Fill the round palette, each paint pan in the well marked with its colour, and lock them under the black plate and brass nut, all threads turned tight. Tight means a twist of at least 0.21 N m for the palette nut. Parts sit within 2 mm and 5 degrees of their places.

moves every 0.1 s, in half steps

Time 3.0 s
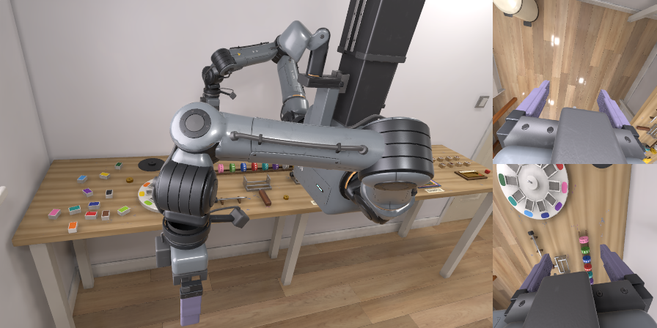C529 R476623545500600500471500596094e545541575 L487615332500600500471500596094e560546345

hold
R500498500 L500498500
R500490500e500490500 L500490500e500490500
R500480500e500480500 L500480500e500480500
R500470500e500470500 L500470500e500470500
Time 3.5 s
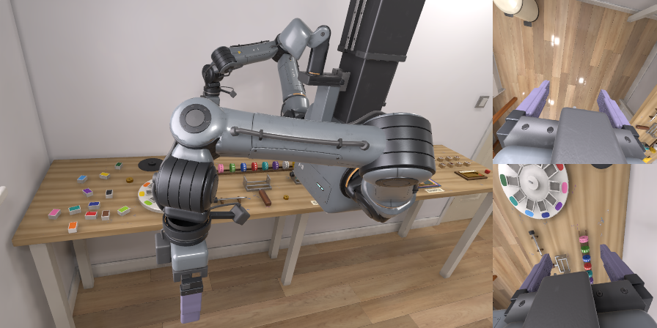C529 R476621545500600500471500596094e545539575 L487613332500600500471500596094e560544345

R500464500e500464500 L500464500e500464500
R500454500e501458498 L500454500e499458502
R500450500e503456497 L500450500e499456504
R500456500e501458498 L500454500e499458502
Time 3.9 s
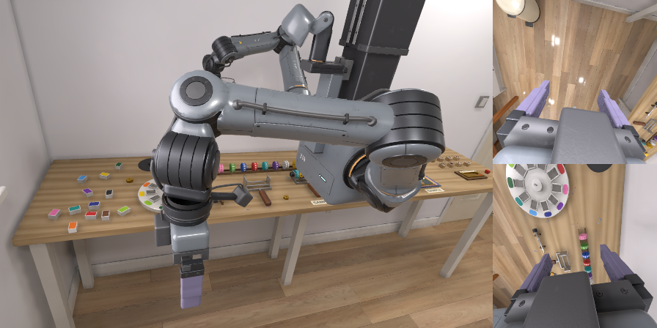C529 R476611545500600500471500596094e545530575 L487603332500600500471500596094e560535346

R500462500e498460501 L500460500e500460500
R500462500e498460501 L500462500e499460498
R500460500e498460501 L500460500e500460500
R500458500e500460500 L500460500e498460501
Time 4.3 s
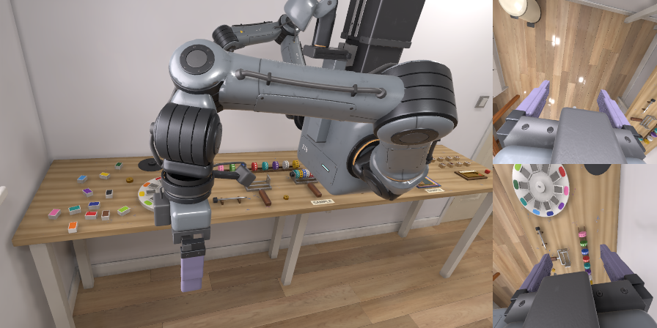C529 R476602545500600500471500596094e545521575 L487594332500600500471500596094e560526346

R500460500e500460500 L500462500e500460500
R500460500e500458500 L500460500e500460500
R500462500e500460500 L500460500e500460500
R500462500e498462501 L498462501e500460500
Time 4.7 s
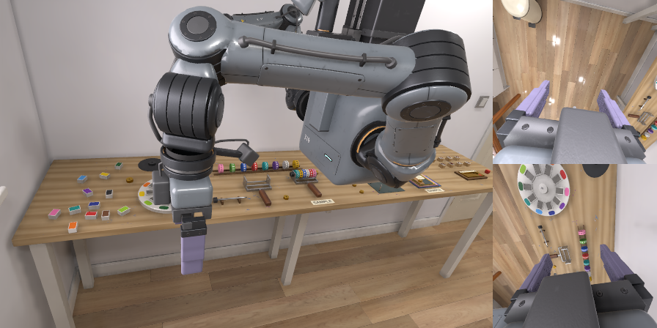C529 R476593545500600500471500596094e545512575 L487585332500600500471500596094e560517346

R500460500e500460500 L500460500e500460500
R500458500e500458500 L500458500e500460500
R500460500e500460500 L500460500e500460500
R500462500e500462500 L500460500e500460500
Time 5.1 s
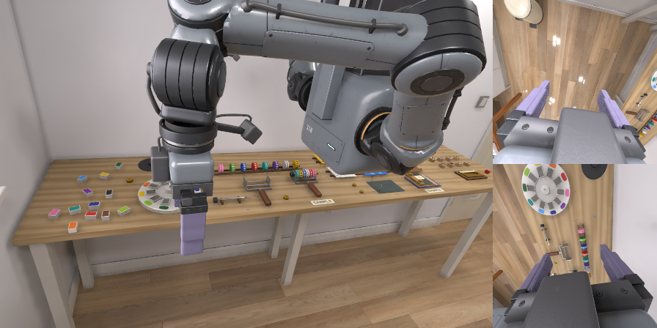C529 R476584545500600500471500596094e545503575 L487576332500600500471500596094e560508346

R500460500e500460500 L500460500e500460500
R500460500e500460500 L500460500e500460500
R500462500e498462501 L500462500e499462498
R500462500e498462501 L500462500e499462498
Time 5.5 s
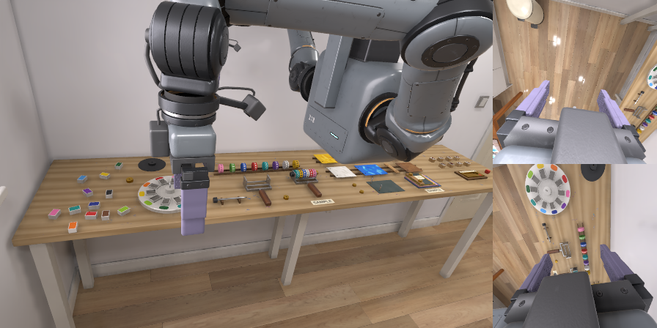C529 R476576545500600500471500596094e545495575 L487568332500600500471500596094e560500346

R500460500e500460500 L500460500e500460500
R500460500e500460500 L500460500e501460502
R500462500e500460500 L500460500e500460500
R500466500e499462502 L500466500e501462498
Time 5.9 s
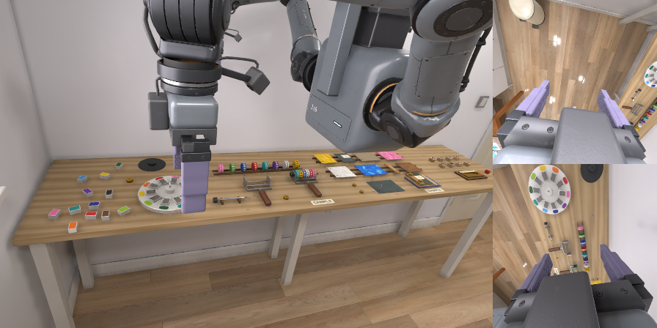C529 R476567545500600500471500596094e545486575 L487559332500600500471500596094e560491346

R500474500e497466505 L500476500e502466493
R500484500e497478503 L500486500e501480496
L500494500
hold
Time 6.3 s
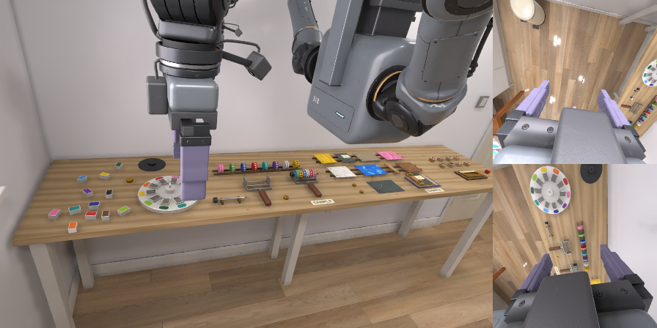C529 R476563545500600500471500596094e544481575 L487555332500600500471500596094e560486345

hold
hold
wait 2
L498502501
L496508501500502500500
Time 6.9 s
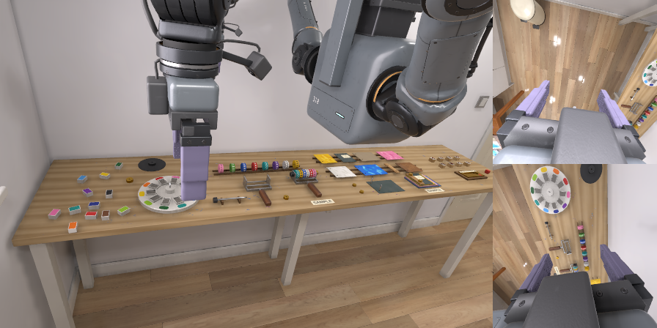C529 R476563545500600500471500596094e545481575 L487555332500600500471500596094e560486345

L494516502500504500500
L491526505498504499500
L488536507498506499500
L484544510498508501500
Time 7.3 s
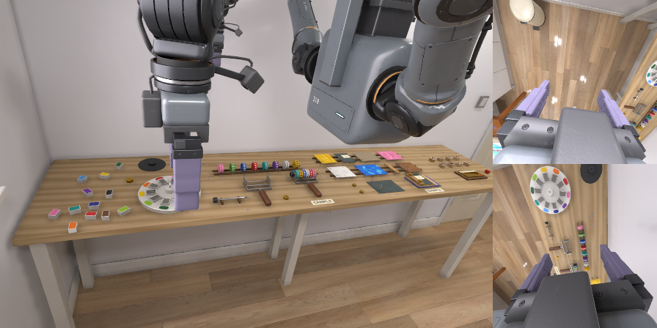C529 R476563545500600500471500596094e545481575 L485561333501600499475502597094e558489345

L482552511498510501500e483530484
L479560514500512500500e479536485
L477568516500512500500e479538485
L477574523499512502500e479542483
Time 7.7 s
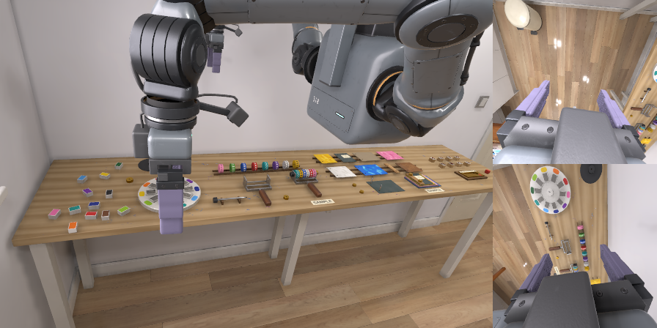C529 R476563545500600500471500596094e545481575 L480574336501600498483502599094e554496341

L476582527499512504500e481546482
L475588531502512506500e481552482
L474590536502512508500e482556480
L476592542503512510500e484560479
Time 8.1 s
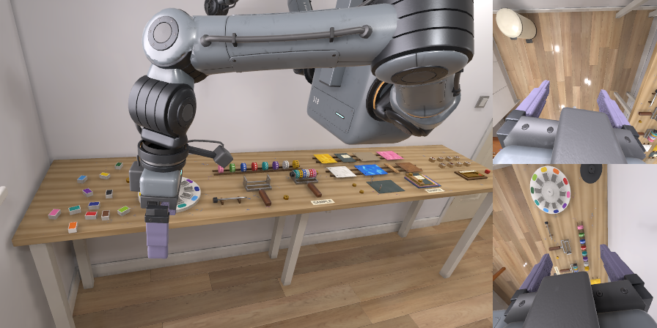C529 R476563545500600500471500596094e545481575 L475593343496600498492502600094e549507338

L477594547505510511500e487564481
L481594553506508513500e489572480
L482592557506506515500e491574482
L483590560508502516500e495578483
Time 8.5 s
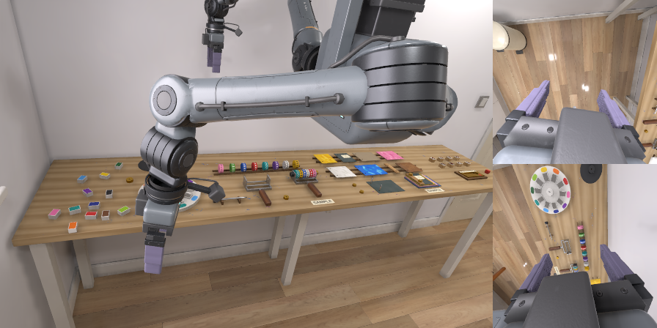C529 R476563545500600500471500596094e545481575 L470614355487599502498498600094e546522334

L485586562511500518500e502578483
L489582561511496520500e511578480
Re500500500 L493576560511492520500e514580484
L497568559511488520500e517584487
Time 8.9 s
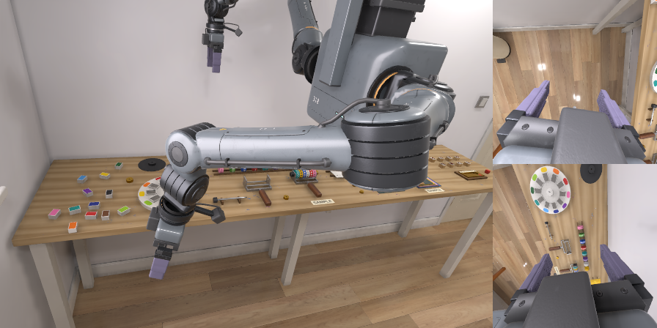C529 R476563545500600500471500596094e545481575 L468632368474596509496490599094e547540330

L498560554512484522500e526582487
L502554545512480522500e534580487
L503546536511476520500e535574491
L505538528511472520500e541570491
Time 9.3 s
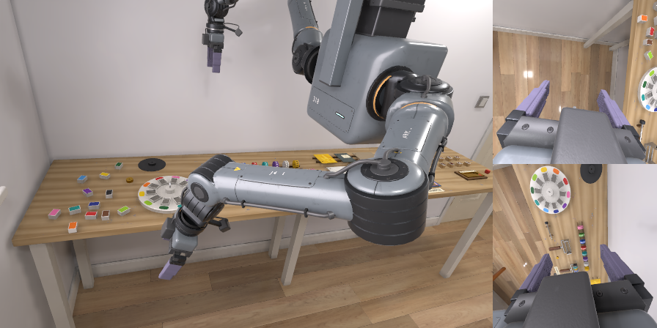C529 R476563545500600500471500596094e545481575 L468644378458590512484480597094e554557328

L506530521511470520500e544568494
L502522516510470520500e545568498
L492506517506472523500e542566503
L478488518503474528500e534564512
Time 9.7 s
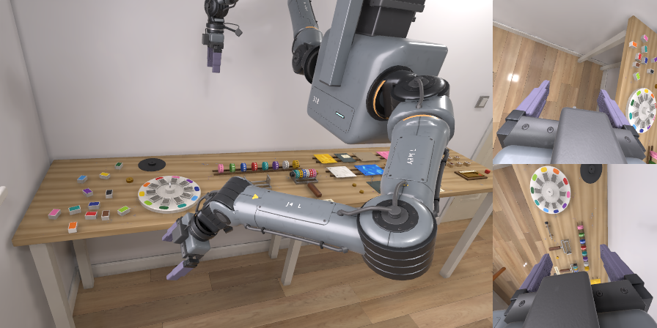C529 R476563545500600500471500596094e545481575 L467649382442581506467470589094e563572328

L464468520500476531500e527566522
L451450519496474530500e519572532
L447438512493472529500e514576544
L454436498492468523500e512578553
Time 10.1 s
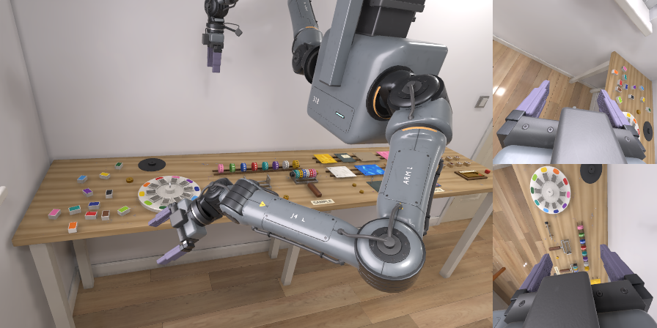C529 R476563545500600500471500596094e545481575 L458639386426567491457463582094e567587335

L472446479491466513500e514576558
L494462462494462502500e516574562
L518484452499460490500e521566563
L538506448505462480500e523558562
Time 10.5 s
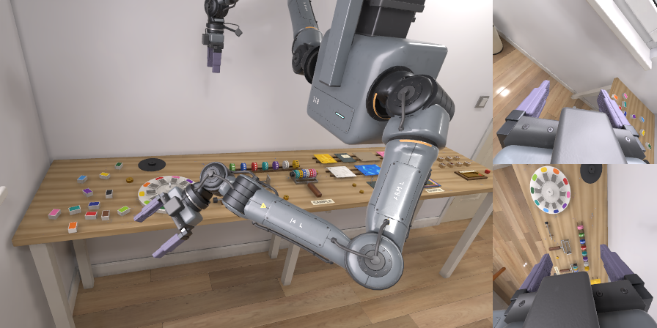C529 R476563545500600500471500596094e545481575 L457631378431566468436466568094e572604349

L556526448511464472500e526550559
L571542454516468467500e528546557
L582552466519472464500e529538554
L587558479524476465500e530532550
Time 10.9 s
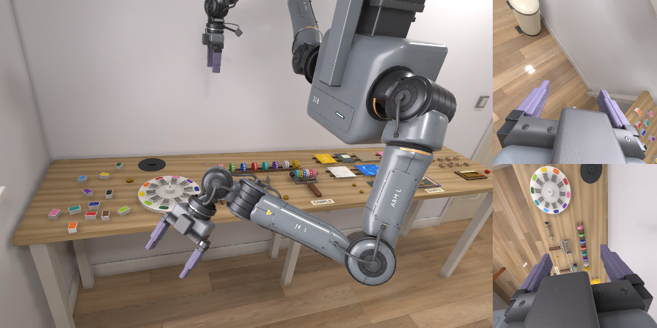C529 R476563545500600500471500596094e545481575 L472639368459584464414477546094e579615363

L588556487526480466500
L586554496527482468500
L580548506528486472500e527518538
L573542511527490476500e523514531
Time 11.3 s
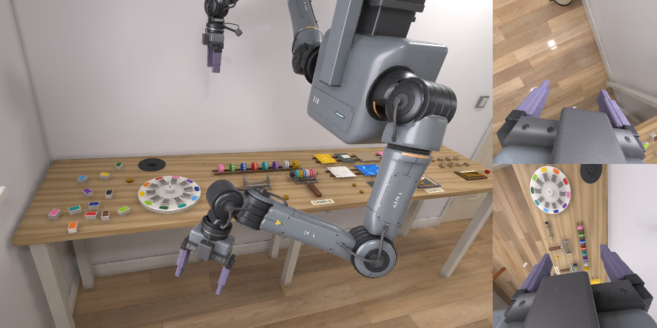C529 R476563545500600500471500596094e545481575 L492651367484597480405491530094e586621373

L563536512523490479500
L556530514520492482500
L543522513517494487500e516506521
L532516510514496492500e512504513
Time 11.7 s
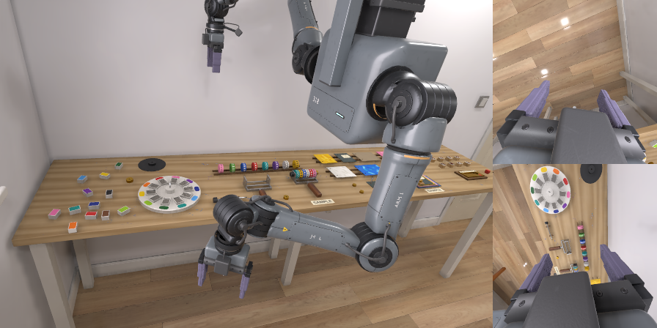C529 R476563545500600500471500596094e545481575 L504658370497600496403499523094e591623380

L520510507509498495500
L512504505503498497500
hold
L499500498
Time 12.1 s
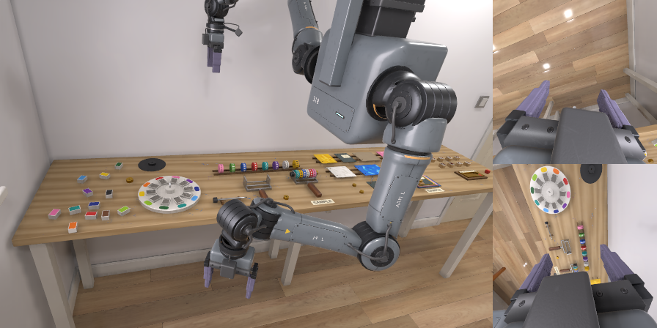C529 R476563545500600500471500596094e545481575 L507659371500600500402500522094e592623381

hold
hold
R507512504500502500500
R519526509500504500500
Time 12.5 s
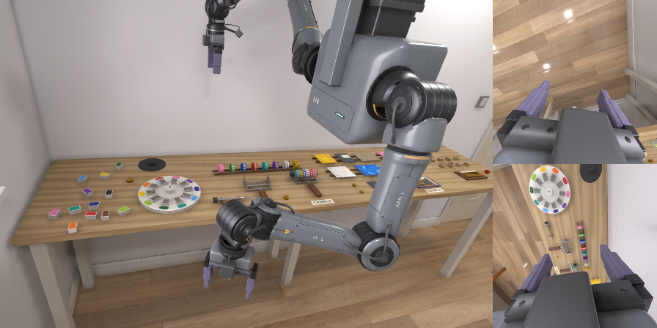C529 R477565546500600500472500596094e545482576 L507659371500600500402500522094e592623381

R531544516500508500500
R541558520500512500500
R550570524500512500500
R555578527500514500500
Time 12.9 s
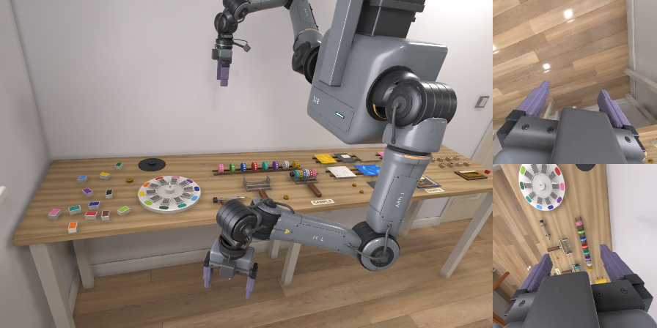C529 R487578551500600500480500598094e550490584 L507659371500600500402500522094e592623381

R555580529500514500500e537536531
R555580529500514500500e539526521
R557580528500516500500e537520515
R557580528500516500500
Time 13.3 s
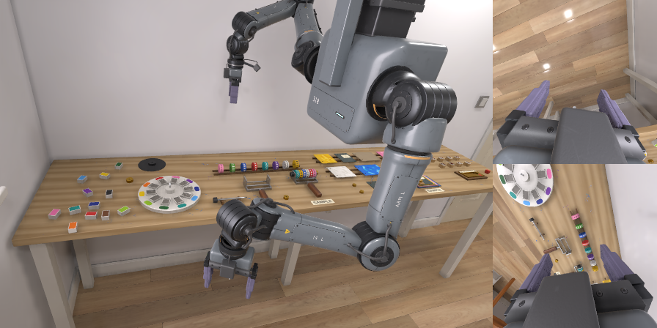C529 R499596557500600500492500600094e558497590 L507659371500600500402500522094e592623381

R555578529500514500500
R557578528500514500500
R558578530502514499500
R558580530502514499500
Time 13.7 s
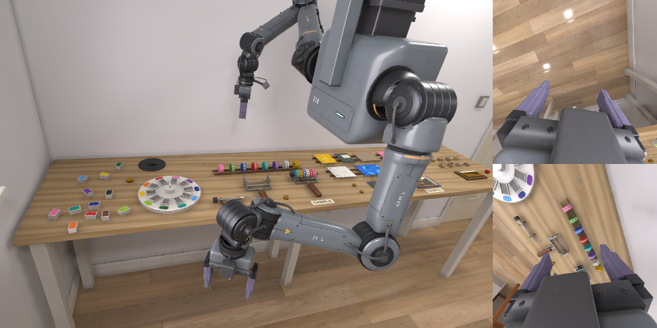C529 R511614563500600500503500600094e563499591 L507659371500600500402500522094e592623381

R555580529500516500500
R555578529500516500500
R557578528500514500500
R557578528500514500500
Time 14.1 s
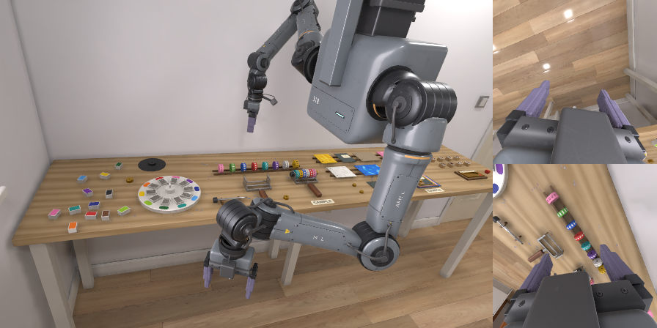C529 R524632569500600500514500599094e564503593 L507659371500600500402500522094e592623381

R553572527500514500500
R545564523500512500500
R534548518500508500500
R523532510500506500500
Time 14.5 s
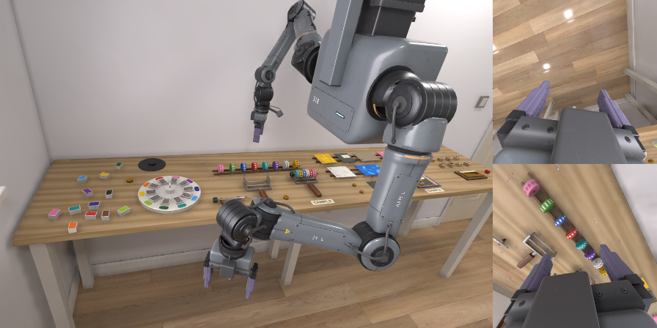C529 R532644574500600500522500598094e561508596 L507659371500600500402500522094e592623381

R512516507
hold
hold
hold
B500500497
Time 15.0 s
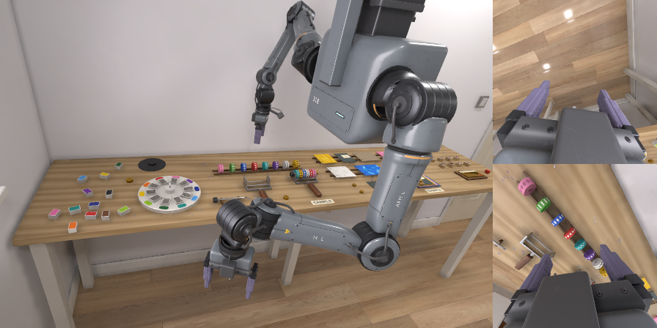C529 R533646575500600500523500597094e561509596 L507659371500600500402500522094e592623381

B501501486
B503502472
B505502458
B506502446
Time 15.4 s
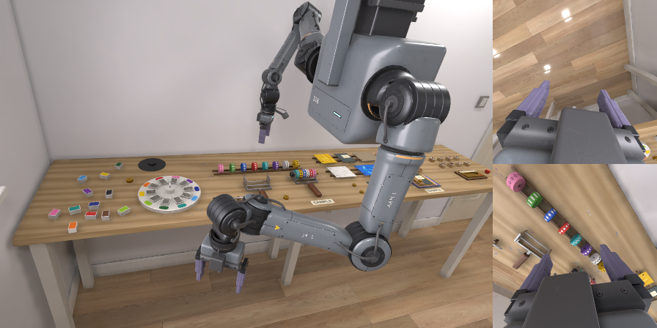C529 R541646578500600500530500595094e571509597 L499659376500600500404500529094e585623380

B507503436
B507503431
B507503428
B507504429
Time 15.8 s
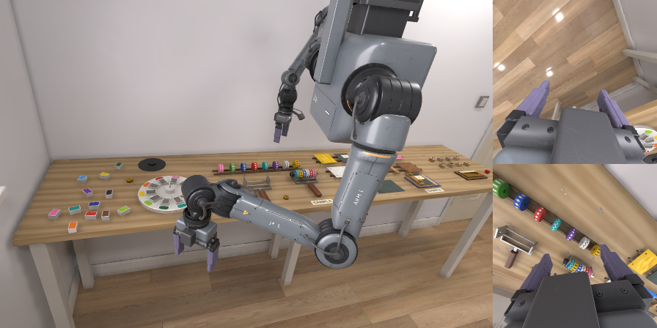C529 R564646583500600500549500587094e596509596 L481659395500600500412500548094e565623381

B507504434
R499500498 B507503441
B506502451
B504501463
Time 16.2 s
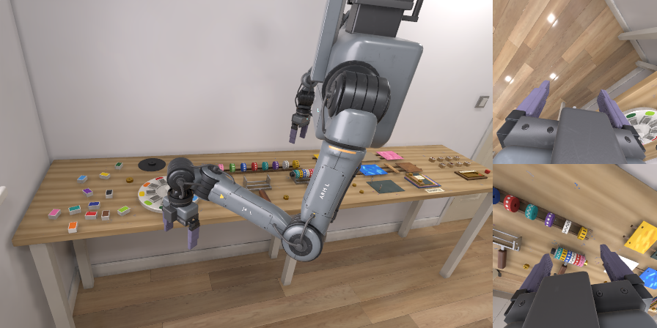C529 R584645584500600500564500576094e618509590 L468659414500600500423500563094e549623384

B502501477
B501500490
B507498492
B517494483
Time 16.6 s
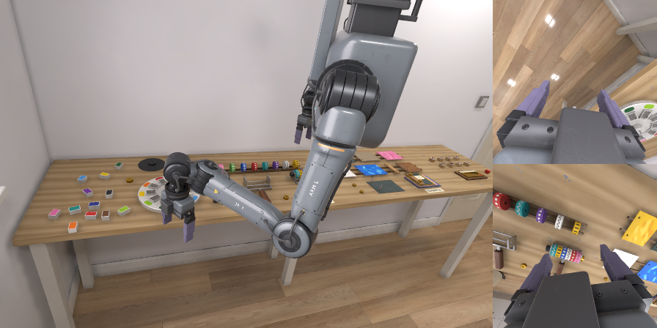C529 R589646584500600500568500573094e624509589 L466660420500600500426500567094e544623387

B529490469
B540487457
B548483447
B554480441
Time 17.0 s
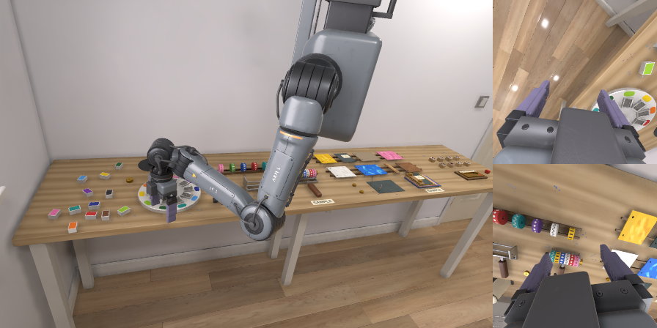C529 R590646591500600500577500564094e625509592 L447659443499600500435500576094e521623401

B558478436
B560478434
B559478435
B556479438
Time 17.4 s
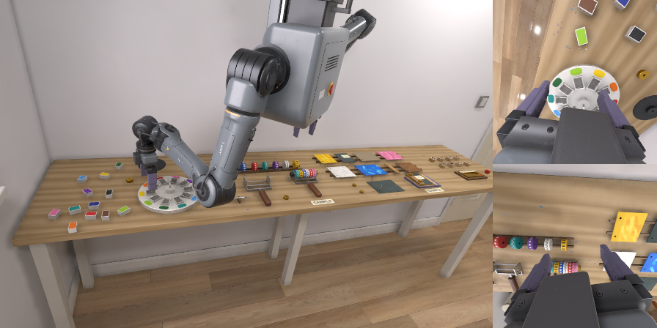C529 R594646603500600500588500548094e628509597 L424659487499600500451500587094e488623430

B550481444
B543484452
B534488462
B524492473
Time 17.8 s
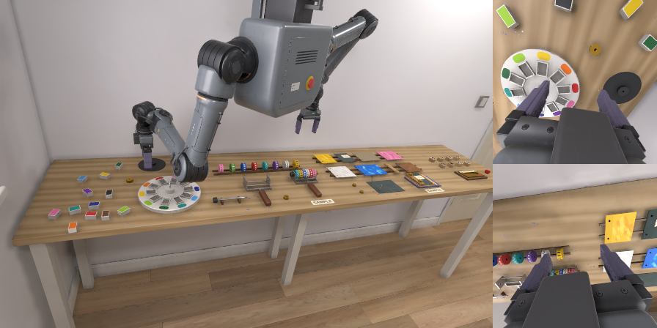C529 R598645612500600500594500534094e632509600 L413659522500600500465500594094e468623456

B513496486
hold
hold
hold
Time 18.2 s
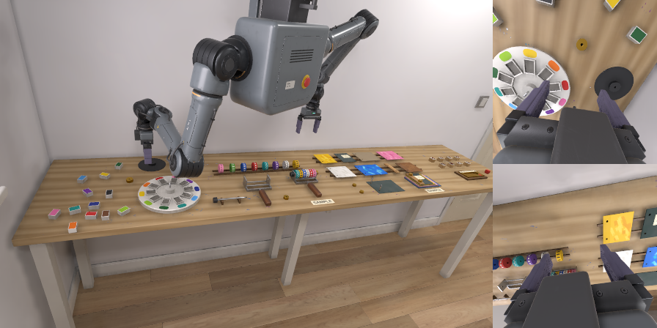C529 R599645613500600500595500532094e632509600 L412659528500600500467500594094e465623461

hold
hold
hold
E502500
E514502
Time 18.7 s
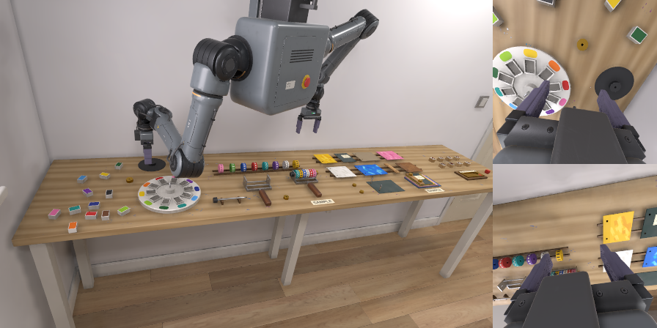C529 R599645613500600500595500532094e632509600 L412659528500600500467500594094e465623461

E537506
E567511
E598515
E625519
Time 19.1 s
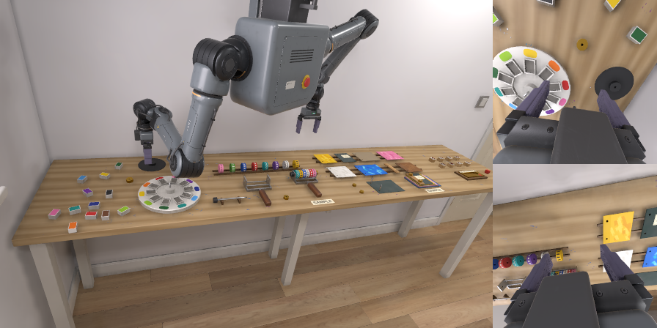C529 R599645613500600500595500532094e632509600 L412659528500600500467500594094e465623461

E645522
E656524
E659525
E653524
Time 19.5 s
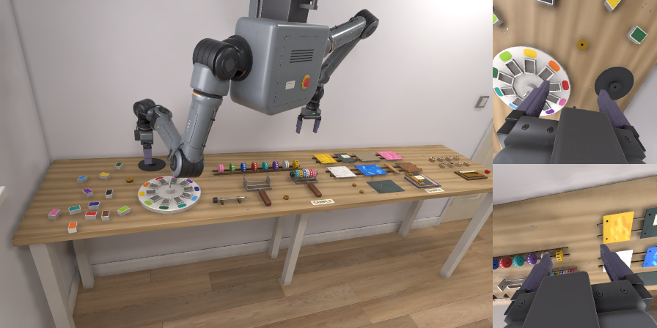C529 R599645613500600500595500532094e632509600 L412659528500600500467500594094e465623461

E638521
E616518
E587513
E553508
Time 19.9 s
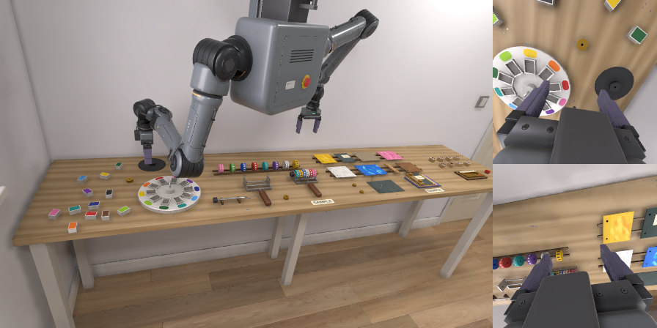C529 R599645613500600500595500532094e632509600 L412659528500600500467500594094e465623461

hold
hold
hold
hold
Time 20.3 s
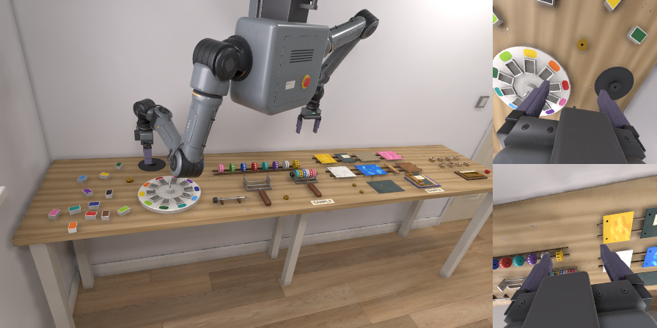C529 R599645613500600500595500532094e632509600 L412659528500600500467500594094e465623461

hold
hold
L485510509500504500461
L466520518501506498500
L445530529501510498500
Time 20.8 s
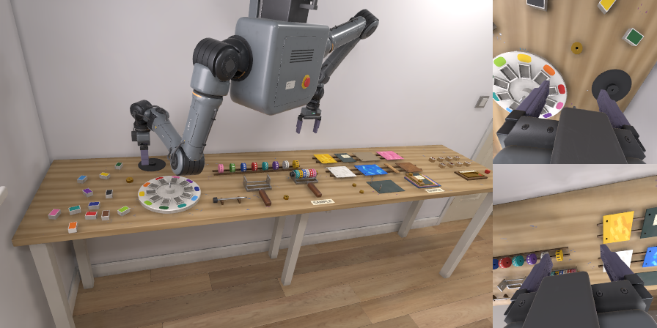C529 R599645613500600500595500532094e632509600 L407662530501600500470500595089e465623465

L431538536500514500500
L419540541499516502500
L412540543499516502500
L409536547499518502500
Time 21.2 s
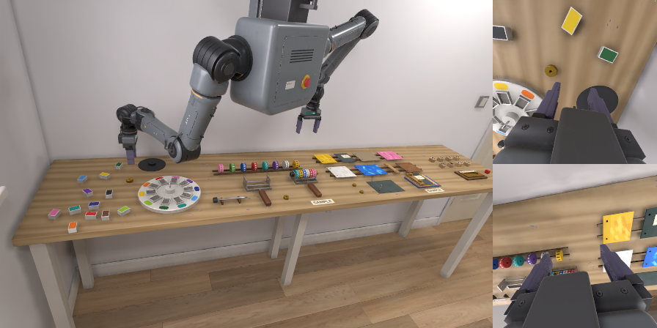C529 R599645613500600500595500532094e632509600 L389672539501600499482501598055e459620482

L411532547501518502500
L419526543501516502500
L431522534500514500500
L453520523500510500500
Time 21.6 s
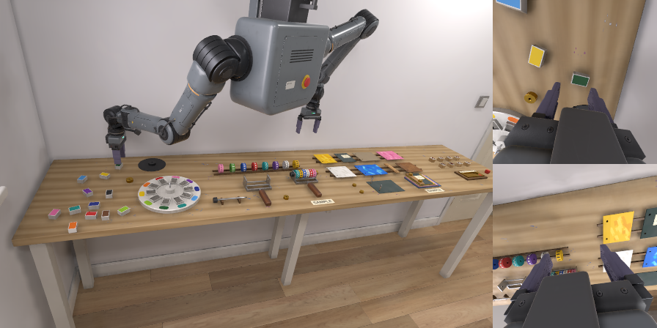C529 R599645613500600500595500532094e632509600 L373677548501600499493501600055e447610497

L474516512
L493510504
L498504501501500502500
hold
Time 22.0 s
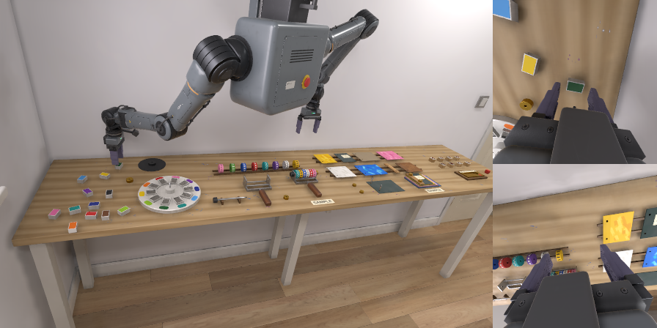C529 R599645613500600500595500532094e632509600 L371679549500600500495500600055e444607500

hold
hold
L502510501500506500500
L501524502500510500480
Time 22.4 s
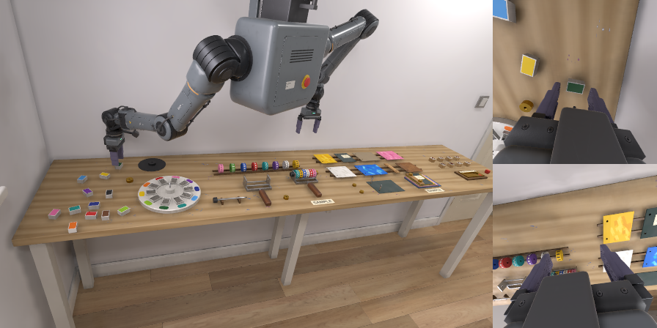C529 R599645613500600500595500532094e632509600 L371681549500600500498500600055e445608500

L501532502
L499530502
L500520500
hold
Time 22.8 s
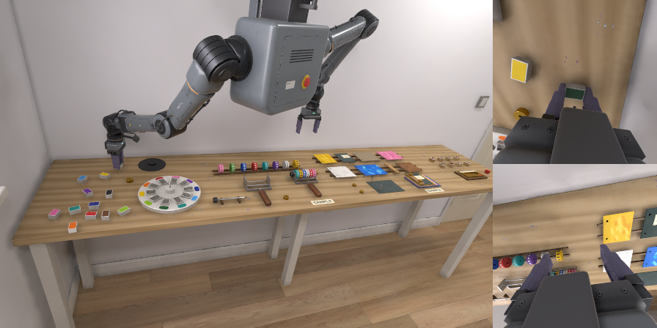C529 R599645613500600500595500532094e632509600 L371686549500600500499500600036e443606501

hold
L501502498500500500495
hold
L501498498
L501482498
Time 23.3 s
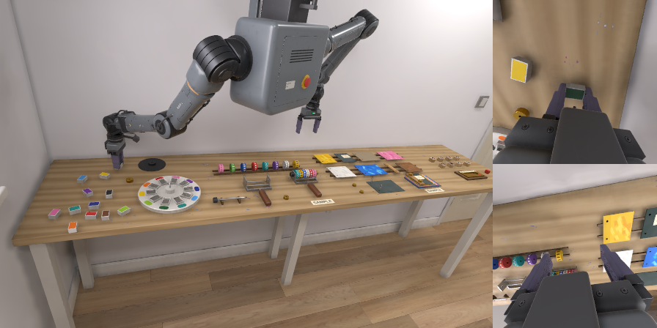C529 R599645613500600500595500532094e632509600 L371686549500600500499500600035e444606501

L502462499
L514452487
L530456471
L552470452
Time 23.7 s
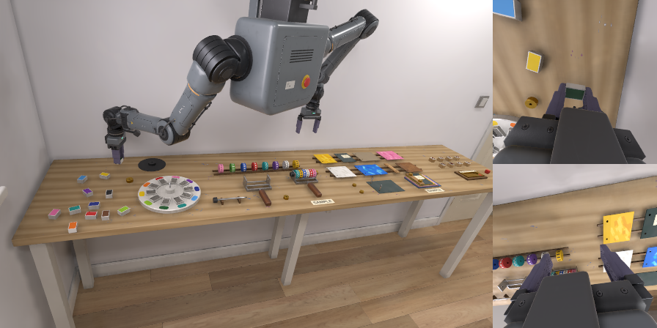C529 R599645613500600500595500532094e632509600 L375677546500600500499500600035e449612496

L568482437
L576494429
L579500428
L579502428
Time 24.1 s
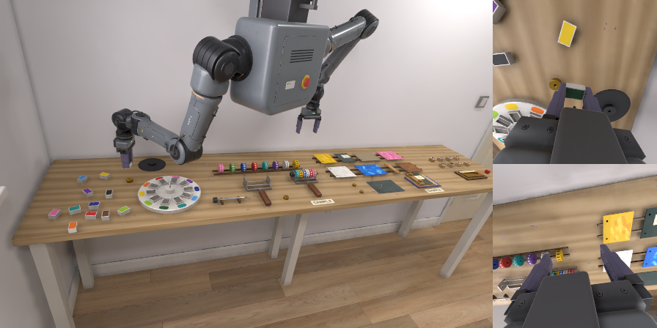C529 R599645613500600500595500532094e632509600 L390674532499600501499499600035e463622479

L577502427
L576502429
L576502429
L576500429
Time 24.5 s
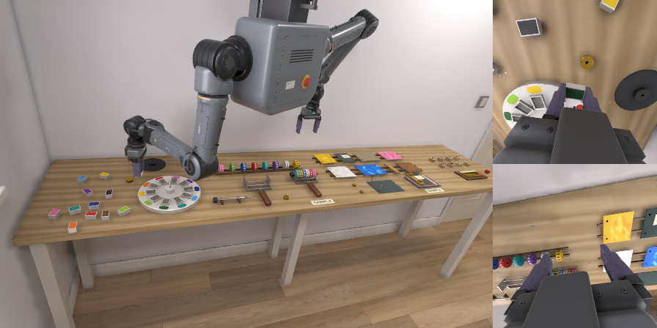C529 R599645613500600500595500532094e632509600 L407674516500600500499500600035e479625462

L574500428
L574502430
L576502431
L576500429
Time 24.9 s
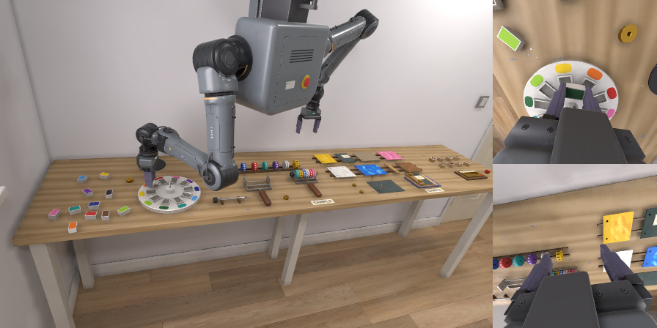C529 R599645613500600500595500532094e632509600 L424674501500600500499500600035e496623448

L574500430
L568504439
L557506449
L536510466
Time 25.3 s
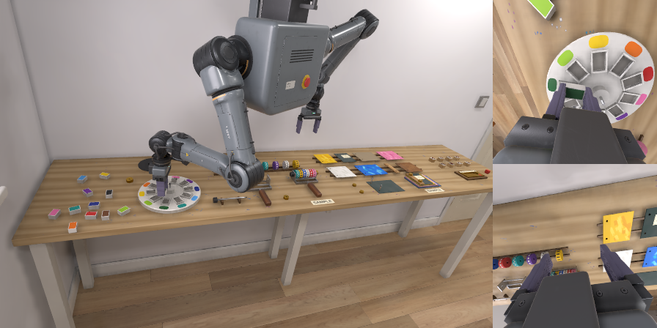C529 R599645613500600500595500532094e632509600 L439675487500600500499500600035e515616440

L517512482
L506508493
hold
hold
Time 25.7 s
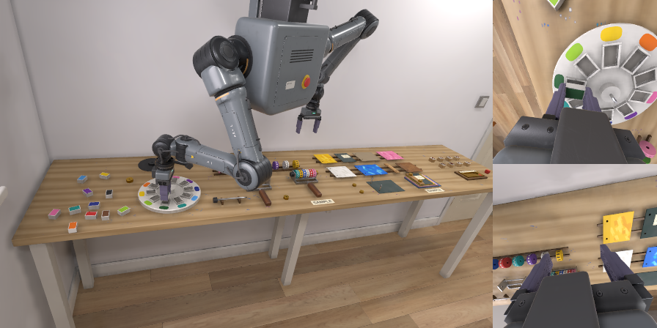C529 R599645613500600500595500532094e632509600 L441676484500600500499500600035e519614441

hold
hold
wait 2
L499510502
L501520504
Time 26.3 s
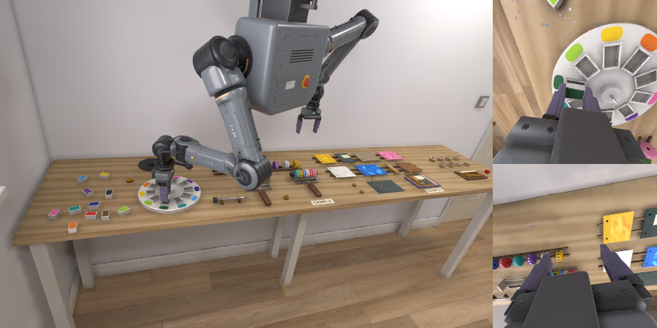C529 R599645613500600500595500532094e632509600 L441678485500600500499500600035e519614442

L501524504
L500522500
L500514500
L501508502
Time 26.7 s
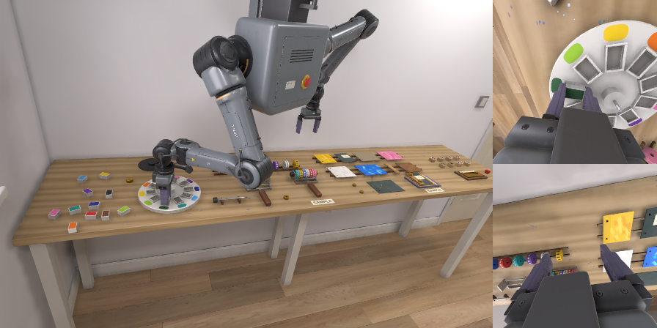C529 R599645613500600500595500532094e632509600 L441681485500600500499500600035e520615444

hold
hold
L501504502500502500510
L501504502500502500508
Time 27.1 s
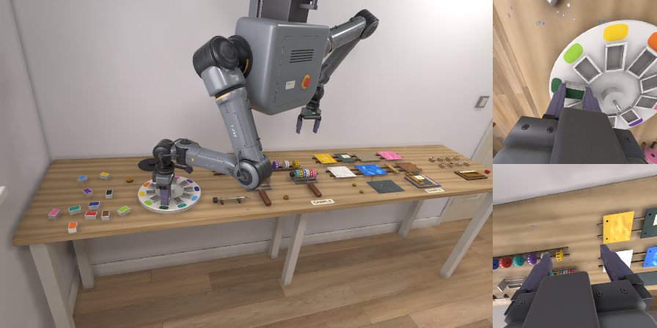C529 R599646613500600500595500532094e632509601 L441681485500600499500501600035e519615443

hold
hold
hold
L499500502500500500497
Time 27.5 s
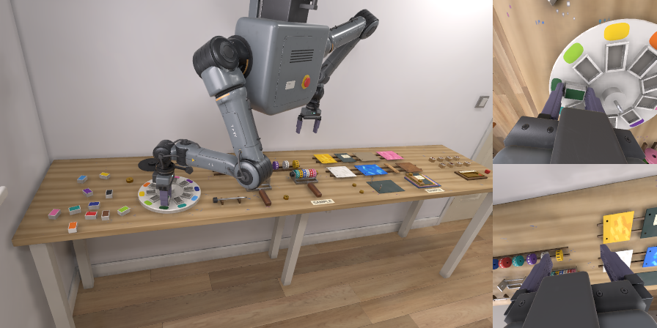C529 R599645613500600500595500532094e632509600 L442682485500600499500501600044e519615444

L499488502
L499470502
L485466494502498501500
L456480480500496500500
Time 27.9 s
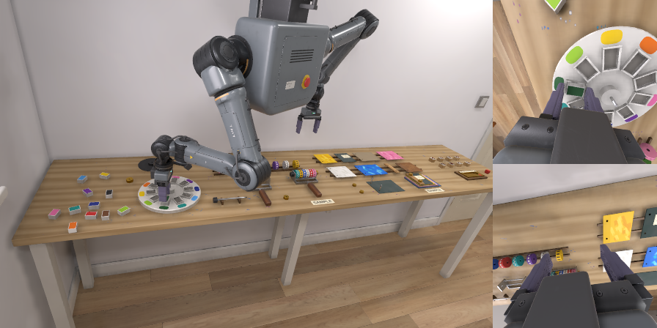C529 R599645613500600500595500532094e632509600 L439677484500600500499500600041e518615442

L429492471501494498500
L409498462500494500500
L403500458500492500503
L401500458500492500500
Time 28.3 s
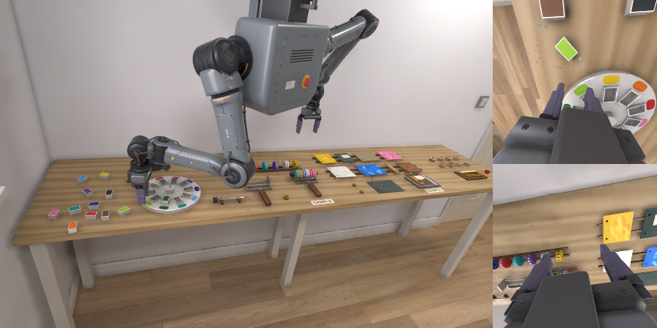C529 R599645613500600500595500532094e632509600 L420676476501600501493500600041e508621453

L400498457499492502500
L400498455498492501500
L400500455498492499500
L400500457500492500500
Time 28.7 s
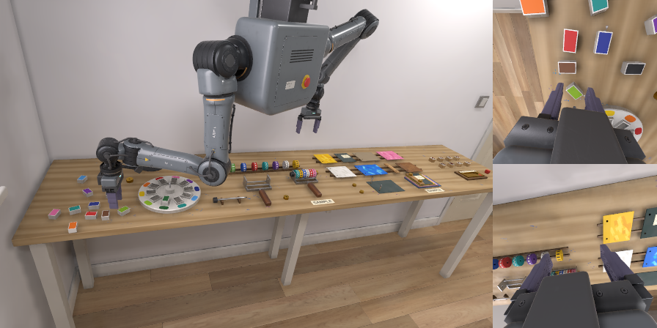C529 R599645613500600500595500532094e632509600 L398676466501600500487500599044e489625459

L407502461499494502500
L418504464499494502500
L439508472
L463514484498498499500
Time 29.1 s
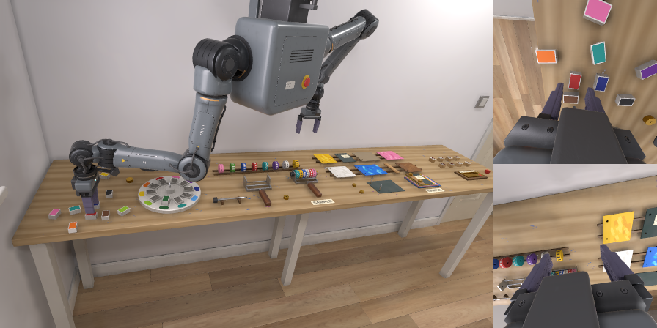C529 R599645613500600500595500532094e632509600 L381678459500600500484500599044e472625463

L485514494498498499500
hold
hold
hold
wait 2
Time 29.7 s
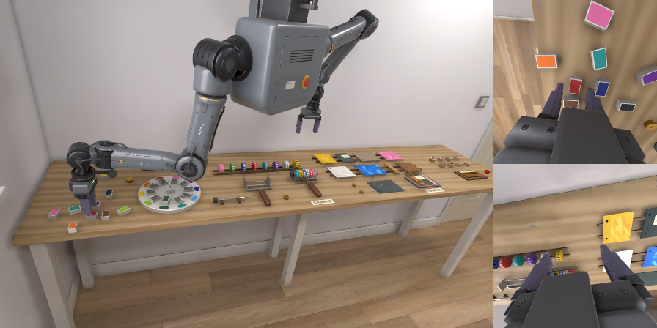C529 R599645613500600500595500532094e632509600 L381679459501600500483500599044e470624463

L500512500500498500500
L500524500500498500479
L500532500500498500500
L500532500
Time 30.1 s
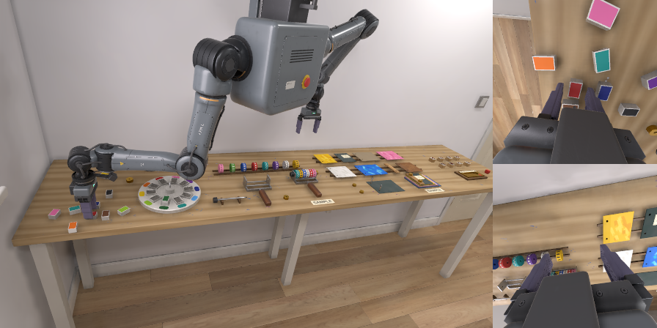C529 R599645613500600500595500532094e632509600 L380683458501600500482500598044e469624464

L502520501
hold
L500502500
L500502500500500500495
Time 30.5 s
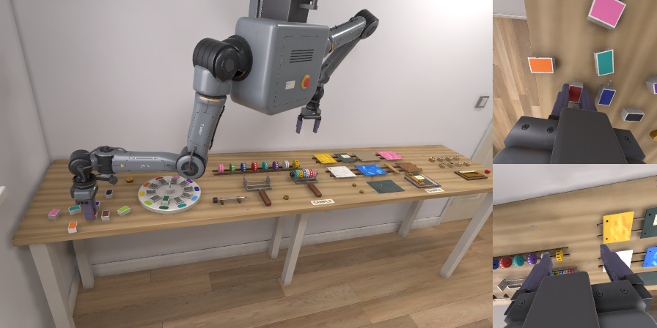C529 R599645613500600500595500532094e632509600 L381686459500600500481500598024e469624465

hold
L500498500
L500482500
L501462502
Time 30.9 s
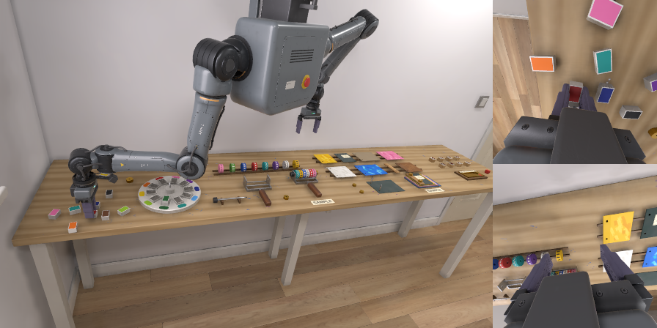C529 R599645613500600500595500532094e632509600 L381683459500600500481500598023e469624465

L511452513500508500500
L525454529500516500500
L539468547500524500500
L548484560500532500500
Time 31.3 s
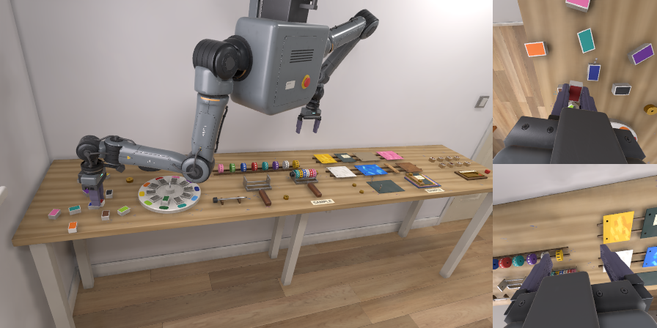C529 R599645613500600500595500532094e632509600 L387675466500600499496501600024e475625461

L553494566501534498506
L555498566502536499506
L553500566502536501500
L553500566500534500500
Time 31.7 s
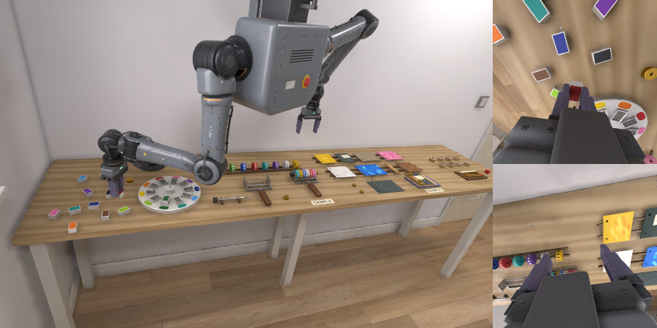C529 R599645613500600500595500532094e632509600 L399674481500600500523500597023e485625461

L553500566500534500500
L553500566500536500500
L555500566501536498500
L554500564501534498500e516498486
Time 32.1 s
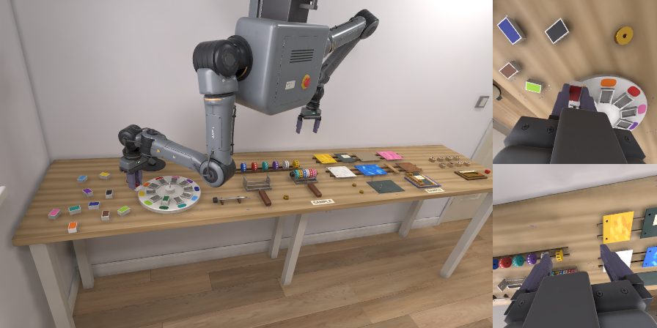C529 R599645613500600500595500532094e632509600 L411674496500600499548501588023e491625457

L554500564502534501500e512498485
L553500566502534501500
L553500566501534498500
L552500563500534500500
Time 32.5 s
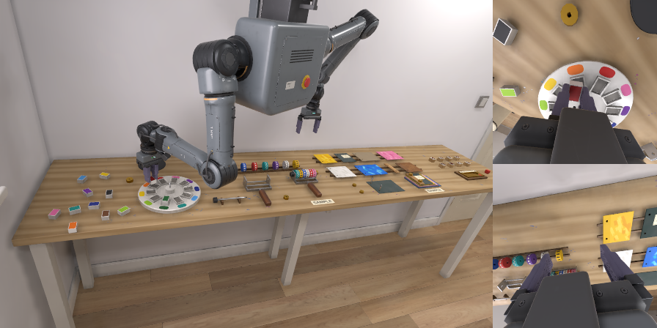C529 R599645613500600500595500532094e632509600 L422674510500600499569501572023e493624454

L547502558500530500500
L539506547501526498500
L525510531502516499500
L514512516502508501500
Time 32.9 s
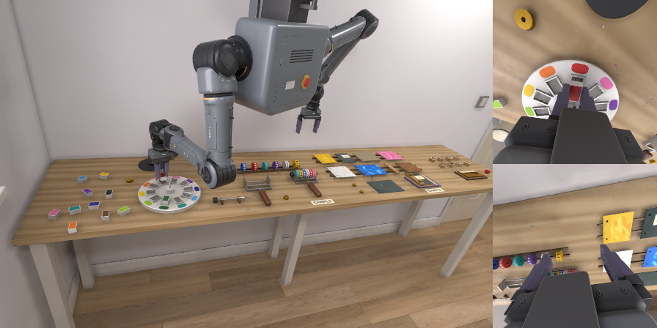C529 R599645613500600500595500532094e632509600 L430676519500600500580500560023e492624453

L505508505500504500500
hold
hold
hold
hold
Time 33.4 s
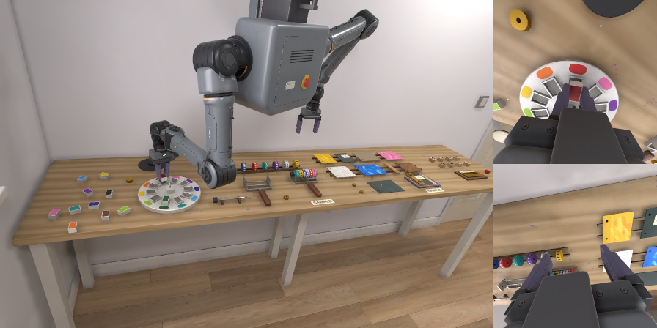C529 R599645613500600500595500532094e632509600 L430677519500600500581500559023e492624454

hold
hold
L500510500
L500518500
L500522500
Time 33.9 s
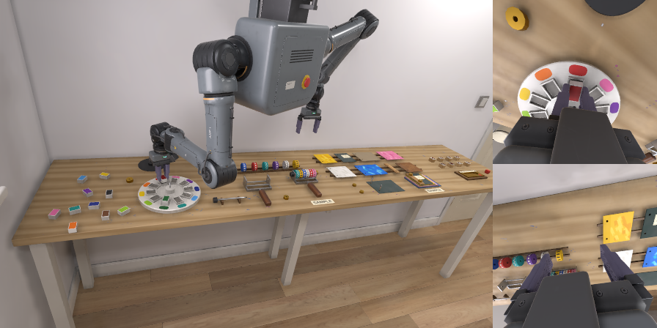C529 R599645613500600500595500532094e632509600 L430679519500600500581500559023e492624454

L498522499
L500514500
L500506500
hold
hold
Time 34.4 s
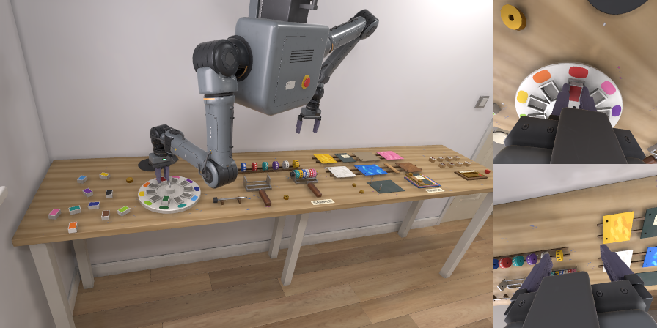C529 R599646613500600500595500532094e632509600 L430681519500600500581500559023e493624454

L500506500500500500510
L500506500500500500508
hold
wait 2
L500502500
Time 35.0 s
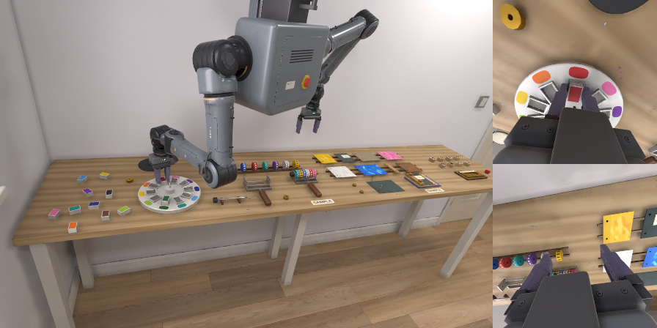C529 R599645613500600500595500532094e632509600 L430682519500600500581500559031e493625455

L500490500
L500472500
L483466502500494500512
L453480504500484500500
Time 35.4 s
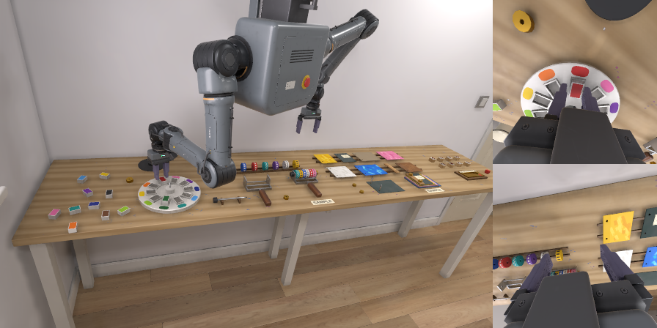C529 R599645613500600500595500532094e632509600 L427677519500600500579500562031e492625455

L425494509500474500500
L406498511500468500500
L398498511500466500500
L394498510500464500500
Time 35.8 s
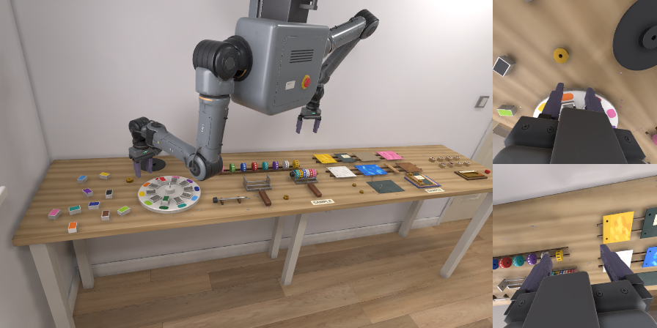C529 R599645613500600500595500532094e632509600 L407676521501600500561500579043e480626466

L396500510499464502500
L396500510499464502500
L396500510499466502500
L394498512500466500500
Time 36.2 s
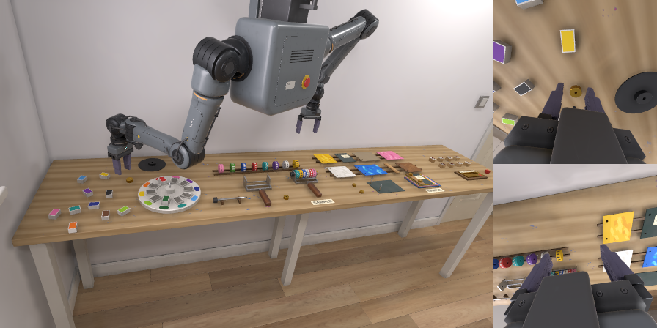C529 R599645613500600500595500532094e632509600 L384676524500600500538500593043e463622477

L400500509500466500500
L411504508499470502500
L436510506499478502500
L464514503499488502500
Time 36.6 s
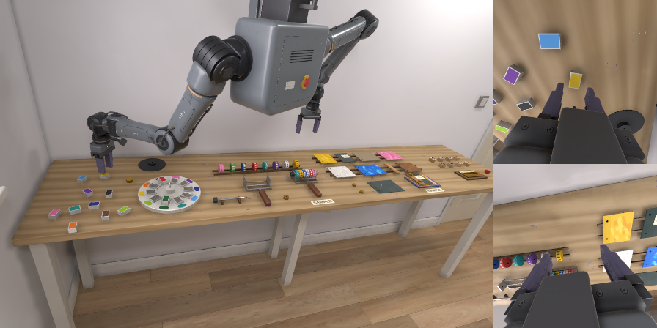C529 R599645613500600500595500532094e632509600 L367678525501600500519500598043e448615486

L485514500499494502500
hold
hold
L500500500
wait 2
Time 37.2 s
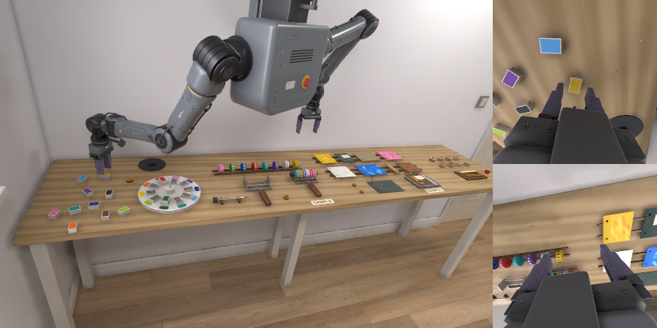C529 R599645613500600500595500532094e632509600 L366679525500600499517501599043e446614488

L498512501500502500500
L495524503500504500480
L498530501
L500530500
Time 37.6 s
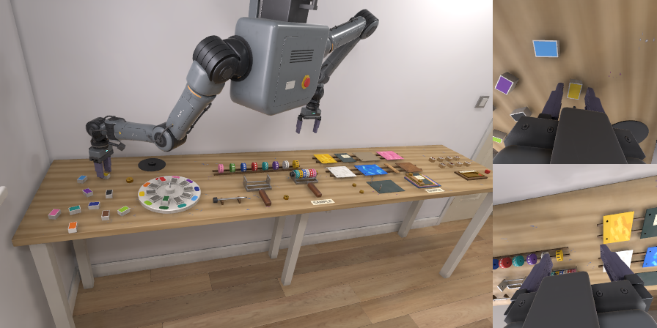C529 R599645613500600500595500532094e632509600 L365684525500600499519501598040e445613489

L502520501
hold
hold
L500500500500500500495
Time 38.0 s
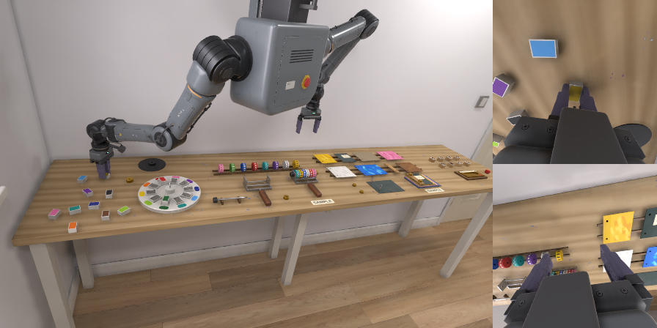C529 R599645613500600500595500532094e632509600 L365686525500600499519501598024e445612489

hold
L500498500
L500480500
L502460499
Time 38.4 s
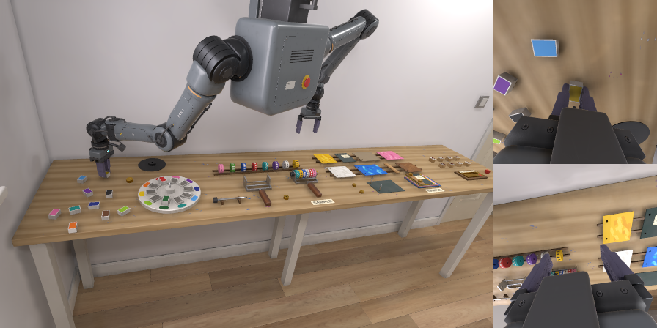C529 R599645613500600500595500532094e632509600 L365683526500600500519500598023e446613489

L517452490500494500500
L541454478501490498500
L571470467501484498500
L590486457500478500500
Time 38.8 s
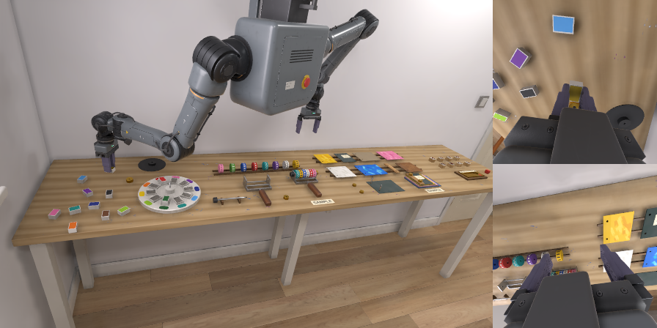C529 R599645613500600500595500532094e632509600 L376674520499600500509500600023e454618482

L599496451500474500500
L600500450501474498500
L599502451499476498500
L599502451499476498500
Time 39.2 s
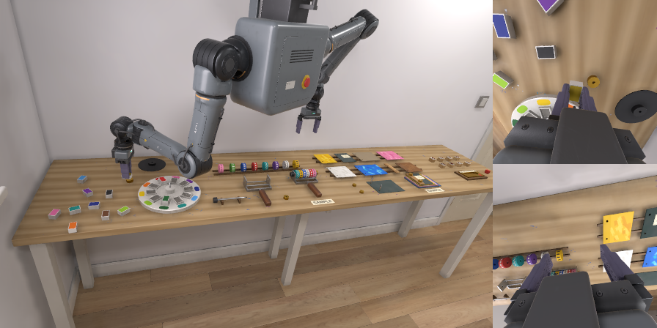C529 R599645613500600500595500532094e632509600 L398674510500600500491500600023e471625466

L599502451501474498500
L597502453501474498500
L588504457500478500500
L574506463500482500500
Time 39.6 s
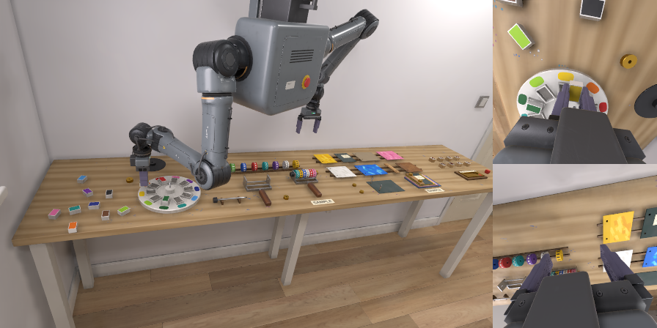C529 R599645613500600500595500532094e632509600 L418675500500600500473500596023e488624451

L550510476500488500500
L526512488498494499500
L509508496
L501504498500498500500
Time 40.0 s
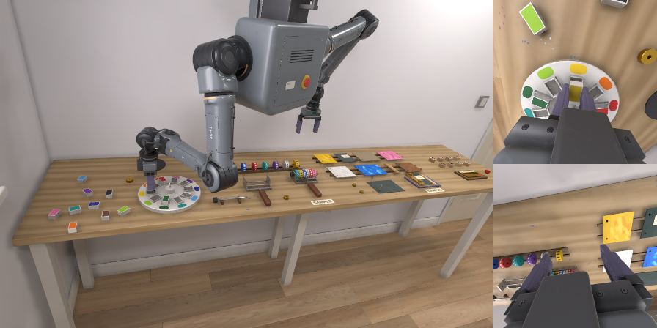C529 R599645613500600500595500532094e632509600 L423676497500600500469500595023e493623446

hold
hold
hold
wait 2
L501508502500502500500
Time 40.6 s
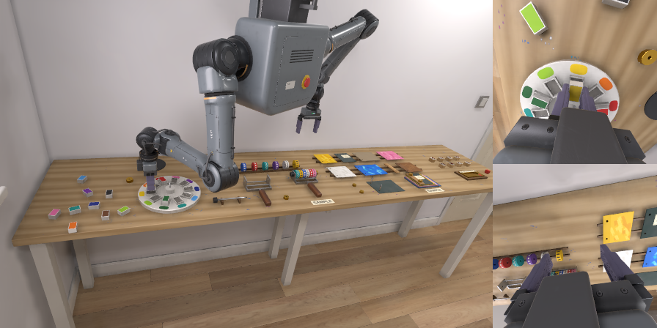C529 R599645613500600500595500532094e632509600 L423677497500600500468500595023e494623447

L501518502
L501524502
L500524500
L500514500
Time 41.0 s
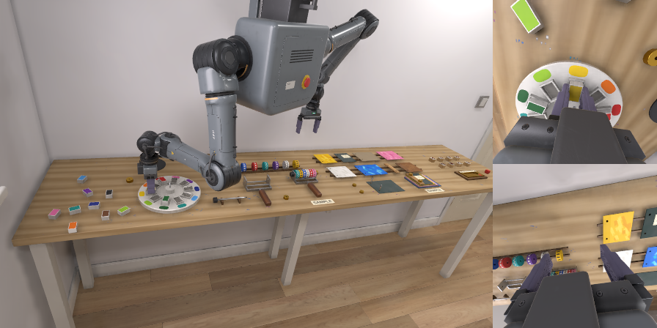C529 R599645613500600500595500532094e632509600 L424681498500600500469500595023e496623450

hold
hold
L500502500500500500510
L500502500500500500508
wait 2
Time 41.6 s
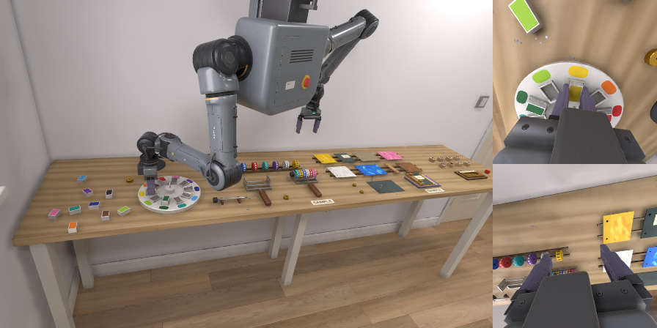C529 R599645613500600500595500532094e632509600 L423682498500600500469500595027e496623450

hold
hold
L500490500
L500472500
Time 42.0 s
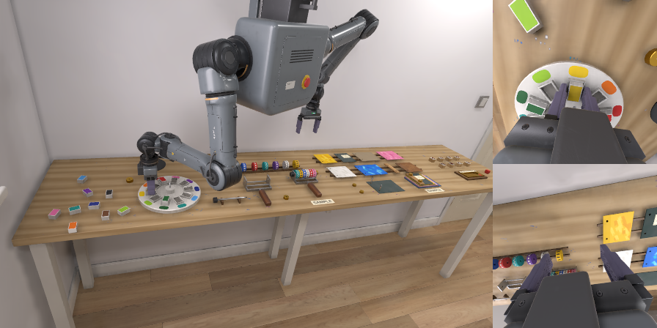C529 R599645613500600500595500532094e632509600 L424681498500600500469500595031e496623450

L486468492500498500512
L464480478500496500500
L442492468500492500500
L426498460500490500500
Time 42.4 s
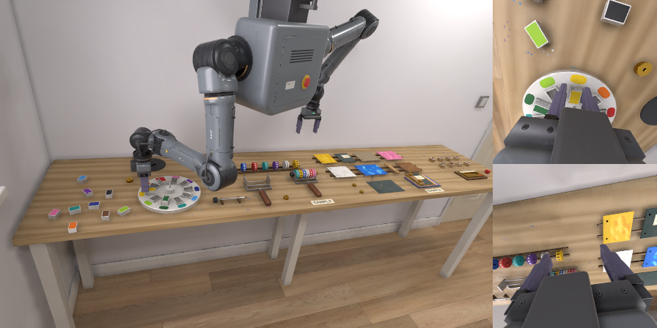C529 R599645613500600500595500532094e632509600 L416676494500600500466500594038e492624450

L417500454500490500500
L415500453500490500500
L415500453500488500500
L414500451498488499500
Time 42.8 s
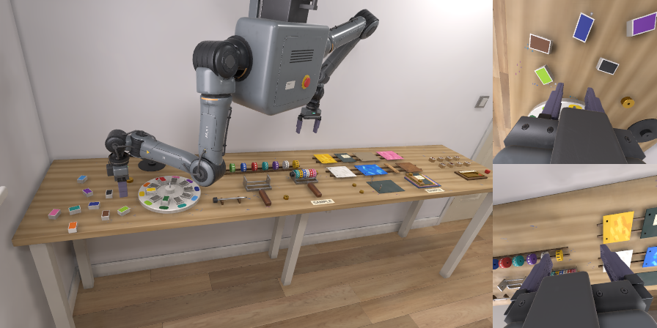C529 R599645613500600500595500532094e632509600 L398676483501600501458500591043e482625458

L414498451498490501500
L416498451499490502500
L417500454500490500500
L415500453500488500500
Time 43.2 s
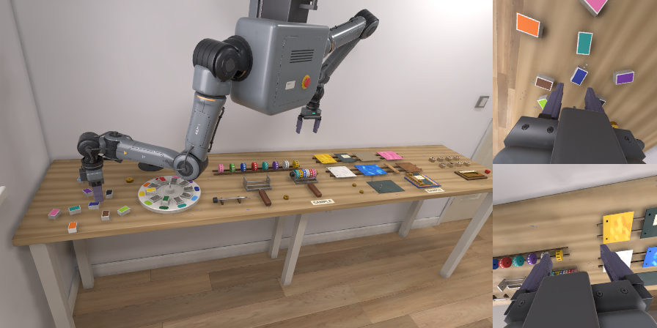C529 R599645613500600500595500532094e632509600 L379676473501600500451500587043e466624463

L420502457499490502500
L433506462499492502500
L453510473500494500500
L475512485
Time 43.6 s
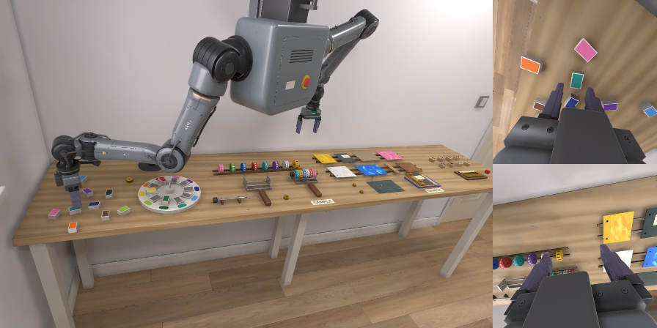C529 R599645613500600500595500532094e632509600 L365678464501600501445500584043e453620466

L489512495498498501500
hold
L500500500
hold
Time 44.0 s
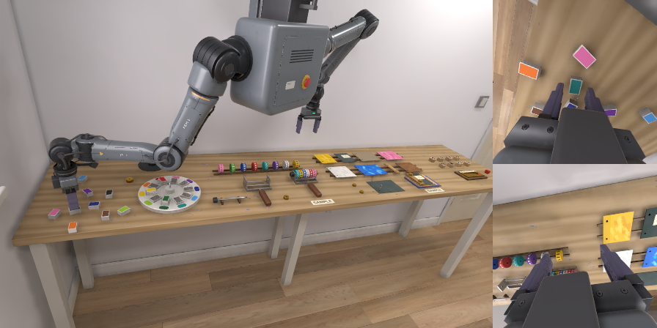C529 R599645613500600500595500532094e632509600 L363679464500600500445500583043e451619467

hold
hold
L499512502
L499524502500498500480
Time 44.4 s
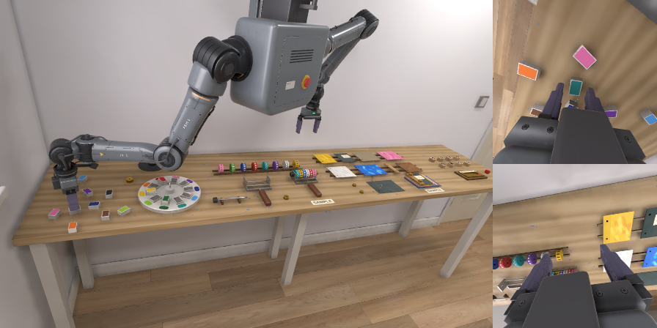C529 R599645613500600500595500532094e632509600 L363681464500600500444500583043e451619467

L499530502
L499530502
L500520500
hold
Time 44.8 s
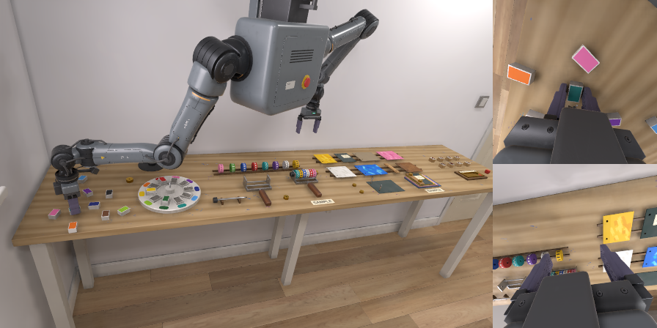C529 R599645613500600500595500532094e632509600 L363686464500600500444500583025e451619469

hold
L500500500500500500495
hold
L500496500
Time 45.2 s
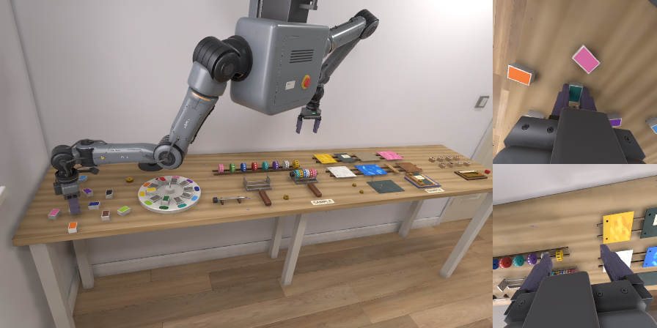C529 R599645613500600500595500532094e632509600 L363686464500600500444500583023e451619469

L500480500
L502462501
L517452505500508500500
L539454510500520500500
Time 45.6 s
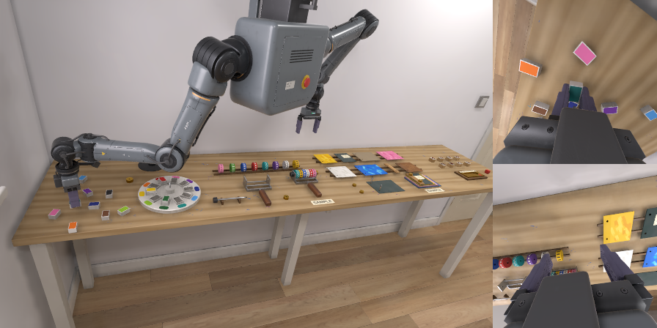C529 R599645613500600500595500532094e632509600 L366677465500600499448500585023e453620466

L560470516501528498500
L574484519501534498500
L577494522500538500500
L579500521500538500500
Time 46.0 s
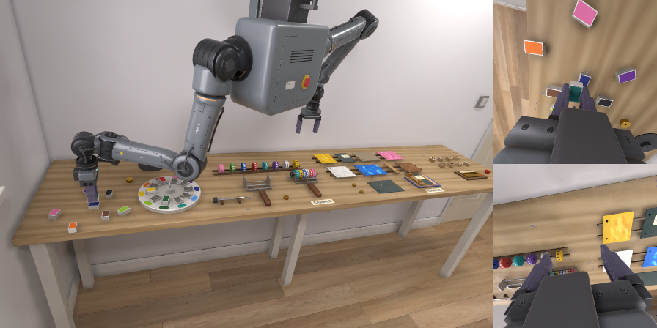C529 R599645613500600500595500532094e632509600 L382674469500600499472501596023e468624462

L577502520501538498500
L575500520501538498500e568504485
L575500522501538498500e568500485
L577502522500538500500e570498485
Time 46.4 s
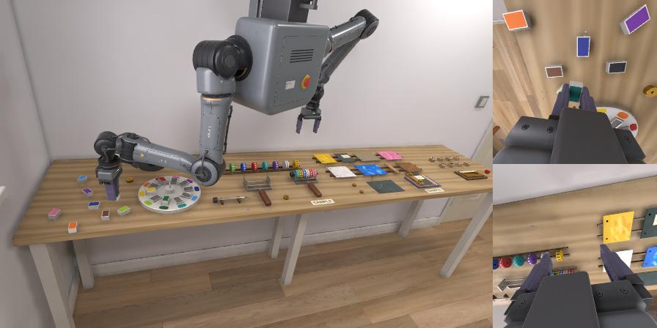C529 R599645613500600500595500532094e632509601 L398674474500600499501501600023e484625458

L579502523502538501500e572496486
L577500520500538500500e571492483
L575500520501538498500e569488483
L575500520501538498500
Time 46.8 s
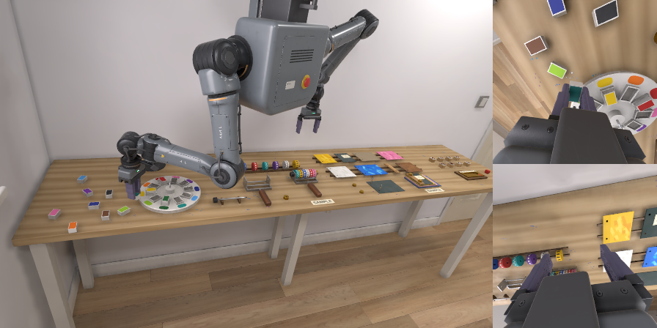C529 R599645613500600500595500532094e632509600 L416674478500600500530500595023e500623454

L577500520500538500500
L577500520500538500500
L577500520500538500500
L577500522500538500500
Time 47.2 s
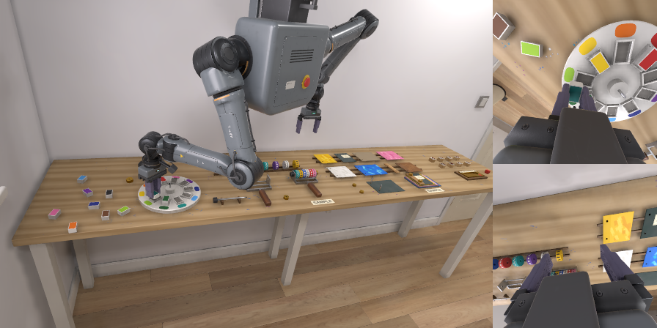C529 R599645613500600500595500532094e632509600 L433674483500600499556501583023e513618448

L577500520501536498500
L575502520502536499500
L567504520502534501500
L559506518500530500500
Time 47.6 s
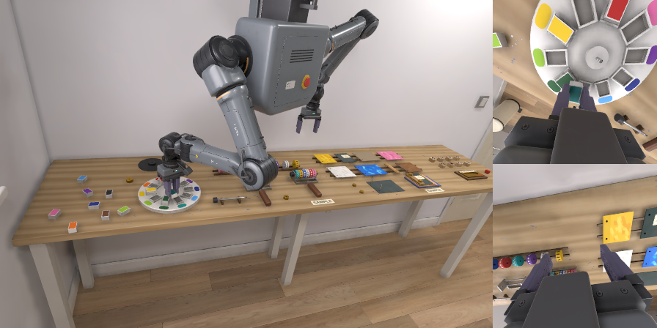C529 R599645613500600500595500532094e632509601 L448675487499600500576501565023e522611438

L539508510500520500500
L521512506501510498500
L509508504501504498500
L501502502
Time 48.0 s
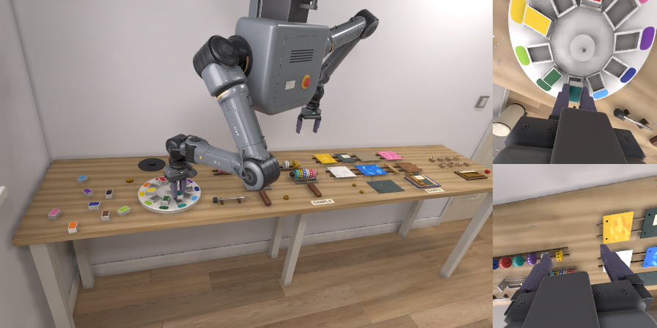C529 R599645613500600500595500532094e632509600 L453676489500600500581500559023e523609433

hold
hold
hold
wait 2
L501510498
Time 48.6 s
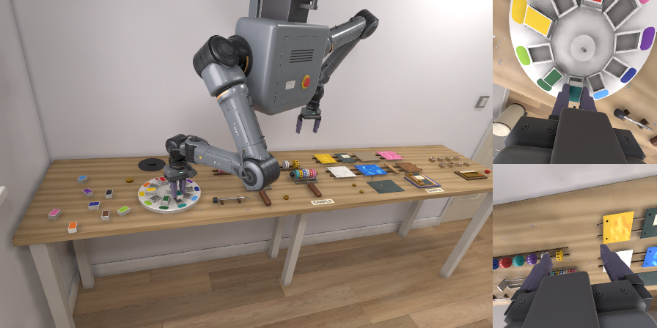C529 R599645613500600500595500532094e632509600 L453676488500600500581500559023e523609433

L501520498
L500524500
L500524500
L500514500
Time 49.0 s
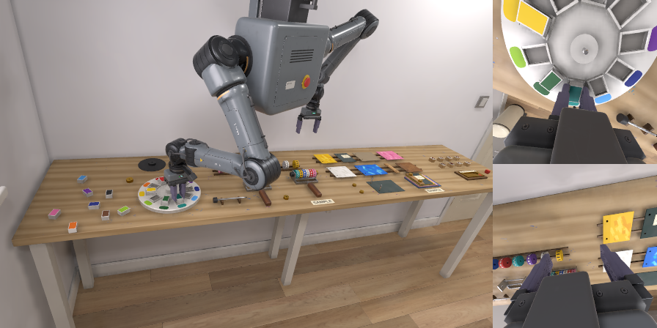C529 R599645613500600500595500532094e632509600 L453681488500600500581500559023e524609435

hold
hold
L501502498500500500510
L501502498500500500508
hold
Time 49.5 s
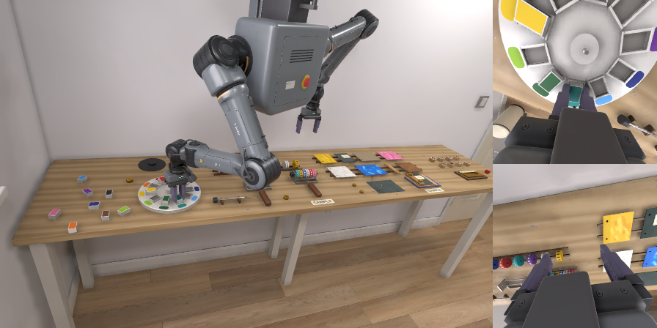C529 R599645613500600500595500532094e632509600 L453682488500600500581500559023e524609436

hold
hold
hold
L502490501
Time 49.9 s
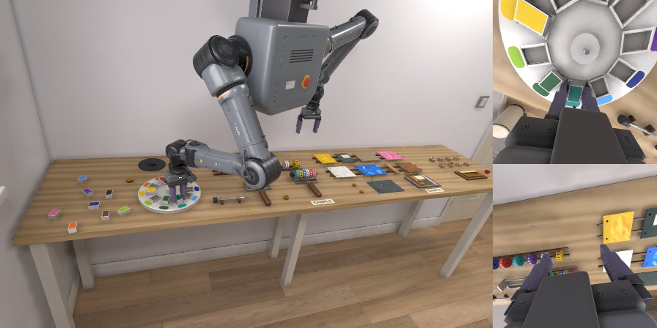C529 R599645613500600500595500532094e632509600 L453682488500600500581500559031e524609436

L500472500
L498468499
Le489500487
hold
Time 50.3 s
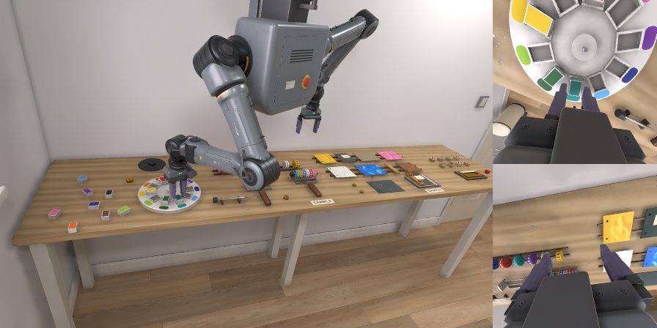C529 R599645613500600500595500532094e632509600 L453677488500600500581500559031e523609433

L491500496500500500512
L466496481500502500500e504512532
L439496465500506500500e505522561
L419498454500508500500e495530583
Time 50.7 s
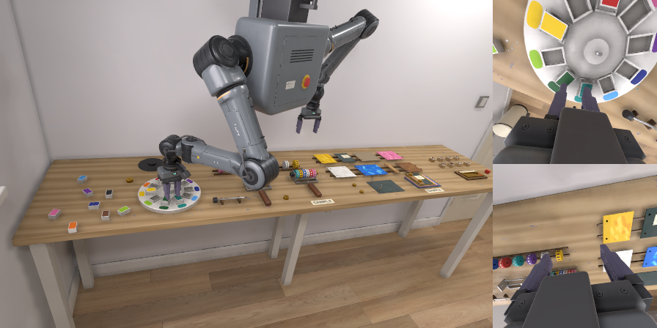C529 R599645613500600500595500532094e632509600 L446676484500600500582500558035e523612440

L408500447500510500500e476536585
L405500444498510501500e454538573
L404500442498510501500e436536556
L404498442498510499500e421532541
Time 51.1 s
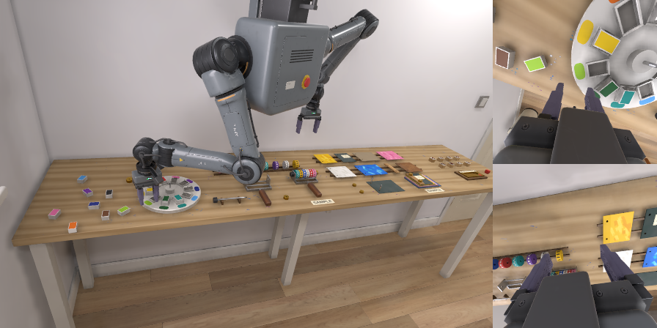C529 R599645613500600500595500532094e632509600 L426676472500600500586500551043e514620458

L403498444500510500500e413528531
L403500444499510502500
L405500444498510501500
L405500444498510501500
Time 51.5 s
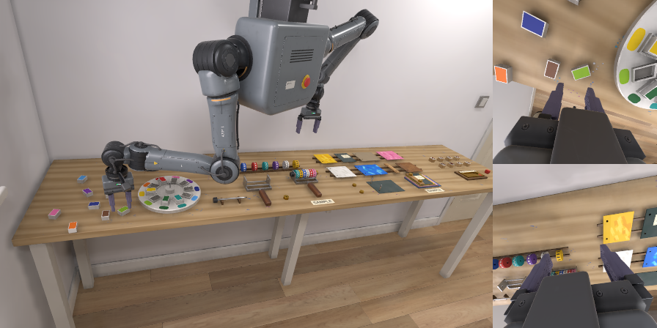C529 R599645613500600500595500532094e632509600 L405676460501600500590499545043e495625463

L403498444499510502500
L403498444500510500500
L406500447500508500500
L416504451499508502500
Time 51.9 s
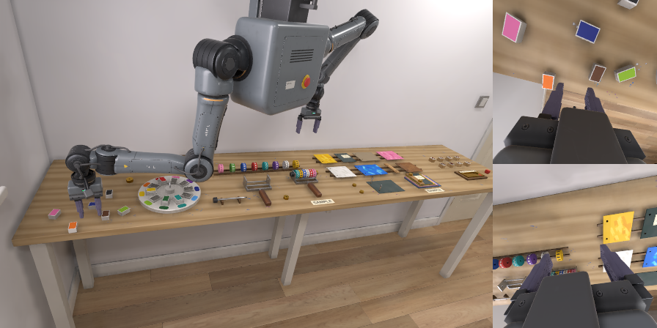C529 R599645613500600500595500532094e632509600 L383676448501600500592499538043e472625463

L434508460499508502500
L459512475
L480514489
L495510497
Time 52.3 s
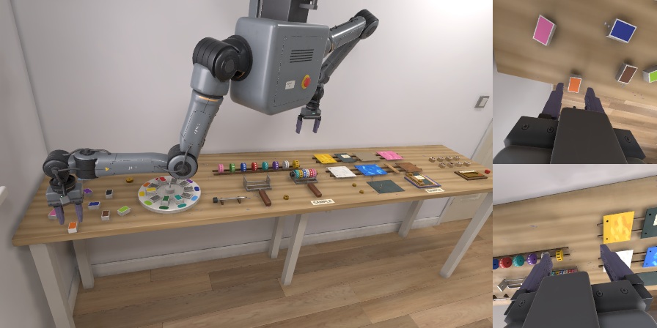C529 R599645613500600500595500532094e632509600 L373679441500600501594500535043e462622461

hold
hold
hold
hold
L499510502
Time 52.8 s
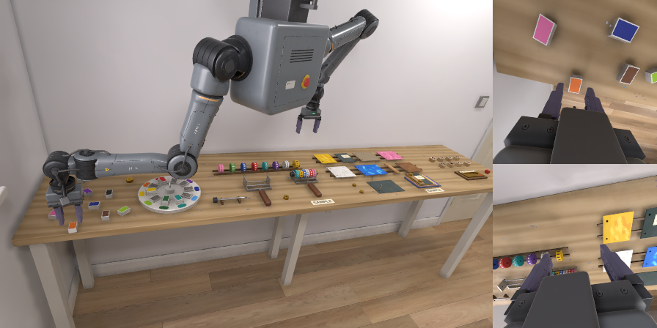C529 R599645613500600500595500532094e632509601 L373679441500600500594500535043e462622461

L499522504498502499480
L499532504
L499532502500500500500
L500520500
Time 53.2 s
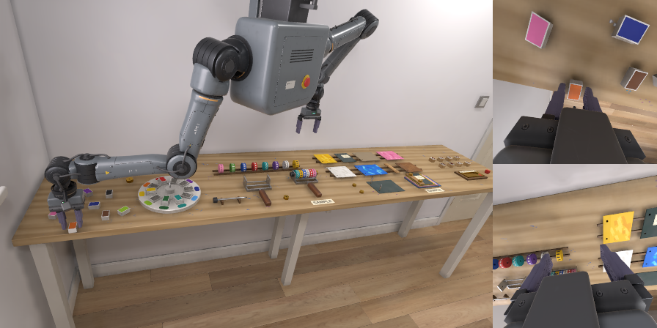C529 R599645613500600500595500532094e632509601 L373685442500600500594500534029e461622461

hold
hold
L502502501500500500495
hold
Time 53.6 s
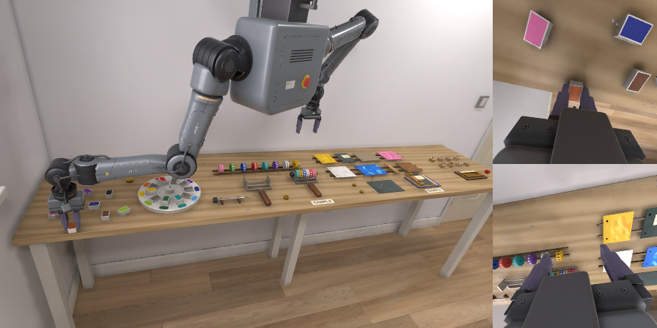C529 R599645613500600500595500532094e632509601 L373686442500600500594500534024e461622461

L502498501
L502482501
L501462502
L511450515500494500500
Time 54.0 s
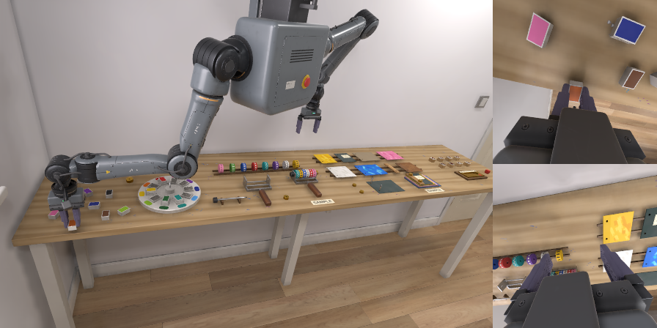C529 R599645613500600500595500532094e632509601 L373682442500600500594500534023e462622461

L524454533500486500500
L543470557500478500500
L555484574500472500500
L563494583501468498500
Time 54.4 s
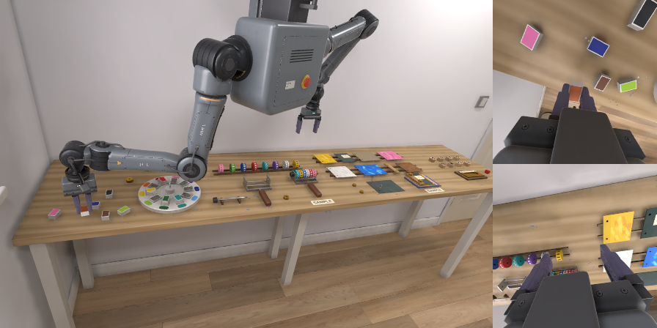C529 R599645613500600500595500532094e632509601 L382674454499600499588501548023e472625462

L563498585502466499500
L561500584502468501500
L563502583500468500500
L563502583501468498500
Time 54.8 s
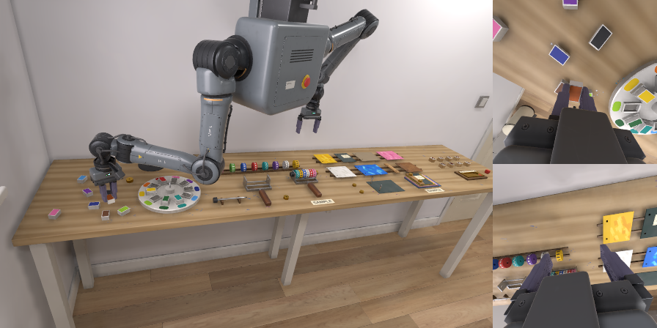C529 R599645613500600500595500532094e632509601 L396674472500600499573501569023e484625460

L561500582502468499500e530498473
L561500584502468501500e520496470
L563500583500468500500e514496471
L563500583501468498500e503496474
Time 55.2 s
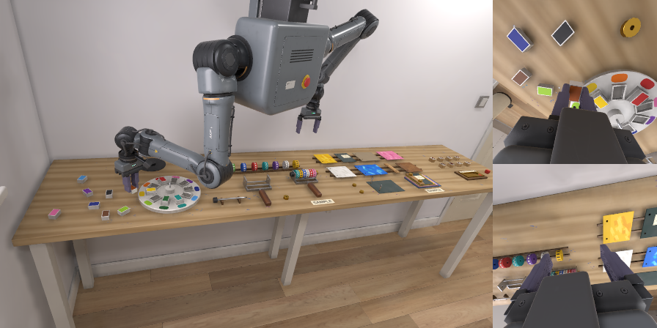C529 R599645613500600500595500532094e632509600 L409674491500600499554501584023e490624453

L559500582502468499500
L553502574502470501500
L546504562500476500500
L529508539501484498500
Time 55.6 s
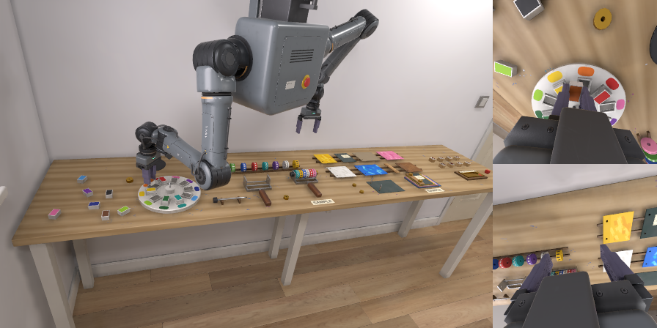C529 R599645613500600500595500532094e632509600 L421675507500600499534501594023e487624449

L513512520501492498500
L506510510
hold
hold
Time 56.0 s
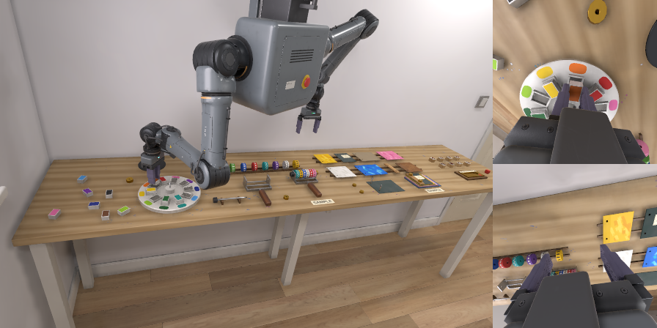C529 R599645613500600500595500532094e632509600 L423677510501600500531500595023e487624450

hold
hold
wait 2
L500510500
L501518498500498500500
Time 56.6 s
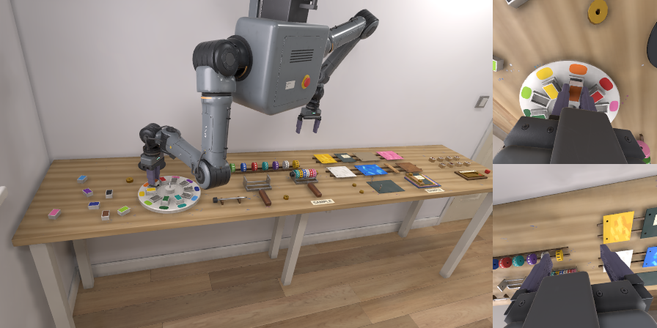C529 R599645613500600500595500532094e632509600 L423678509501600500531500595023e487624451

L500524500
L500524500
L500514500
hold
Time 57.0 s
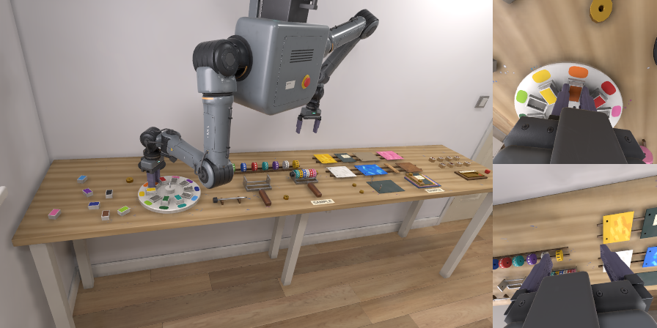C529 R599645613500600500595500532094e632509600 L423681509501600500530500595023e490624453

hold
L501502498500500500510
L501502498500500500508
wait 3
L500502500
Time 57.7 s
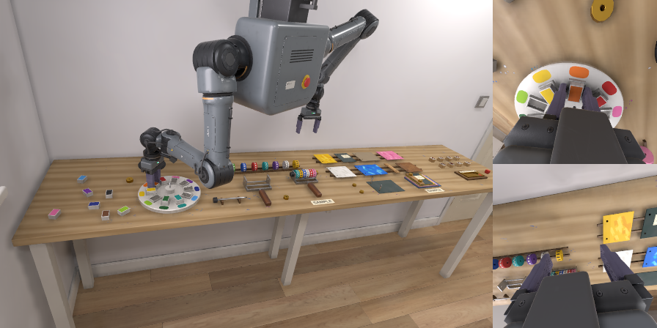C529 R599645613500600500595500532094e632509600 L423682509501600500530500595033e490624453

L500490500
L500472500
L483468495500504500510
L454480488500508500500
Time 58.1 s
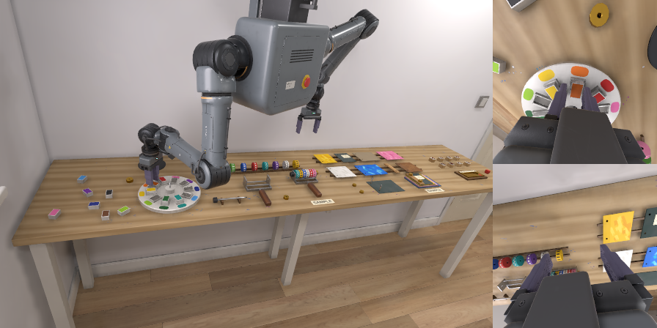C529 R599645613500600500595500532094e632509600 L421677508500600500532500595031e487624451

L428492481500512500500
L411498477500516500500
L401500474500518500500
L399498474499518502500
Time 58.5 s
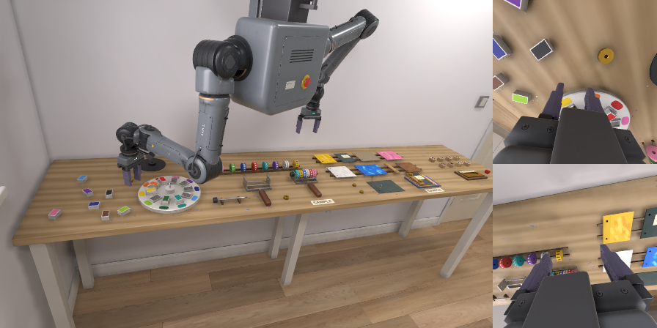C529 R599645613500600500595500532094e632509600 L401676503501600500543500590043e480625461

L400498472499518502500
L400500472500518500500
L400500472500518500500
L398500471499518502500
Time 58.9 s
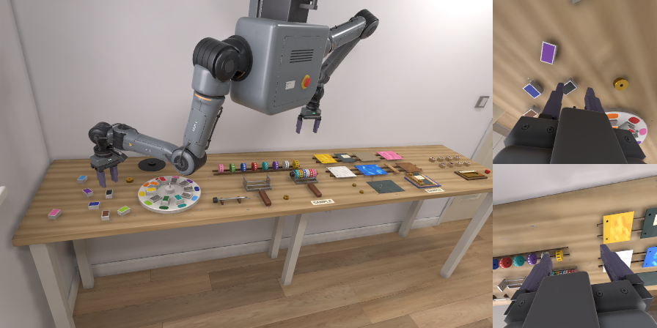C529 R599645613500600500595500532094e632509600 L379676497501600500555499583043e466623469

L406502473499516502500
L417504478499514502500
L438508484499512502500
L466512489
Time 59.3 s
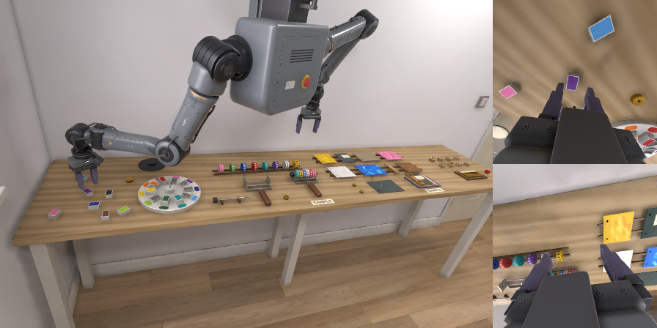C529 R599645613500600500595500532094e632509600 L363678493500600500563500578043e451619474

L487512495500502500500
hold
hold
hold
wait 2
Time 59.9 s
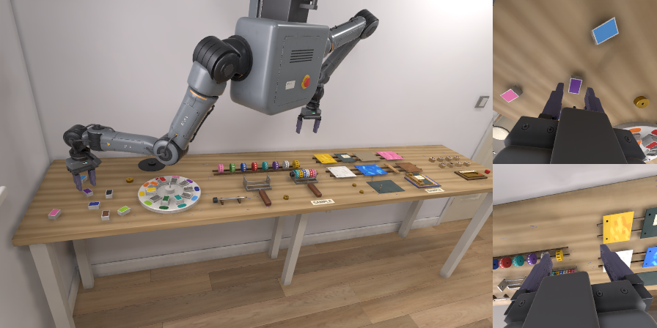C529 R599645613500600500595500532094e632509600 L362679492500600500564500577043e450618474

L502514501
L502526501500500500480
L502532501
L500530500
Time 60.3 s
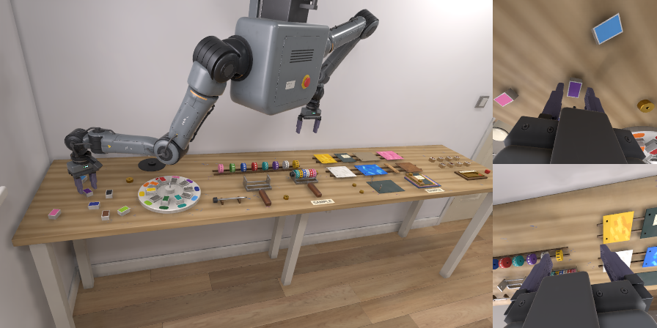C529 R599645613500600500595500532094e632509600 L362684492501600500564500577043e450618475

L498520499
hold
hold
L500500500500500500496
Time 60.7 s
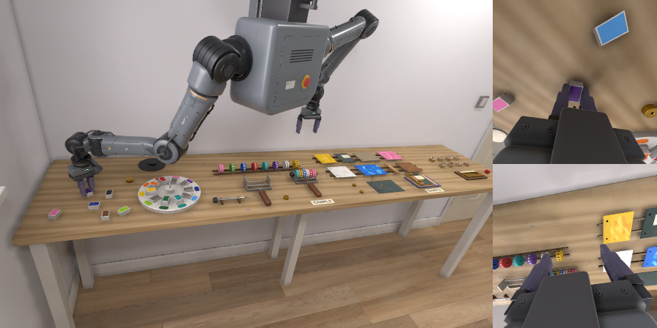C529 R599645613500600500595500532094e632509600 L362686492500600500563500577024e449617476

L500500500500500500495
L500496500
L500480500
L504462501500502500500
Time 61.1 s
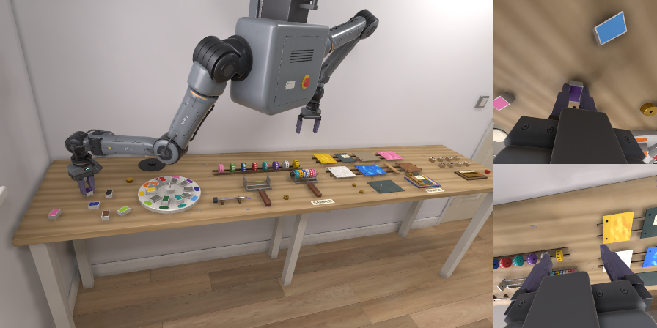C529 R599645613500600500595500532094e632509600 L362684492500600500564500577023e450618475

L519452505500510500500
L539454510500518500500
L559470518500526500500
L573484523500534500500
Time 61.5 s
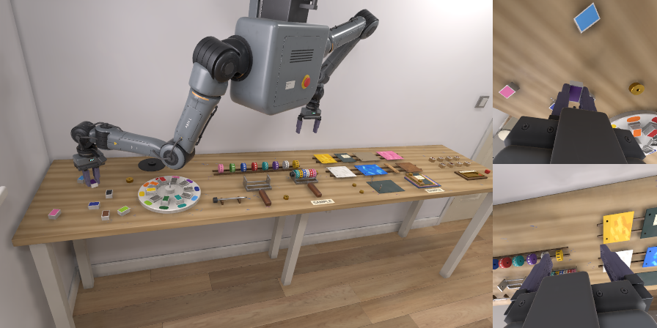C529 R599645613500600500595500532094e632509600 L370675494499600500573500569023e457621472

L578494525501538498500
L579500523501538498500
L579500523500538500500
L579500523500536500500
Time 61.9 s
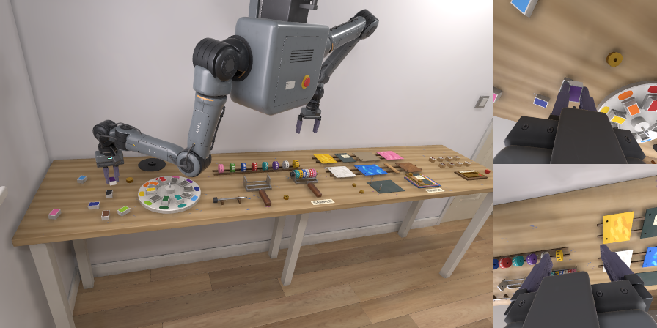C529 R599645613500600500595500532094e632509601 L387674500500600500589500545023e472625468

L579502523500536500500
L577502522501538498500
L577500522501538498500
L578500525500536500500e549498471
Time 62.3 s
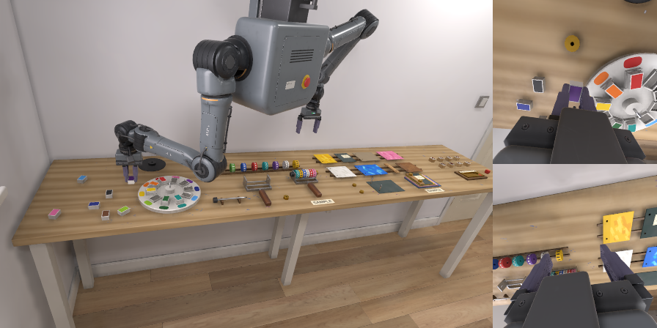C529 R599645613500600500595500532094e632509601 L404674505500600500598500518023e485625464

L578500525500536500500e546496466
L577500522500538500500
L577500522500538500500
L579500523501536498500
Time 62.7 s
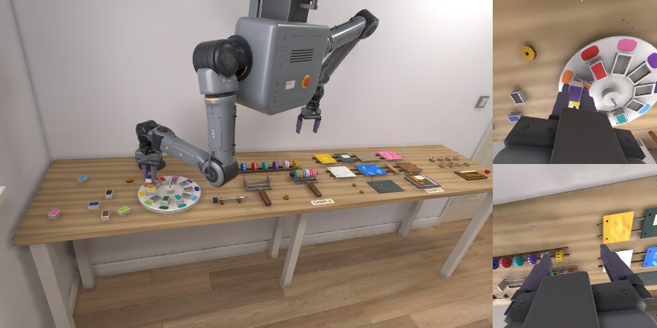C529 R599645613500600500595500532094e632509601 L421674510499600500599501489023e495624456

L579500523501536498500
L578500525500538500500
L577502522500538500500
L575502522501536498500
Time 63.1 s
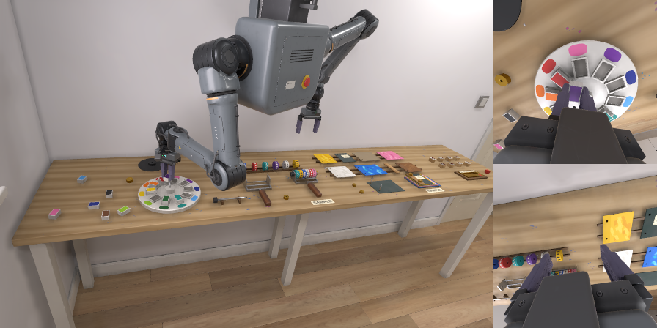C529 R599645613500600500595500532094e632509601 L439674515499600500592501462023e500622448

L569502520501532498500
L559504518500528500500
L540508513500520500500
L521512507501510498500
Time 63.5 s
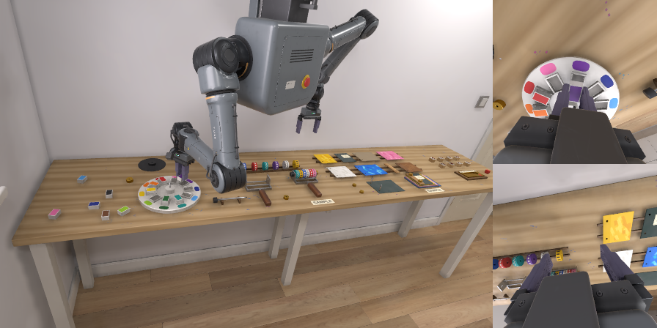C529 R599645613500600500595500532094e632509601 L451675519499600499582500443023e500621442

L507508504
L502502501
hold
hold
L500500500
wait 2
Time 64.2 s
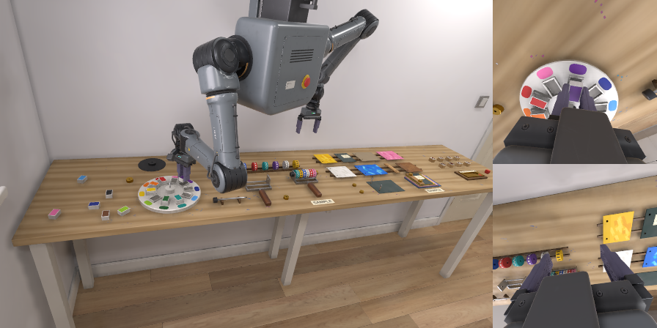C529 R599645613500600500595500532094e632509601 L453676519500600500582500442023e501621443

L499510498500498500500
L499520496500496500500
L499524498
L500524500
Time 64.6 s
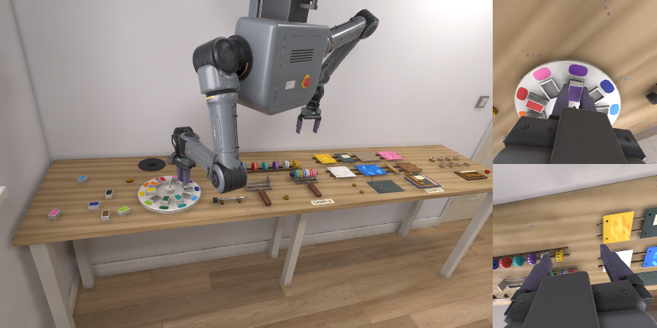C529 R599645613500600500595500532094e632509601 L452680519500600500583500444023e500621442

L500514500
hold
hold
L501502498500500500510
L501502498500500500508
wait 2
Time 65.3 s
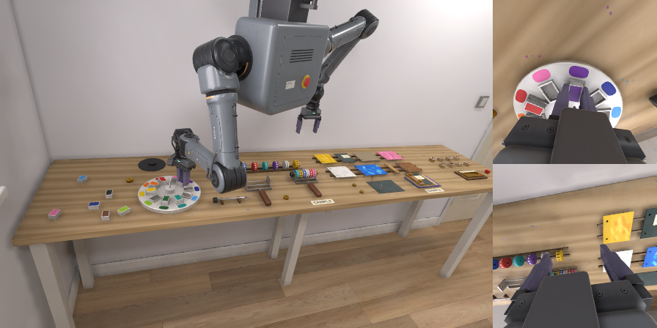C529 R599645613500600500595500532094e632509601 L452682519500600500582500443023e500621442

hold
hold
L501498498
L501482498
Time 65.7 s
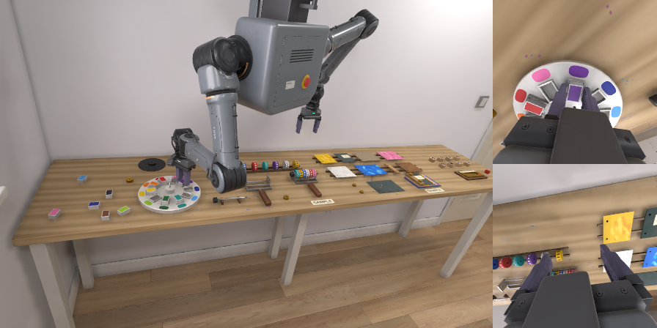C529 R599645613500600500595500532094e632509601 L452682518500600500583500443031e500621442

L496466501500498500512
L471472501500494500500
L442486499500490500500
L418496499500486500500
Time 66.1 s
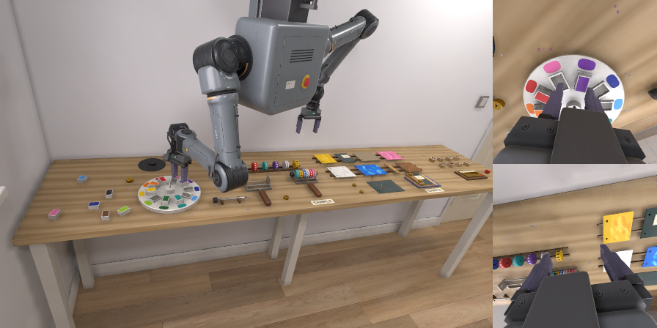C529 R599645613500600500595500532094e632509601 L446676518500600500585500447043e501622447

L405498498499484502500
L400500497499484502500
L398500496500482500500
L400500497500482500500
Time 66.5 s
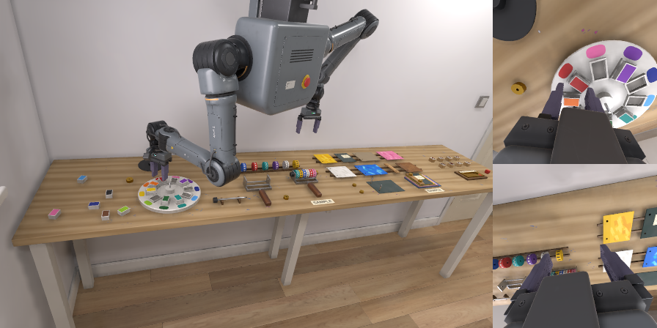C529 R599645613500600500595500532094e632509600 L425676517500600500591500458043e494625460

L400500497499482502500
L398500496499482502500
L398498496499482502500
L400498497500484500500
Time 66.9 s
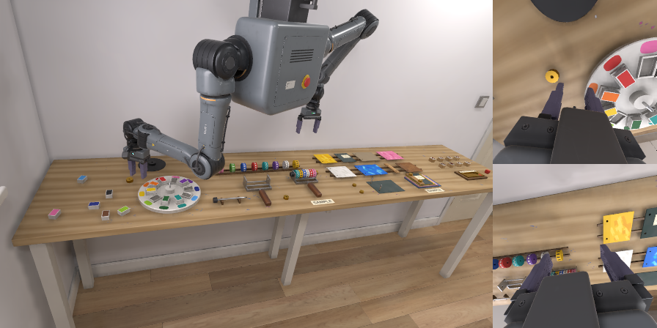C529 R599645613500600500595500532094e632509600 L402676517500600500596500471043e480625470

L400500497500484500500
L398500496499482502500
L398498496499482502500
L398498496499482502500
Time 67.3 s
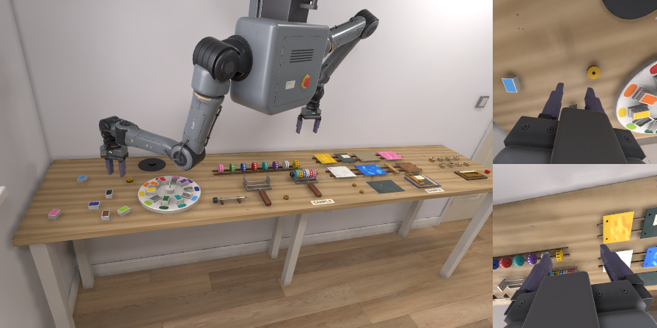C529 R599645613500600500595500532094e632509600 L380676516500600500599500484043e462622477

L400498497499482502500
L400500497500482500500
L402500497500484500500
L412502498499486502500
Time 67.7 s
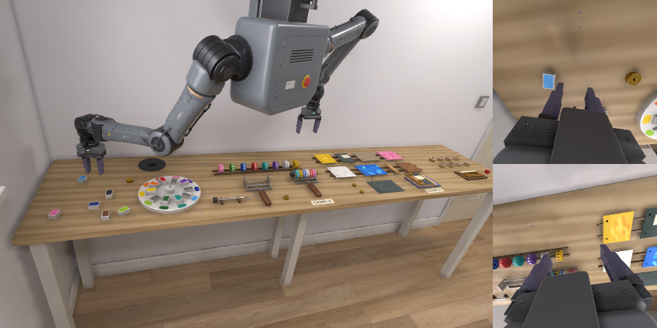C529 R599645613500600500595500532094e632509600 L358676515500600500600500497043e441612482

L429508496499486502500
L455514497
L477514500500496500500
L494510500
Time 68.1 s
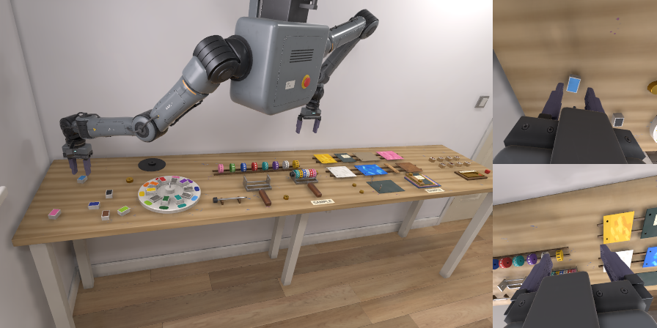C529 R599645613500600500595500532094e632509601 L347679515500600500600500504043e430603485

hold
hold
hold
hold
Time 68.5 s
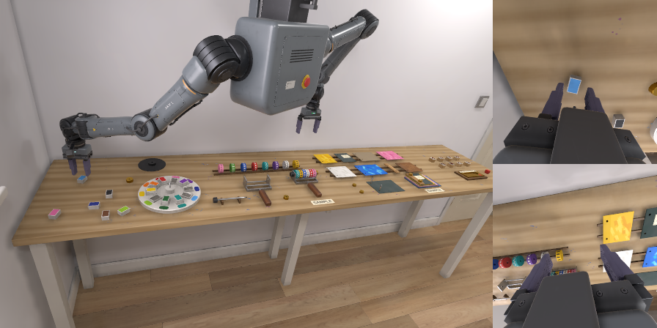C529 R599645613500600500595500532094e632509601 L347679514500600500600500504043e429603485

L500512500500508500500
L498524499500514500480
L498532499
L498532499
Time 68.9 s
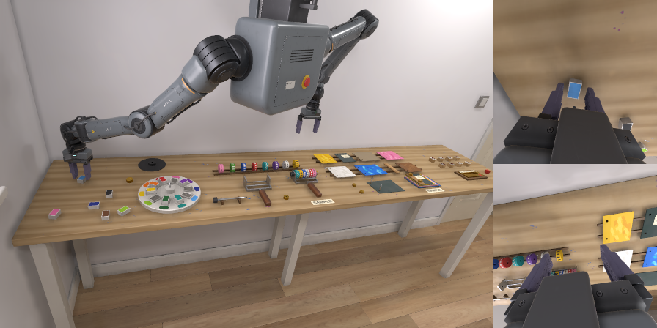C529 R599645613500600500595500532094e632509601 L346684514500600500600500498037e427600485

L500520500
hold
hold
L502502501500500500495
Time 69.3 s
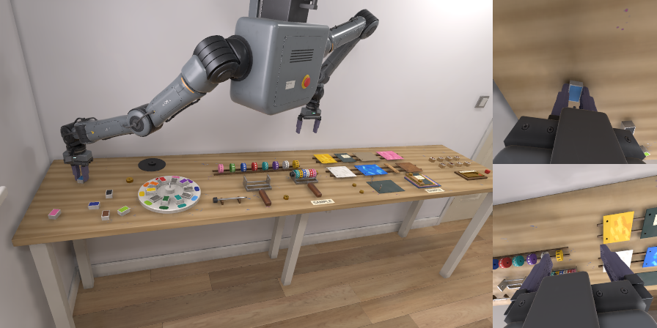C529 R599645613500600500595500532094e632509601 L346686514500600500600500498024e426599486

hold
hold
hold
L502490501
L502472501
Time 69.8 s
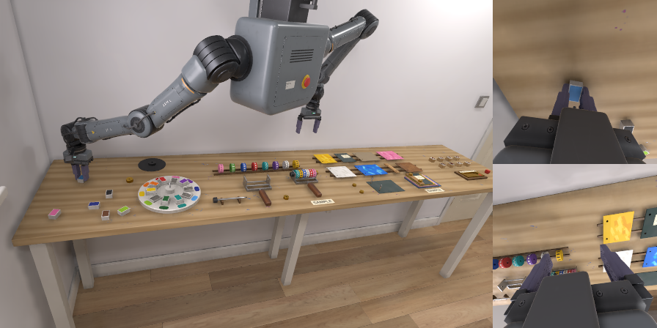C529 R599645613500600500595500532094e632509601 L346684515500600500600500498023e427600486

L509456498500498500500
L525450492500492500500
L552460483500482500500
L579478475500474500500
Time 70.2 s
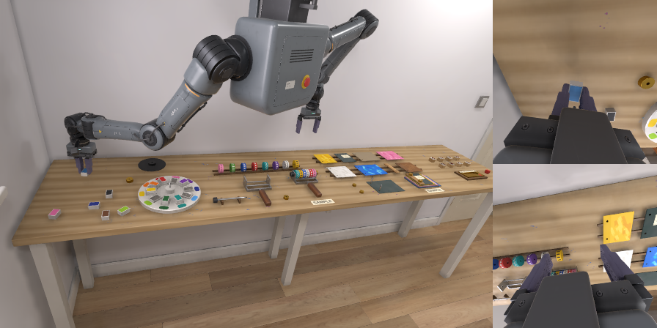C529 R599645613500600500595500532094e632509601 L354675512499600500600501508023e437609482

L597492469500468500500
L601498468501466498500
L599500470501466498500
L599502470499466498500
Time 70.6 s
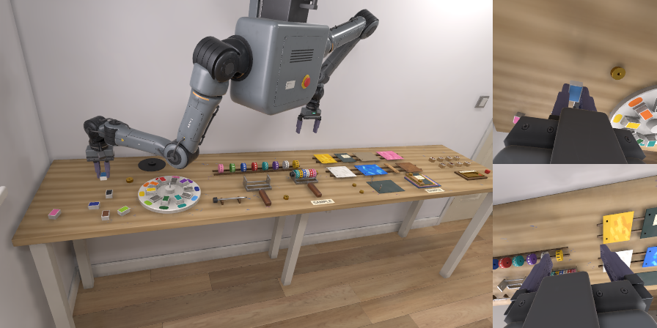C529 R599645613500600500595500532094e632509601 L376674506499600500595500532023e459621475

L603502471498468499500
L603502471500468500500e586518448
L600502472501466498500
L600500474501466498500
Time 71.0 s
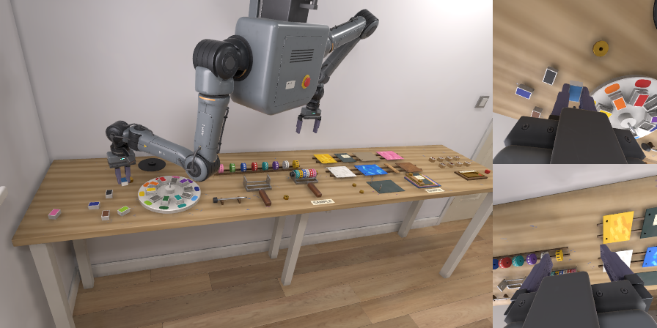C529 R599645613500600500595500532094e632509601 L398674500500600500583500555023e478625464

L601500477500466500500
L601502477500468500500
L599502478501468498500
L601500479501466498500
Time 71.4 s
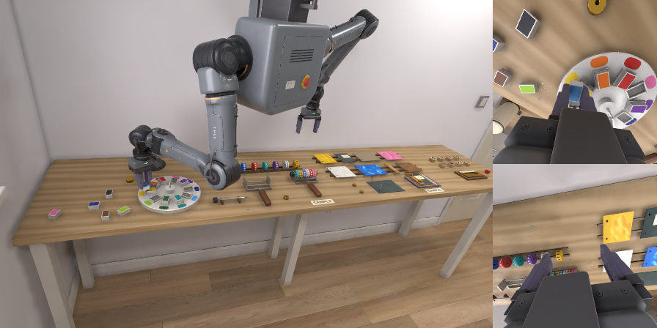C529 R599645613500600500595500532094e632509601 L421674495500600500567500574023e496623451

L602500481501466498500
L602500481500468500500
L601500491500468500500
L600500503501468498500
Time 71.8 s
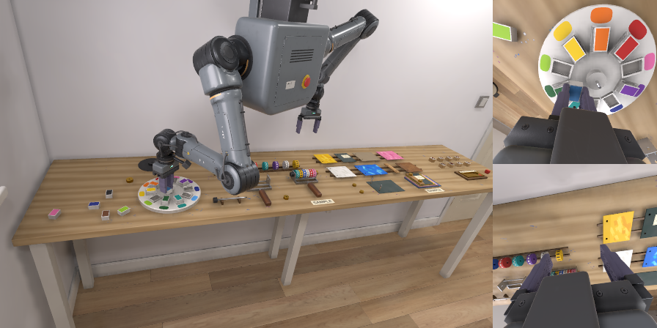C529 R599645613500600500595500532094e632509601 L443674492500600500546500589023e509616436

L591502517501470498500
L577504528500476500500
L557508527500484500500
L532510519501490498500
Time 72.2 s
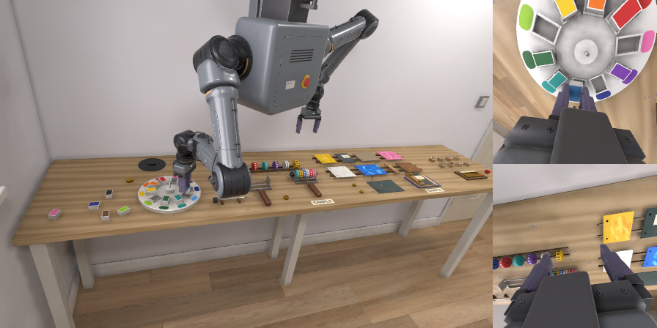C529 R599646613500600500595500532094e632509601 L458676497500600500532501595023e503611422

L514510510
L505506503
L500502500
hold
hold
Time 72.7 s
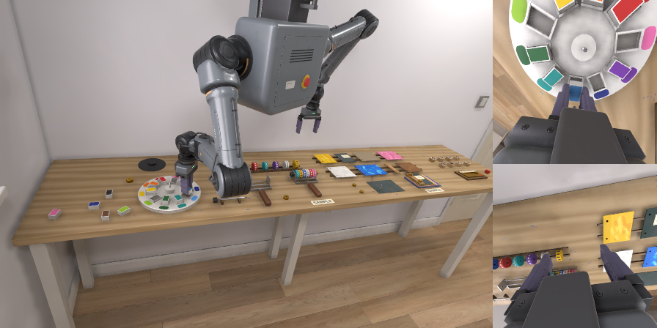C529 R599645613500600500595500532094e632509601 L460677498500600500530500595023e503612423

hold
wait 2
L500508500
L498518499
L500524500
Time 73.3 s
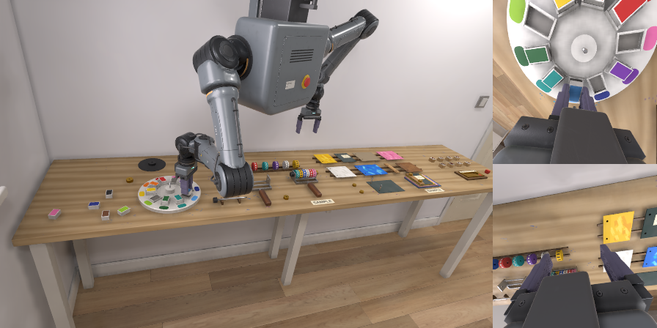C529 R599645613500600500595500532094e632509601 L459678498501600500531500595023e505612425

L501522498
L501514498
hold
hold
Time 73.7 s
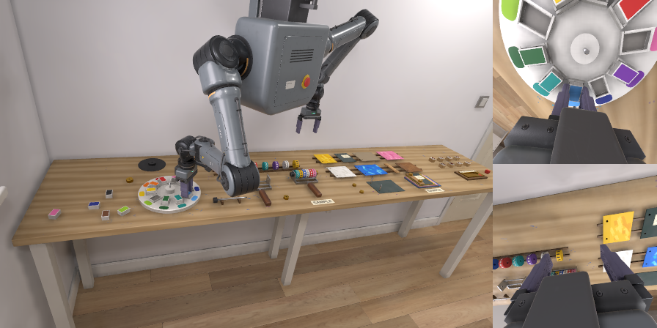C529 R599645613500600500595500532094e632509601 L460681498500600500530500595023e509612427

L500502500500500500510
L500502500500500500508
hold
hold
hold
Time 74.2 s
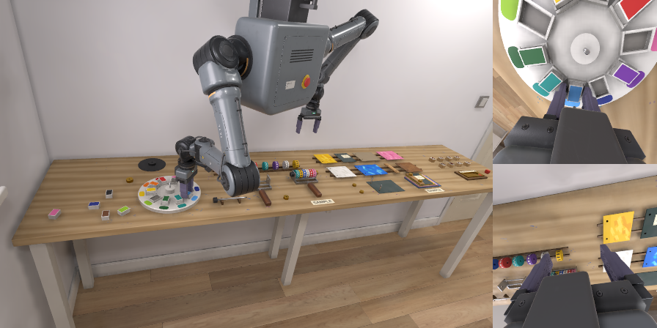C529 R599645613500600500595500532094e632509601 L460682498501600500530500595033e509612427

hold
L500490500
L500470500
L484466492500496500512
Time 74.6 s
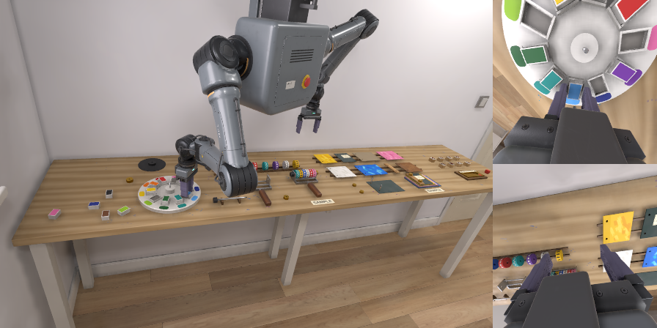C529 R599645613500600500595500532094e632509601 L460679498500600500530500595031e506612425

L459480477500492500500
L436494469500488500500
L418500464500484500500
L406500465499482502500
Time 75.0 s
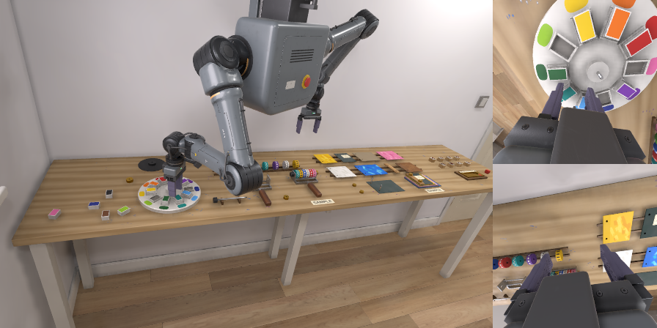C529 R599645613500600500595500532094e632509601 L447676491501600500522500598043e512614434

L401500468499480502500
L398500469498480499500
L398500471498482499500
L397500473499482502500
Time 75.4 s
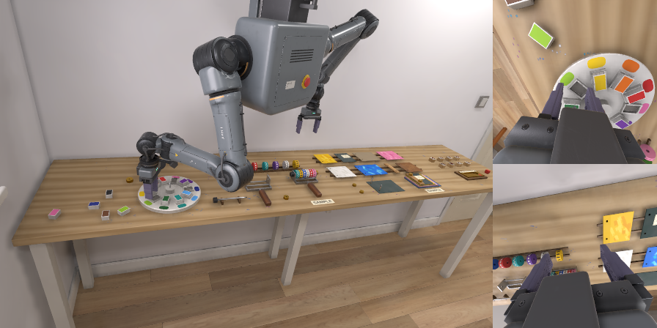C529 R599645613500600500595500532094e632509600 L425676485501600500508500600043e503621447

L399500474499482502500
L399500474500482500500
L397500473500482500500
L399500476498480501500
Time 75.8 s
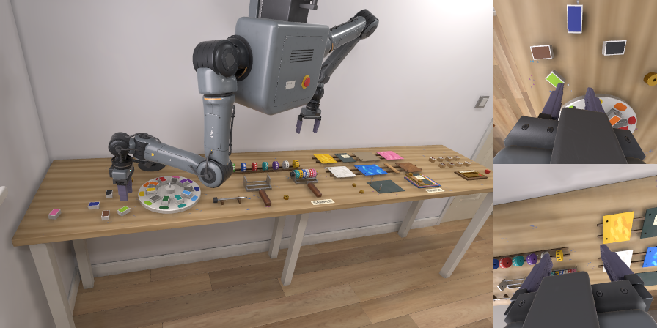C529 R599645613500600500595500532094e632509600 L402676479501600501494499600043e487625457

L399500476498480501500
L407500478500484500500
L418504481500486500500
L439508486499488502500
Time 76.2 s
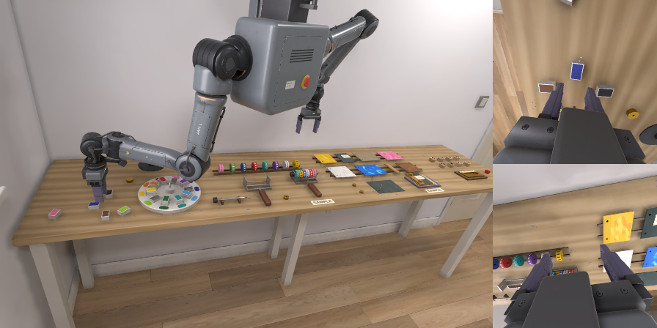C529 R599645613500600500595500532094e632509600 L382677474501600500480500598043e469624463

L465514491
L486514496499498502500
hold
hold
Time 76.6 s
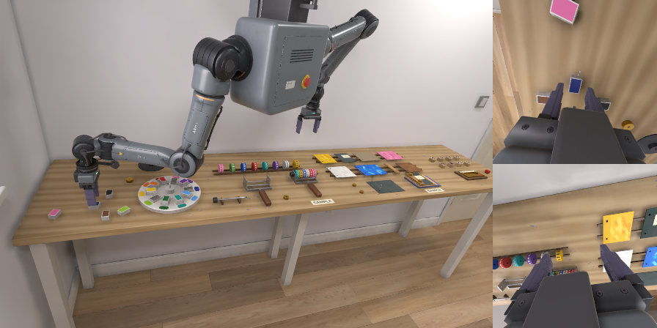C529 R599645613500600500595500532094e632509601 L377679473500600500477500597043e465623466

L500500500500500500500
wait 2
L498510499
L498522501500500500480
L499530502
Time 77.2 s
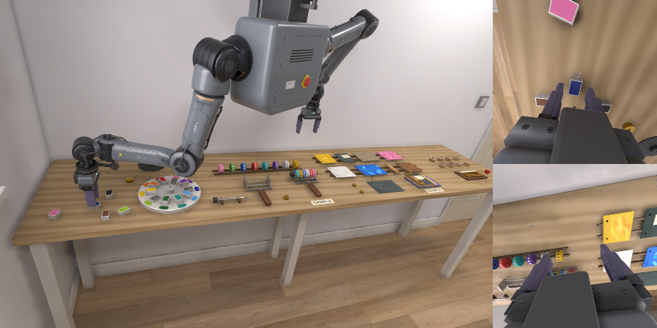C529 R599645613500600500595500532094e632509601 L377681473500600500477500597043e464623467

L500532500
L500522500
hold
hold
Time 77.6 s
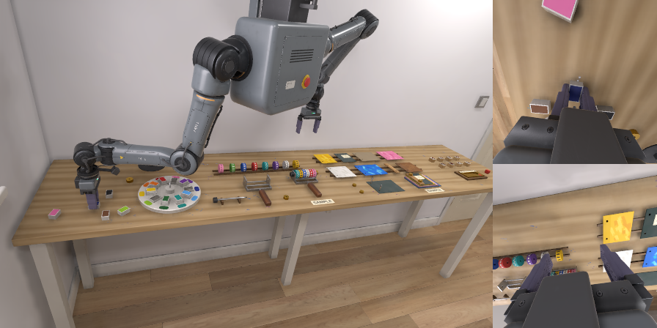C529 R599645613500600500595500532094e632509601 L377686473500600500477500597024e464623469

L501500498500500500495
hold
L500496500
L500480500
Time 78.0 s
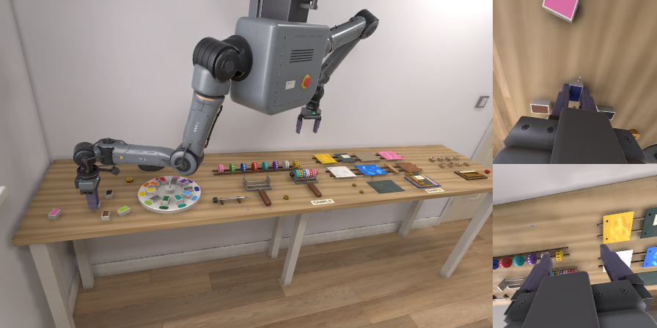C529 R599645613500600500595500532094e632509601 L377686473500600500477500597023e464623469

L504462501
L518452503
L539452508
L569468514500498500500
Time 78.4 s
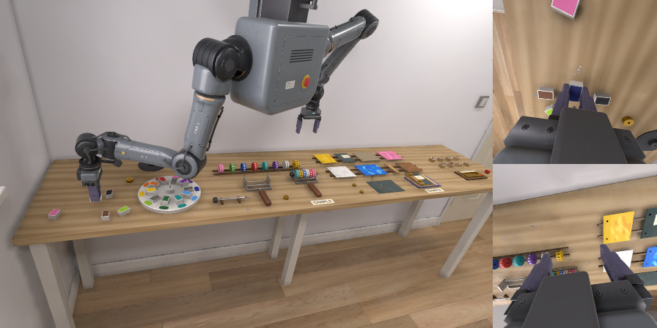C529 R599645613500600500595500532094e632509601 L381676474500600500477500597023e468624463

L591486517500496500500e566508453
L602498520501496498500e572504455
L600500522
L601500524501498498500
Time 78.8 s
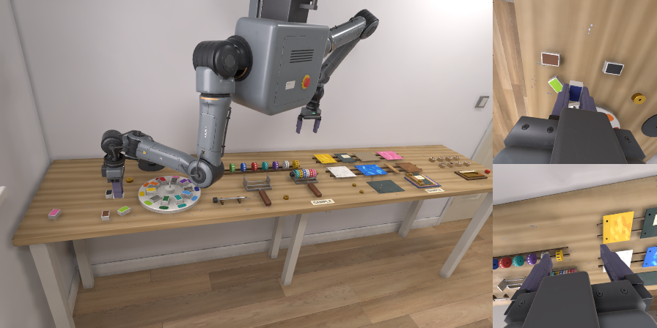C529 R599645613500600500595500532094e632509600 L402674478500600500475500597023e484625453

L601500524500496500500
L601500526
L598500528501498498500
L597500532501496498500
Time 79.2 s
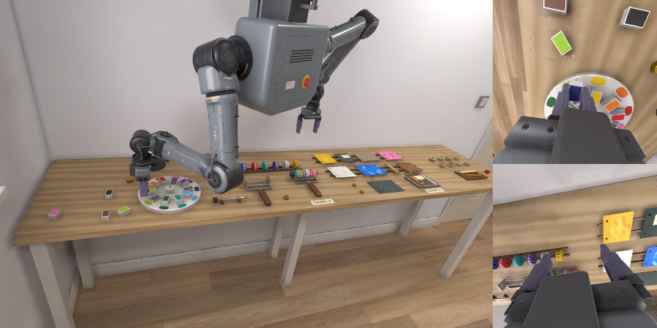C529 R599645613500600500595500532094e632509600 L424674484500600500473500596023e499621442

L597500533
L596502535500498500500
L593500541502498501500
L583500555502498499500
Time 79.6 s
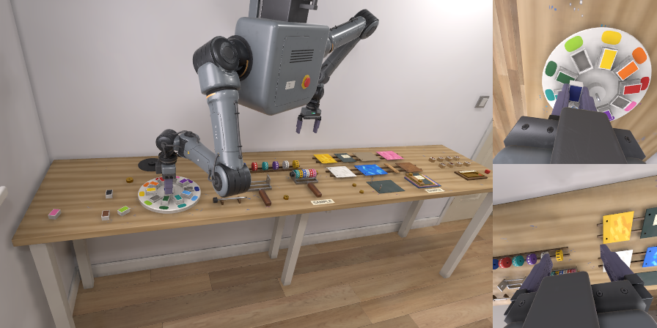C529 R599645613500600500595500532094e632509600 L445674492499600499471500596023e502615429

L573500569502496499500
L554502572
L537504563
L523508547
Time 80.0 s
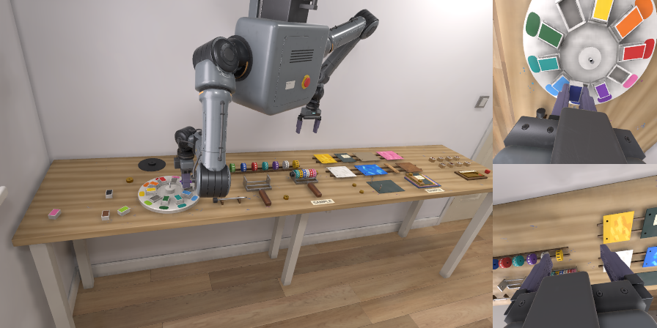C529 R599645613500600500595500532094e632509600 L458675506500600500469500595023e488616426

L510512525
L504508509
hold
L498500501
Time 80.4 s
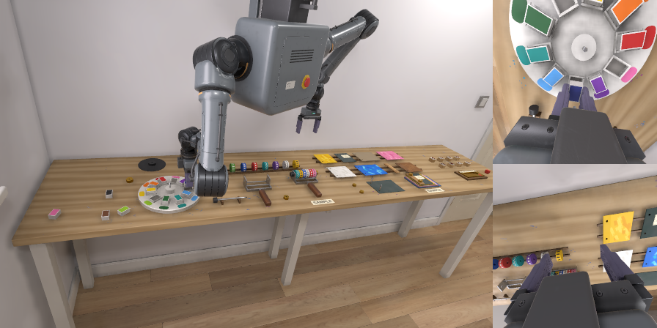C529 R599645613500600500595500532094e632509600 L460676509500600500469500595023e488617429

hold
hold
hold
hold
L501510498500498500500
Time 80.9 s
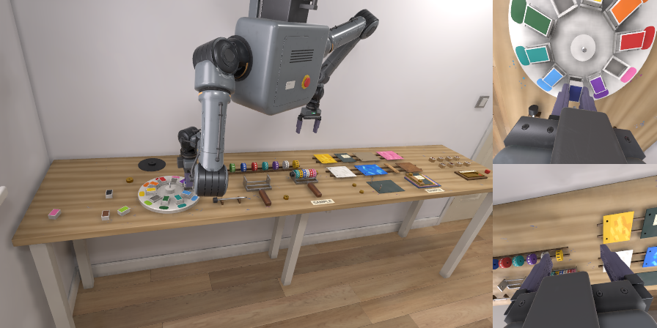C529 R599645613500600500595500532094e632509600 L459677510500600500469500595023e488617429

L501520498
L501524498
L501522498
L500514500
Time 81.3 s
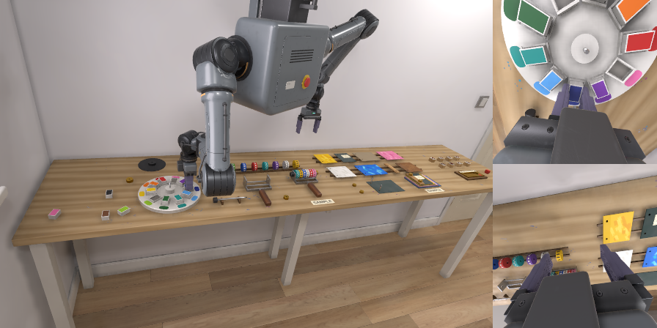C529 R599645613500600500595500532094e632509600 L459681510500600501468499595023e494618431

L501506498
hold
hold
L501502498498500499510
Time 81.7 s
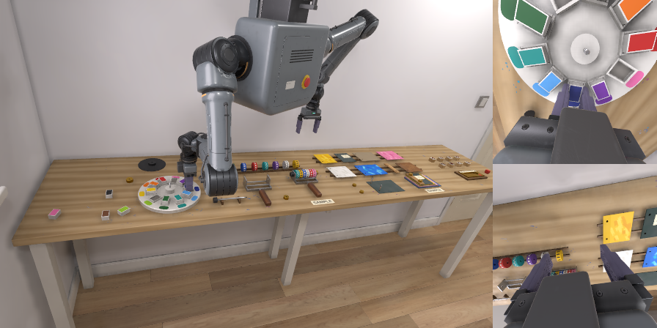C529 R599645613500600500595500532094e632509600 L459682510500600501468499595023e495618432

L501502498498500499508
hold
hold
hold
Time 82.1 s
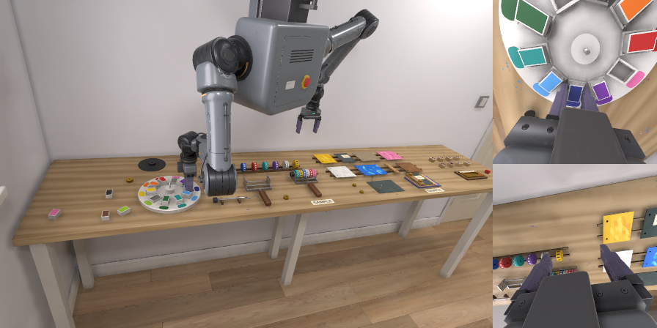C529 R599645613500600500595500532094e632509600 L460682509500600500468500595031e494618432

hold
L499490502
L499470502
L491466485500496500512
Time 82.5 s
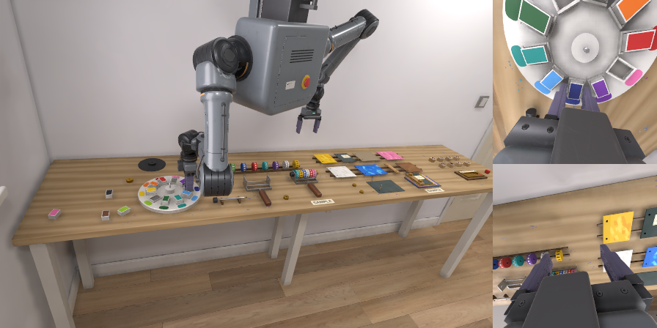C529 R599645613500600500595500532094e632509600 L460679510500600500468500595031e490618430

L484482459500490500500
L472494439500482500500
L459498429500478500500
L440500429500474500500
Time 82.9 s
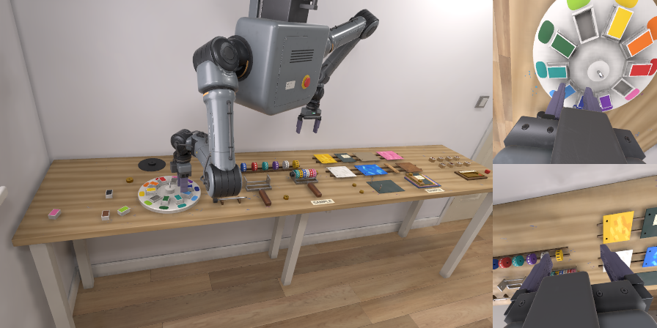C529 R599645613500600500595500532094e632509600 L453676498500600500457500590043e499615427

L428502434500472500500
L420502442498472501500e517516548
L417500447498472501500e487520542
L412500448499472502500e472524542
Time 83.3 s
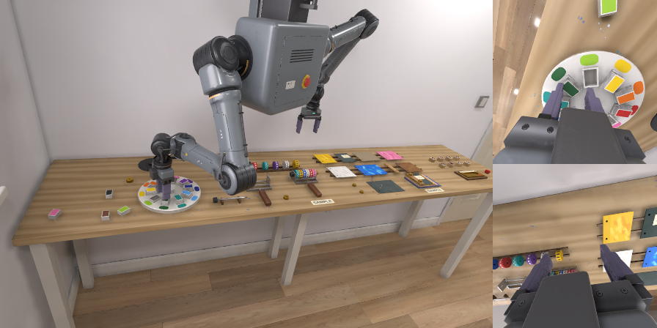C529 R599645613500600500595500532094e632509600 L437676484501600500439500579043e506618438

L413500453500472500500e462524542
L412500456498472499500e451520537
L412500456498472501500e442518530
L419502460499474502500e443516529
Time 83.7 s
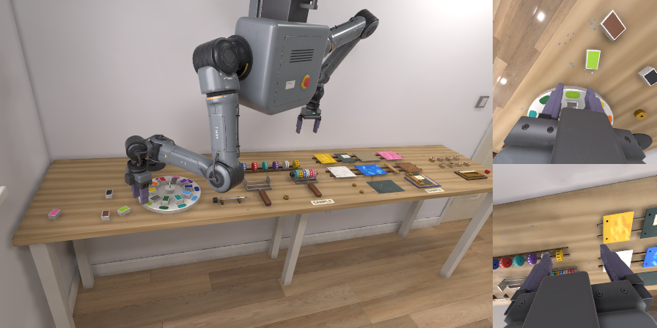C529 R599645613500600500595500532094e632509600 L418676474500600500424500565043e496622446

L430506467500478500500
L448510478500484500500
L472512489
L491512496499496502500
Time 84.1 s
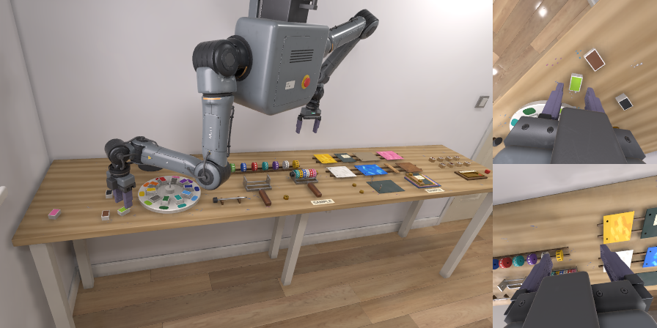C529 R599645613500600500595500532094e632509600 L406678469501600501416500555043e488624452

hold
L498502499498500499500
hold
L501500498500500500500
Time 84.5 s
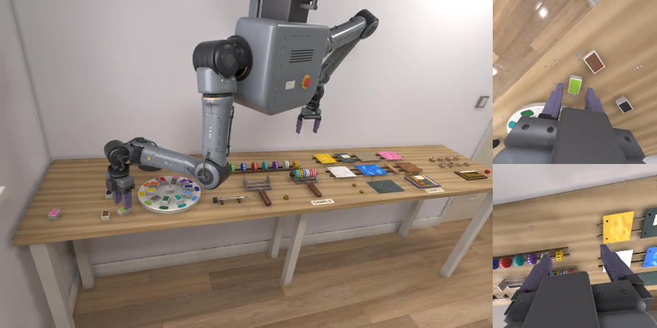C529 R599645613500600500595500532094e632509600 L406679469500600500416500554043e487625453

hold
hold
hold
L500510500
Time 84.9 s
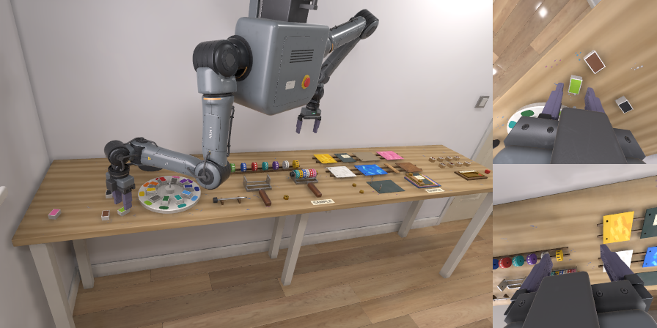C529 R599645613500600500595500532094e632509600 L406679469500600500416500554043e488625453

L499524502500500500480
L501532502
L501532502
L500520500
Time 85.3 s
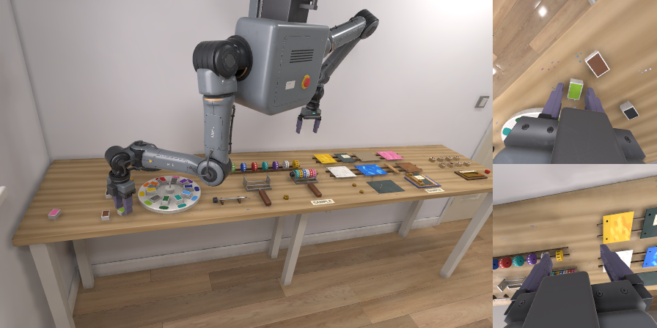C529 R599645613500600500595500532094e632509600 L406685469500600500416500554038e489625460

hold
hold
L500500500500500500495
L500500500
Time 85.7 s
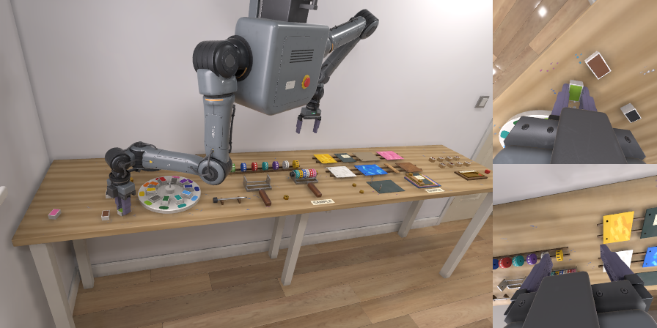C529 R599645613500600500595500532094e632509600 L406686469500600500416500554024e489625461

L500496500
L500480500
L502462501
L511454507500502500500
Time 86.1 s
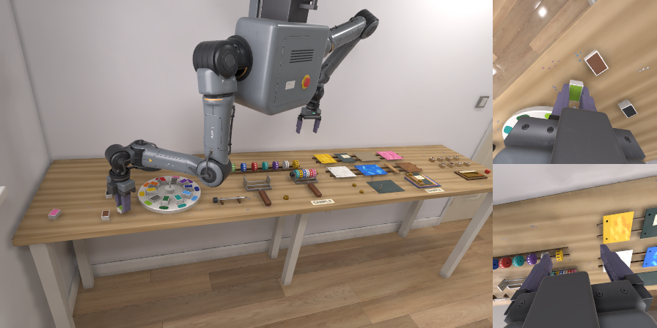C529 R599645613500600500595500532094e632509600 L406682469500600500416500554023e488625456

L526456521
L548470537500502500500
L564482550500504500500
L570492556
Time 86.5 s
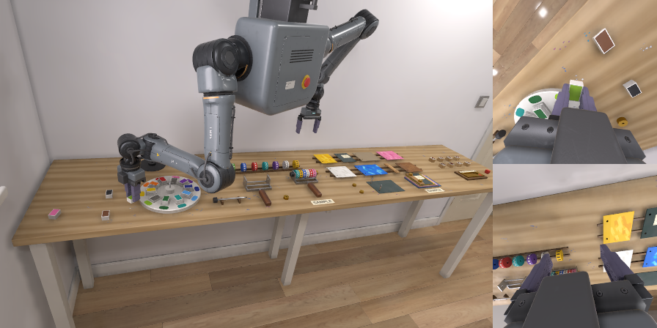C529 R599645613500600500595500532094e632509600 L416675476500600499417500556023e492622443

L567498553502504499500
L558502546502504499500
L548506539500504500500
L529510524500502500500
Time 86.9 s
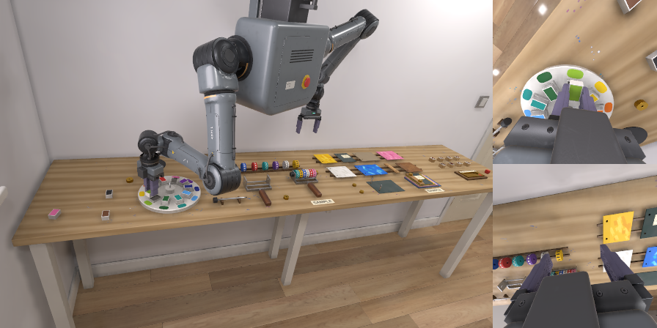C529 R599645613500600500595500532094e632509600 L429675487500600500419500558023e495620438

L513510512
L505508505
hold
hold
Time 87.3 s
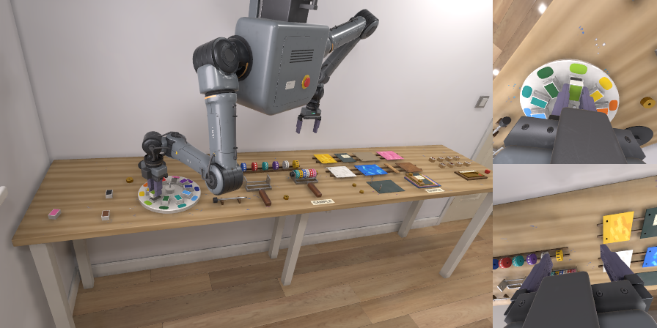C529 R599645613500600500595500532094e632509600 L430677488500600500419500558023e497620439

hold
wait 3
L502510501
L503520503
L503524503
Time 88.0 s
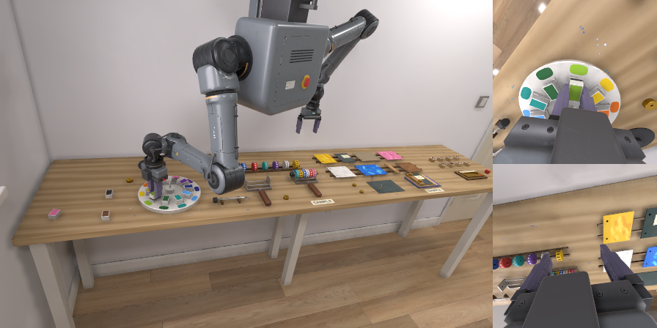C529 R599645613500600500595500532094e632509600 L431679489500600500419500558023e499621442

L500522500
hold
L502506501
hold
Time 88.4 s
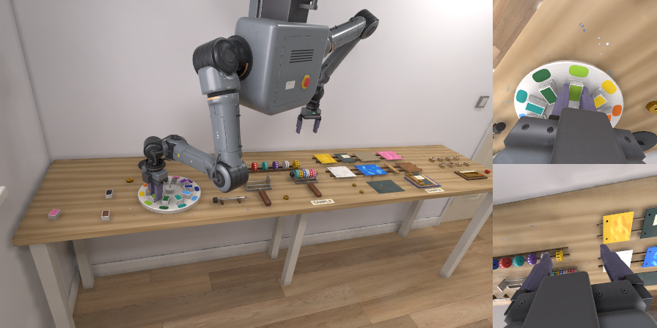C529 R599645613500600500595500532094e632509600 L431681489500600500419500558023e501621446

hold
L502502499500500500510
L502502499500500500508
hold
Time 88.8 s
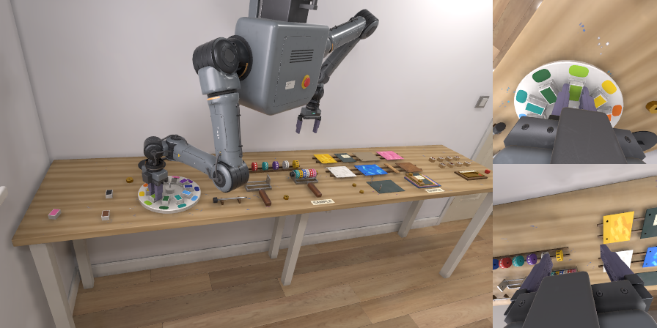C529 R599645613500600500595500532094e632509600 L431681489500600501419499558023e502621446

hold
hold
hold
L498498499
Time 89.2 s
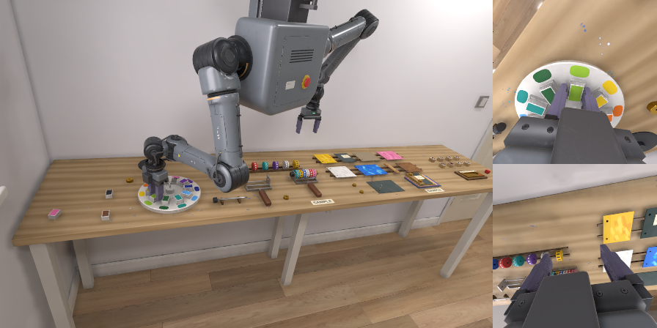C529 R599645613500600500595500532094e632509600 L431682489500600500419500558031e502621446

L498480499
L494466498500500500512
L470472488500494500500
L443488479500486500500
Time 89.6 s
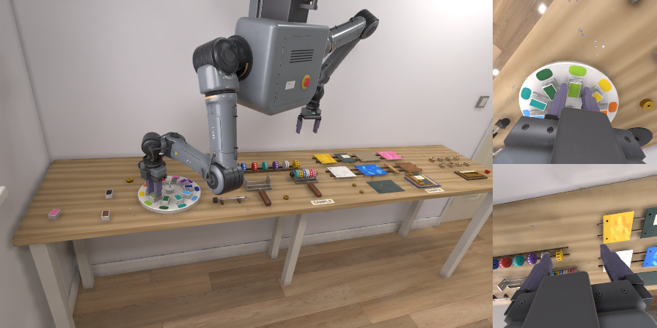C529 R599645613500600500595500532094e632509600 L428677487500600500418500557033e497621441

L422496474500482500500
L410498464500480500500e443514535
L403498460500478500500
L400500462500478500500
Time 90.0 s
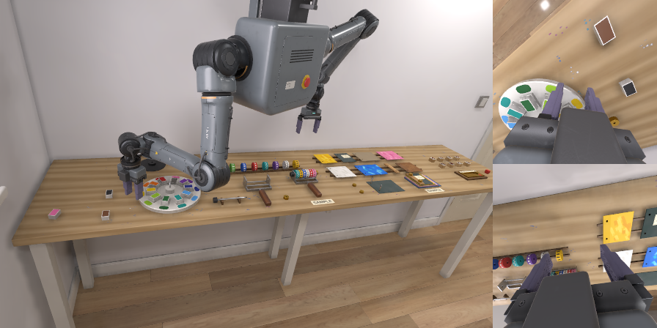C529 R599645613500600500595500532094e632509600 L409676480500600500410500544043e485624448

L402500462500478500500
L402500462498478499500
L403500460498478501500
L403498460499478502500
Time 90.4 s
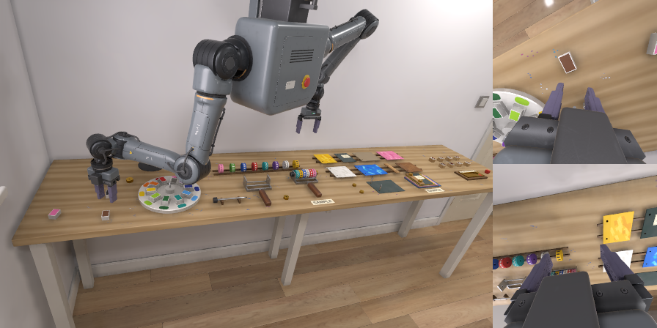C529 R599645613500600500595500532094e632509600 L388676471501600500404501528043e469624457

L404500463499478502500
L402500462499478502500
L400498462499478502500
L402500462498478499500
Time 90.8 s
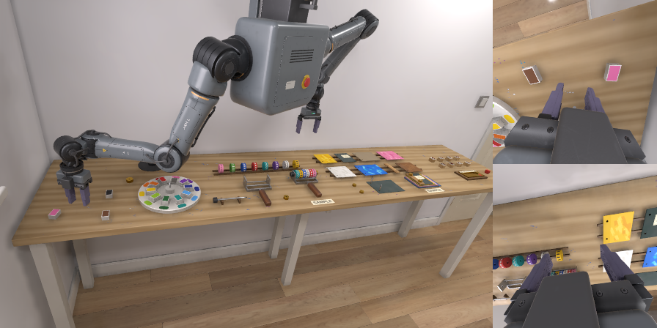C529 R599645613500600500595500532094e632509600 L367676463500600501401500511043e450618466

L412502465498480499500
L427506471499482502500
L454512480499488502500
L478514490
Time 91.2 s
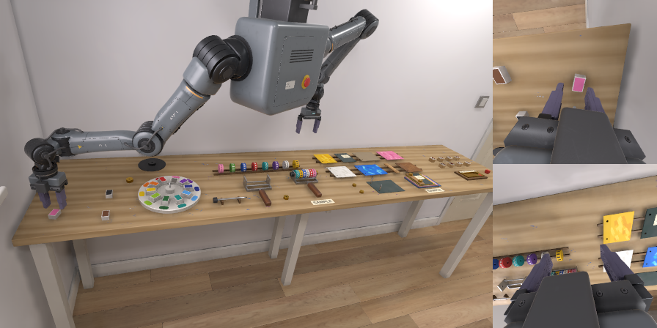C529 R599645613500600500595500532094e632509600 L351678457501600501400501498043e433608471

L493510496
hold
hold
hold
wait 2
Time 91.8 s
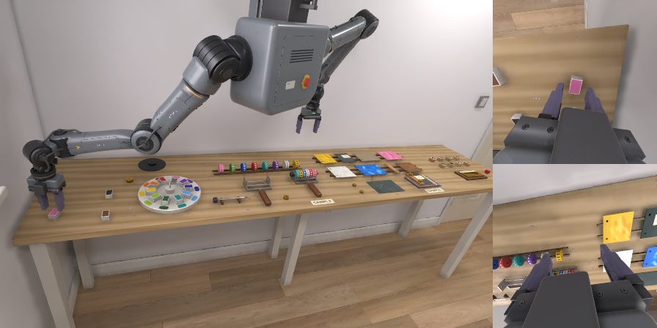C529 R599645613500600500595500532094e632509600 L350679456500600500400500498043e432608471

L498510499
L496522501500498500480
L498530501
L499532502
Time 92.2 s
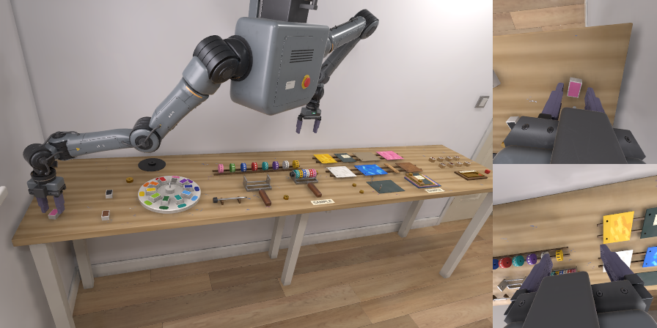C529 R599645613500600500595500532094e632509600 L349683457501600501400501497043e431606472

L502520501
L500506500
hold
L500500500500500500495
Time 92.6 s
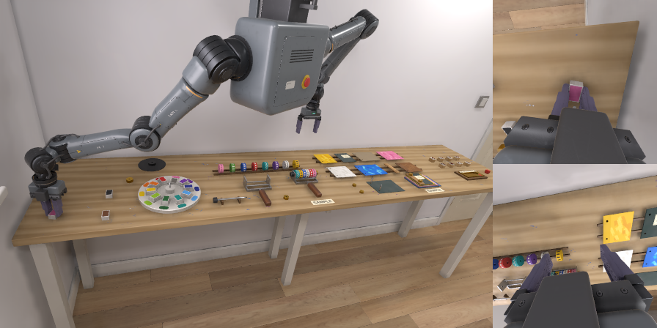C529 R599645613500600500595500532094e632509600 L350686457500600500400500497024e430606473

hold
L500496500
L501480498
L502462501
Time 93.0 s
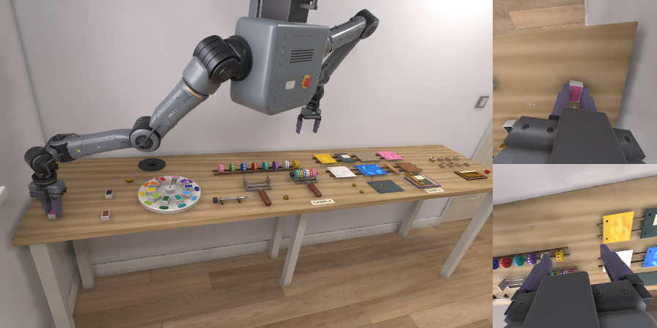C529 R599645613500600500595500532094e632509600 L350684457500600500400500497023e431606472

L518452511
L537454526498500499500
L563470545
L582486559
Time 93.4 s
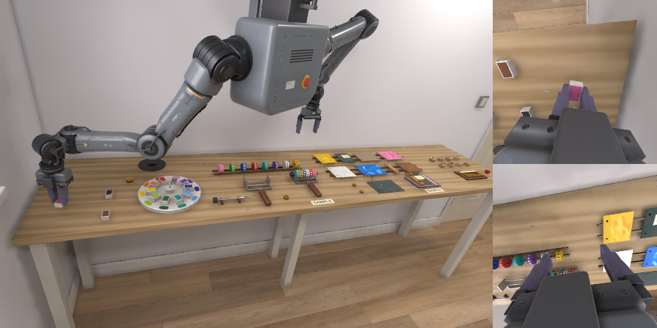C529 R599645613500600500595500532094e632509600 L357674462500600499400500497023e440613470

L591496565
L591500565502502499500
L591502565e574528461
L592502565e572522463
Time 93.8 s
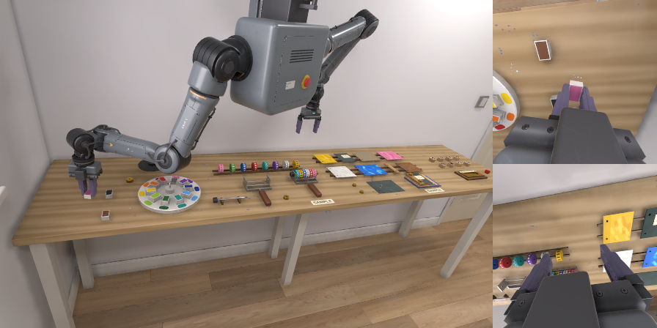C529 R599645613500600500595500532094e632509600 L376674476500600500400500498023e456621461

L592502565e567516466
L591502565
L591502565
L589500562e541504469
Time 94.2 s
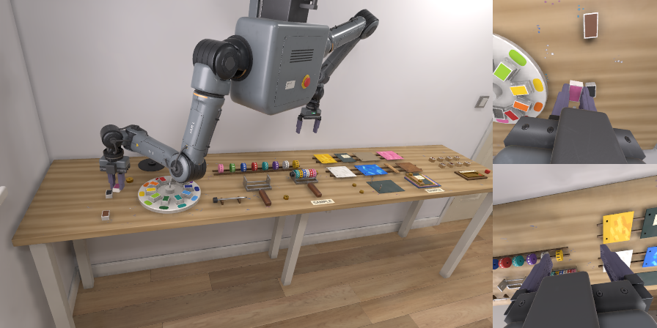C529 R599645613500600500595500532094e632509601 L396674491500600500400500498023e468623454

L587500562e540504475
L589500564500502500500
L589500564
L587500562
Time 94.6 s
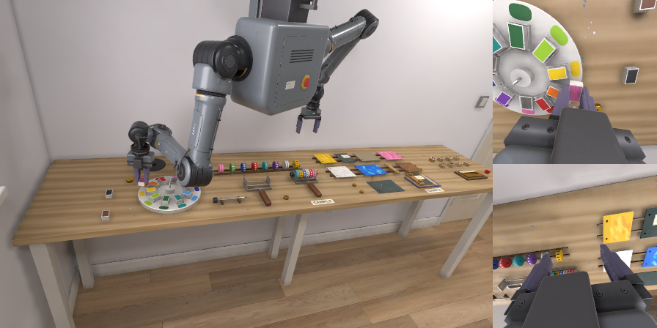C529 R599645613500600500595500532094e632509600 L416674505500600499400500499023e474623447

L589500564
L587500564
L578502558
L566504548
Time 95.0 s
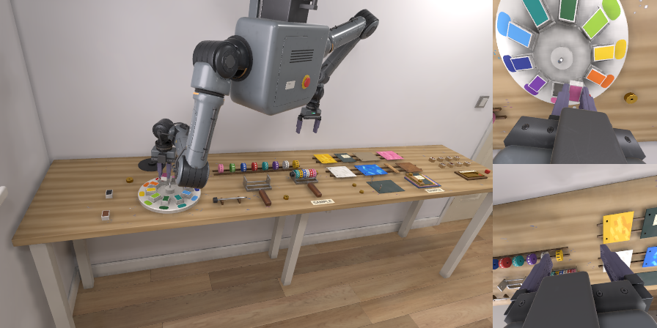C529 R599645613500600500595500532094e632509600 L435674518500600499400500499023e472622446

L543508532
L522512518502502499500
L509510506
L503504503500500500500
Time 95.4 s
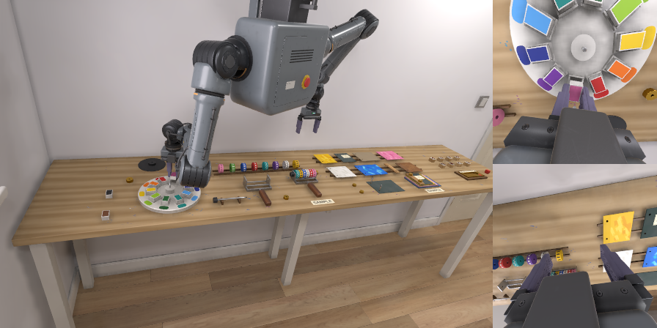C529 R599645613500600500595500532094e632509600 L441676523500600500400500500023e474623448

hold
hold
hold
hold
hold
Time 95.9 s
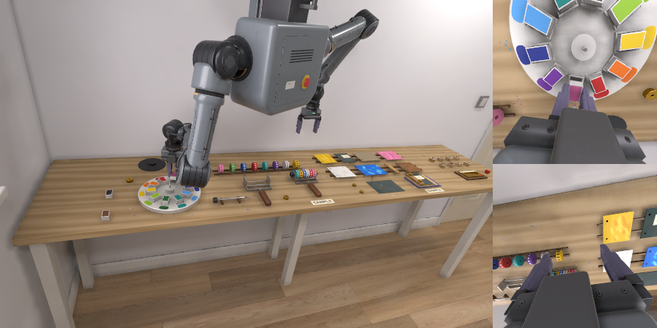C529 R599645613500600500595500532094e632509600 L441676523500600500400500500023e473623448

L501510496
L502520494
L503524497
L500522500
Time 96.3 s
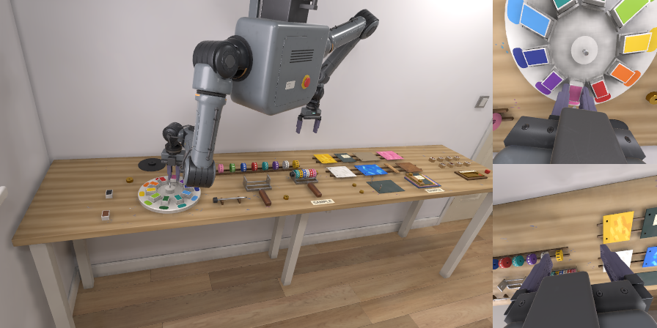C529 R599645613500600500595500532094e632509600 L442680522500600500400500500023e478624450

L500516500
hold
hold
hold
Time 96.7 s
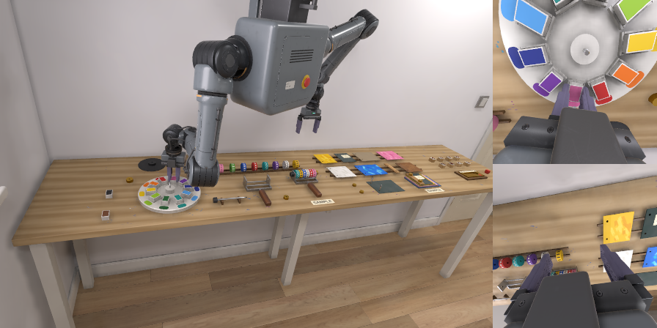C529 R599645613500600500595500532094e632509600 L441681523500600500400500500023e480624451

L501502496500500500510
L501502496500500500508
hold
hold
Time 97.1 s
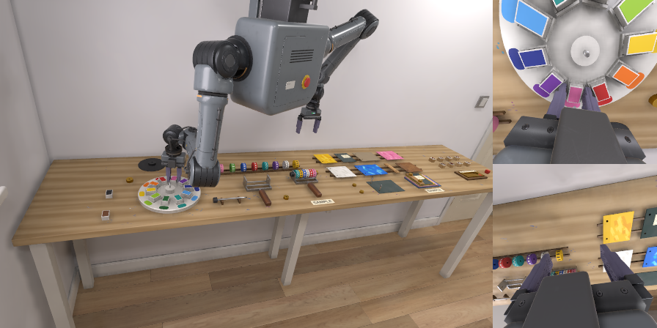C529 R599645613500600500595500532094e632509600 L442682522500600500400500499033e481624451

L500498500
L499482502
L497466505500502500524
L477470523500508500500
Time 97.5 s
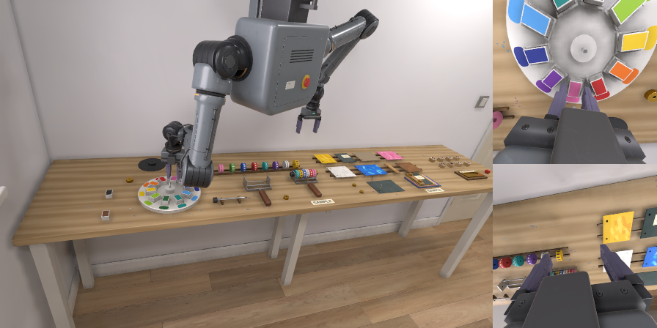C529 R599645613500600500595500532094e632509600 L441677523500600500400500501031e475623449

L461486546500516500500
L447496567500524500500
L437500577500528500500
L430500579500528500500
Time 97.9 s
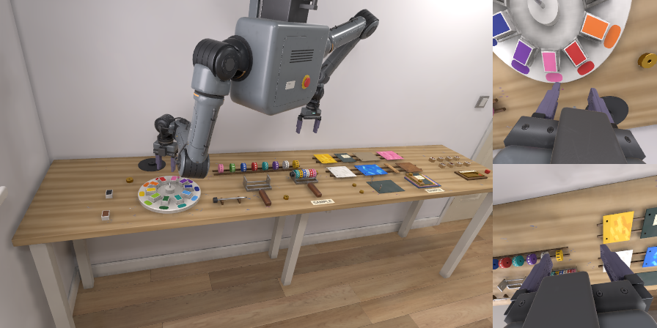C529 R599645613500600500595500532094e632509600 L428676538500600500402500519055e471624463

L432498579500528500500
L432498579500528500500
L434500580500528500500
L440504571501526502500
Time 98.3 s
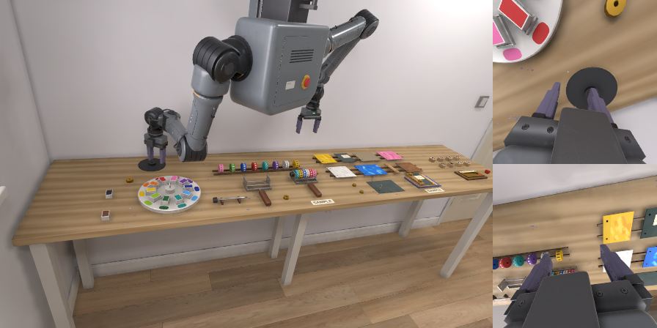C529 R599645613500600500595500532094e632509600 L413676555501600500408501539055e466621485

L449508559501522502500
L468516535500514500500
L483516518500506500500
L495512505
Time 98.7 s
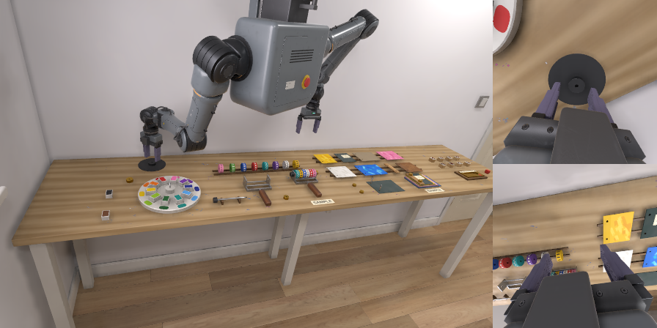C529 R599645613500600500595500532094e632509600 L407679562501600499412501547055e464617497

hold
hold
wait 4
L501500498
hold
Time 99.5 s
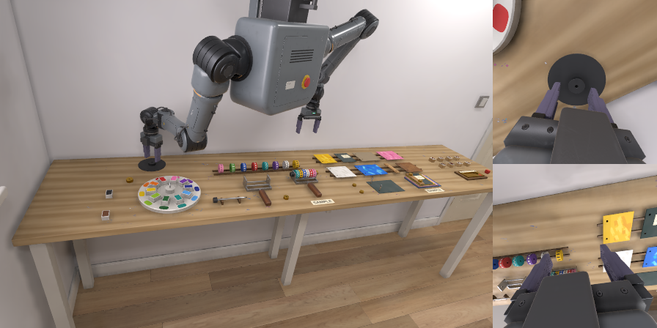C529 R599645613500600500595500532094e632509600 L407680562500600500412500547055e464617497

hold
hold
L496512501
L493524502500500500480
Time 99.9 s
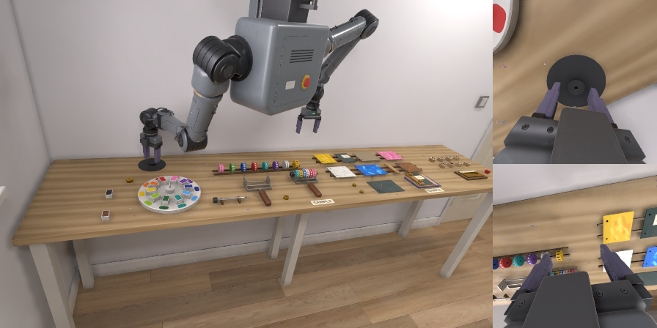C529 R599645613500600500595500532094e632509600 L407681562500600500412501547055e464617497

L495532503
L498532501
L502520501
L500506500
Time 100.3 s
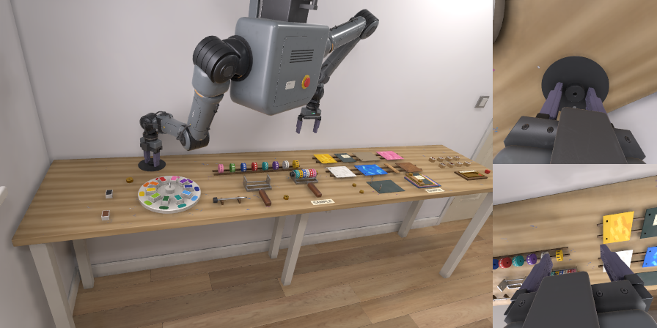C529 R599645613500600500595500532094e632509600 L407687562500600500412501547040e465616500

hold
L500500500500500500496
hold
L500496500
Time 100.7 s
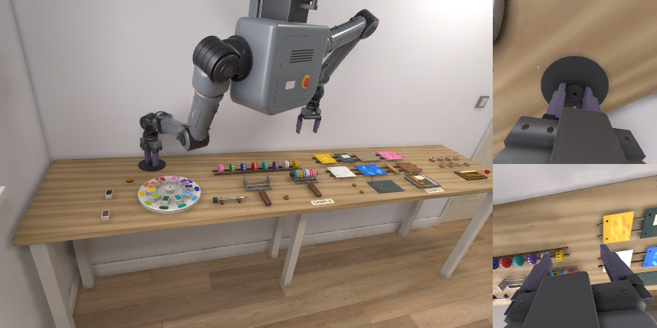C529 R599645613500600500595500532094e632509600 L407687562500600500412501547035e465616500

L498478499
L499460498
L508452486
L519450468500500500500
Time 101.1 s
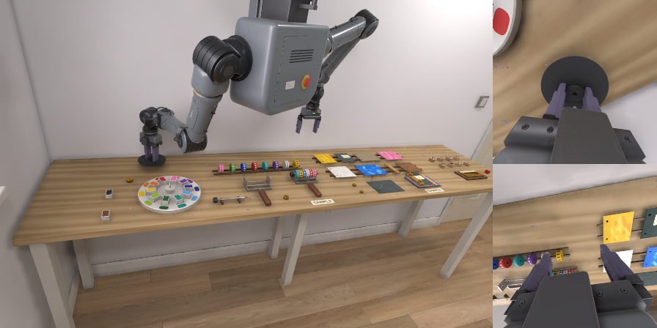C529 R599645613500600500595500532094e632509600 L408678560500600500412500547035e464617496

L533460445
L544468427
L551478416
L551486414
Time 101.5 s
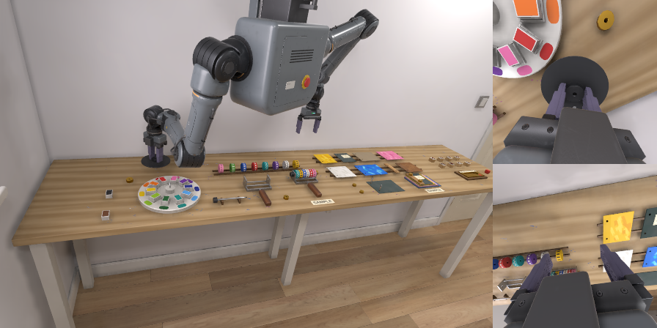C529 R599645613500600500595500532094e632509600 L417671544500600500412499547035e465623477

L551490414
L552490412
L552492412
L549494414
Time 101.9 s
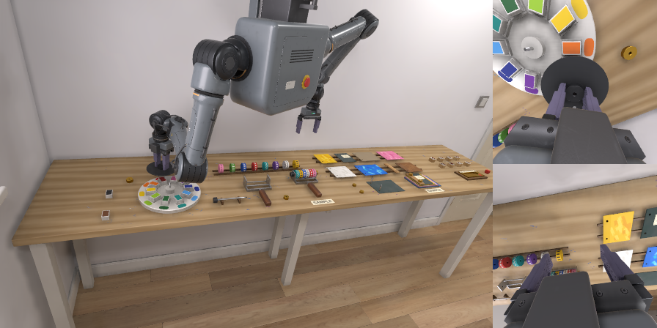C529 R599645613500600500595500532094e632509600 L429669525500600500412500547035e470624455

L551496414
L549496416
L544498425
L536500439
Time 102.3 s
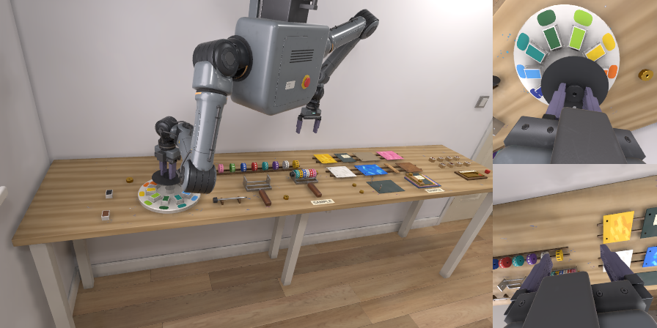C529 R599645613500600500595500532094e632509600 L439668508500600500412500547035e478620436

L525504461
L512506478
hold
L501502498
hold
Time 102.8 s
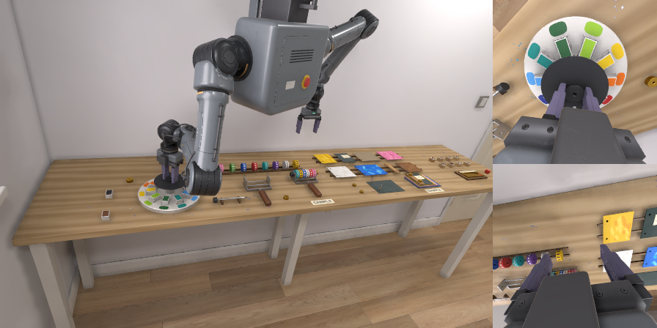C529 R599645613500600500595500532094e632509600 L442669504500600500412500547035e483618431

hold
hold
L498506499
L498514499
L500522500
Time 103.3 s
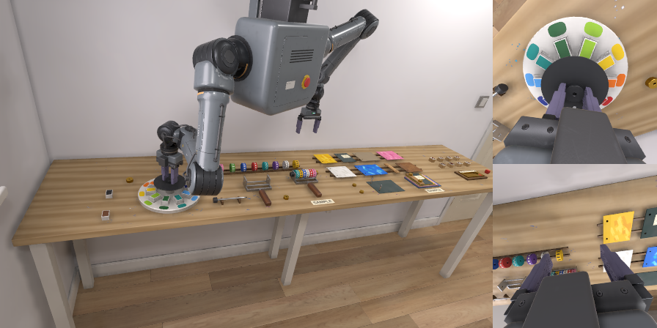C529 R599645613500600500595500532094e632509600 L441671503500600500412500547035e484619432

L500528500
L501532498
L502528501
L501518498
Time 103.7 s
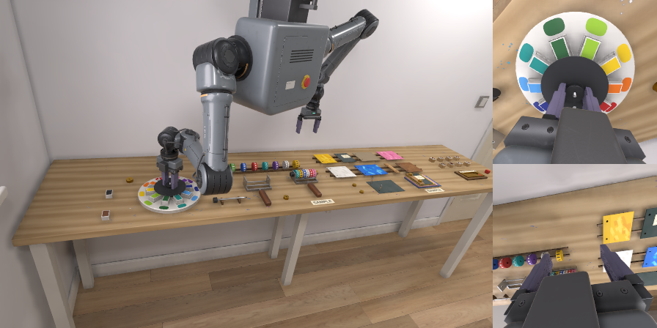C529 R599645613500600500595500532094e632509600 L441677504500600500412500547035e491620436

L501506498
hold
hold
L501502498500500500513
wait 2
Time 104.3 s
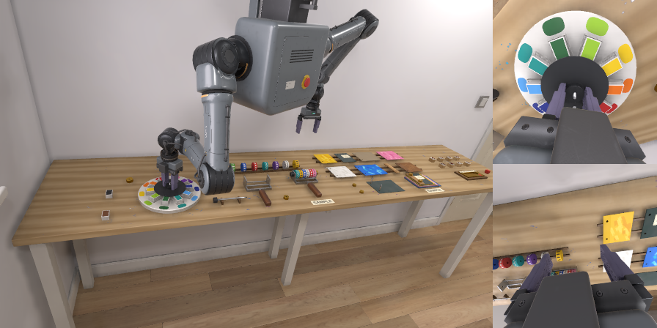C529 R599645613500600500595500532094e632509600 L441678504500600500412500547035e491620437

hold
hold
hold
L499484502
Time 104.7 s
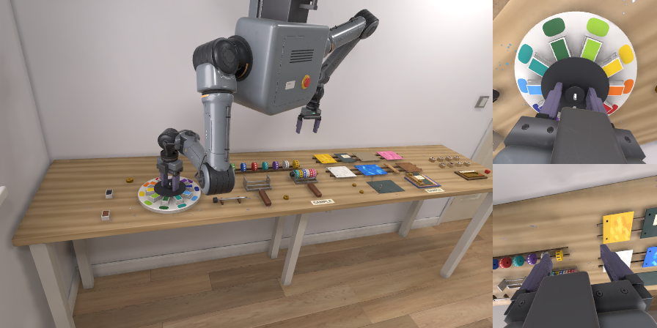C529 R599645613500600500595500532094e632509600 L442678503500600500412500547048e492620437

L499458502
L482454506500498500500
L452476517500494500500
L428494531500490500500
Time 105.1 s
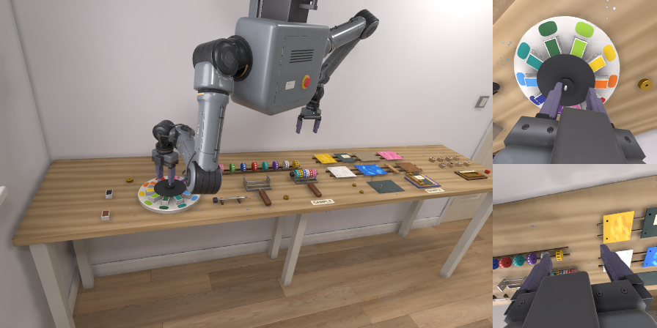C529 R599645613500600500595500532094e632509600 L435671506500600500410500545048e482620435

L409500538500486500500
L399500540500484500500
L399500540500484500500
L399500540500484500500
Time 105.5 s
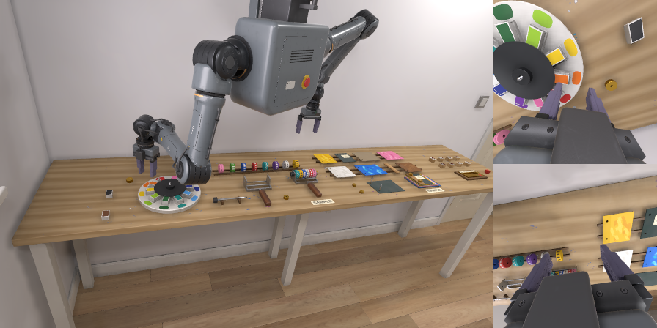C529 R599645613500600500595500532094e632509600 L413671514501600500406501534048e472624452

L399504540500484500500
L408516536501486502500
L425534528501488502500
L454542517
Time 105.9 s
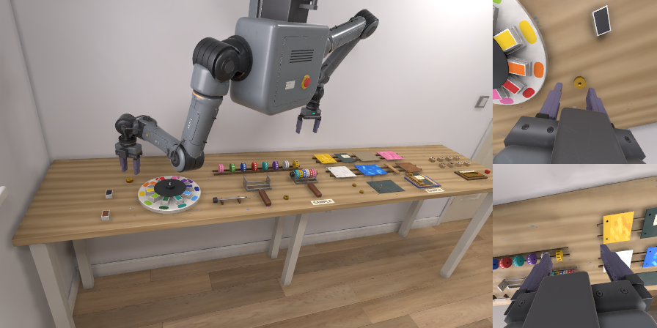C529 R599645613500600500595500532094e632509600 L395676522501600501403501524048e464623471

L479538509499498502500
L496526501
L501512498
hold
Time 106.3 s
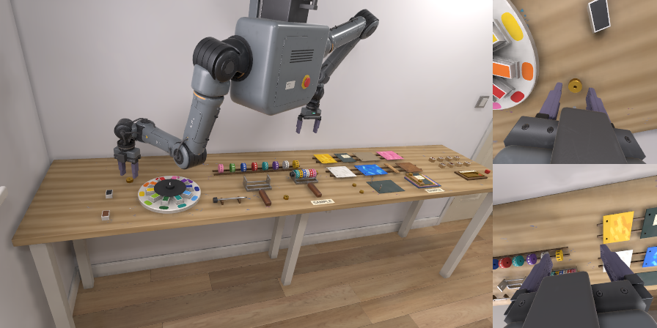C529 R599645613500600500595500532094e632509600 L393680522500600500403500524048e465623477

hold
hold
hold
L500506500500486500500
L500510500500474500500
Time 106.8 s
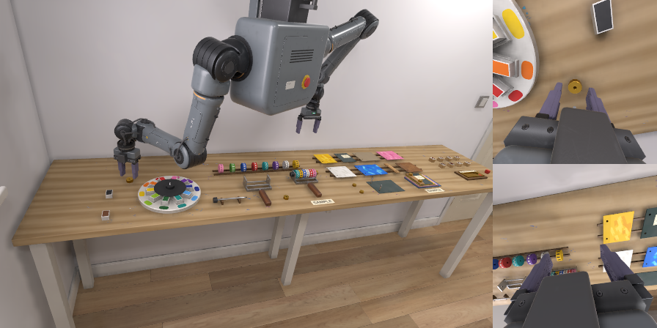C529 R599645613500600500595500532094e632509600 L393681522500600500401500517048e465623477

L499512502500470500500
L498516501500472500480
L498522501500484500500
L500528500500494500500
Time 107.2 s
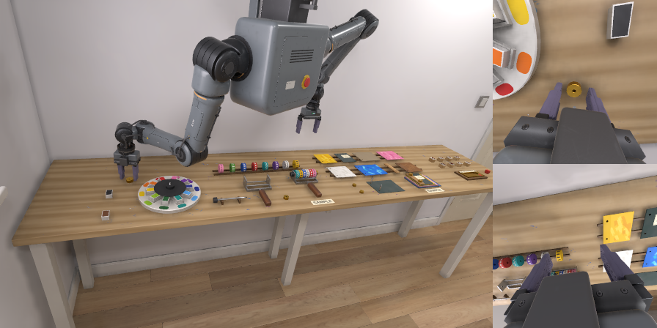C529 R599645613500600500595500532094e632509600 L393685522500600500400500501048e466622481

L502520499
L500508500
hold
L500500500500500500490
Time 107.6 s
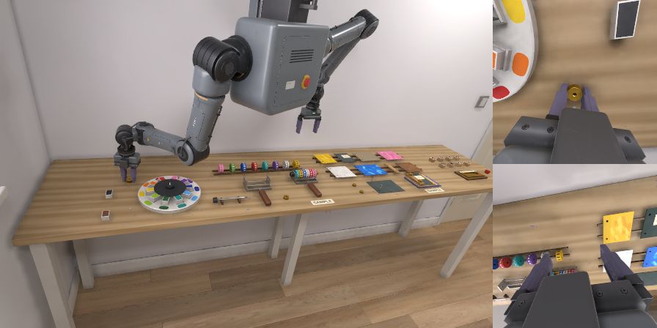C529 R599645613500600500595500532094e632509600 L393687522500600500400500500029e467622483

L502500501500500500490
L500498500500500500490
L500480500
L502460499
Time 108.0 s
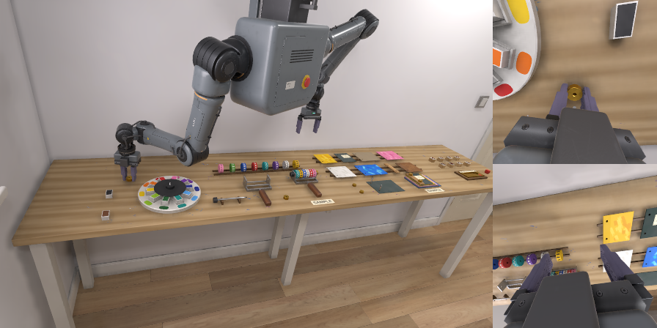C529 R599645613500600500595500532094e632509600 L393684522500600500400500500028e466622482

L515448491500498500500
L537444485500494500500
L565452473500488500500
L588466465501484498500
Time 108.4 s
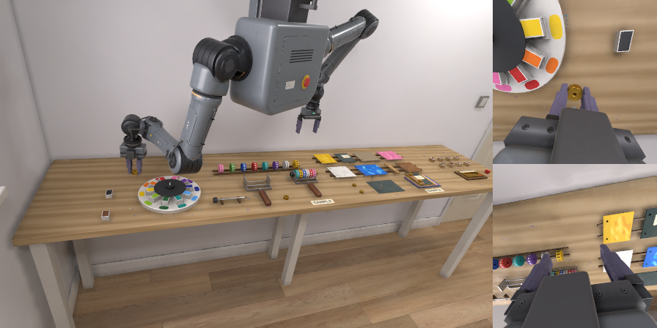C529 R599645613500600500595500532094e632509600 L403673518499600500400499494028e463623466

L601476460501484496500e525498397
L603482461501482498500e530492402
L604488459499482498500e536488408
L601492460499482498500e542484418
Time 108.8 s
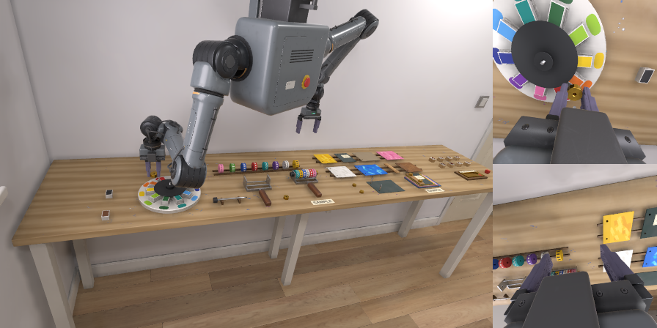C529 R599645613500600500595500532094e632509600 L426670509500600500402500481028e470622444

L592494464500484500500e534480426
L578496469500486500500
L553502479500490500500
L528506489500490500500
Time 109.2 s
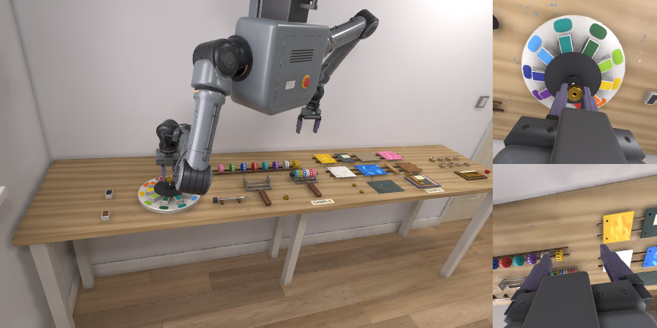C529 R599645613500600500595500532094e632509601 L441670503500600500404500471028e475618431

L511504497500476500500
L502502499501462498500e512502501
L498500499500472500500
L500500500500488500500
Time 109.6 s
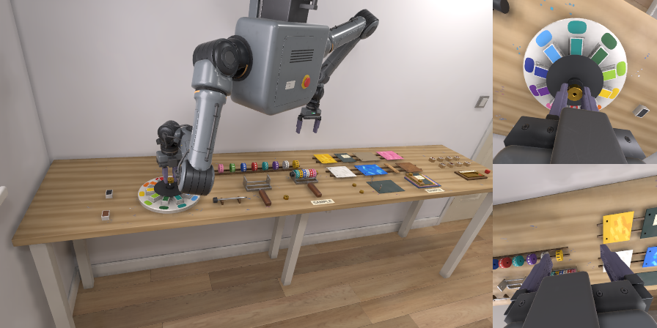C529 R599645613500600500595500532094e632509600 L442670503500600500412500453028e477618430

hold
L499500502
hold
hold
hold
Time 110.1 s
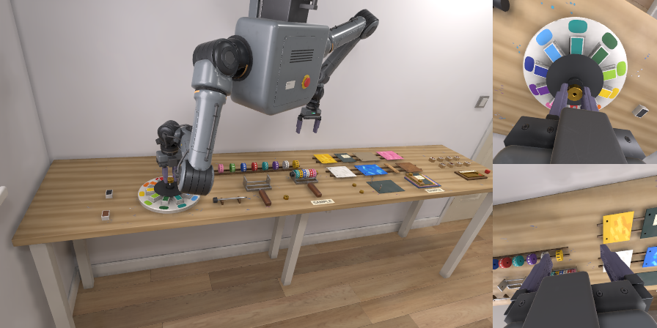C529 R599645613500600500595500532094e632509600 L442670503500600500412500452028e477618430

L500504500
L501510502
L501516502
L500518500
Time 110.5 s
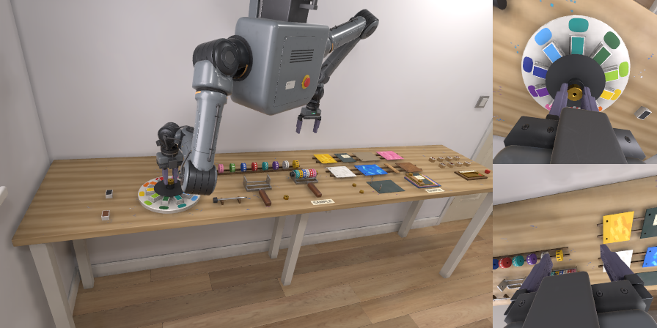C529 R599645613500600500595500532094e632509600 L442673504500600500412500452028e479618432

L500512500
hold
L502502501
hold
L502502501500508500500
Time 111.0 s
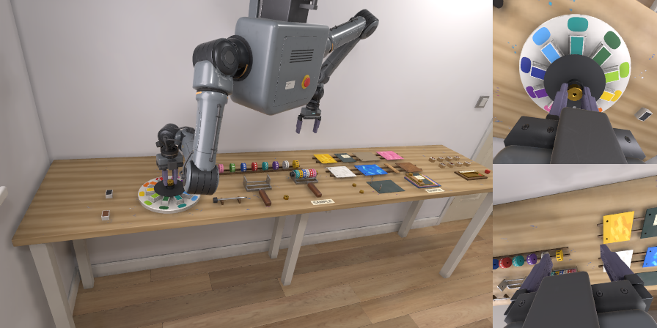C529 R599645613500600500595500532094e632509600 L441673504500600500412500452028e481619433

L502502501500546500500
L502502501500588500500
L502502501500608500500
L502502501500612500500
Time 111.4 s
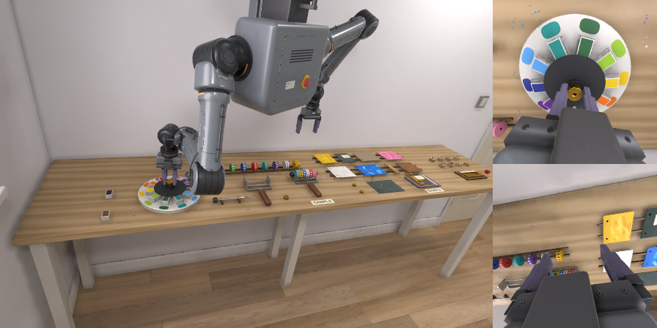C529 R599646613500600500595500532094e632509600 L441673504500600500400500505028e486619433

L504502501500612500500
L504502501500612500500
L504502501500612500500
L504502501500612500500
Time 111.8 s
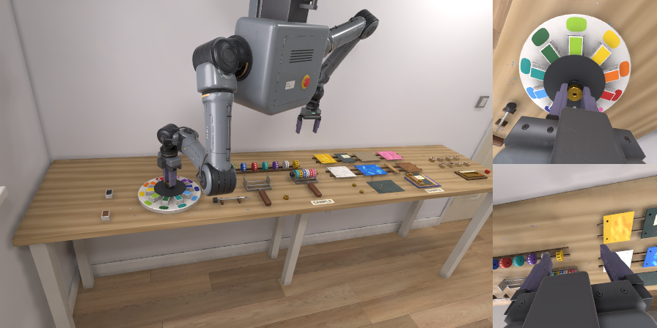C529 R599646613500600500595500532094e632509600 L441674504500600500437500577028e494619435

L504502501500612500500
L504502501500612500500
L504502501500610500500
L504502501500612500500
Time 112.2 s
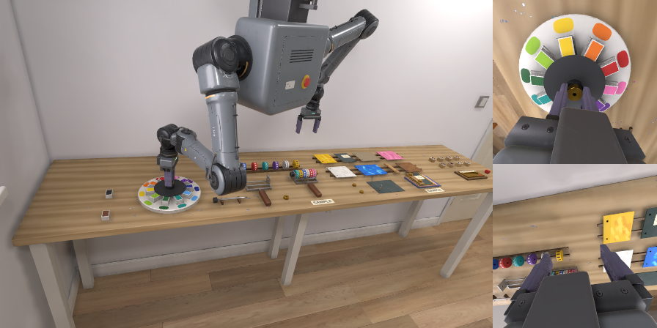C529 R599645613500600500595500532094e632509600 L441674504500600500514500599028e501619437

L504502501500612500500
L504502501500612500500
L504502501500612500500
L504502499500612500500
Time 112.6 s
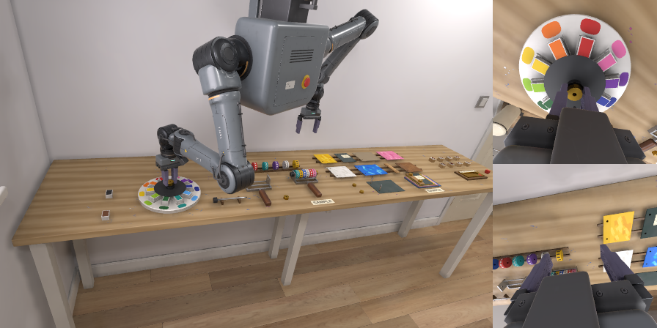C529 R599645613500600500595500532094e632509600 L441674504500600500583500556028e506619441

L504502499500612500500
L504502499499612502500
L504502501500612500500
L502502501500612500500
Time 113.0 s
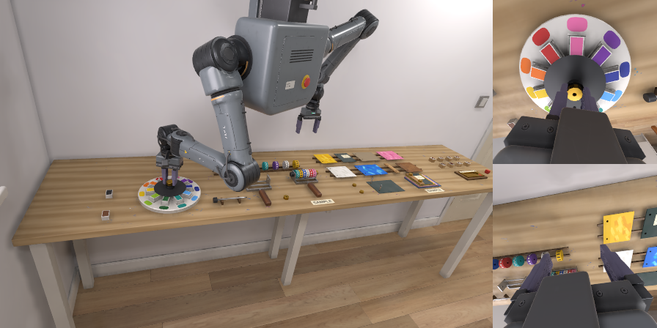C529 R599646613500600500595500532094e632509600 L441674504500600500597500476028e511619446

L502502501500612500500
L502502501500610500500
L502502501502610501500
L502502501500608500500
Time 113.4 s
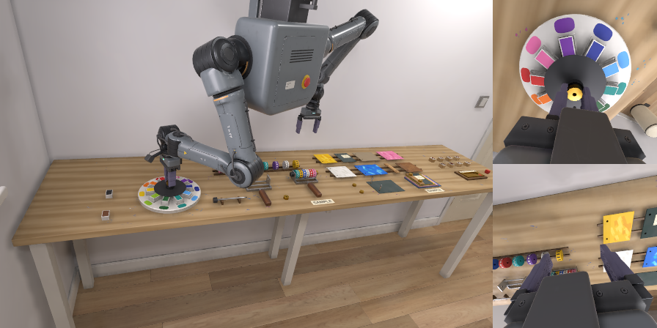C529 R599645613500600500595500532094e632509600 L441674504500600500548500412028e514619452

L502502501500592500500
L502502501502570501510
L502502501500540500509
L502502501500514500500
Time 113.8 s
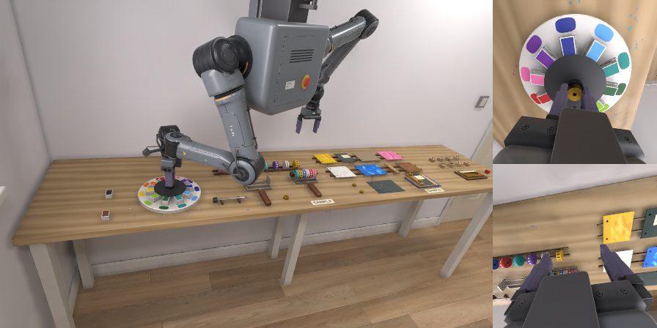C529 R599645613500600500595500532094e632509600 L441674503500600500497500400028e515619456

hold
L500500500500492500500
L499500502500454500500
L499500502500414500500
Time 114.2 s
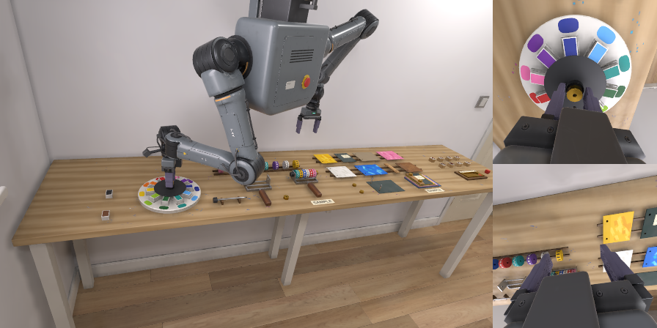C529 R599645613500600500595500532094e632509600 L442674504500600500511500401037e515619455

L501500498500394500500
L501500498500390500500
L500498500500390500500
L498498501500392500500
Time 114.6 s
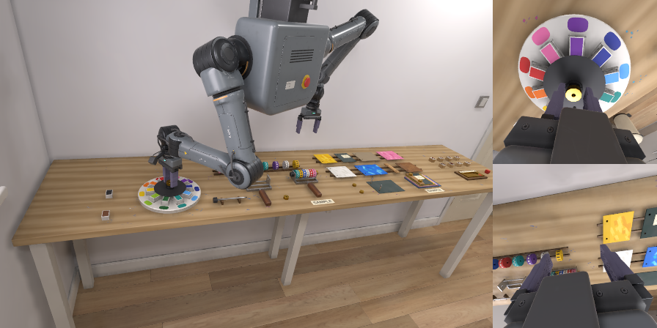C529 R599645613500600500595500532094e632509600 L442674504500600500580500440037e513619448

L500500500500392500500
L501500498500390500500
L500500500500390500500
L500500500500392500500
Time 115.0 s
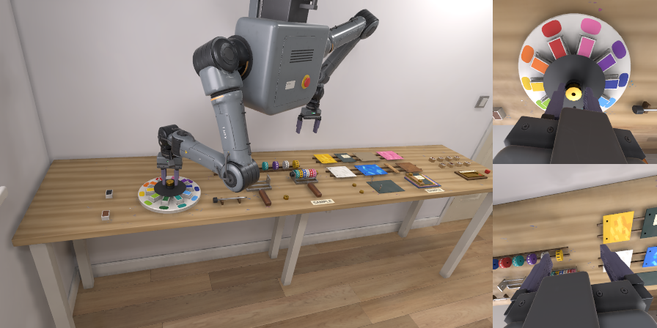C529 R599645613500600500595500532094e632509600 L442674504500600500598500519037e509619443

L500500500500392500500
L500500500500392500500e474500479
L500500500500392500500
L500500500500390500500
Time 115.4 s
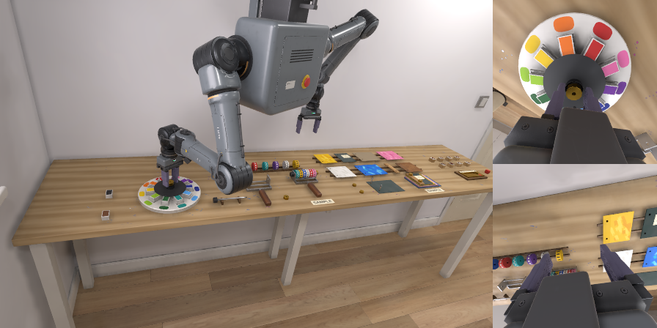C529 R599645613500600500595500532094e632509600 L442674504500600499553500585037e504619439

L500500500502390501500
L498500499502392501500
L500500500500392500500
L500500500500392500500
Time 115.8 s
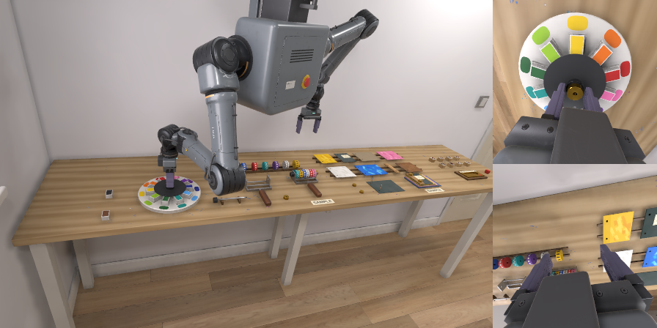C529 R599645613500600500595500532094e632509601 L442674504500600500473500596037e498619436

L500500500500390500500
L499500502501390498500
L498500499501392498500
L500500500500392500500
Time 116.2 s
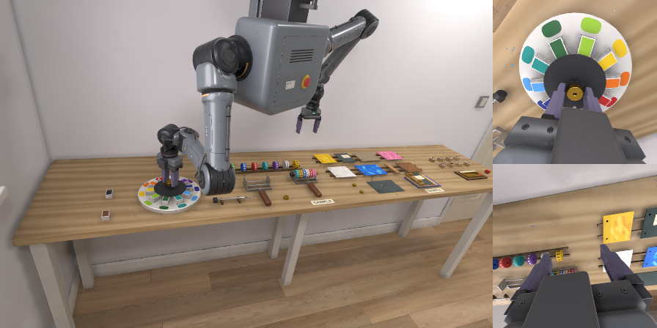C529 R599645613500600500595500532094e632509601 L442674504500600500410500544037e491619435

L500498500500392500500
L500498500500394500500
L500500500500410500500
L500500500500432500463
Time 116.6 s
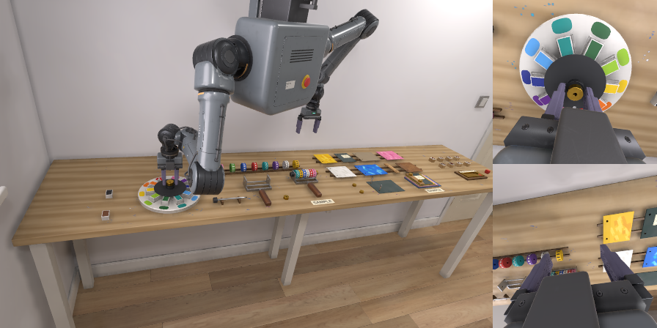C529 R599645613500600500595500532094e632509601 L442674504500600500405500470037e484619433

L500500500500462500500
L500500500500486500500
hold
hold
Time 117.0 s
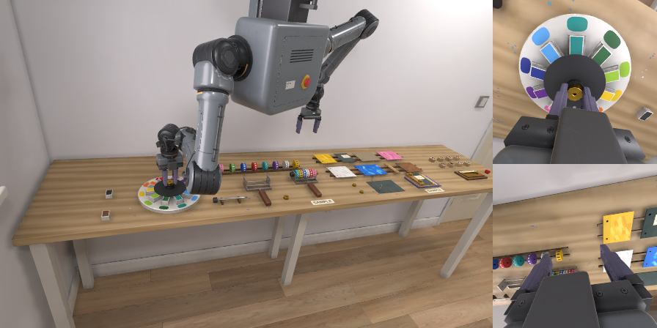C529 R599645613500600500595500532094e632509601 L441674504500600500412500453029e482619433

hold
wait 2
L502500501500546500500
L502500501500592500500
L502500501500608500500
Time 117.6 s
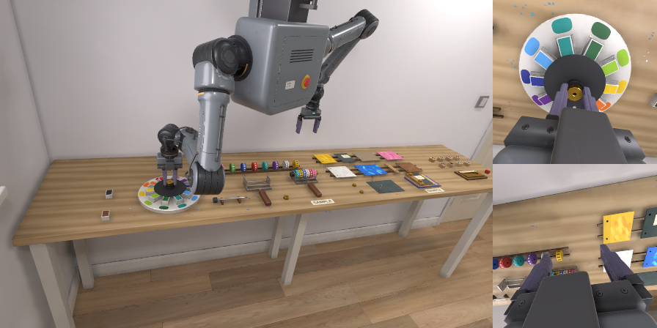C529 R599645613500600500595500532094e632509601 L441674504500600500401500485028e486619433

L502500501500610500500e524500502
L502500501498612499500
L502500501500612500500
L504500501500610500500
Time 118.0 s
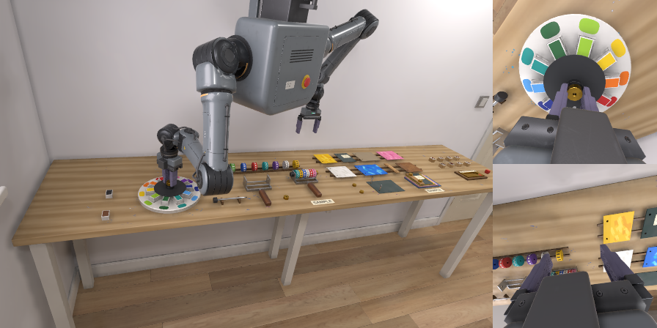C529 R599645613500600500595500532094e632509600 L441674504500600500423500563028e492619435

L504500501500610500500
L504500501500610500500
L504500501500610500500
L504500501500610500500
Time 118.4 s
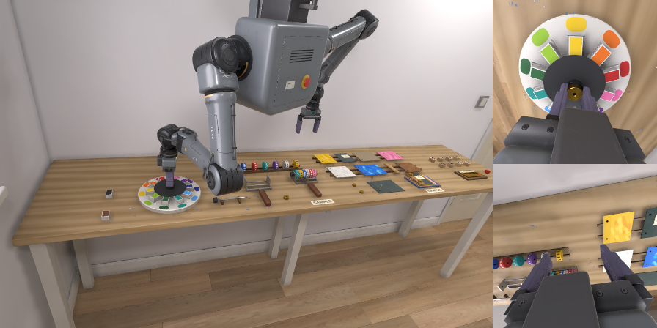C529 R599645613500600500595500532094e632509600 L441674504500600500495500600028e499619436

L504500501500610500500
L504500501500612500500
L504500501500610500500
L504500501500610500500
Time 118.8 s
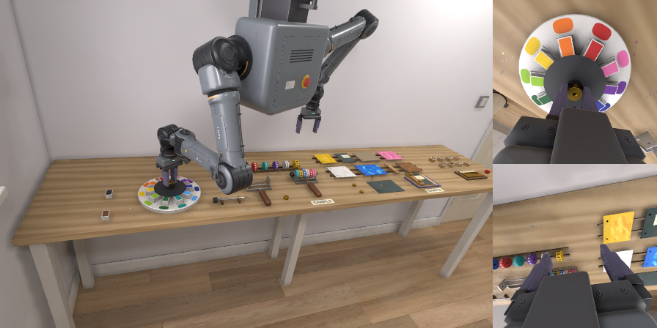C529 R599645613500600500595500532094e632509600 L441674504500600500570500571028e505619440

L504500501500612500500
L504500501500610500500
L502500501500610500500
L502500501499610502500
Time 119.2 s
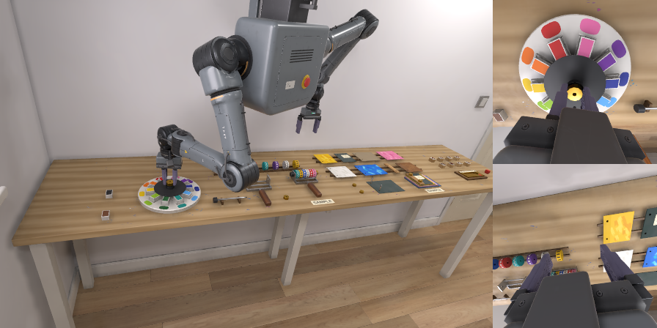C529 R599645613500600500595500532094e632509600 L441674504500600500600500496028e510619445

L502500501499610502500
L502500501500610500500
L502500501500610500500
L502500501502610501500
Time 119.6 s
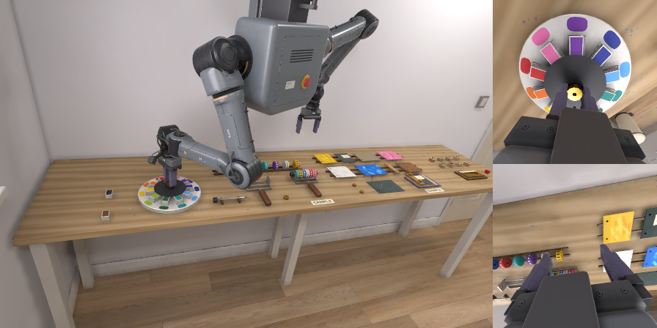C529 R599645613500600500595500532094e632509600 L441674504500600500564500423028e513619450

L502500501502608501500
L502500501500590500500
L501500502500568500510
L501500502502538501509
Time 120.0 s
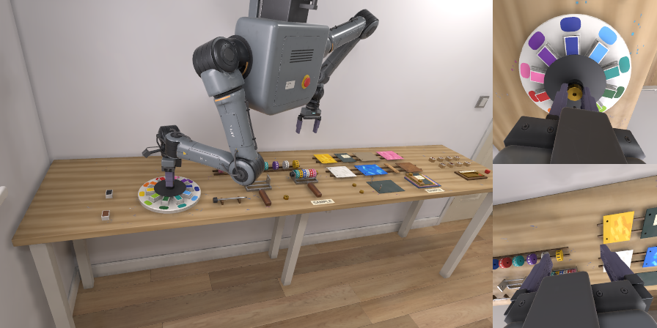C529 R599646613500600500595500532094e632509600 L441674503500600500501500400028e515619455

hold
hold
L502500501
hold
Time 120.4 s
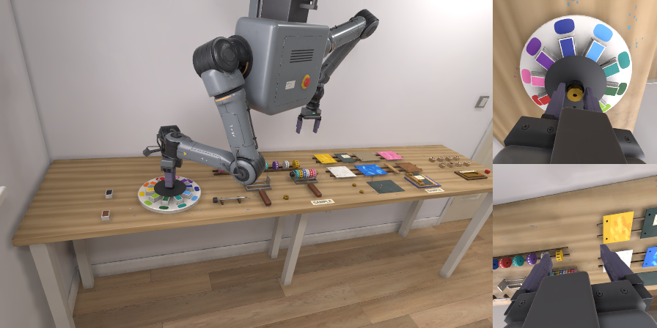C529 R599645613500600500595500532094e632509600 L442674504500600500496500400037e516619456

L500500500500492500500
L499500502500454500500
L498500499500414500500
L499500498500394500500
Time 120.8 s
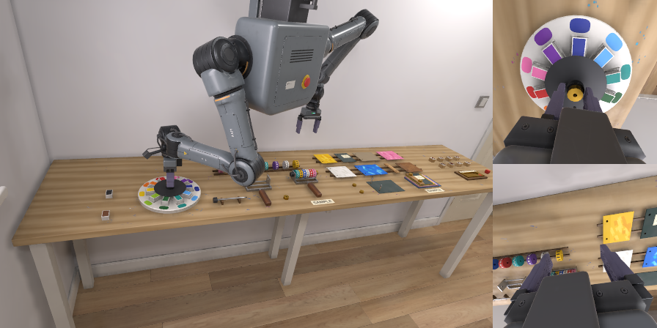C529 R599645613500600500595500532094e632509600 L442674504500600500530500404037e515619453

L500500500500390500500
L500500500500392500500
L500500500501392498500
L500500500501390498500
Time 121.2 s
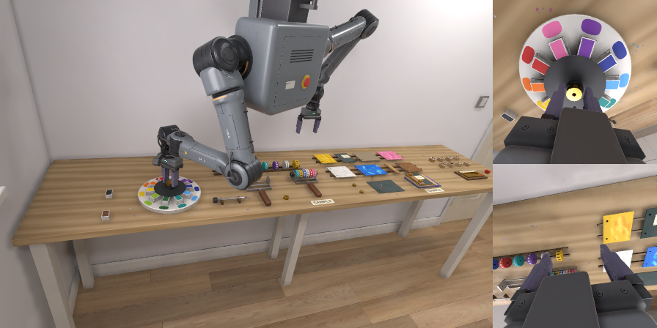C529 R599645613500600500595500532094e632509600 L442674504500600500590500457037e512619447

L500500500500390500500
L501500498500392500500
L501500498500392500500
L499500502500390500500
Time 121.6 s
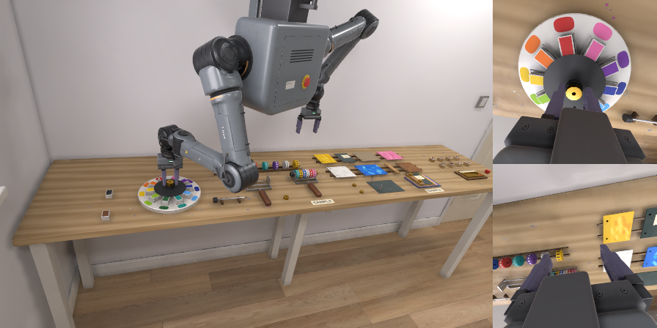C529 R599645613500600500595500532094e632509600 L442674504500600500592500538037e508618442

L499500502500390500500
L500500500501392498500
L501500498501392498500
L500500500500392500500
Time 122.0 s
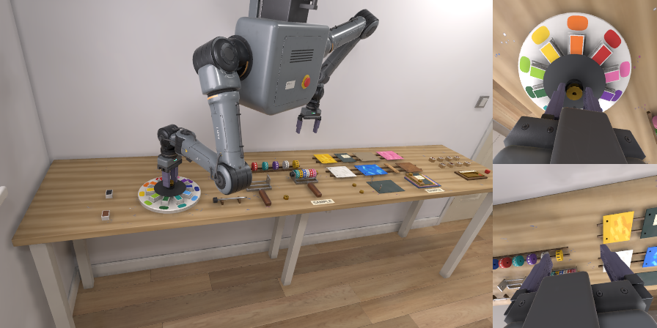C529 R599645613500600500595500532094e632509600 L442674504500600500534500594037e503619438

L500500500500392500500
L500500500500392500500
L500500500500392500500
L500500500500390500500
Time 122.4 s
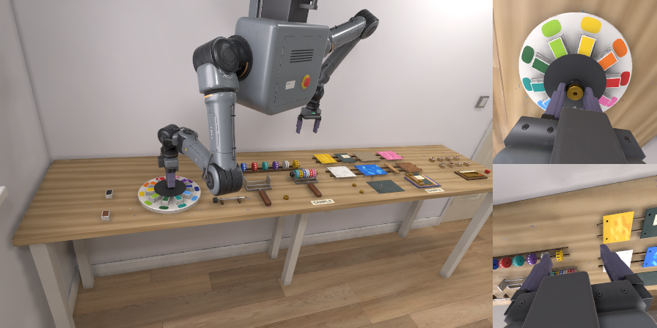C529 R599645613500600500595500532094e632509600 L442674504500600500454500589037e496619435

L500500500500390500500
L500500500500392500500
L500500500500392500500
L500500500500390500500
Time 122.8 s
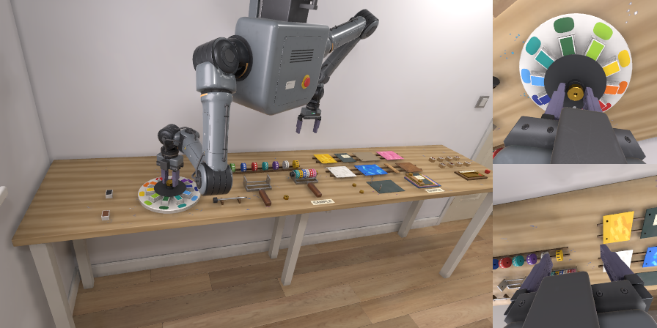C529 R599645613500600500595500532094e632509600 L442674504500600500403500526037e489619434

L500500500500394500500
L499498502500412500500
L500500500500434500463e473500499
L498500499500462500500
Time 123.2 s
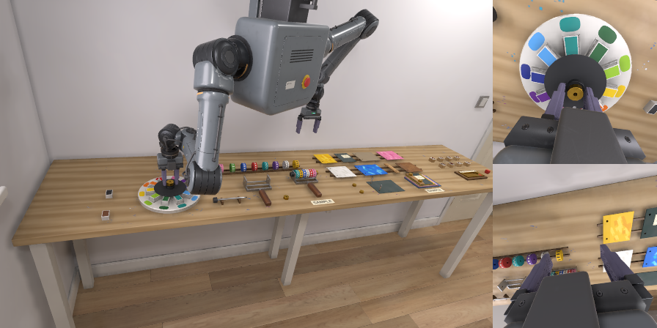C529 R599645613500600500595500532094e632509600 L442674504500600500408500460037e482619433

L500500500500484500500
hold
hold
hold
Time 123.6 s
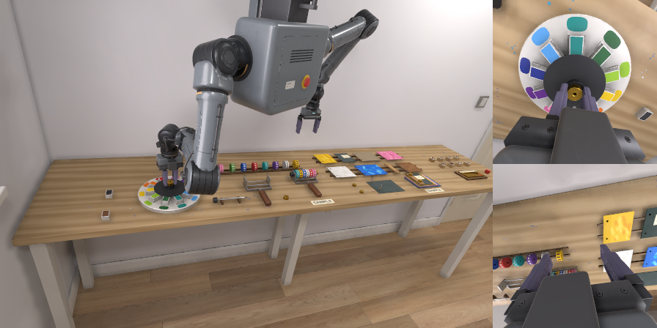C529 R599645613500600500595500532094e632509600 L441674504500600500412500453028e481619433

hold
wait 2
L502500501501546498500
L502500501501592498500
L502500501500608500500
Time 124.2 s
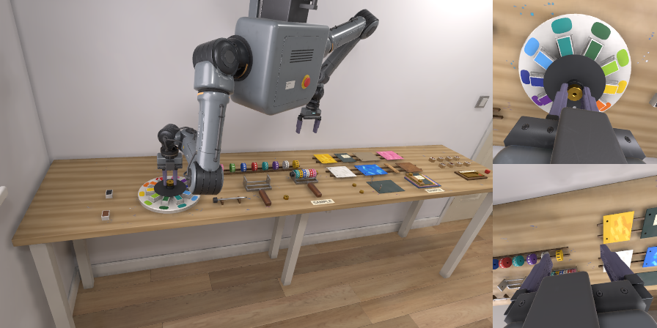C529 R599645613500600500595500532094e632509600 L441674504500600500401500486028e485619433

L502500501500610500500
L502500501501610498500
L502500501500610500500
L504500501500610500500
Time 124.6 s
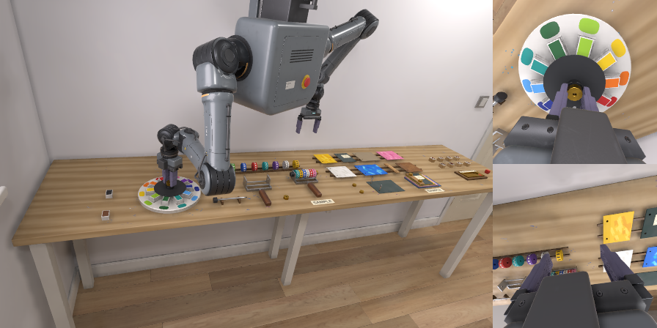C529 R599645613500600500595500532094e632509600 L441674504500600500423500564028e493619435

L504500501498610499500
L504500501498610499500
L504500501500610500500
L504500501501610498500
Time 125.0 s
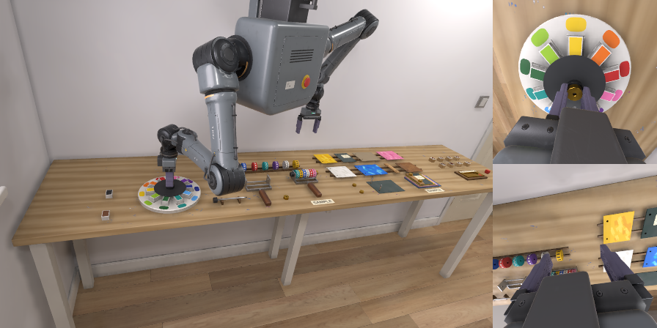C529 R599645613500600500595500532094e632509600 L441674504499600500495500600028e500619437

L504500501498610499500
L504500501498610499500
L504500501498610499500
L504500501498610499500
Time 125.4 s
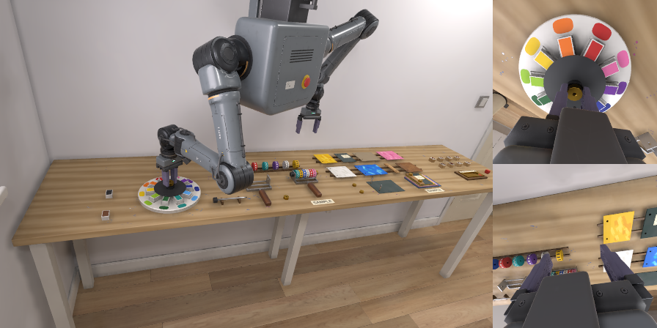C529 R599646613500600500595500532094e632509600 L441674504500600500571500571028e506619440

L504500501498610499500
L504500501500610500500
L502500501500610500500e515500514
L502500501500610500500
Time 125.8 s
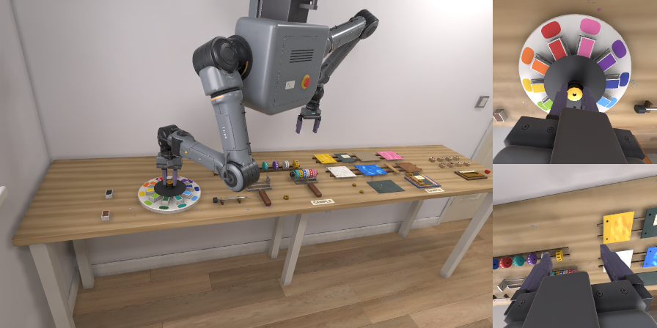C529 R599645613500600500595500532094e632509600 L441674504500600500600500495028e510619444

L502500501500610500500
L502500501499610502500
L502500501499610502500
L502500501500610500500
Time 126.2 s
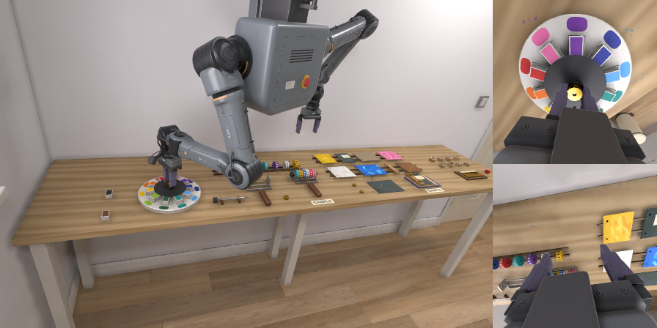C529 R599645613500600500595500532094e632509600 L441674504500600500564500423028e513619449

L502500501500606500500
L502500501500590500500
L502500501500568500510
L501500502500538500509
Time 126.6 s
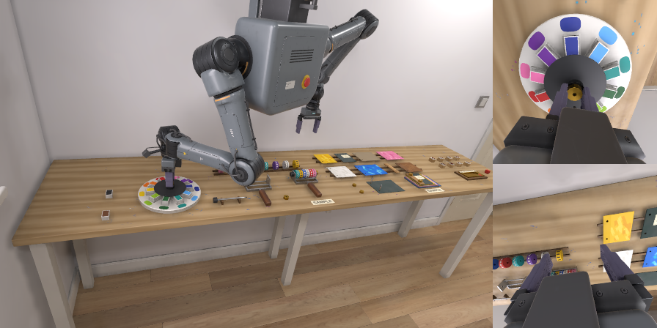C529 R599645613500600500595500532094e632509600 L441674504500600500502500400028e515619455

hold
hold
L501500498500492500500
L501500498500454500500
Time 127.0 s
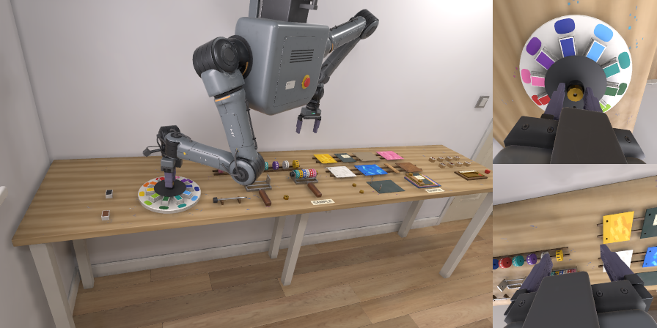C529 R599645613500600500595500532094e632509600 L442674504500600500498500400037e515619455

L500500500500412500500
L498500499500394500500
L498500499500390500500
L500500500500390500500
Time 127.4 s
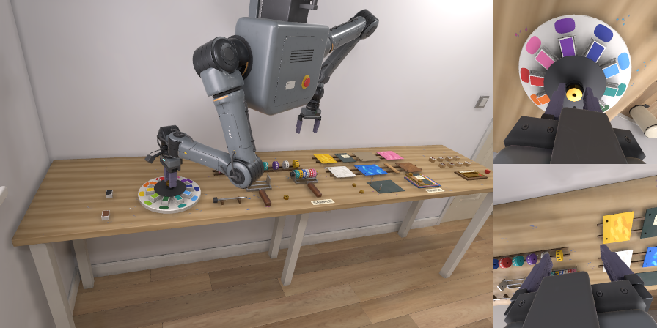C529 R599645613500600500595500532094e632509600 L442674504500600500566500425037e513619449

L500500500500390500500
L500500500500392500500
L500500500500392500500
L500500500500392500500
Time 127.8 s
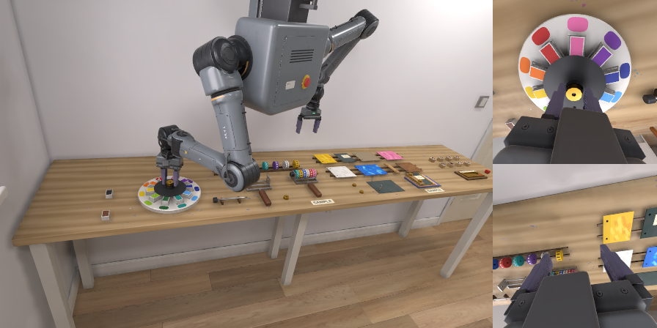C529 R599645613500600500595500532094e632509600 L442674504500600500600500498037e509619444

L500500500500390500500
L500500500500390500500
L500500500500392500500
L500500500500392500500
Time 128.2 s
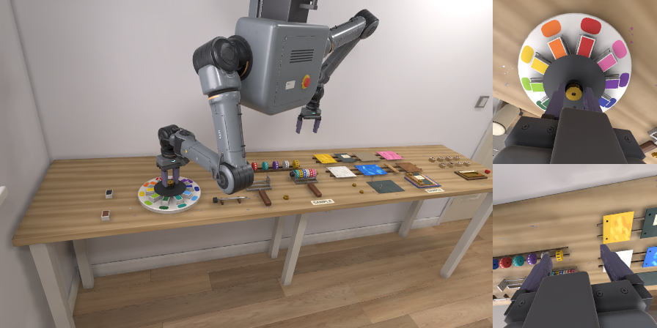C529 R599645613500600500595500532094e632509600 L442674504500600499569501572037e504619439

L500500500502392501500
L500498500502392501500
L500498500501392498500
L498500499501390498500
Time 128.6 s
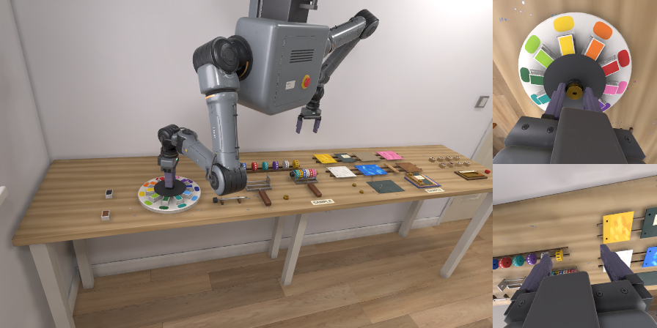C529 R599645613500600500595500532094e632509600 L442674504500600500493500600037e499619437

L500500500500390500500
L502500501500392500500
L500500500500392500500
L500500500500392500500
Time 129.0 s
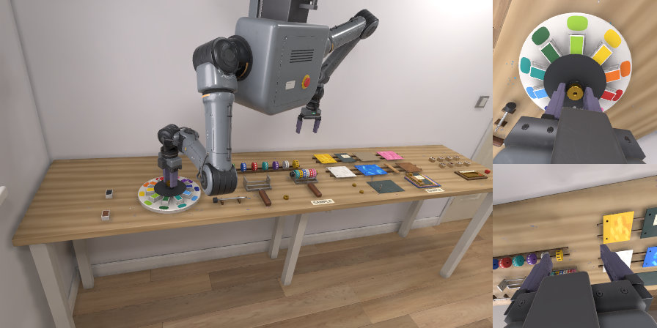C529 R599645613500600500595500532094e632509600 L442674504500600500422500562037e493619435

L498500499500392500500
L500500500500390500500
L500500500500394500500
L500500500500410500500
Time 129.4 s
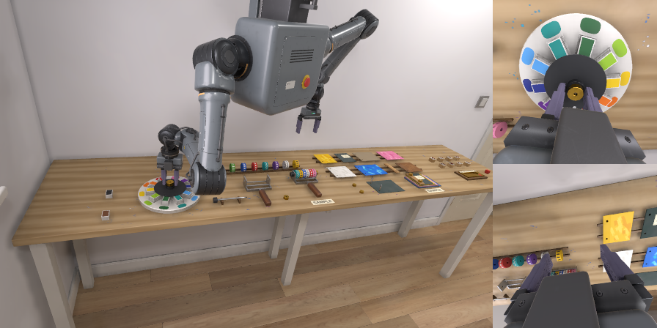C529 R599645613500600500595500532094e632509600 L442674504500600500401500485037e485619433

L500500500501432498463
L500500500500462500500
L500500500500486500500
L500500500500496500500
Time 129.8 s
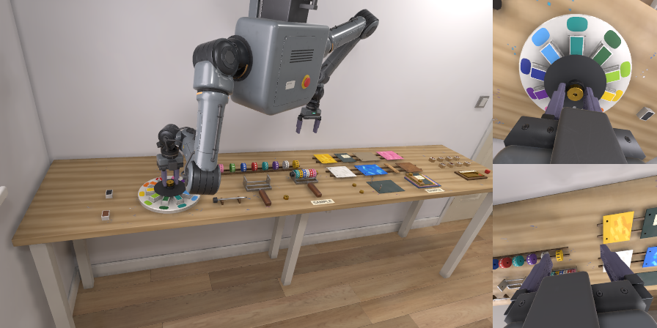C529 R599645613500600500595500532094e632509600 L442674504500600500411500454031e482619433

hold
hold
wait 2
L502500501500548500500
L502500501500594500500
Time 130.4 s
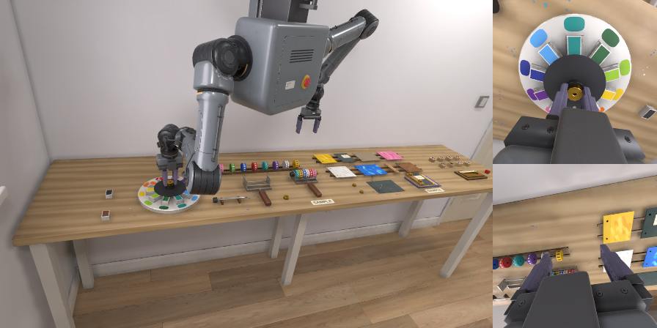C529 R599646613500600500595500532094e632509600 L441674504500600500406500466028e483619433

L502500501500608500500
L502500501500610500500
L502500501500612500500
L502500501500612500500
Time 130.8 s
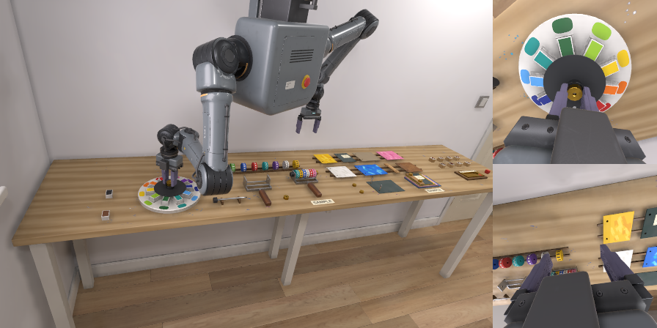C529 R599645613500600500595500532094e632509600 L441674504500600500411500546028e491619435

L504500501500610500500
L504500501500610500500
L504500501500612500500
L504500501500612500500
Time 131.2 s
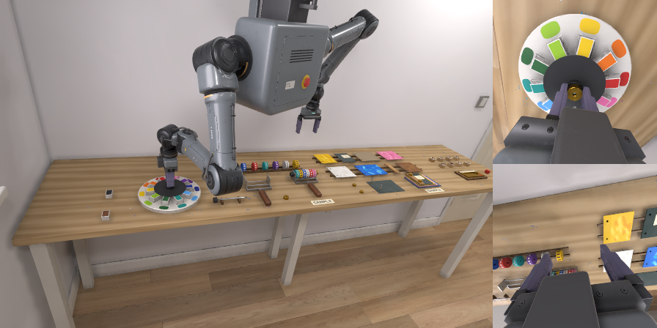C529 R599645613500600500595500532094e632509600 L441674504500600500474500597028e498619436

L504500501500612500500
L504500501500612500500
L504500501500610500500
L504500501500610500500e516498508
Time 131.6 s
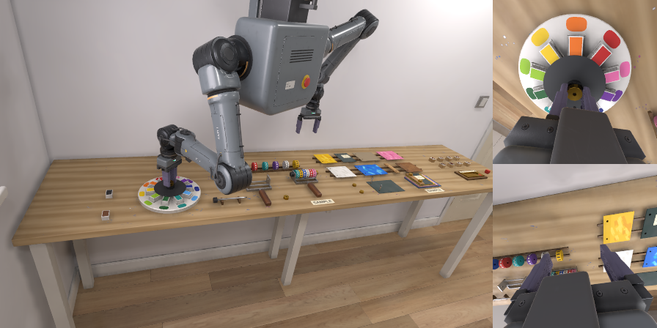C529 R599645613500600500595500532094e632509600 L441674504500600500554500584028e504619440

L504500501500612500500
L504500501500612500500
L504500501499612502500
L502500501499612502500
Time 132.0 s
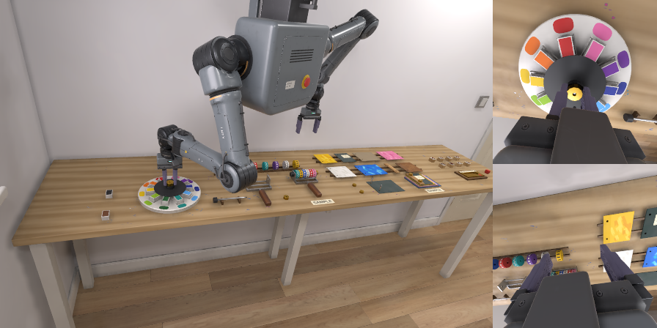C529 R599645613500600500595500532094e632509601 L441674504500600500599500517028e508619443

L502500501500612500500
L502500501500610500500
L502500501500610500500
L502500501500610500500
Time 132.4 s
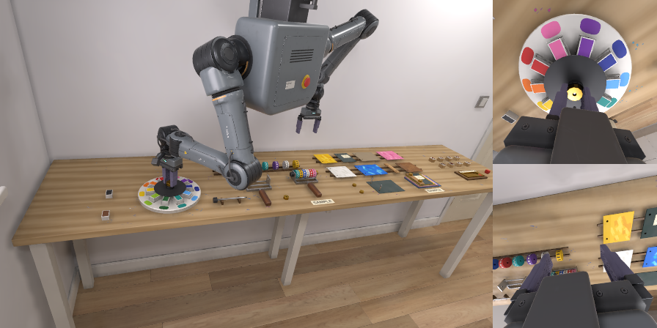C529 R599645613500600500595500532094e632509601 L441674504500600500578500438028e512619448

L502500501500610500500
L502500501500606500500
L502500501500590500500
L502500501500568500510
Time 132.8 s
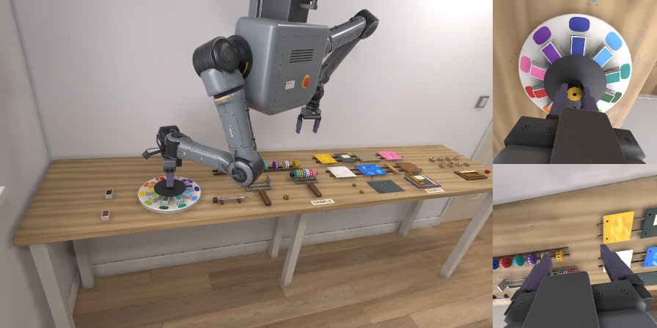C529 R599645613500600500595500532094e632509601 L441674504500600500513500401028e515619454

L501500502500538500509
hold
hold
L500500500500492500500
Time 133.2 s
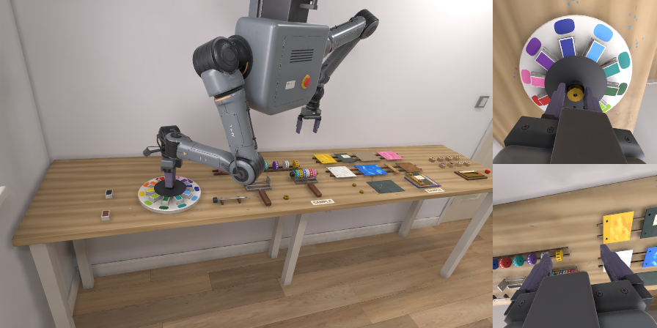C529 R599645613500600500595500532094e632509601 L442674504500600500496500400037e515619455

L499500498500454500500
L500500500500414500500
L500500500500396500500
L500500500500394500500
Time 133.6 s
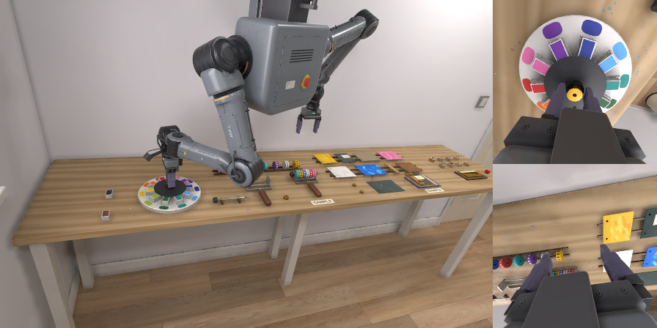C529 R599645613500600500595500532094e632509601 L442674504500600500548500412037e514619451

L500500500500394500500
L500500500500394500500
L501500498500392500500
L501500498500394500500
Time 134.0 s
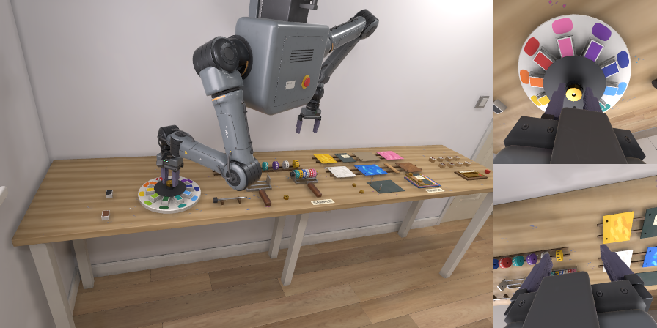C529 R599645613500600500595500532094e632509601 L442674504500600500597500474037e511619445

L500500500500394500500
L500500500500394500500
L500500500500394500500
L500500500500394500500
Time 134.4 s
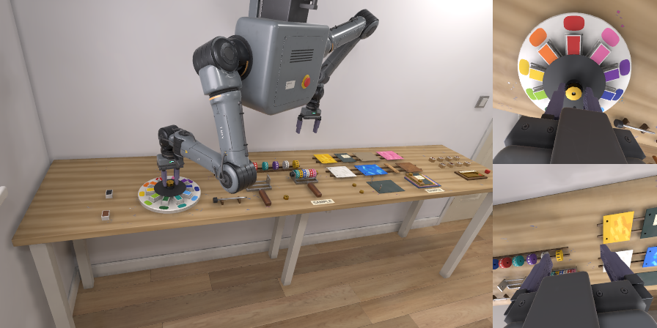C529 R599645613500600500595500532094e632509601 L442674504500600500585500552037e507619441

L500500500500392500500
L500500500500394500500
L498500499500394500500
L498500499500394500500
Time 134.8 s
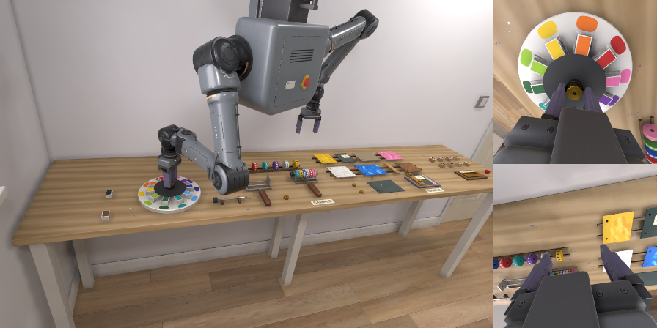C529 R599645613500600500595500532094e632509601 L442674504500600499520501598037e501619437

L500500500502394501500
L500500500502394501500
L500500500501394498500
L500500500501394498500
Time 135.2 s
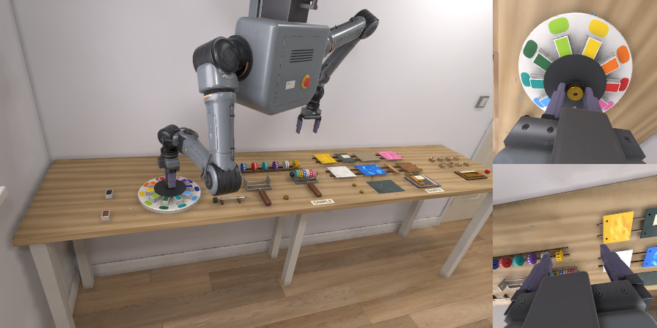C529 R599645613500600500595500532094e632509601 L442674504500600500443500582037e496619436

L499500502500392500500
L500500500500396500500
L500498500500414500500
L502500501500434500463
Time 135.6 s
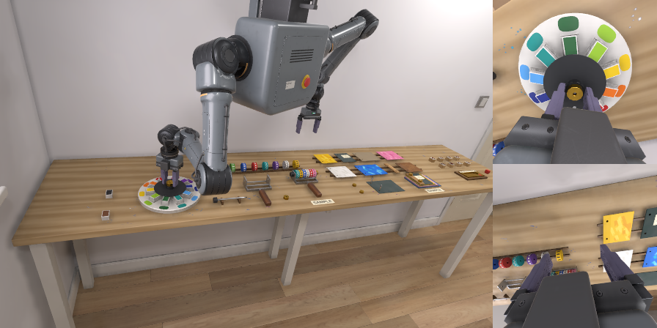C529 R599645613500600500595500532094e632509601 L442674504500600500402500521037e489619434

L500500500500460500500
L500500500500484500500
hold
hold
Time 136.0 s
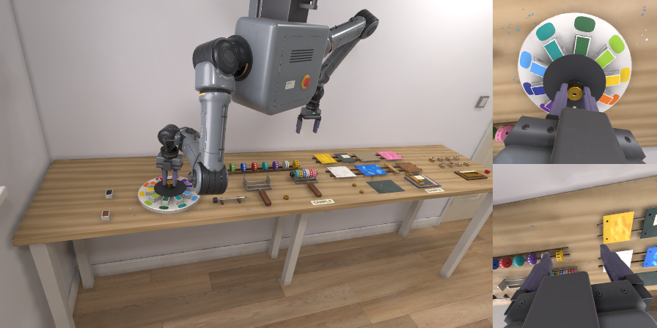C529 R599645613500600500595500532094e632509601 L441674504500600500400500503029e487619434

hold
hold
hold
L502500501498546499500
L502500501498592499500
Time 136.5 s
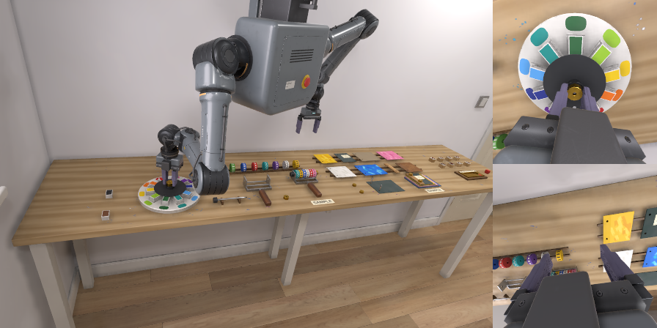C529 R599645613500600500595500532094e632509601 L441674504500600500403500526028e488619434

L502500501501608498500e530500506
L502500501501610498500
L502502501500610500500
L502502501500608500500
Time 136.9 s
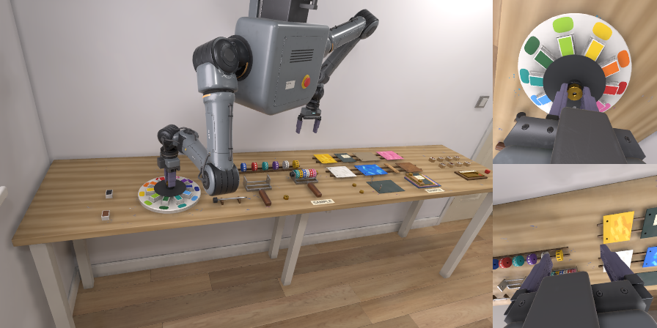C529 R599645613500600500595500532094e632509601 L441674504500600500454500589028e495619435

L502502501498610499500
L502502501498610499500
L502502501500608500500
L502502501500608500500
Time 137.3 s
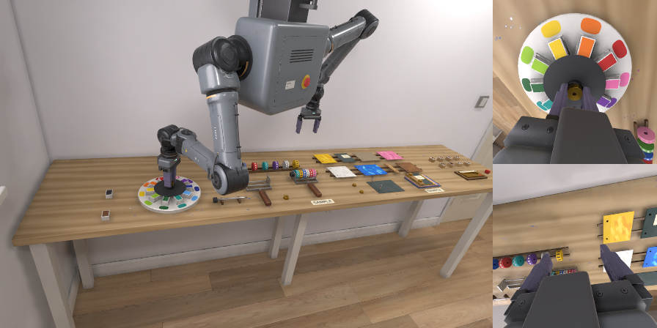C529 R599645613500600500595500532094e632509601 L441674504500600500534500594028e502619438

L502502501500608500500
L502502501500608500500
L502502501500608500500
L502502501500608500500
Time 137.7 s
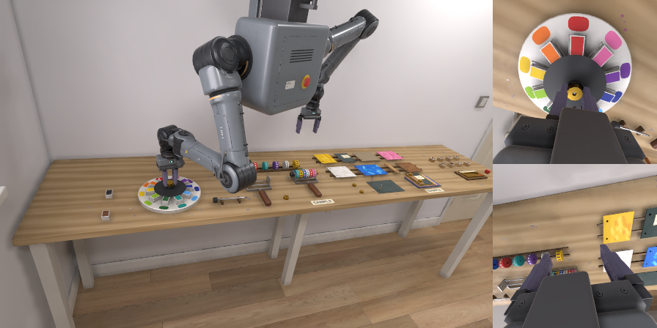C529 R599646613500600500595500532094e632509601 L441674504500600500592500539028e507619442

L502502501499610502500
L501502502499610502500
L501502502500608500500
L501502502500608500500
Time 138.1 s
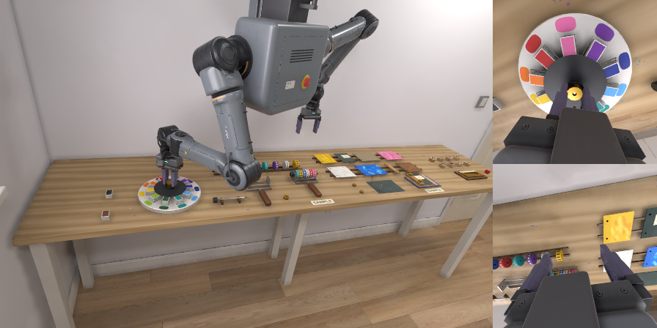C529 R599646613500600500595500532094e632509601 L441674503500600500591500459028e511619446

L503502503500608500500
L503502503500606500500
L503504503500590500500
L503504503500566500500
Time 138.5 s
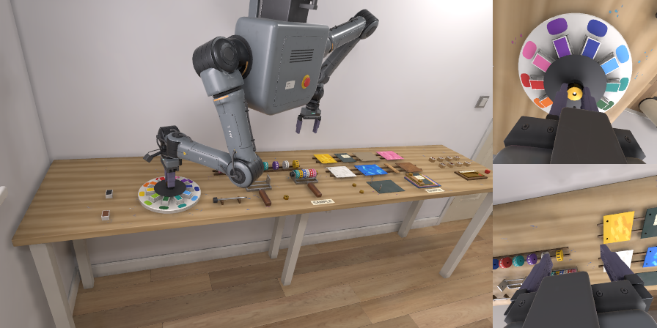C529 R599646613500600500595500532094e632509601 L441674503500600500542500409028e514619452

L504504501502538501500
hold
hold
hold
L502504501500502500514
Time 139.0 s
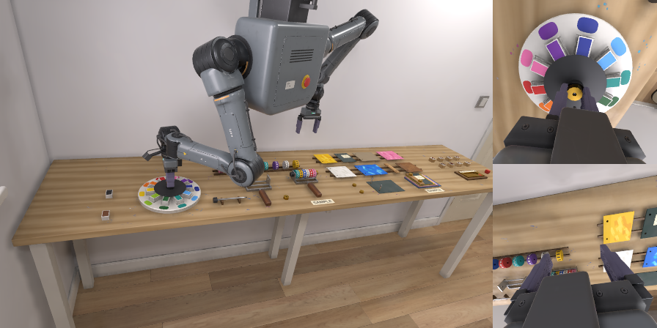C529 R599646613500600500595500532094e632509601 L441674504499600500532500405028e514619452

hold
hold
hold
hold
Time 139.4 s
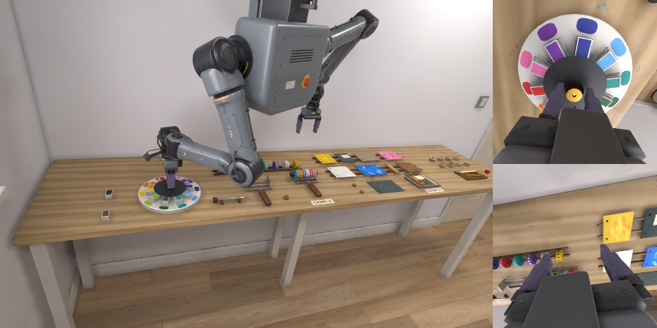C529 R599645613500600500595500532094e632509601 L442675504500600500532500405043e514619452

L499500502
L498494501
L500484500
L500468500500500500540
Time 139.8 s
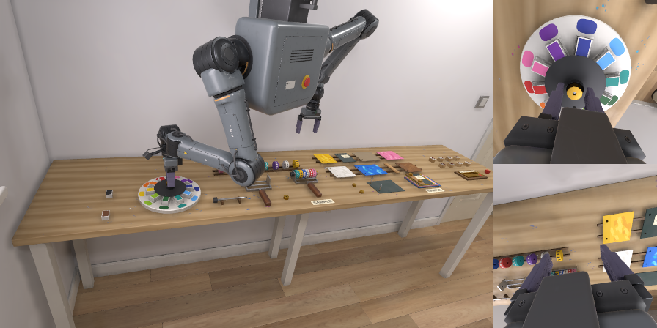C529 R599645613500600500595500532094e632509600 L442672504500600500531500405049e515619453

L500450500500500500540e513498520
L500438500500500500538e507500512
L500436500e500500506
L500446500e494502500
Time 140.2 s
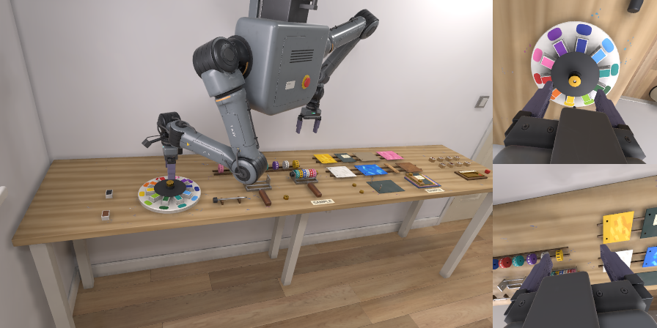C529 R599645613500600500595500532094e632509600 L442659504499600500531500405083e517619456

L499462502e490502497
L500478500e493502496
Le496500499
hold
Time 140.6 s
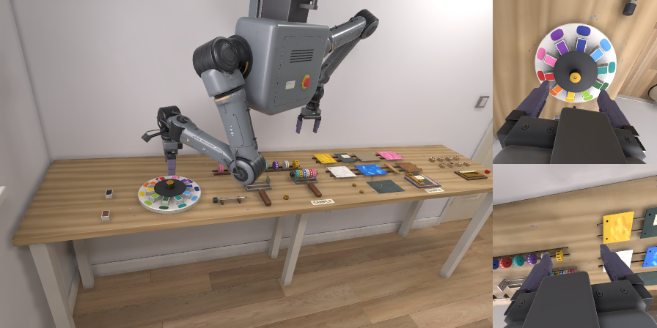C529 R599645613500600500595500532094e632509600 L442655504500600500531500405094e516619456

hold
hold
hold
hold
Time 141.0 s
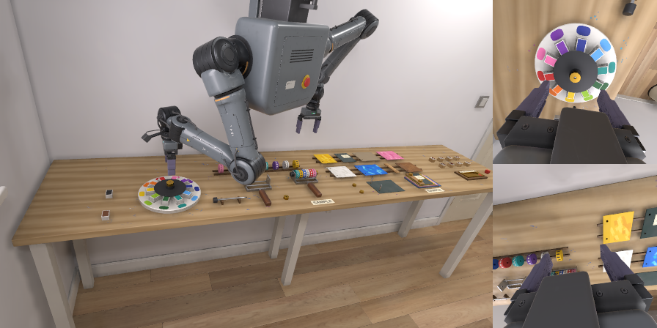C529 R599645613500600500595500532094e632509600 L442655504500600500531500405094e516619456

hold
hold
hold
hold
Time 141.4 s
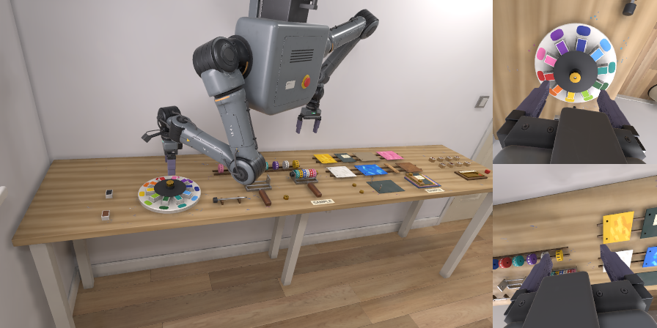C529 R599645613500600500595500532094e632509601 L442655504500600500531500405094e516619456

done
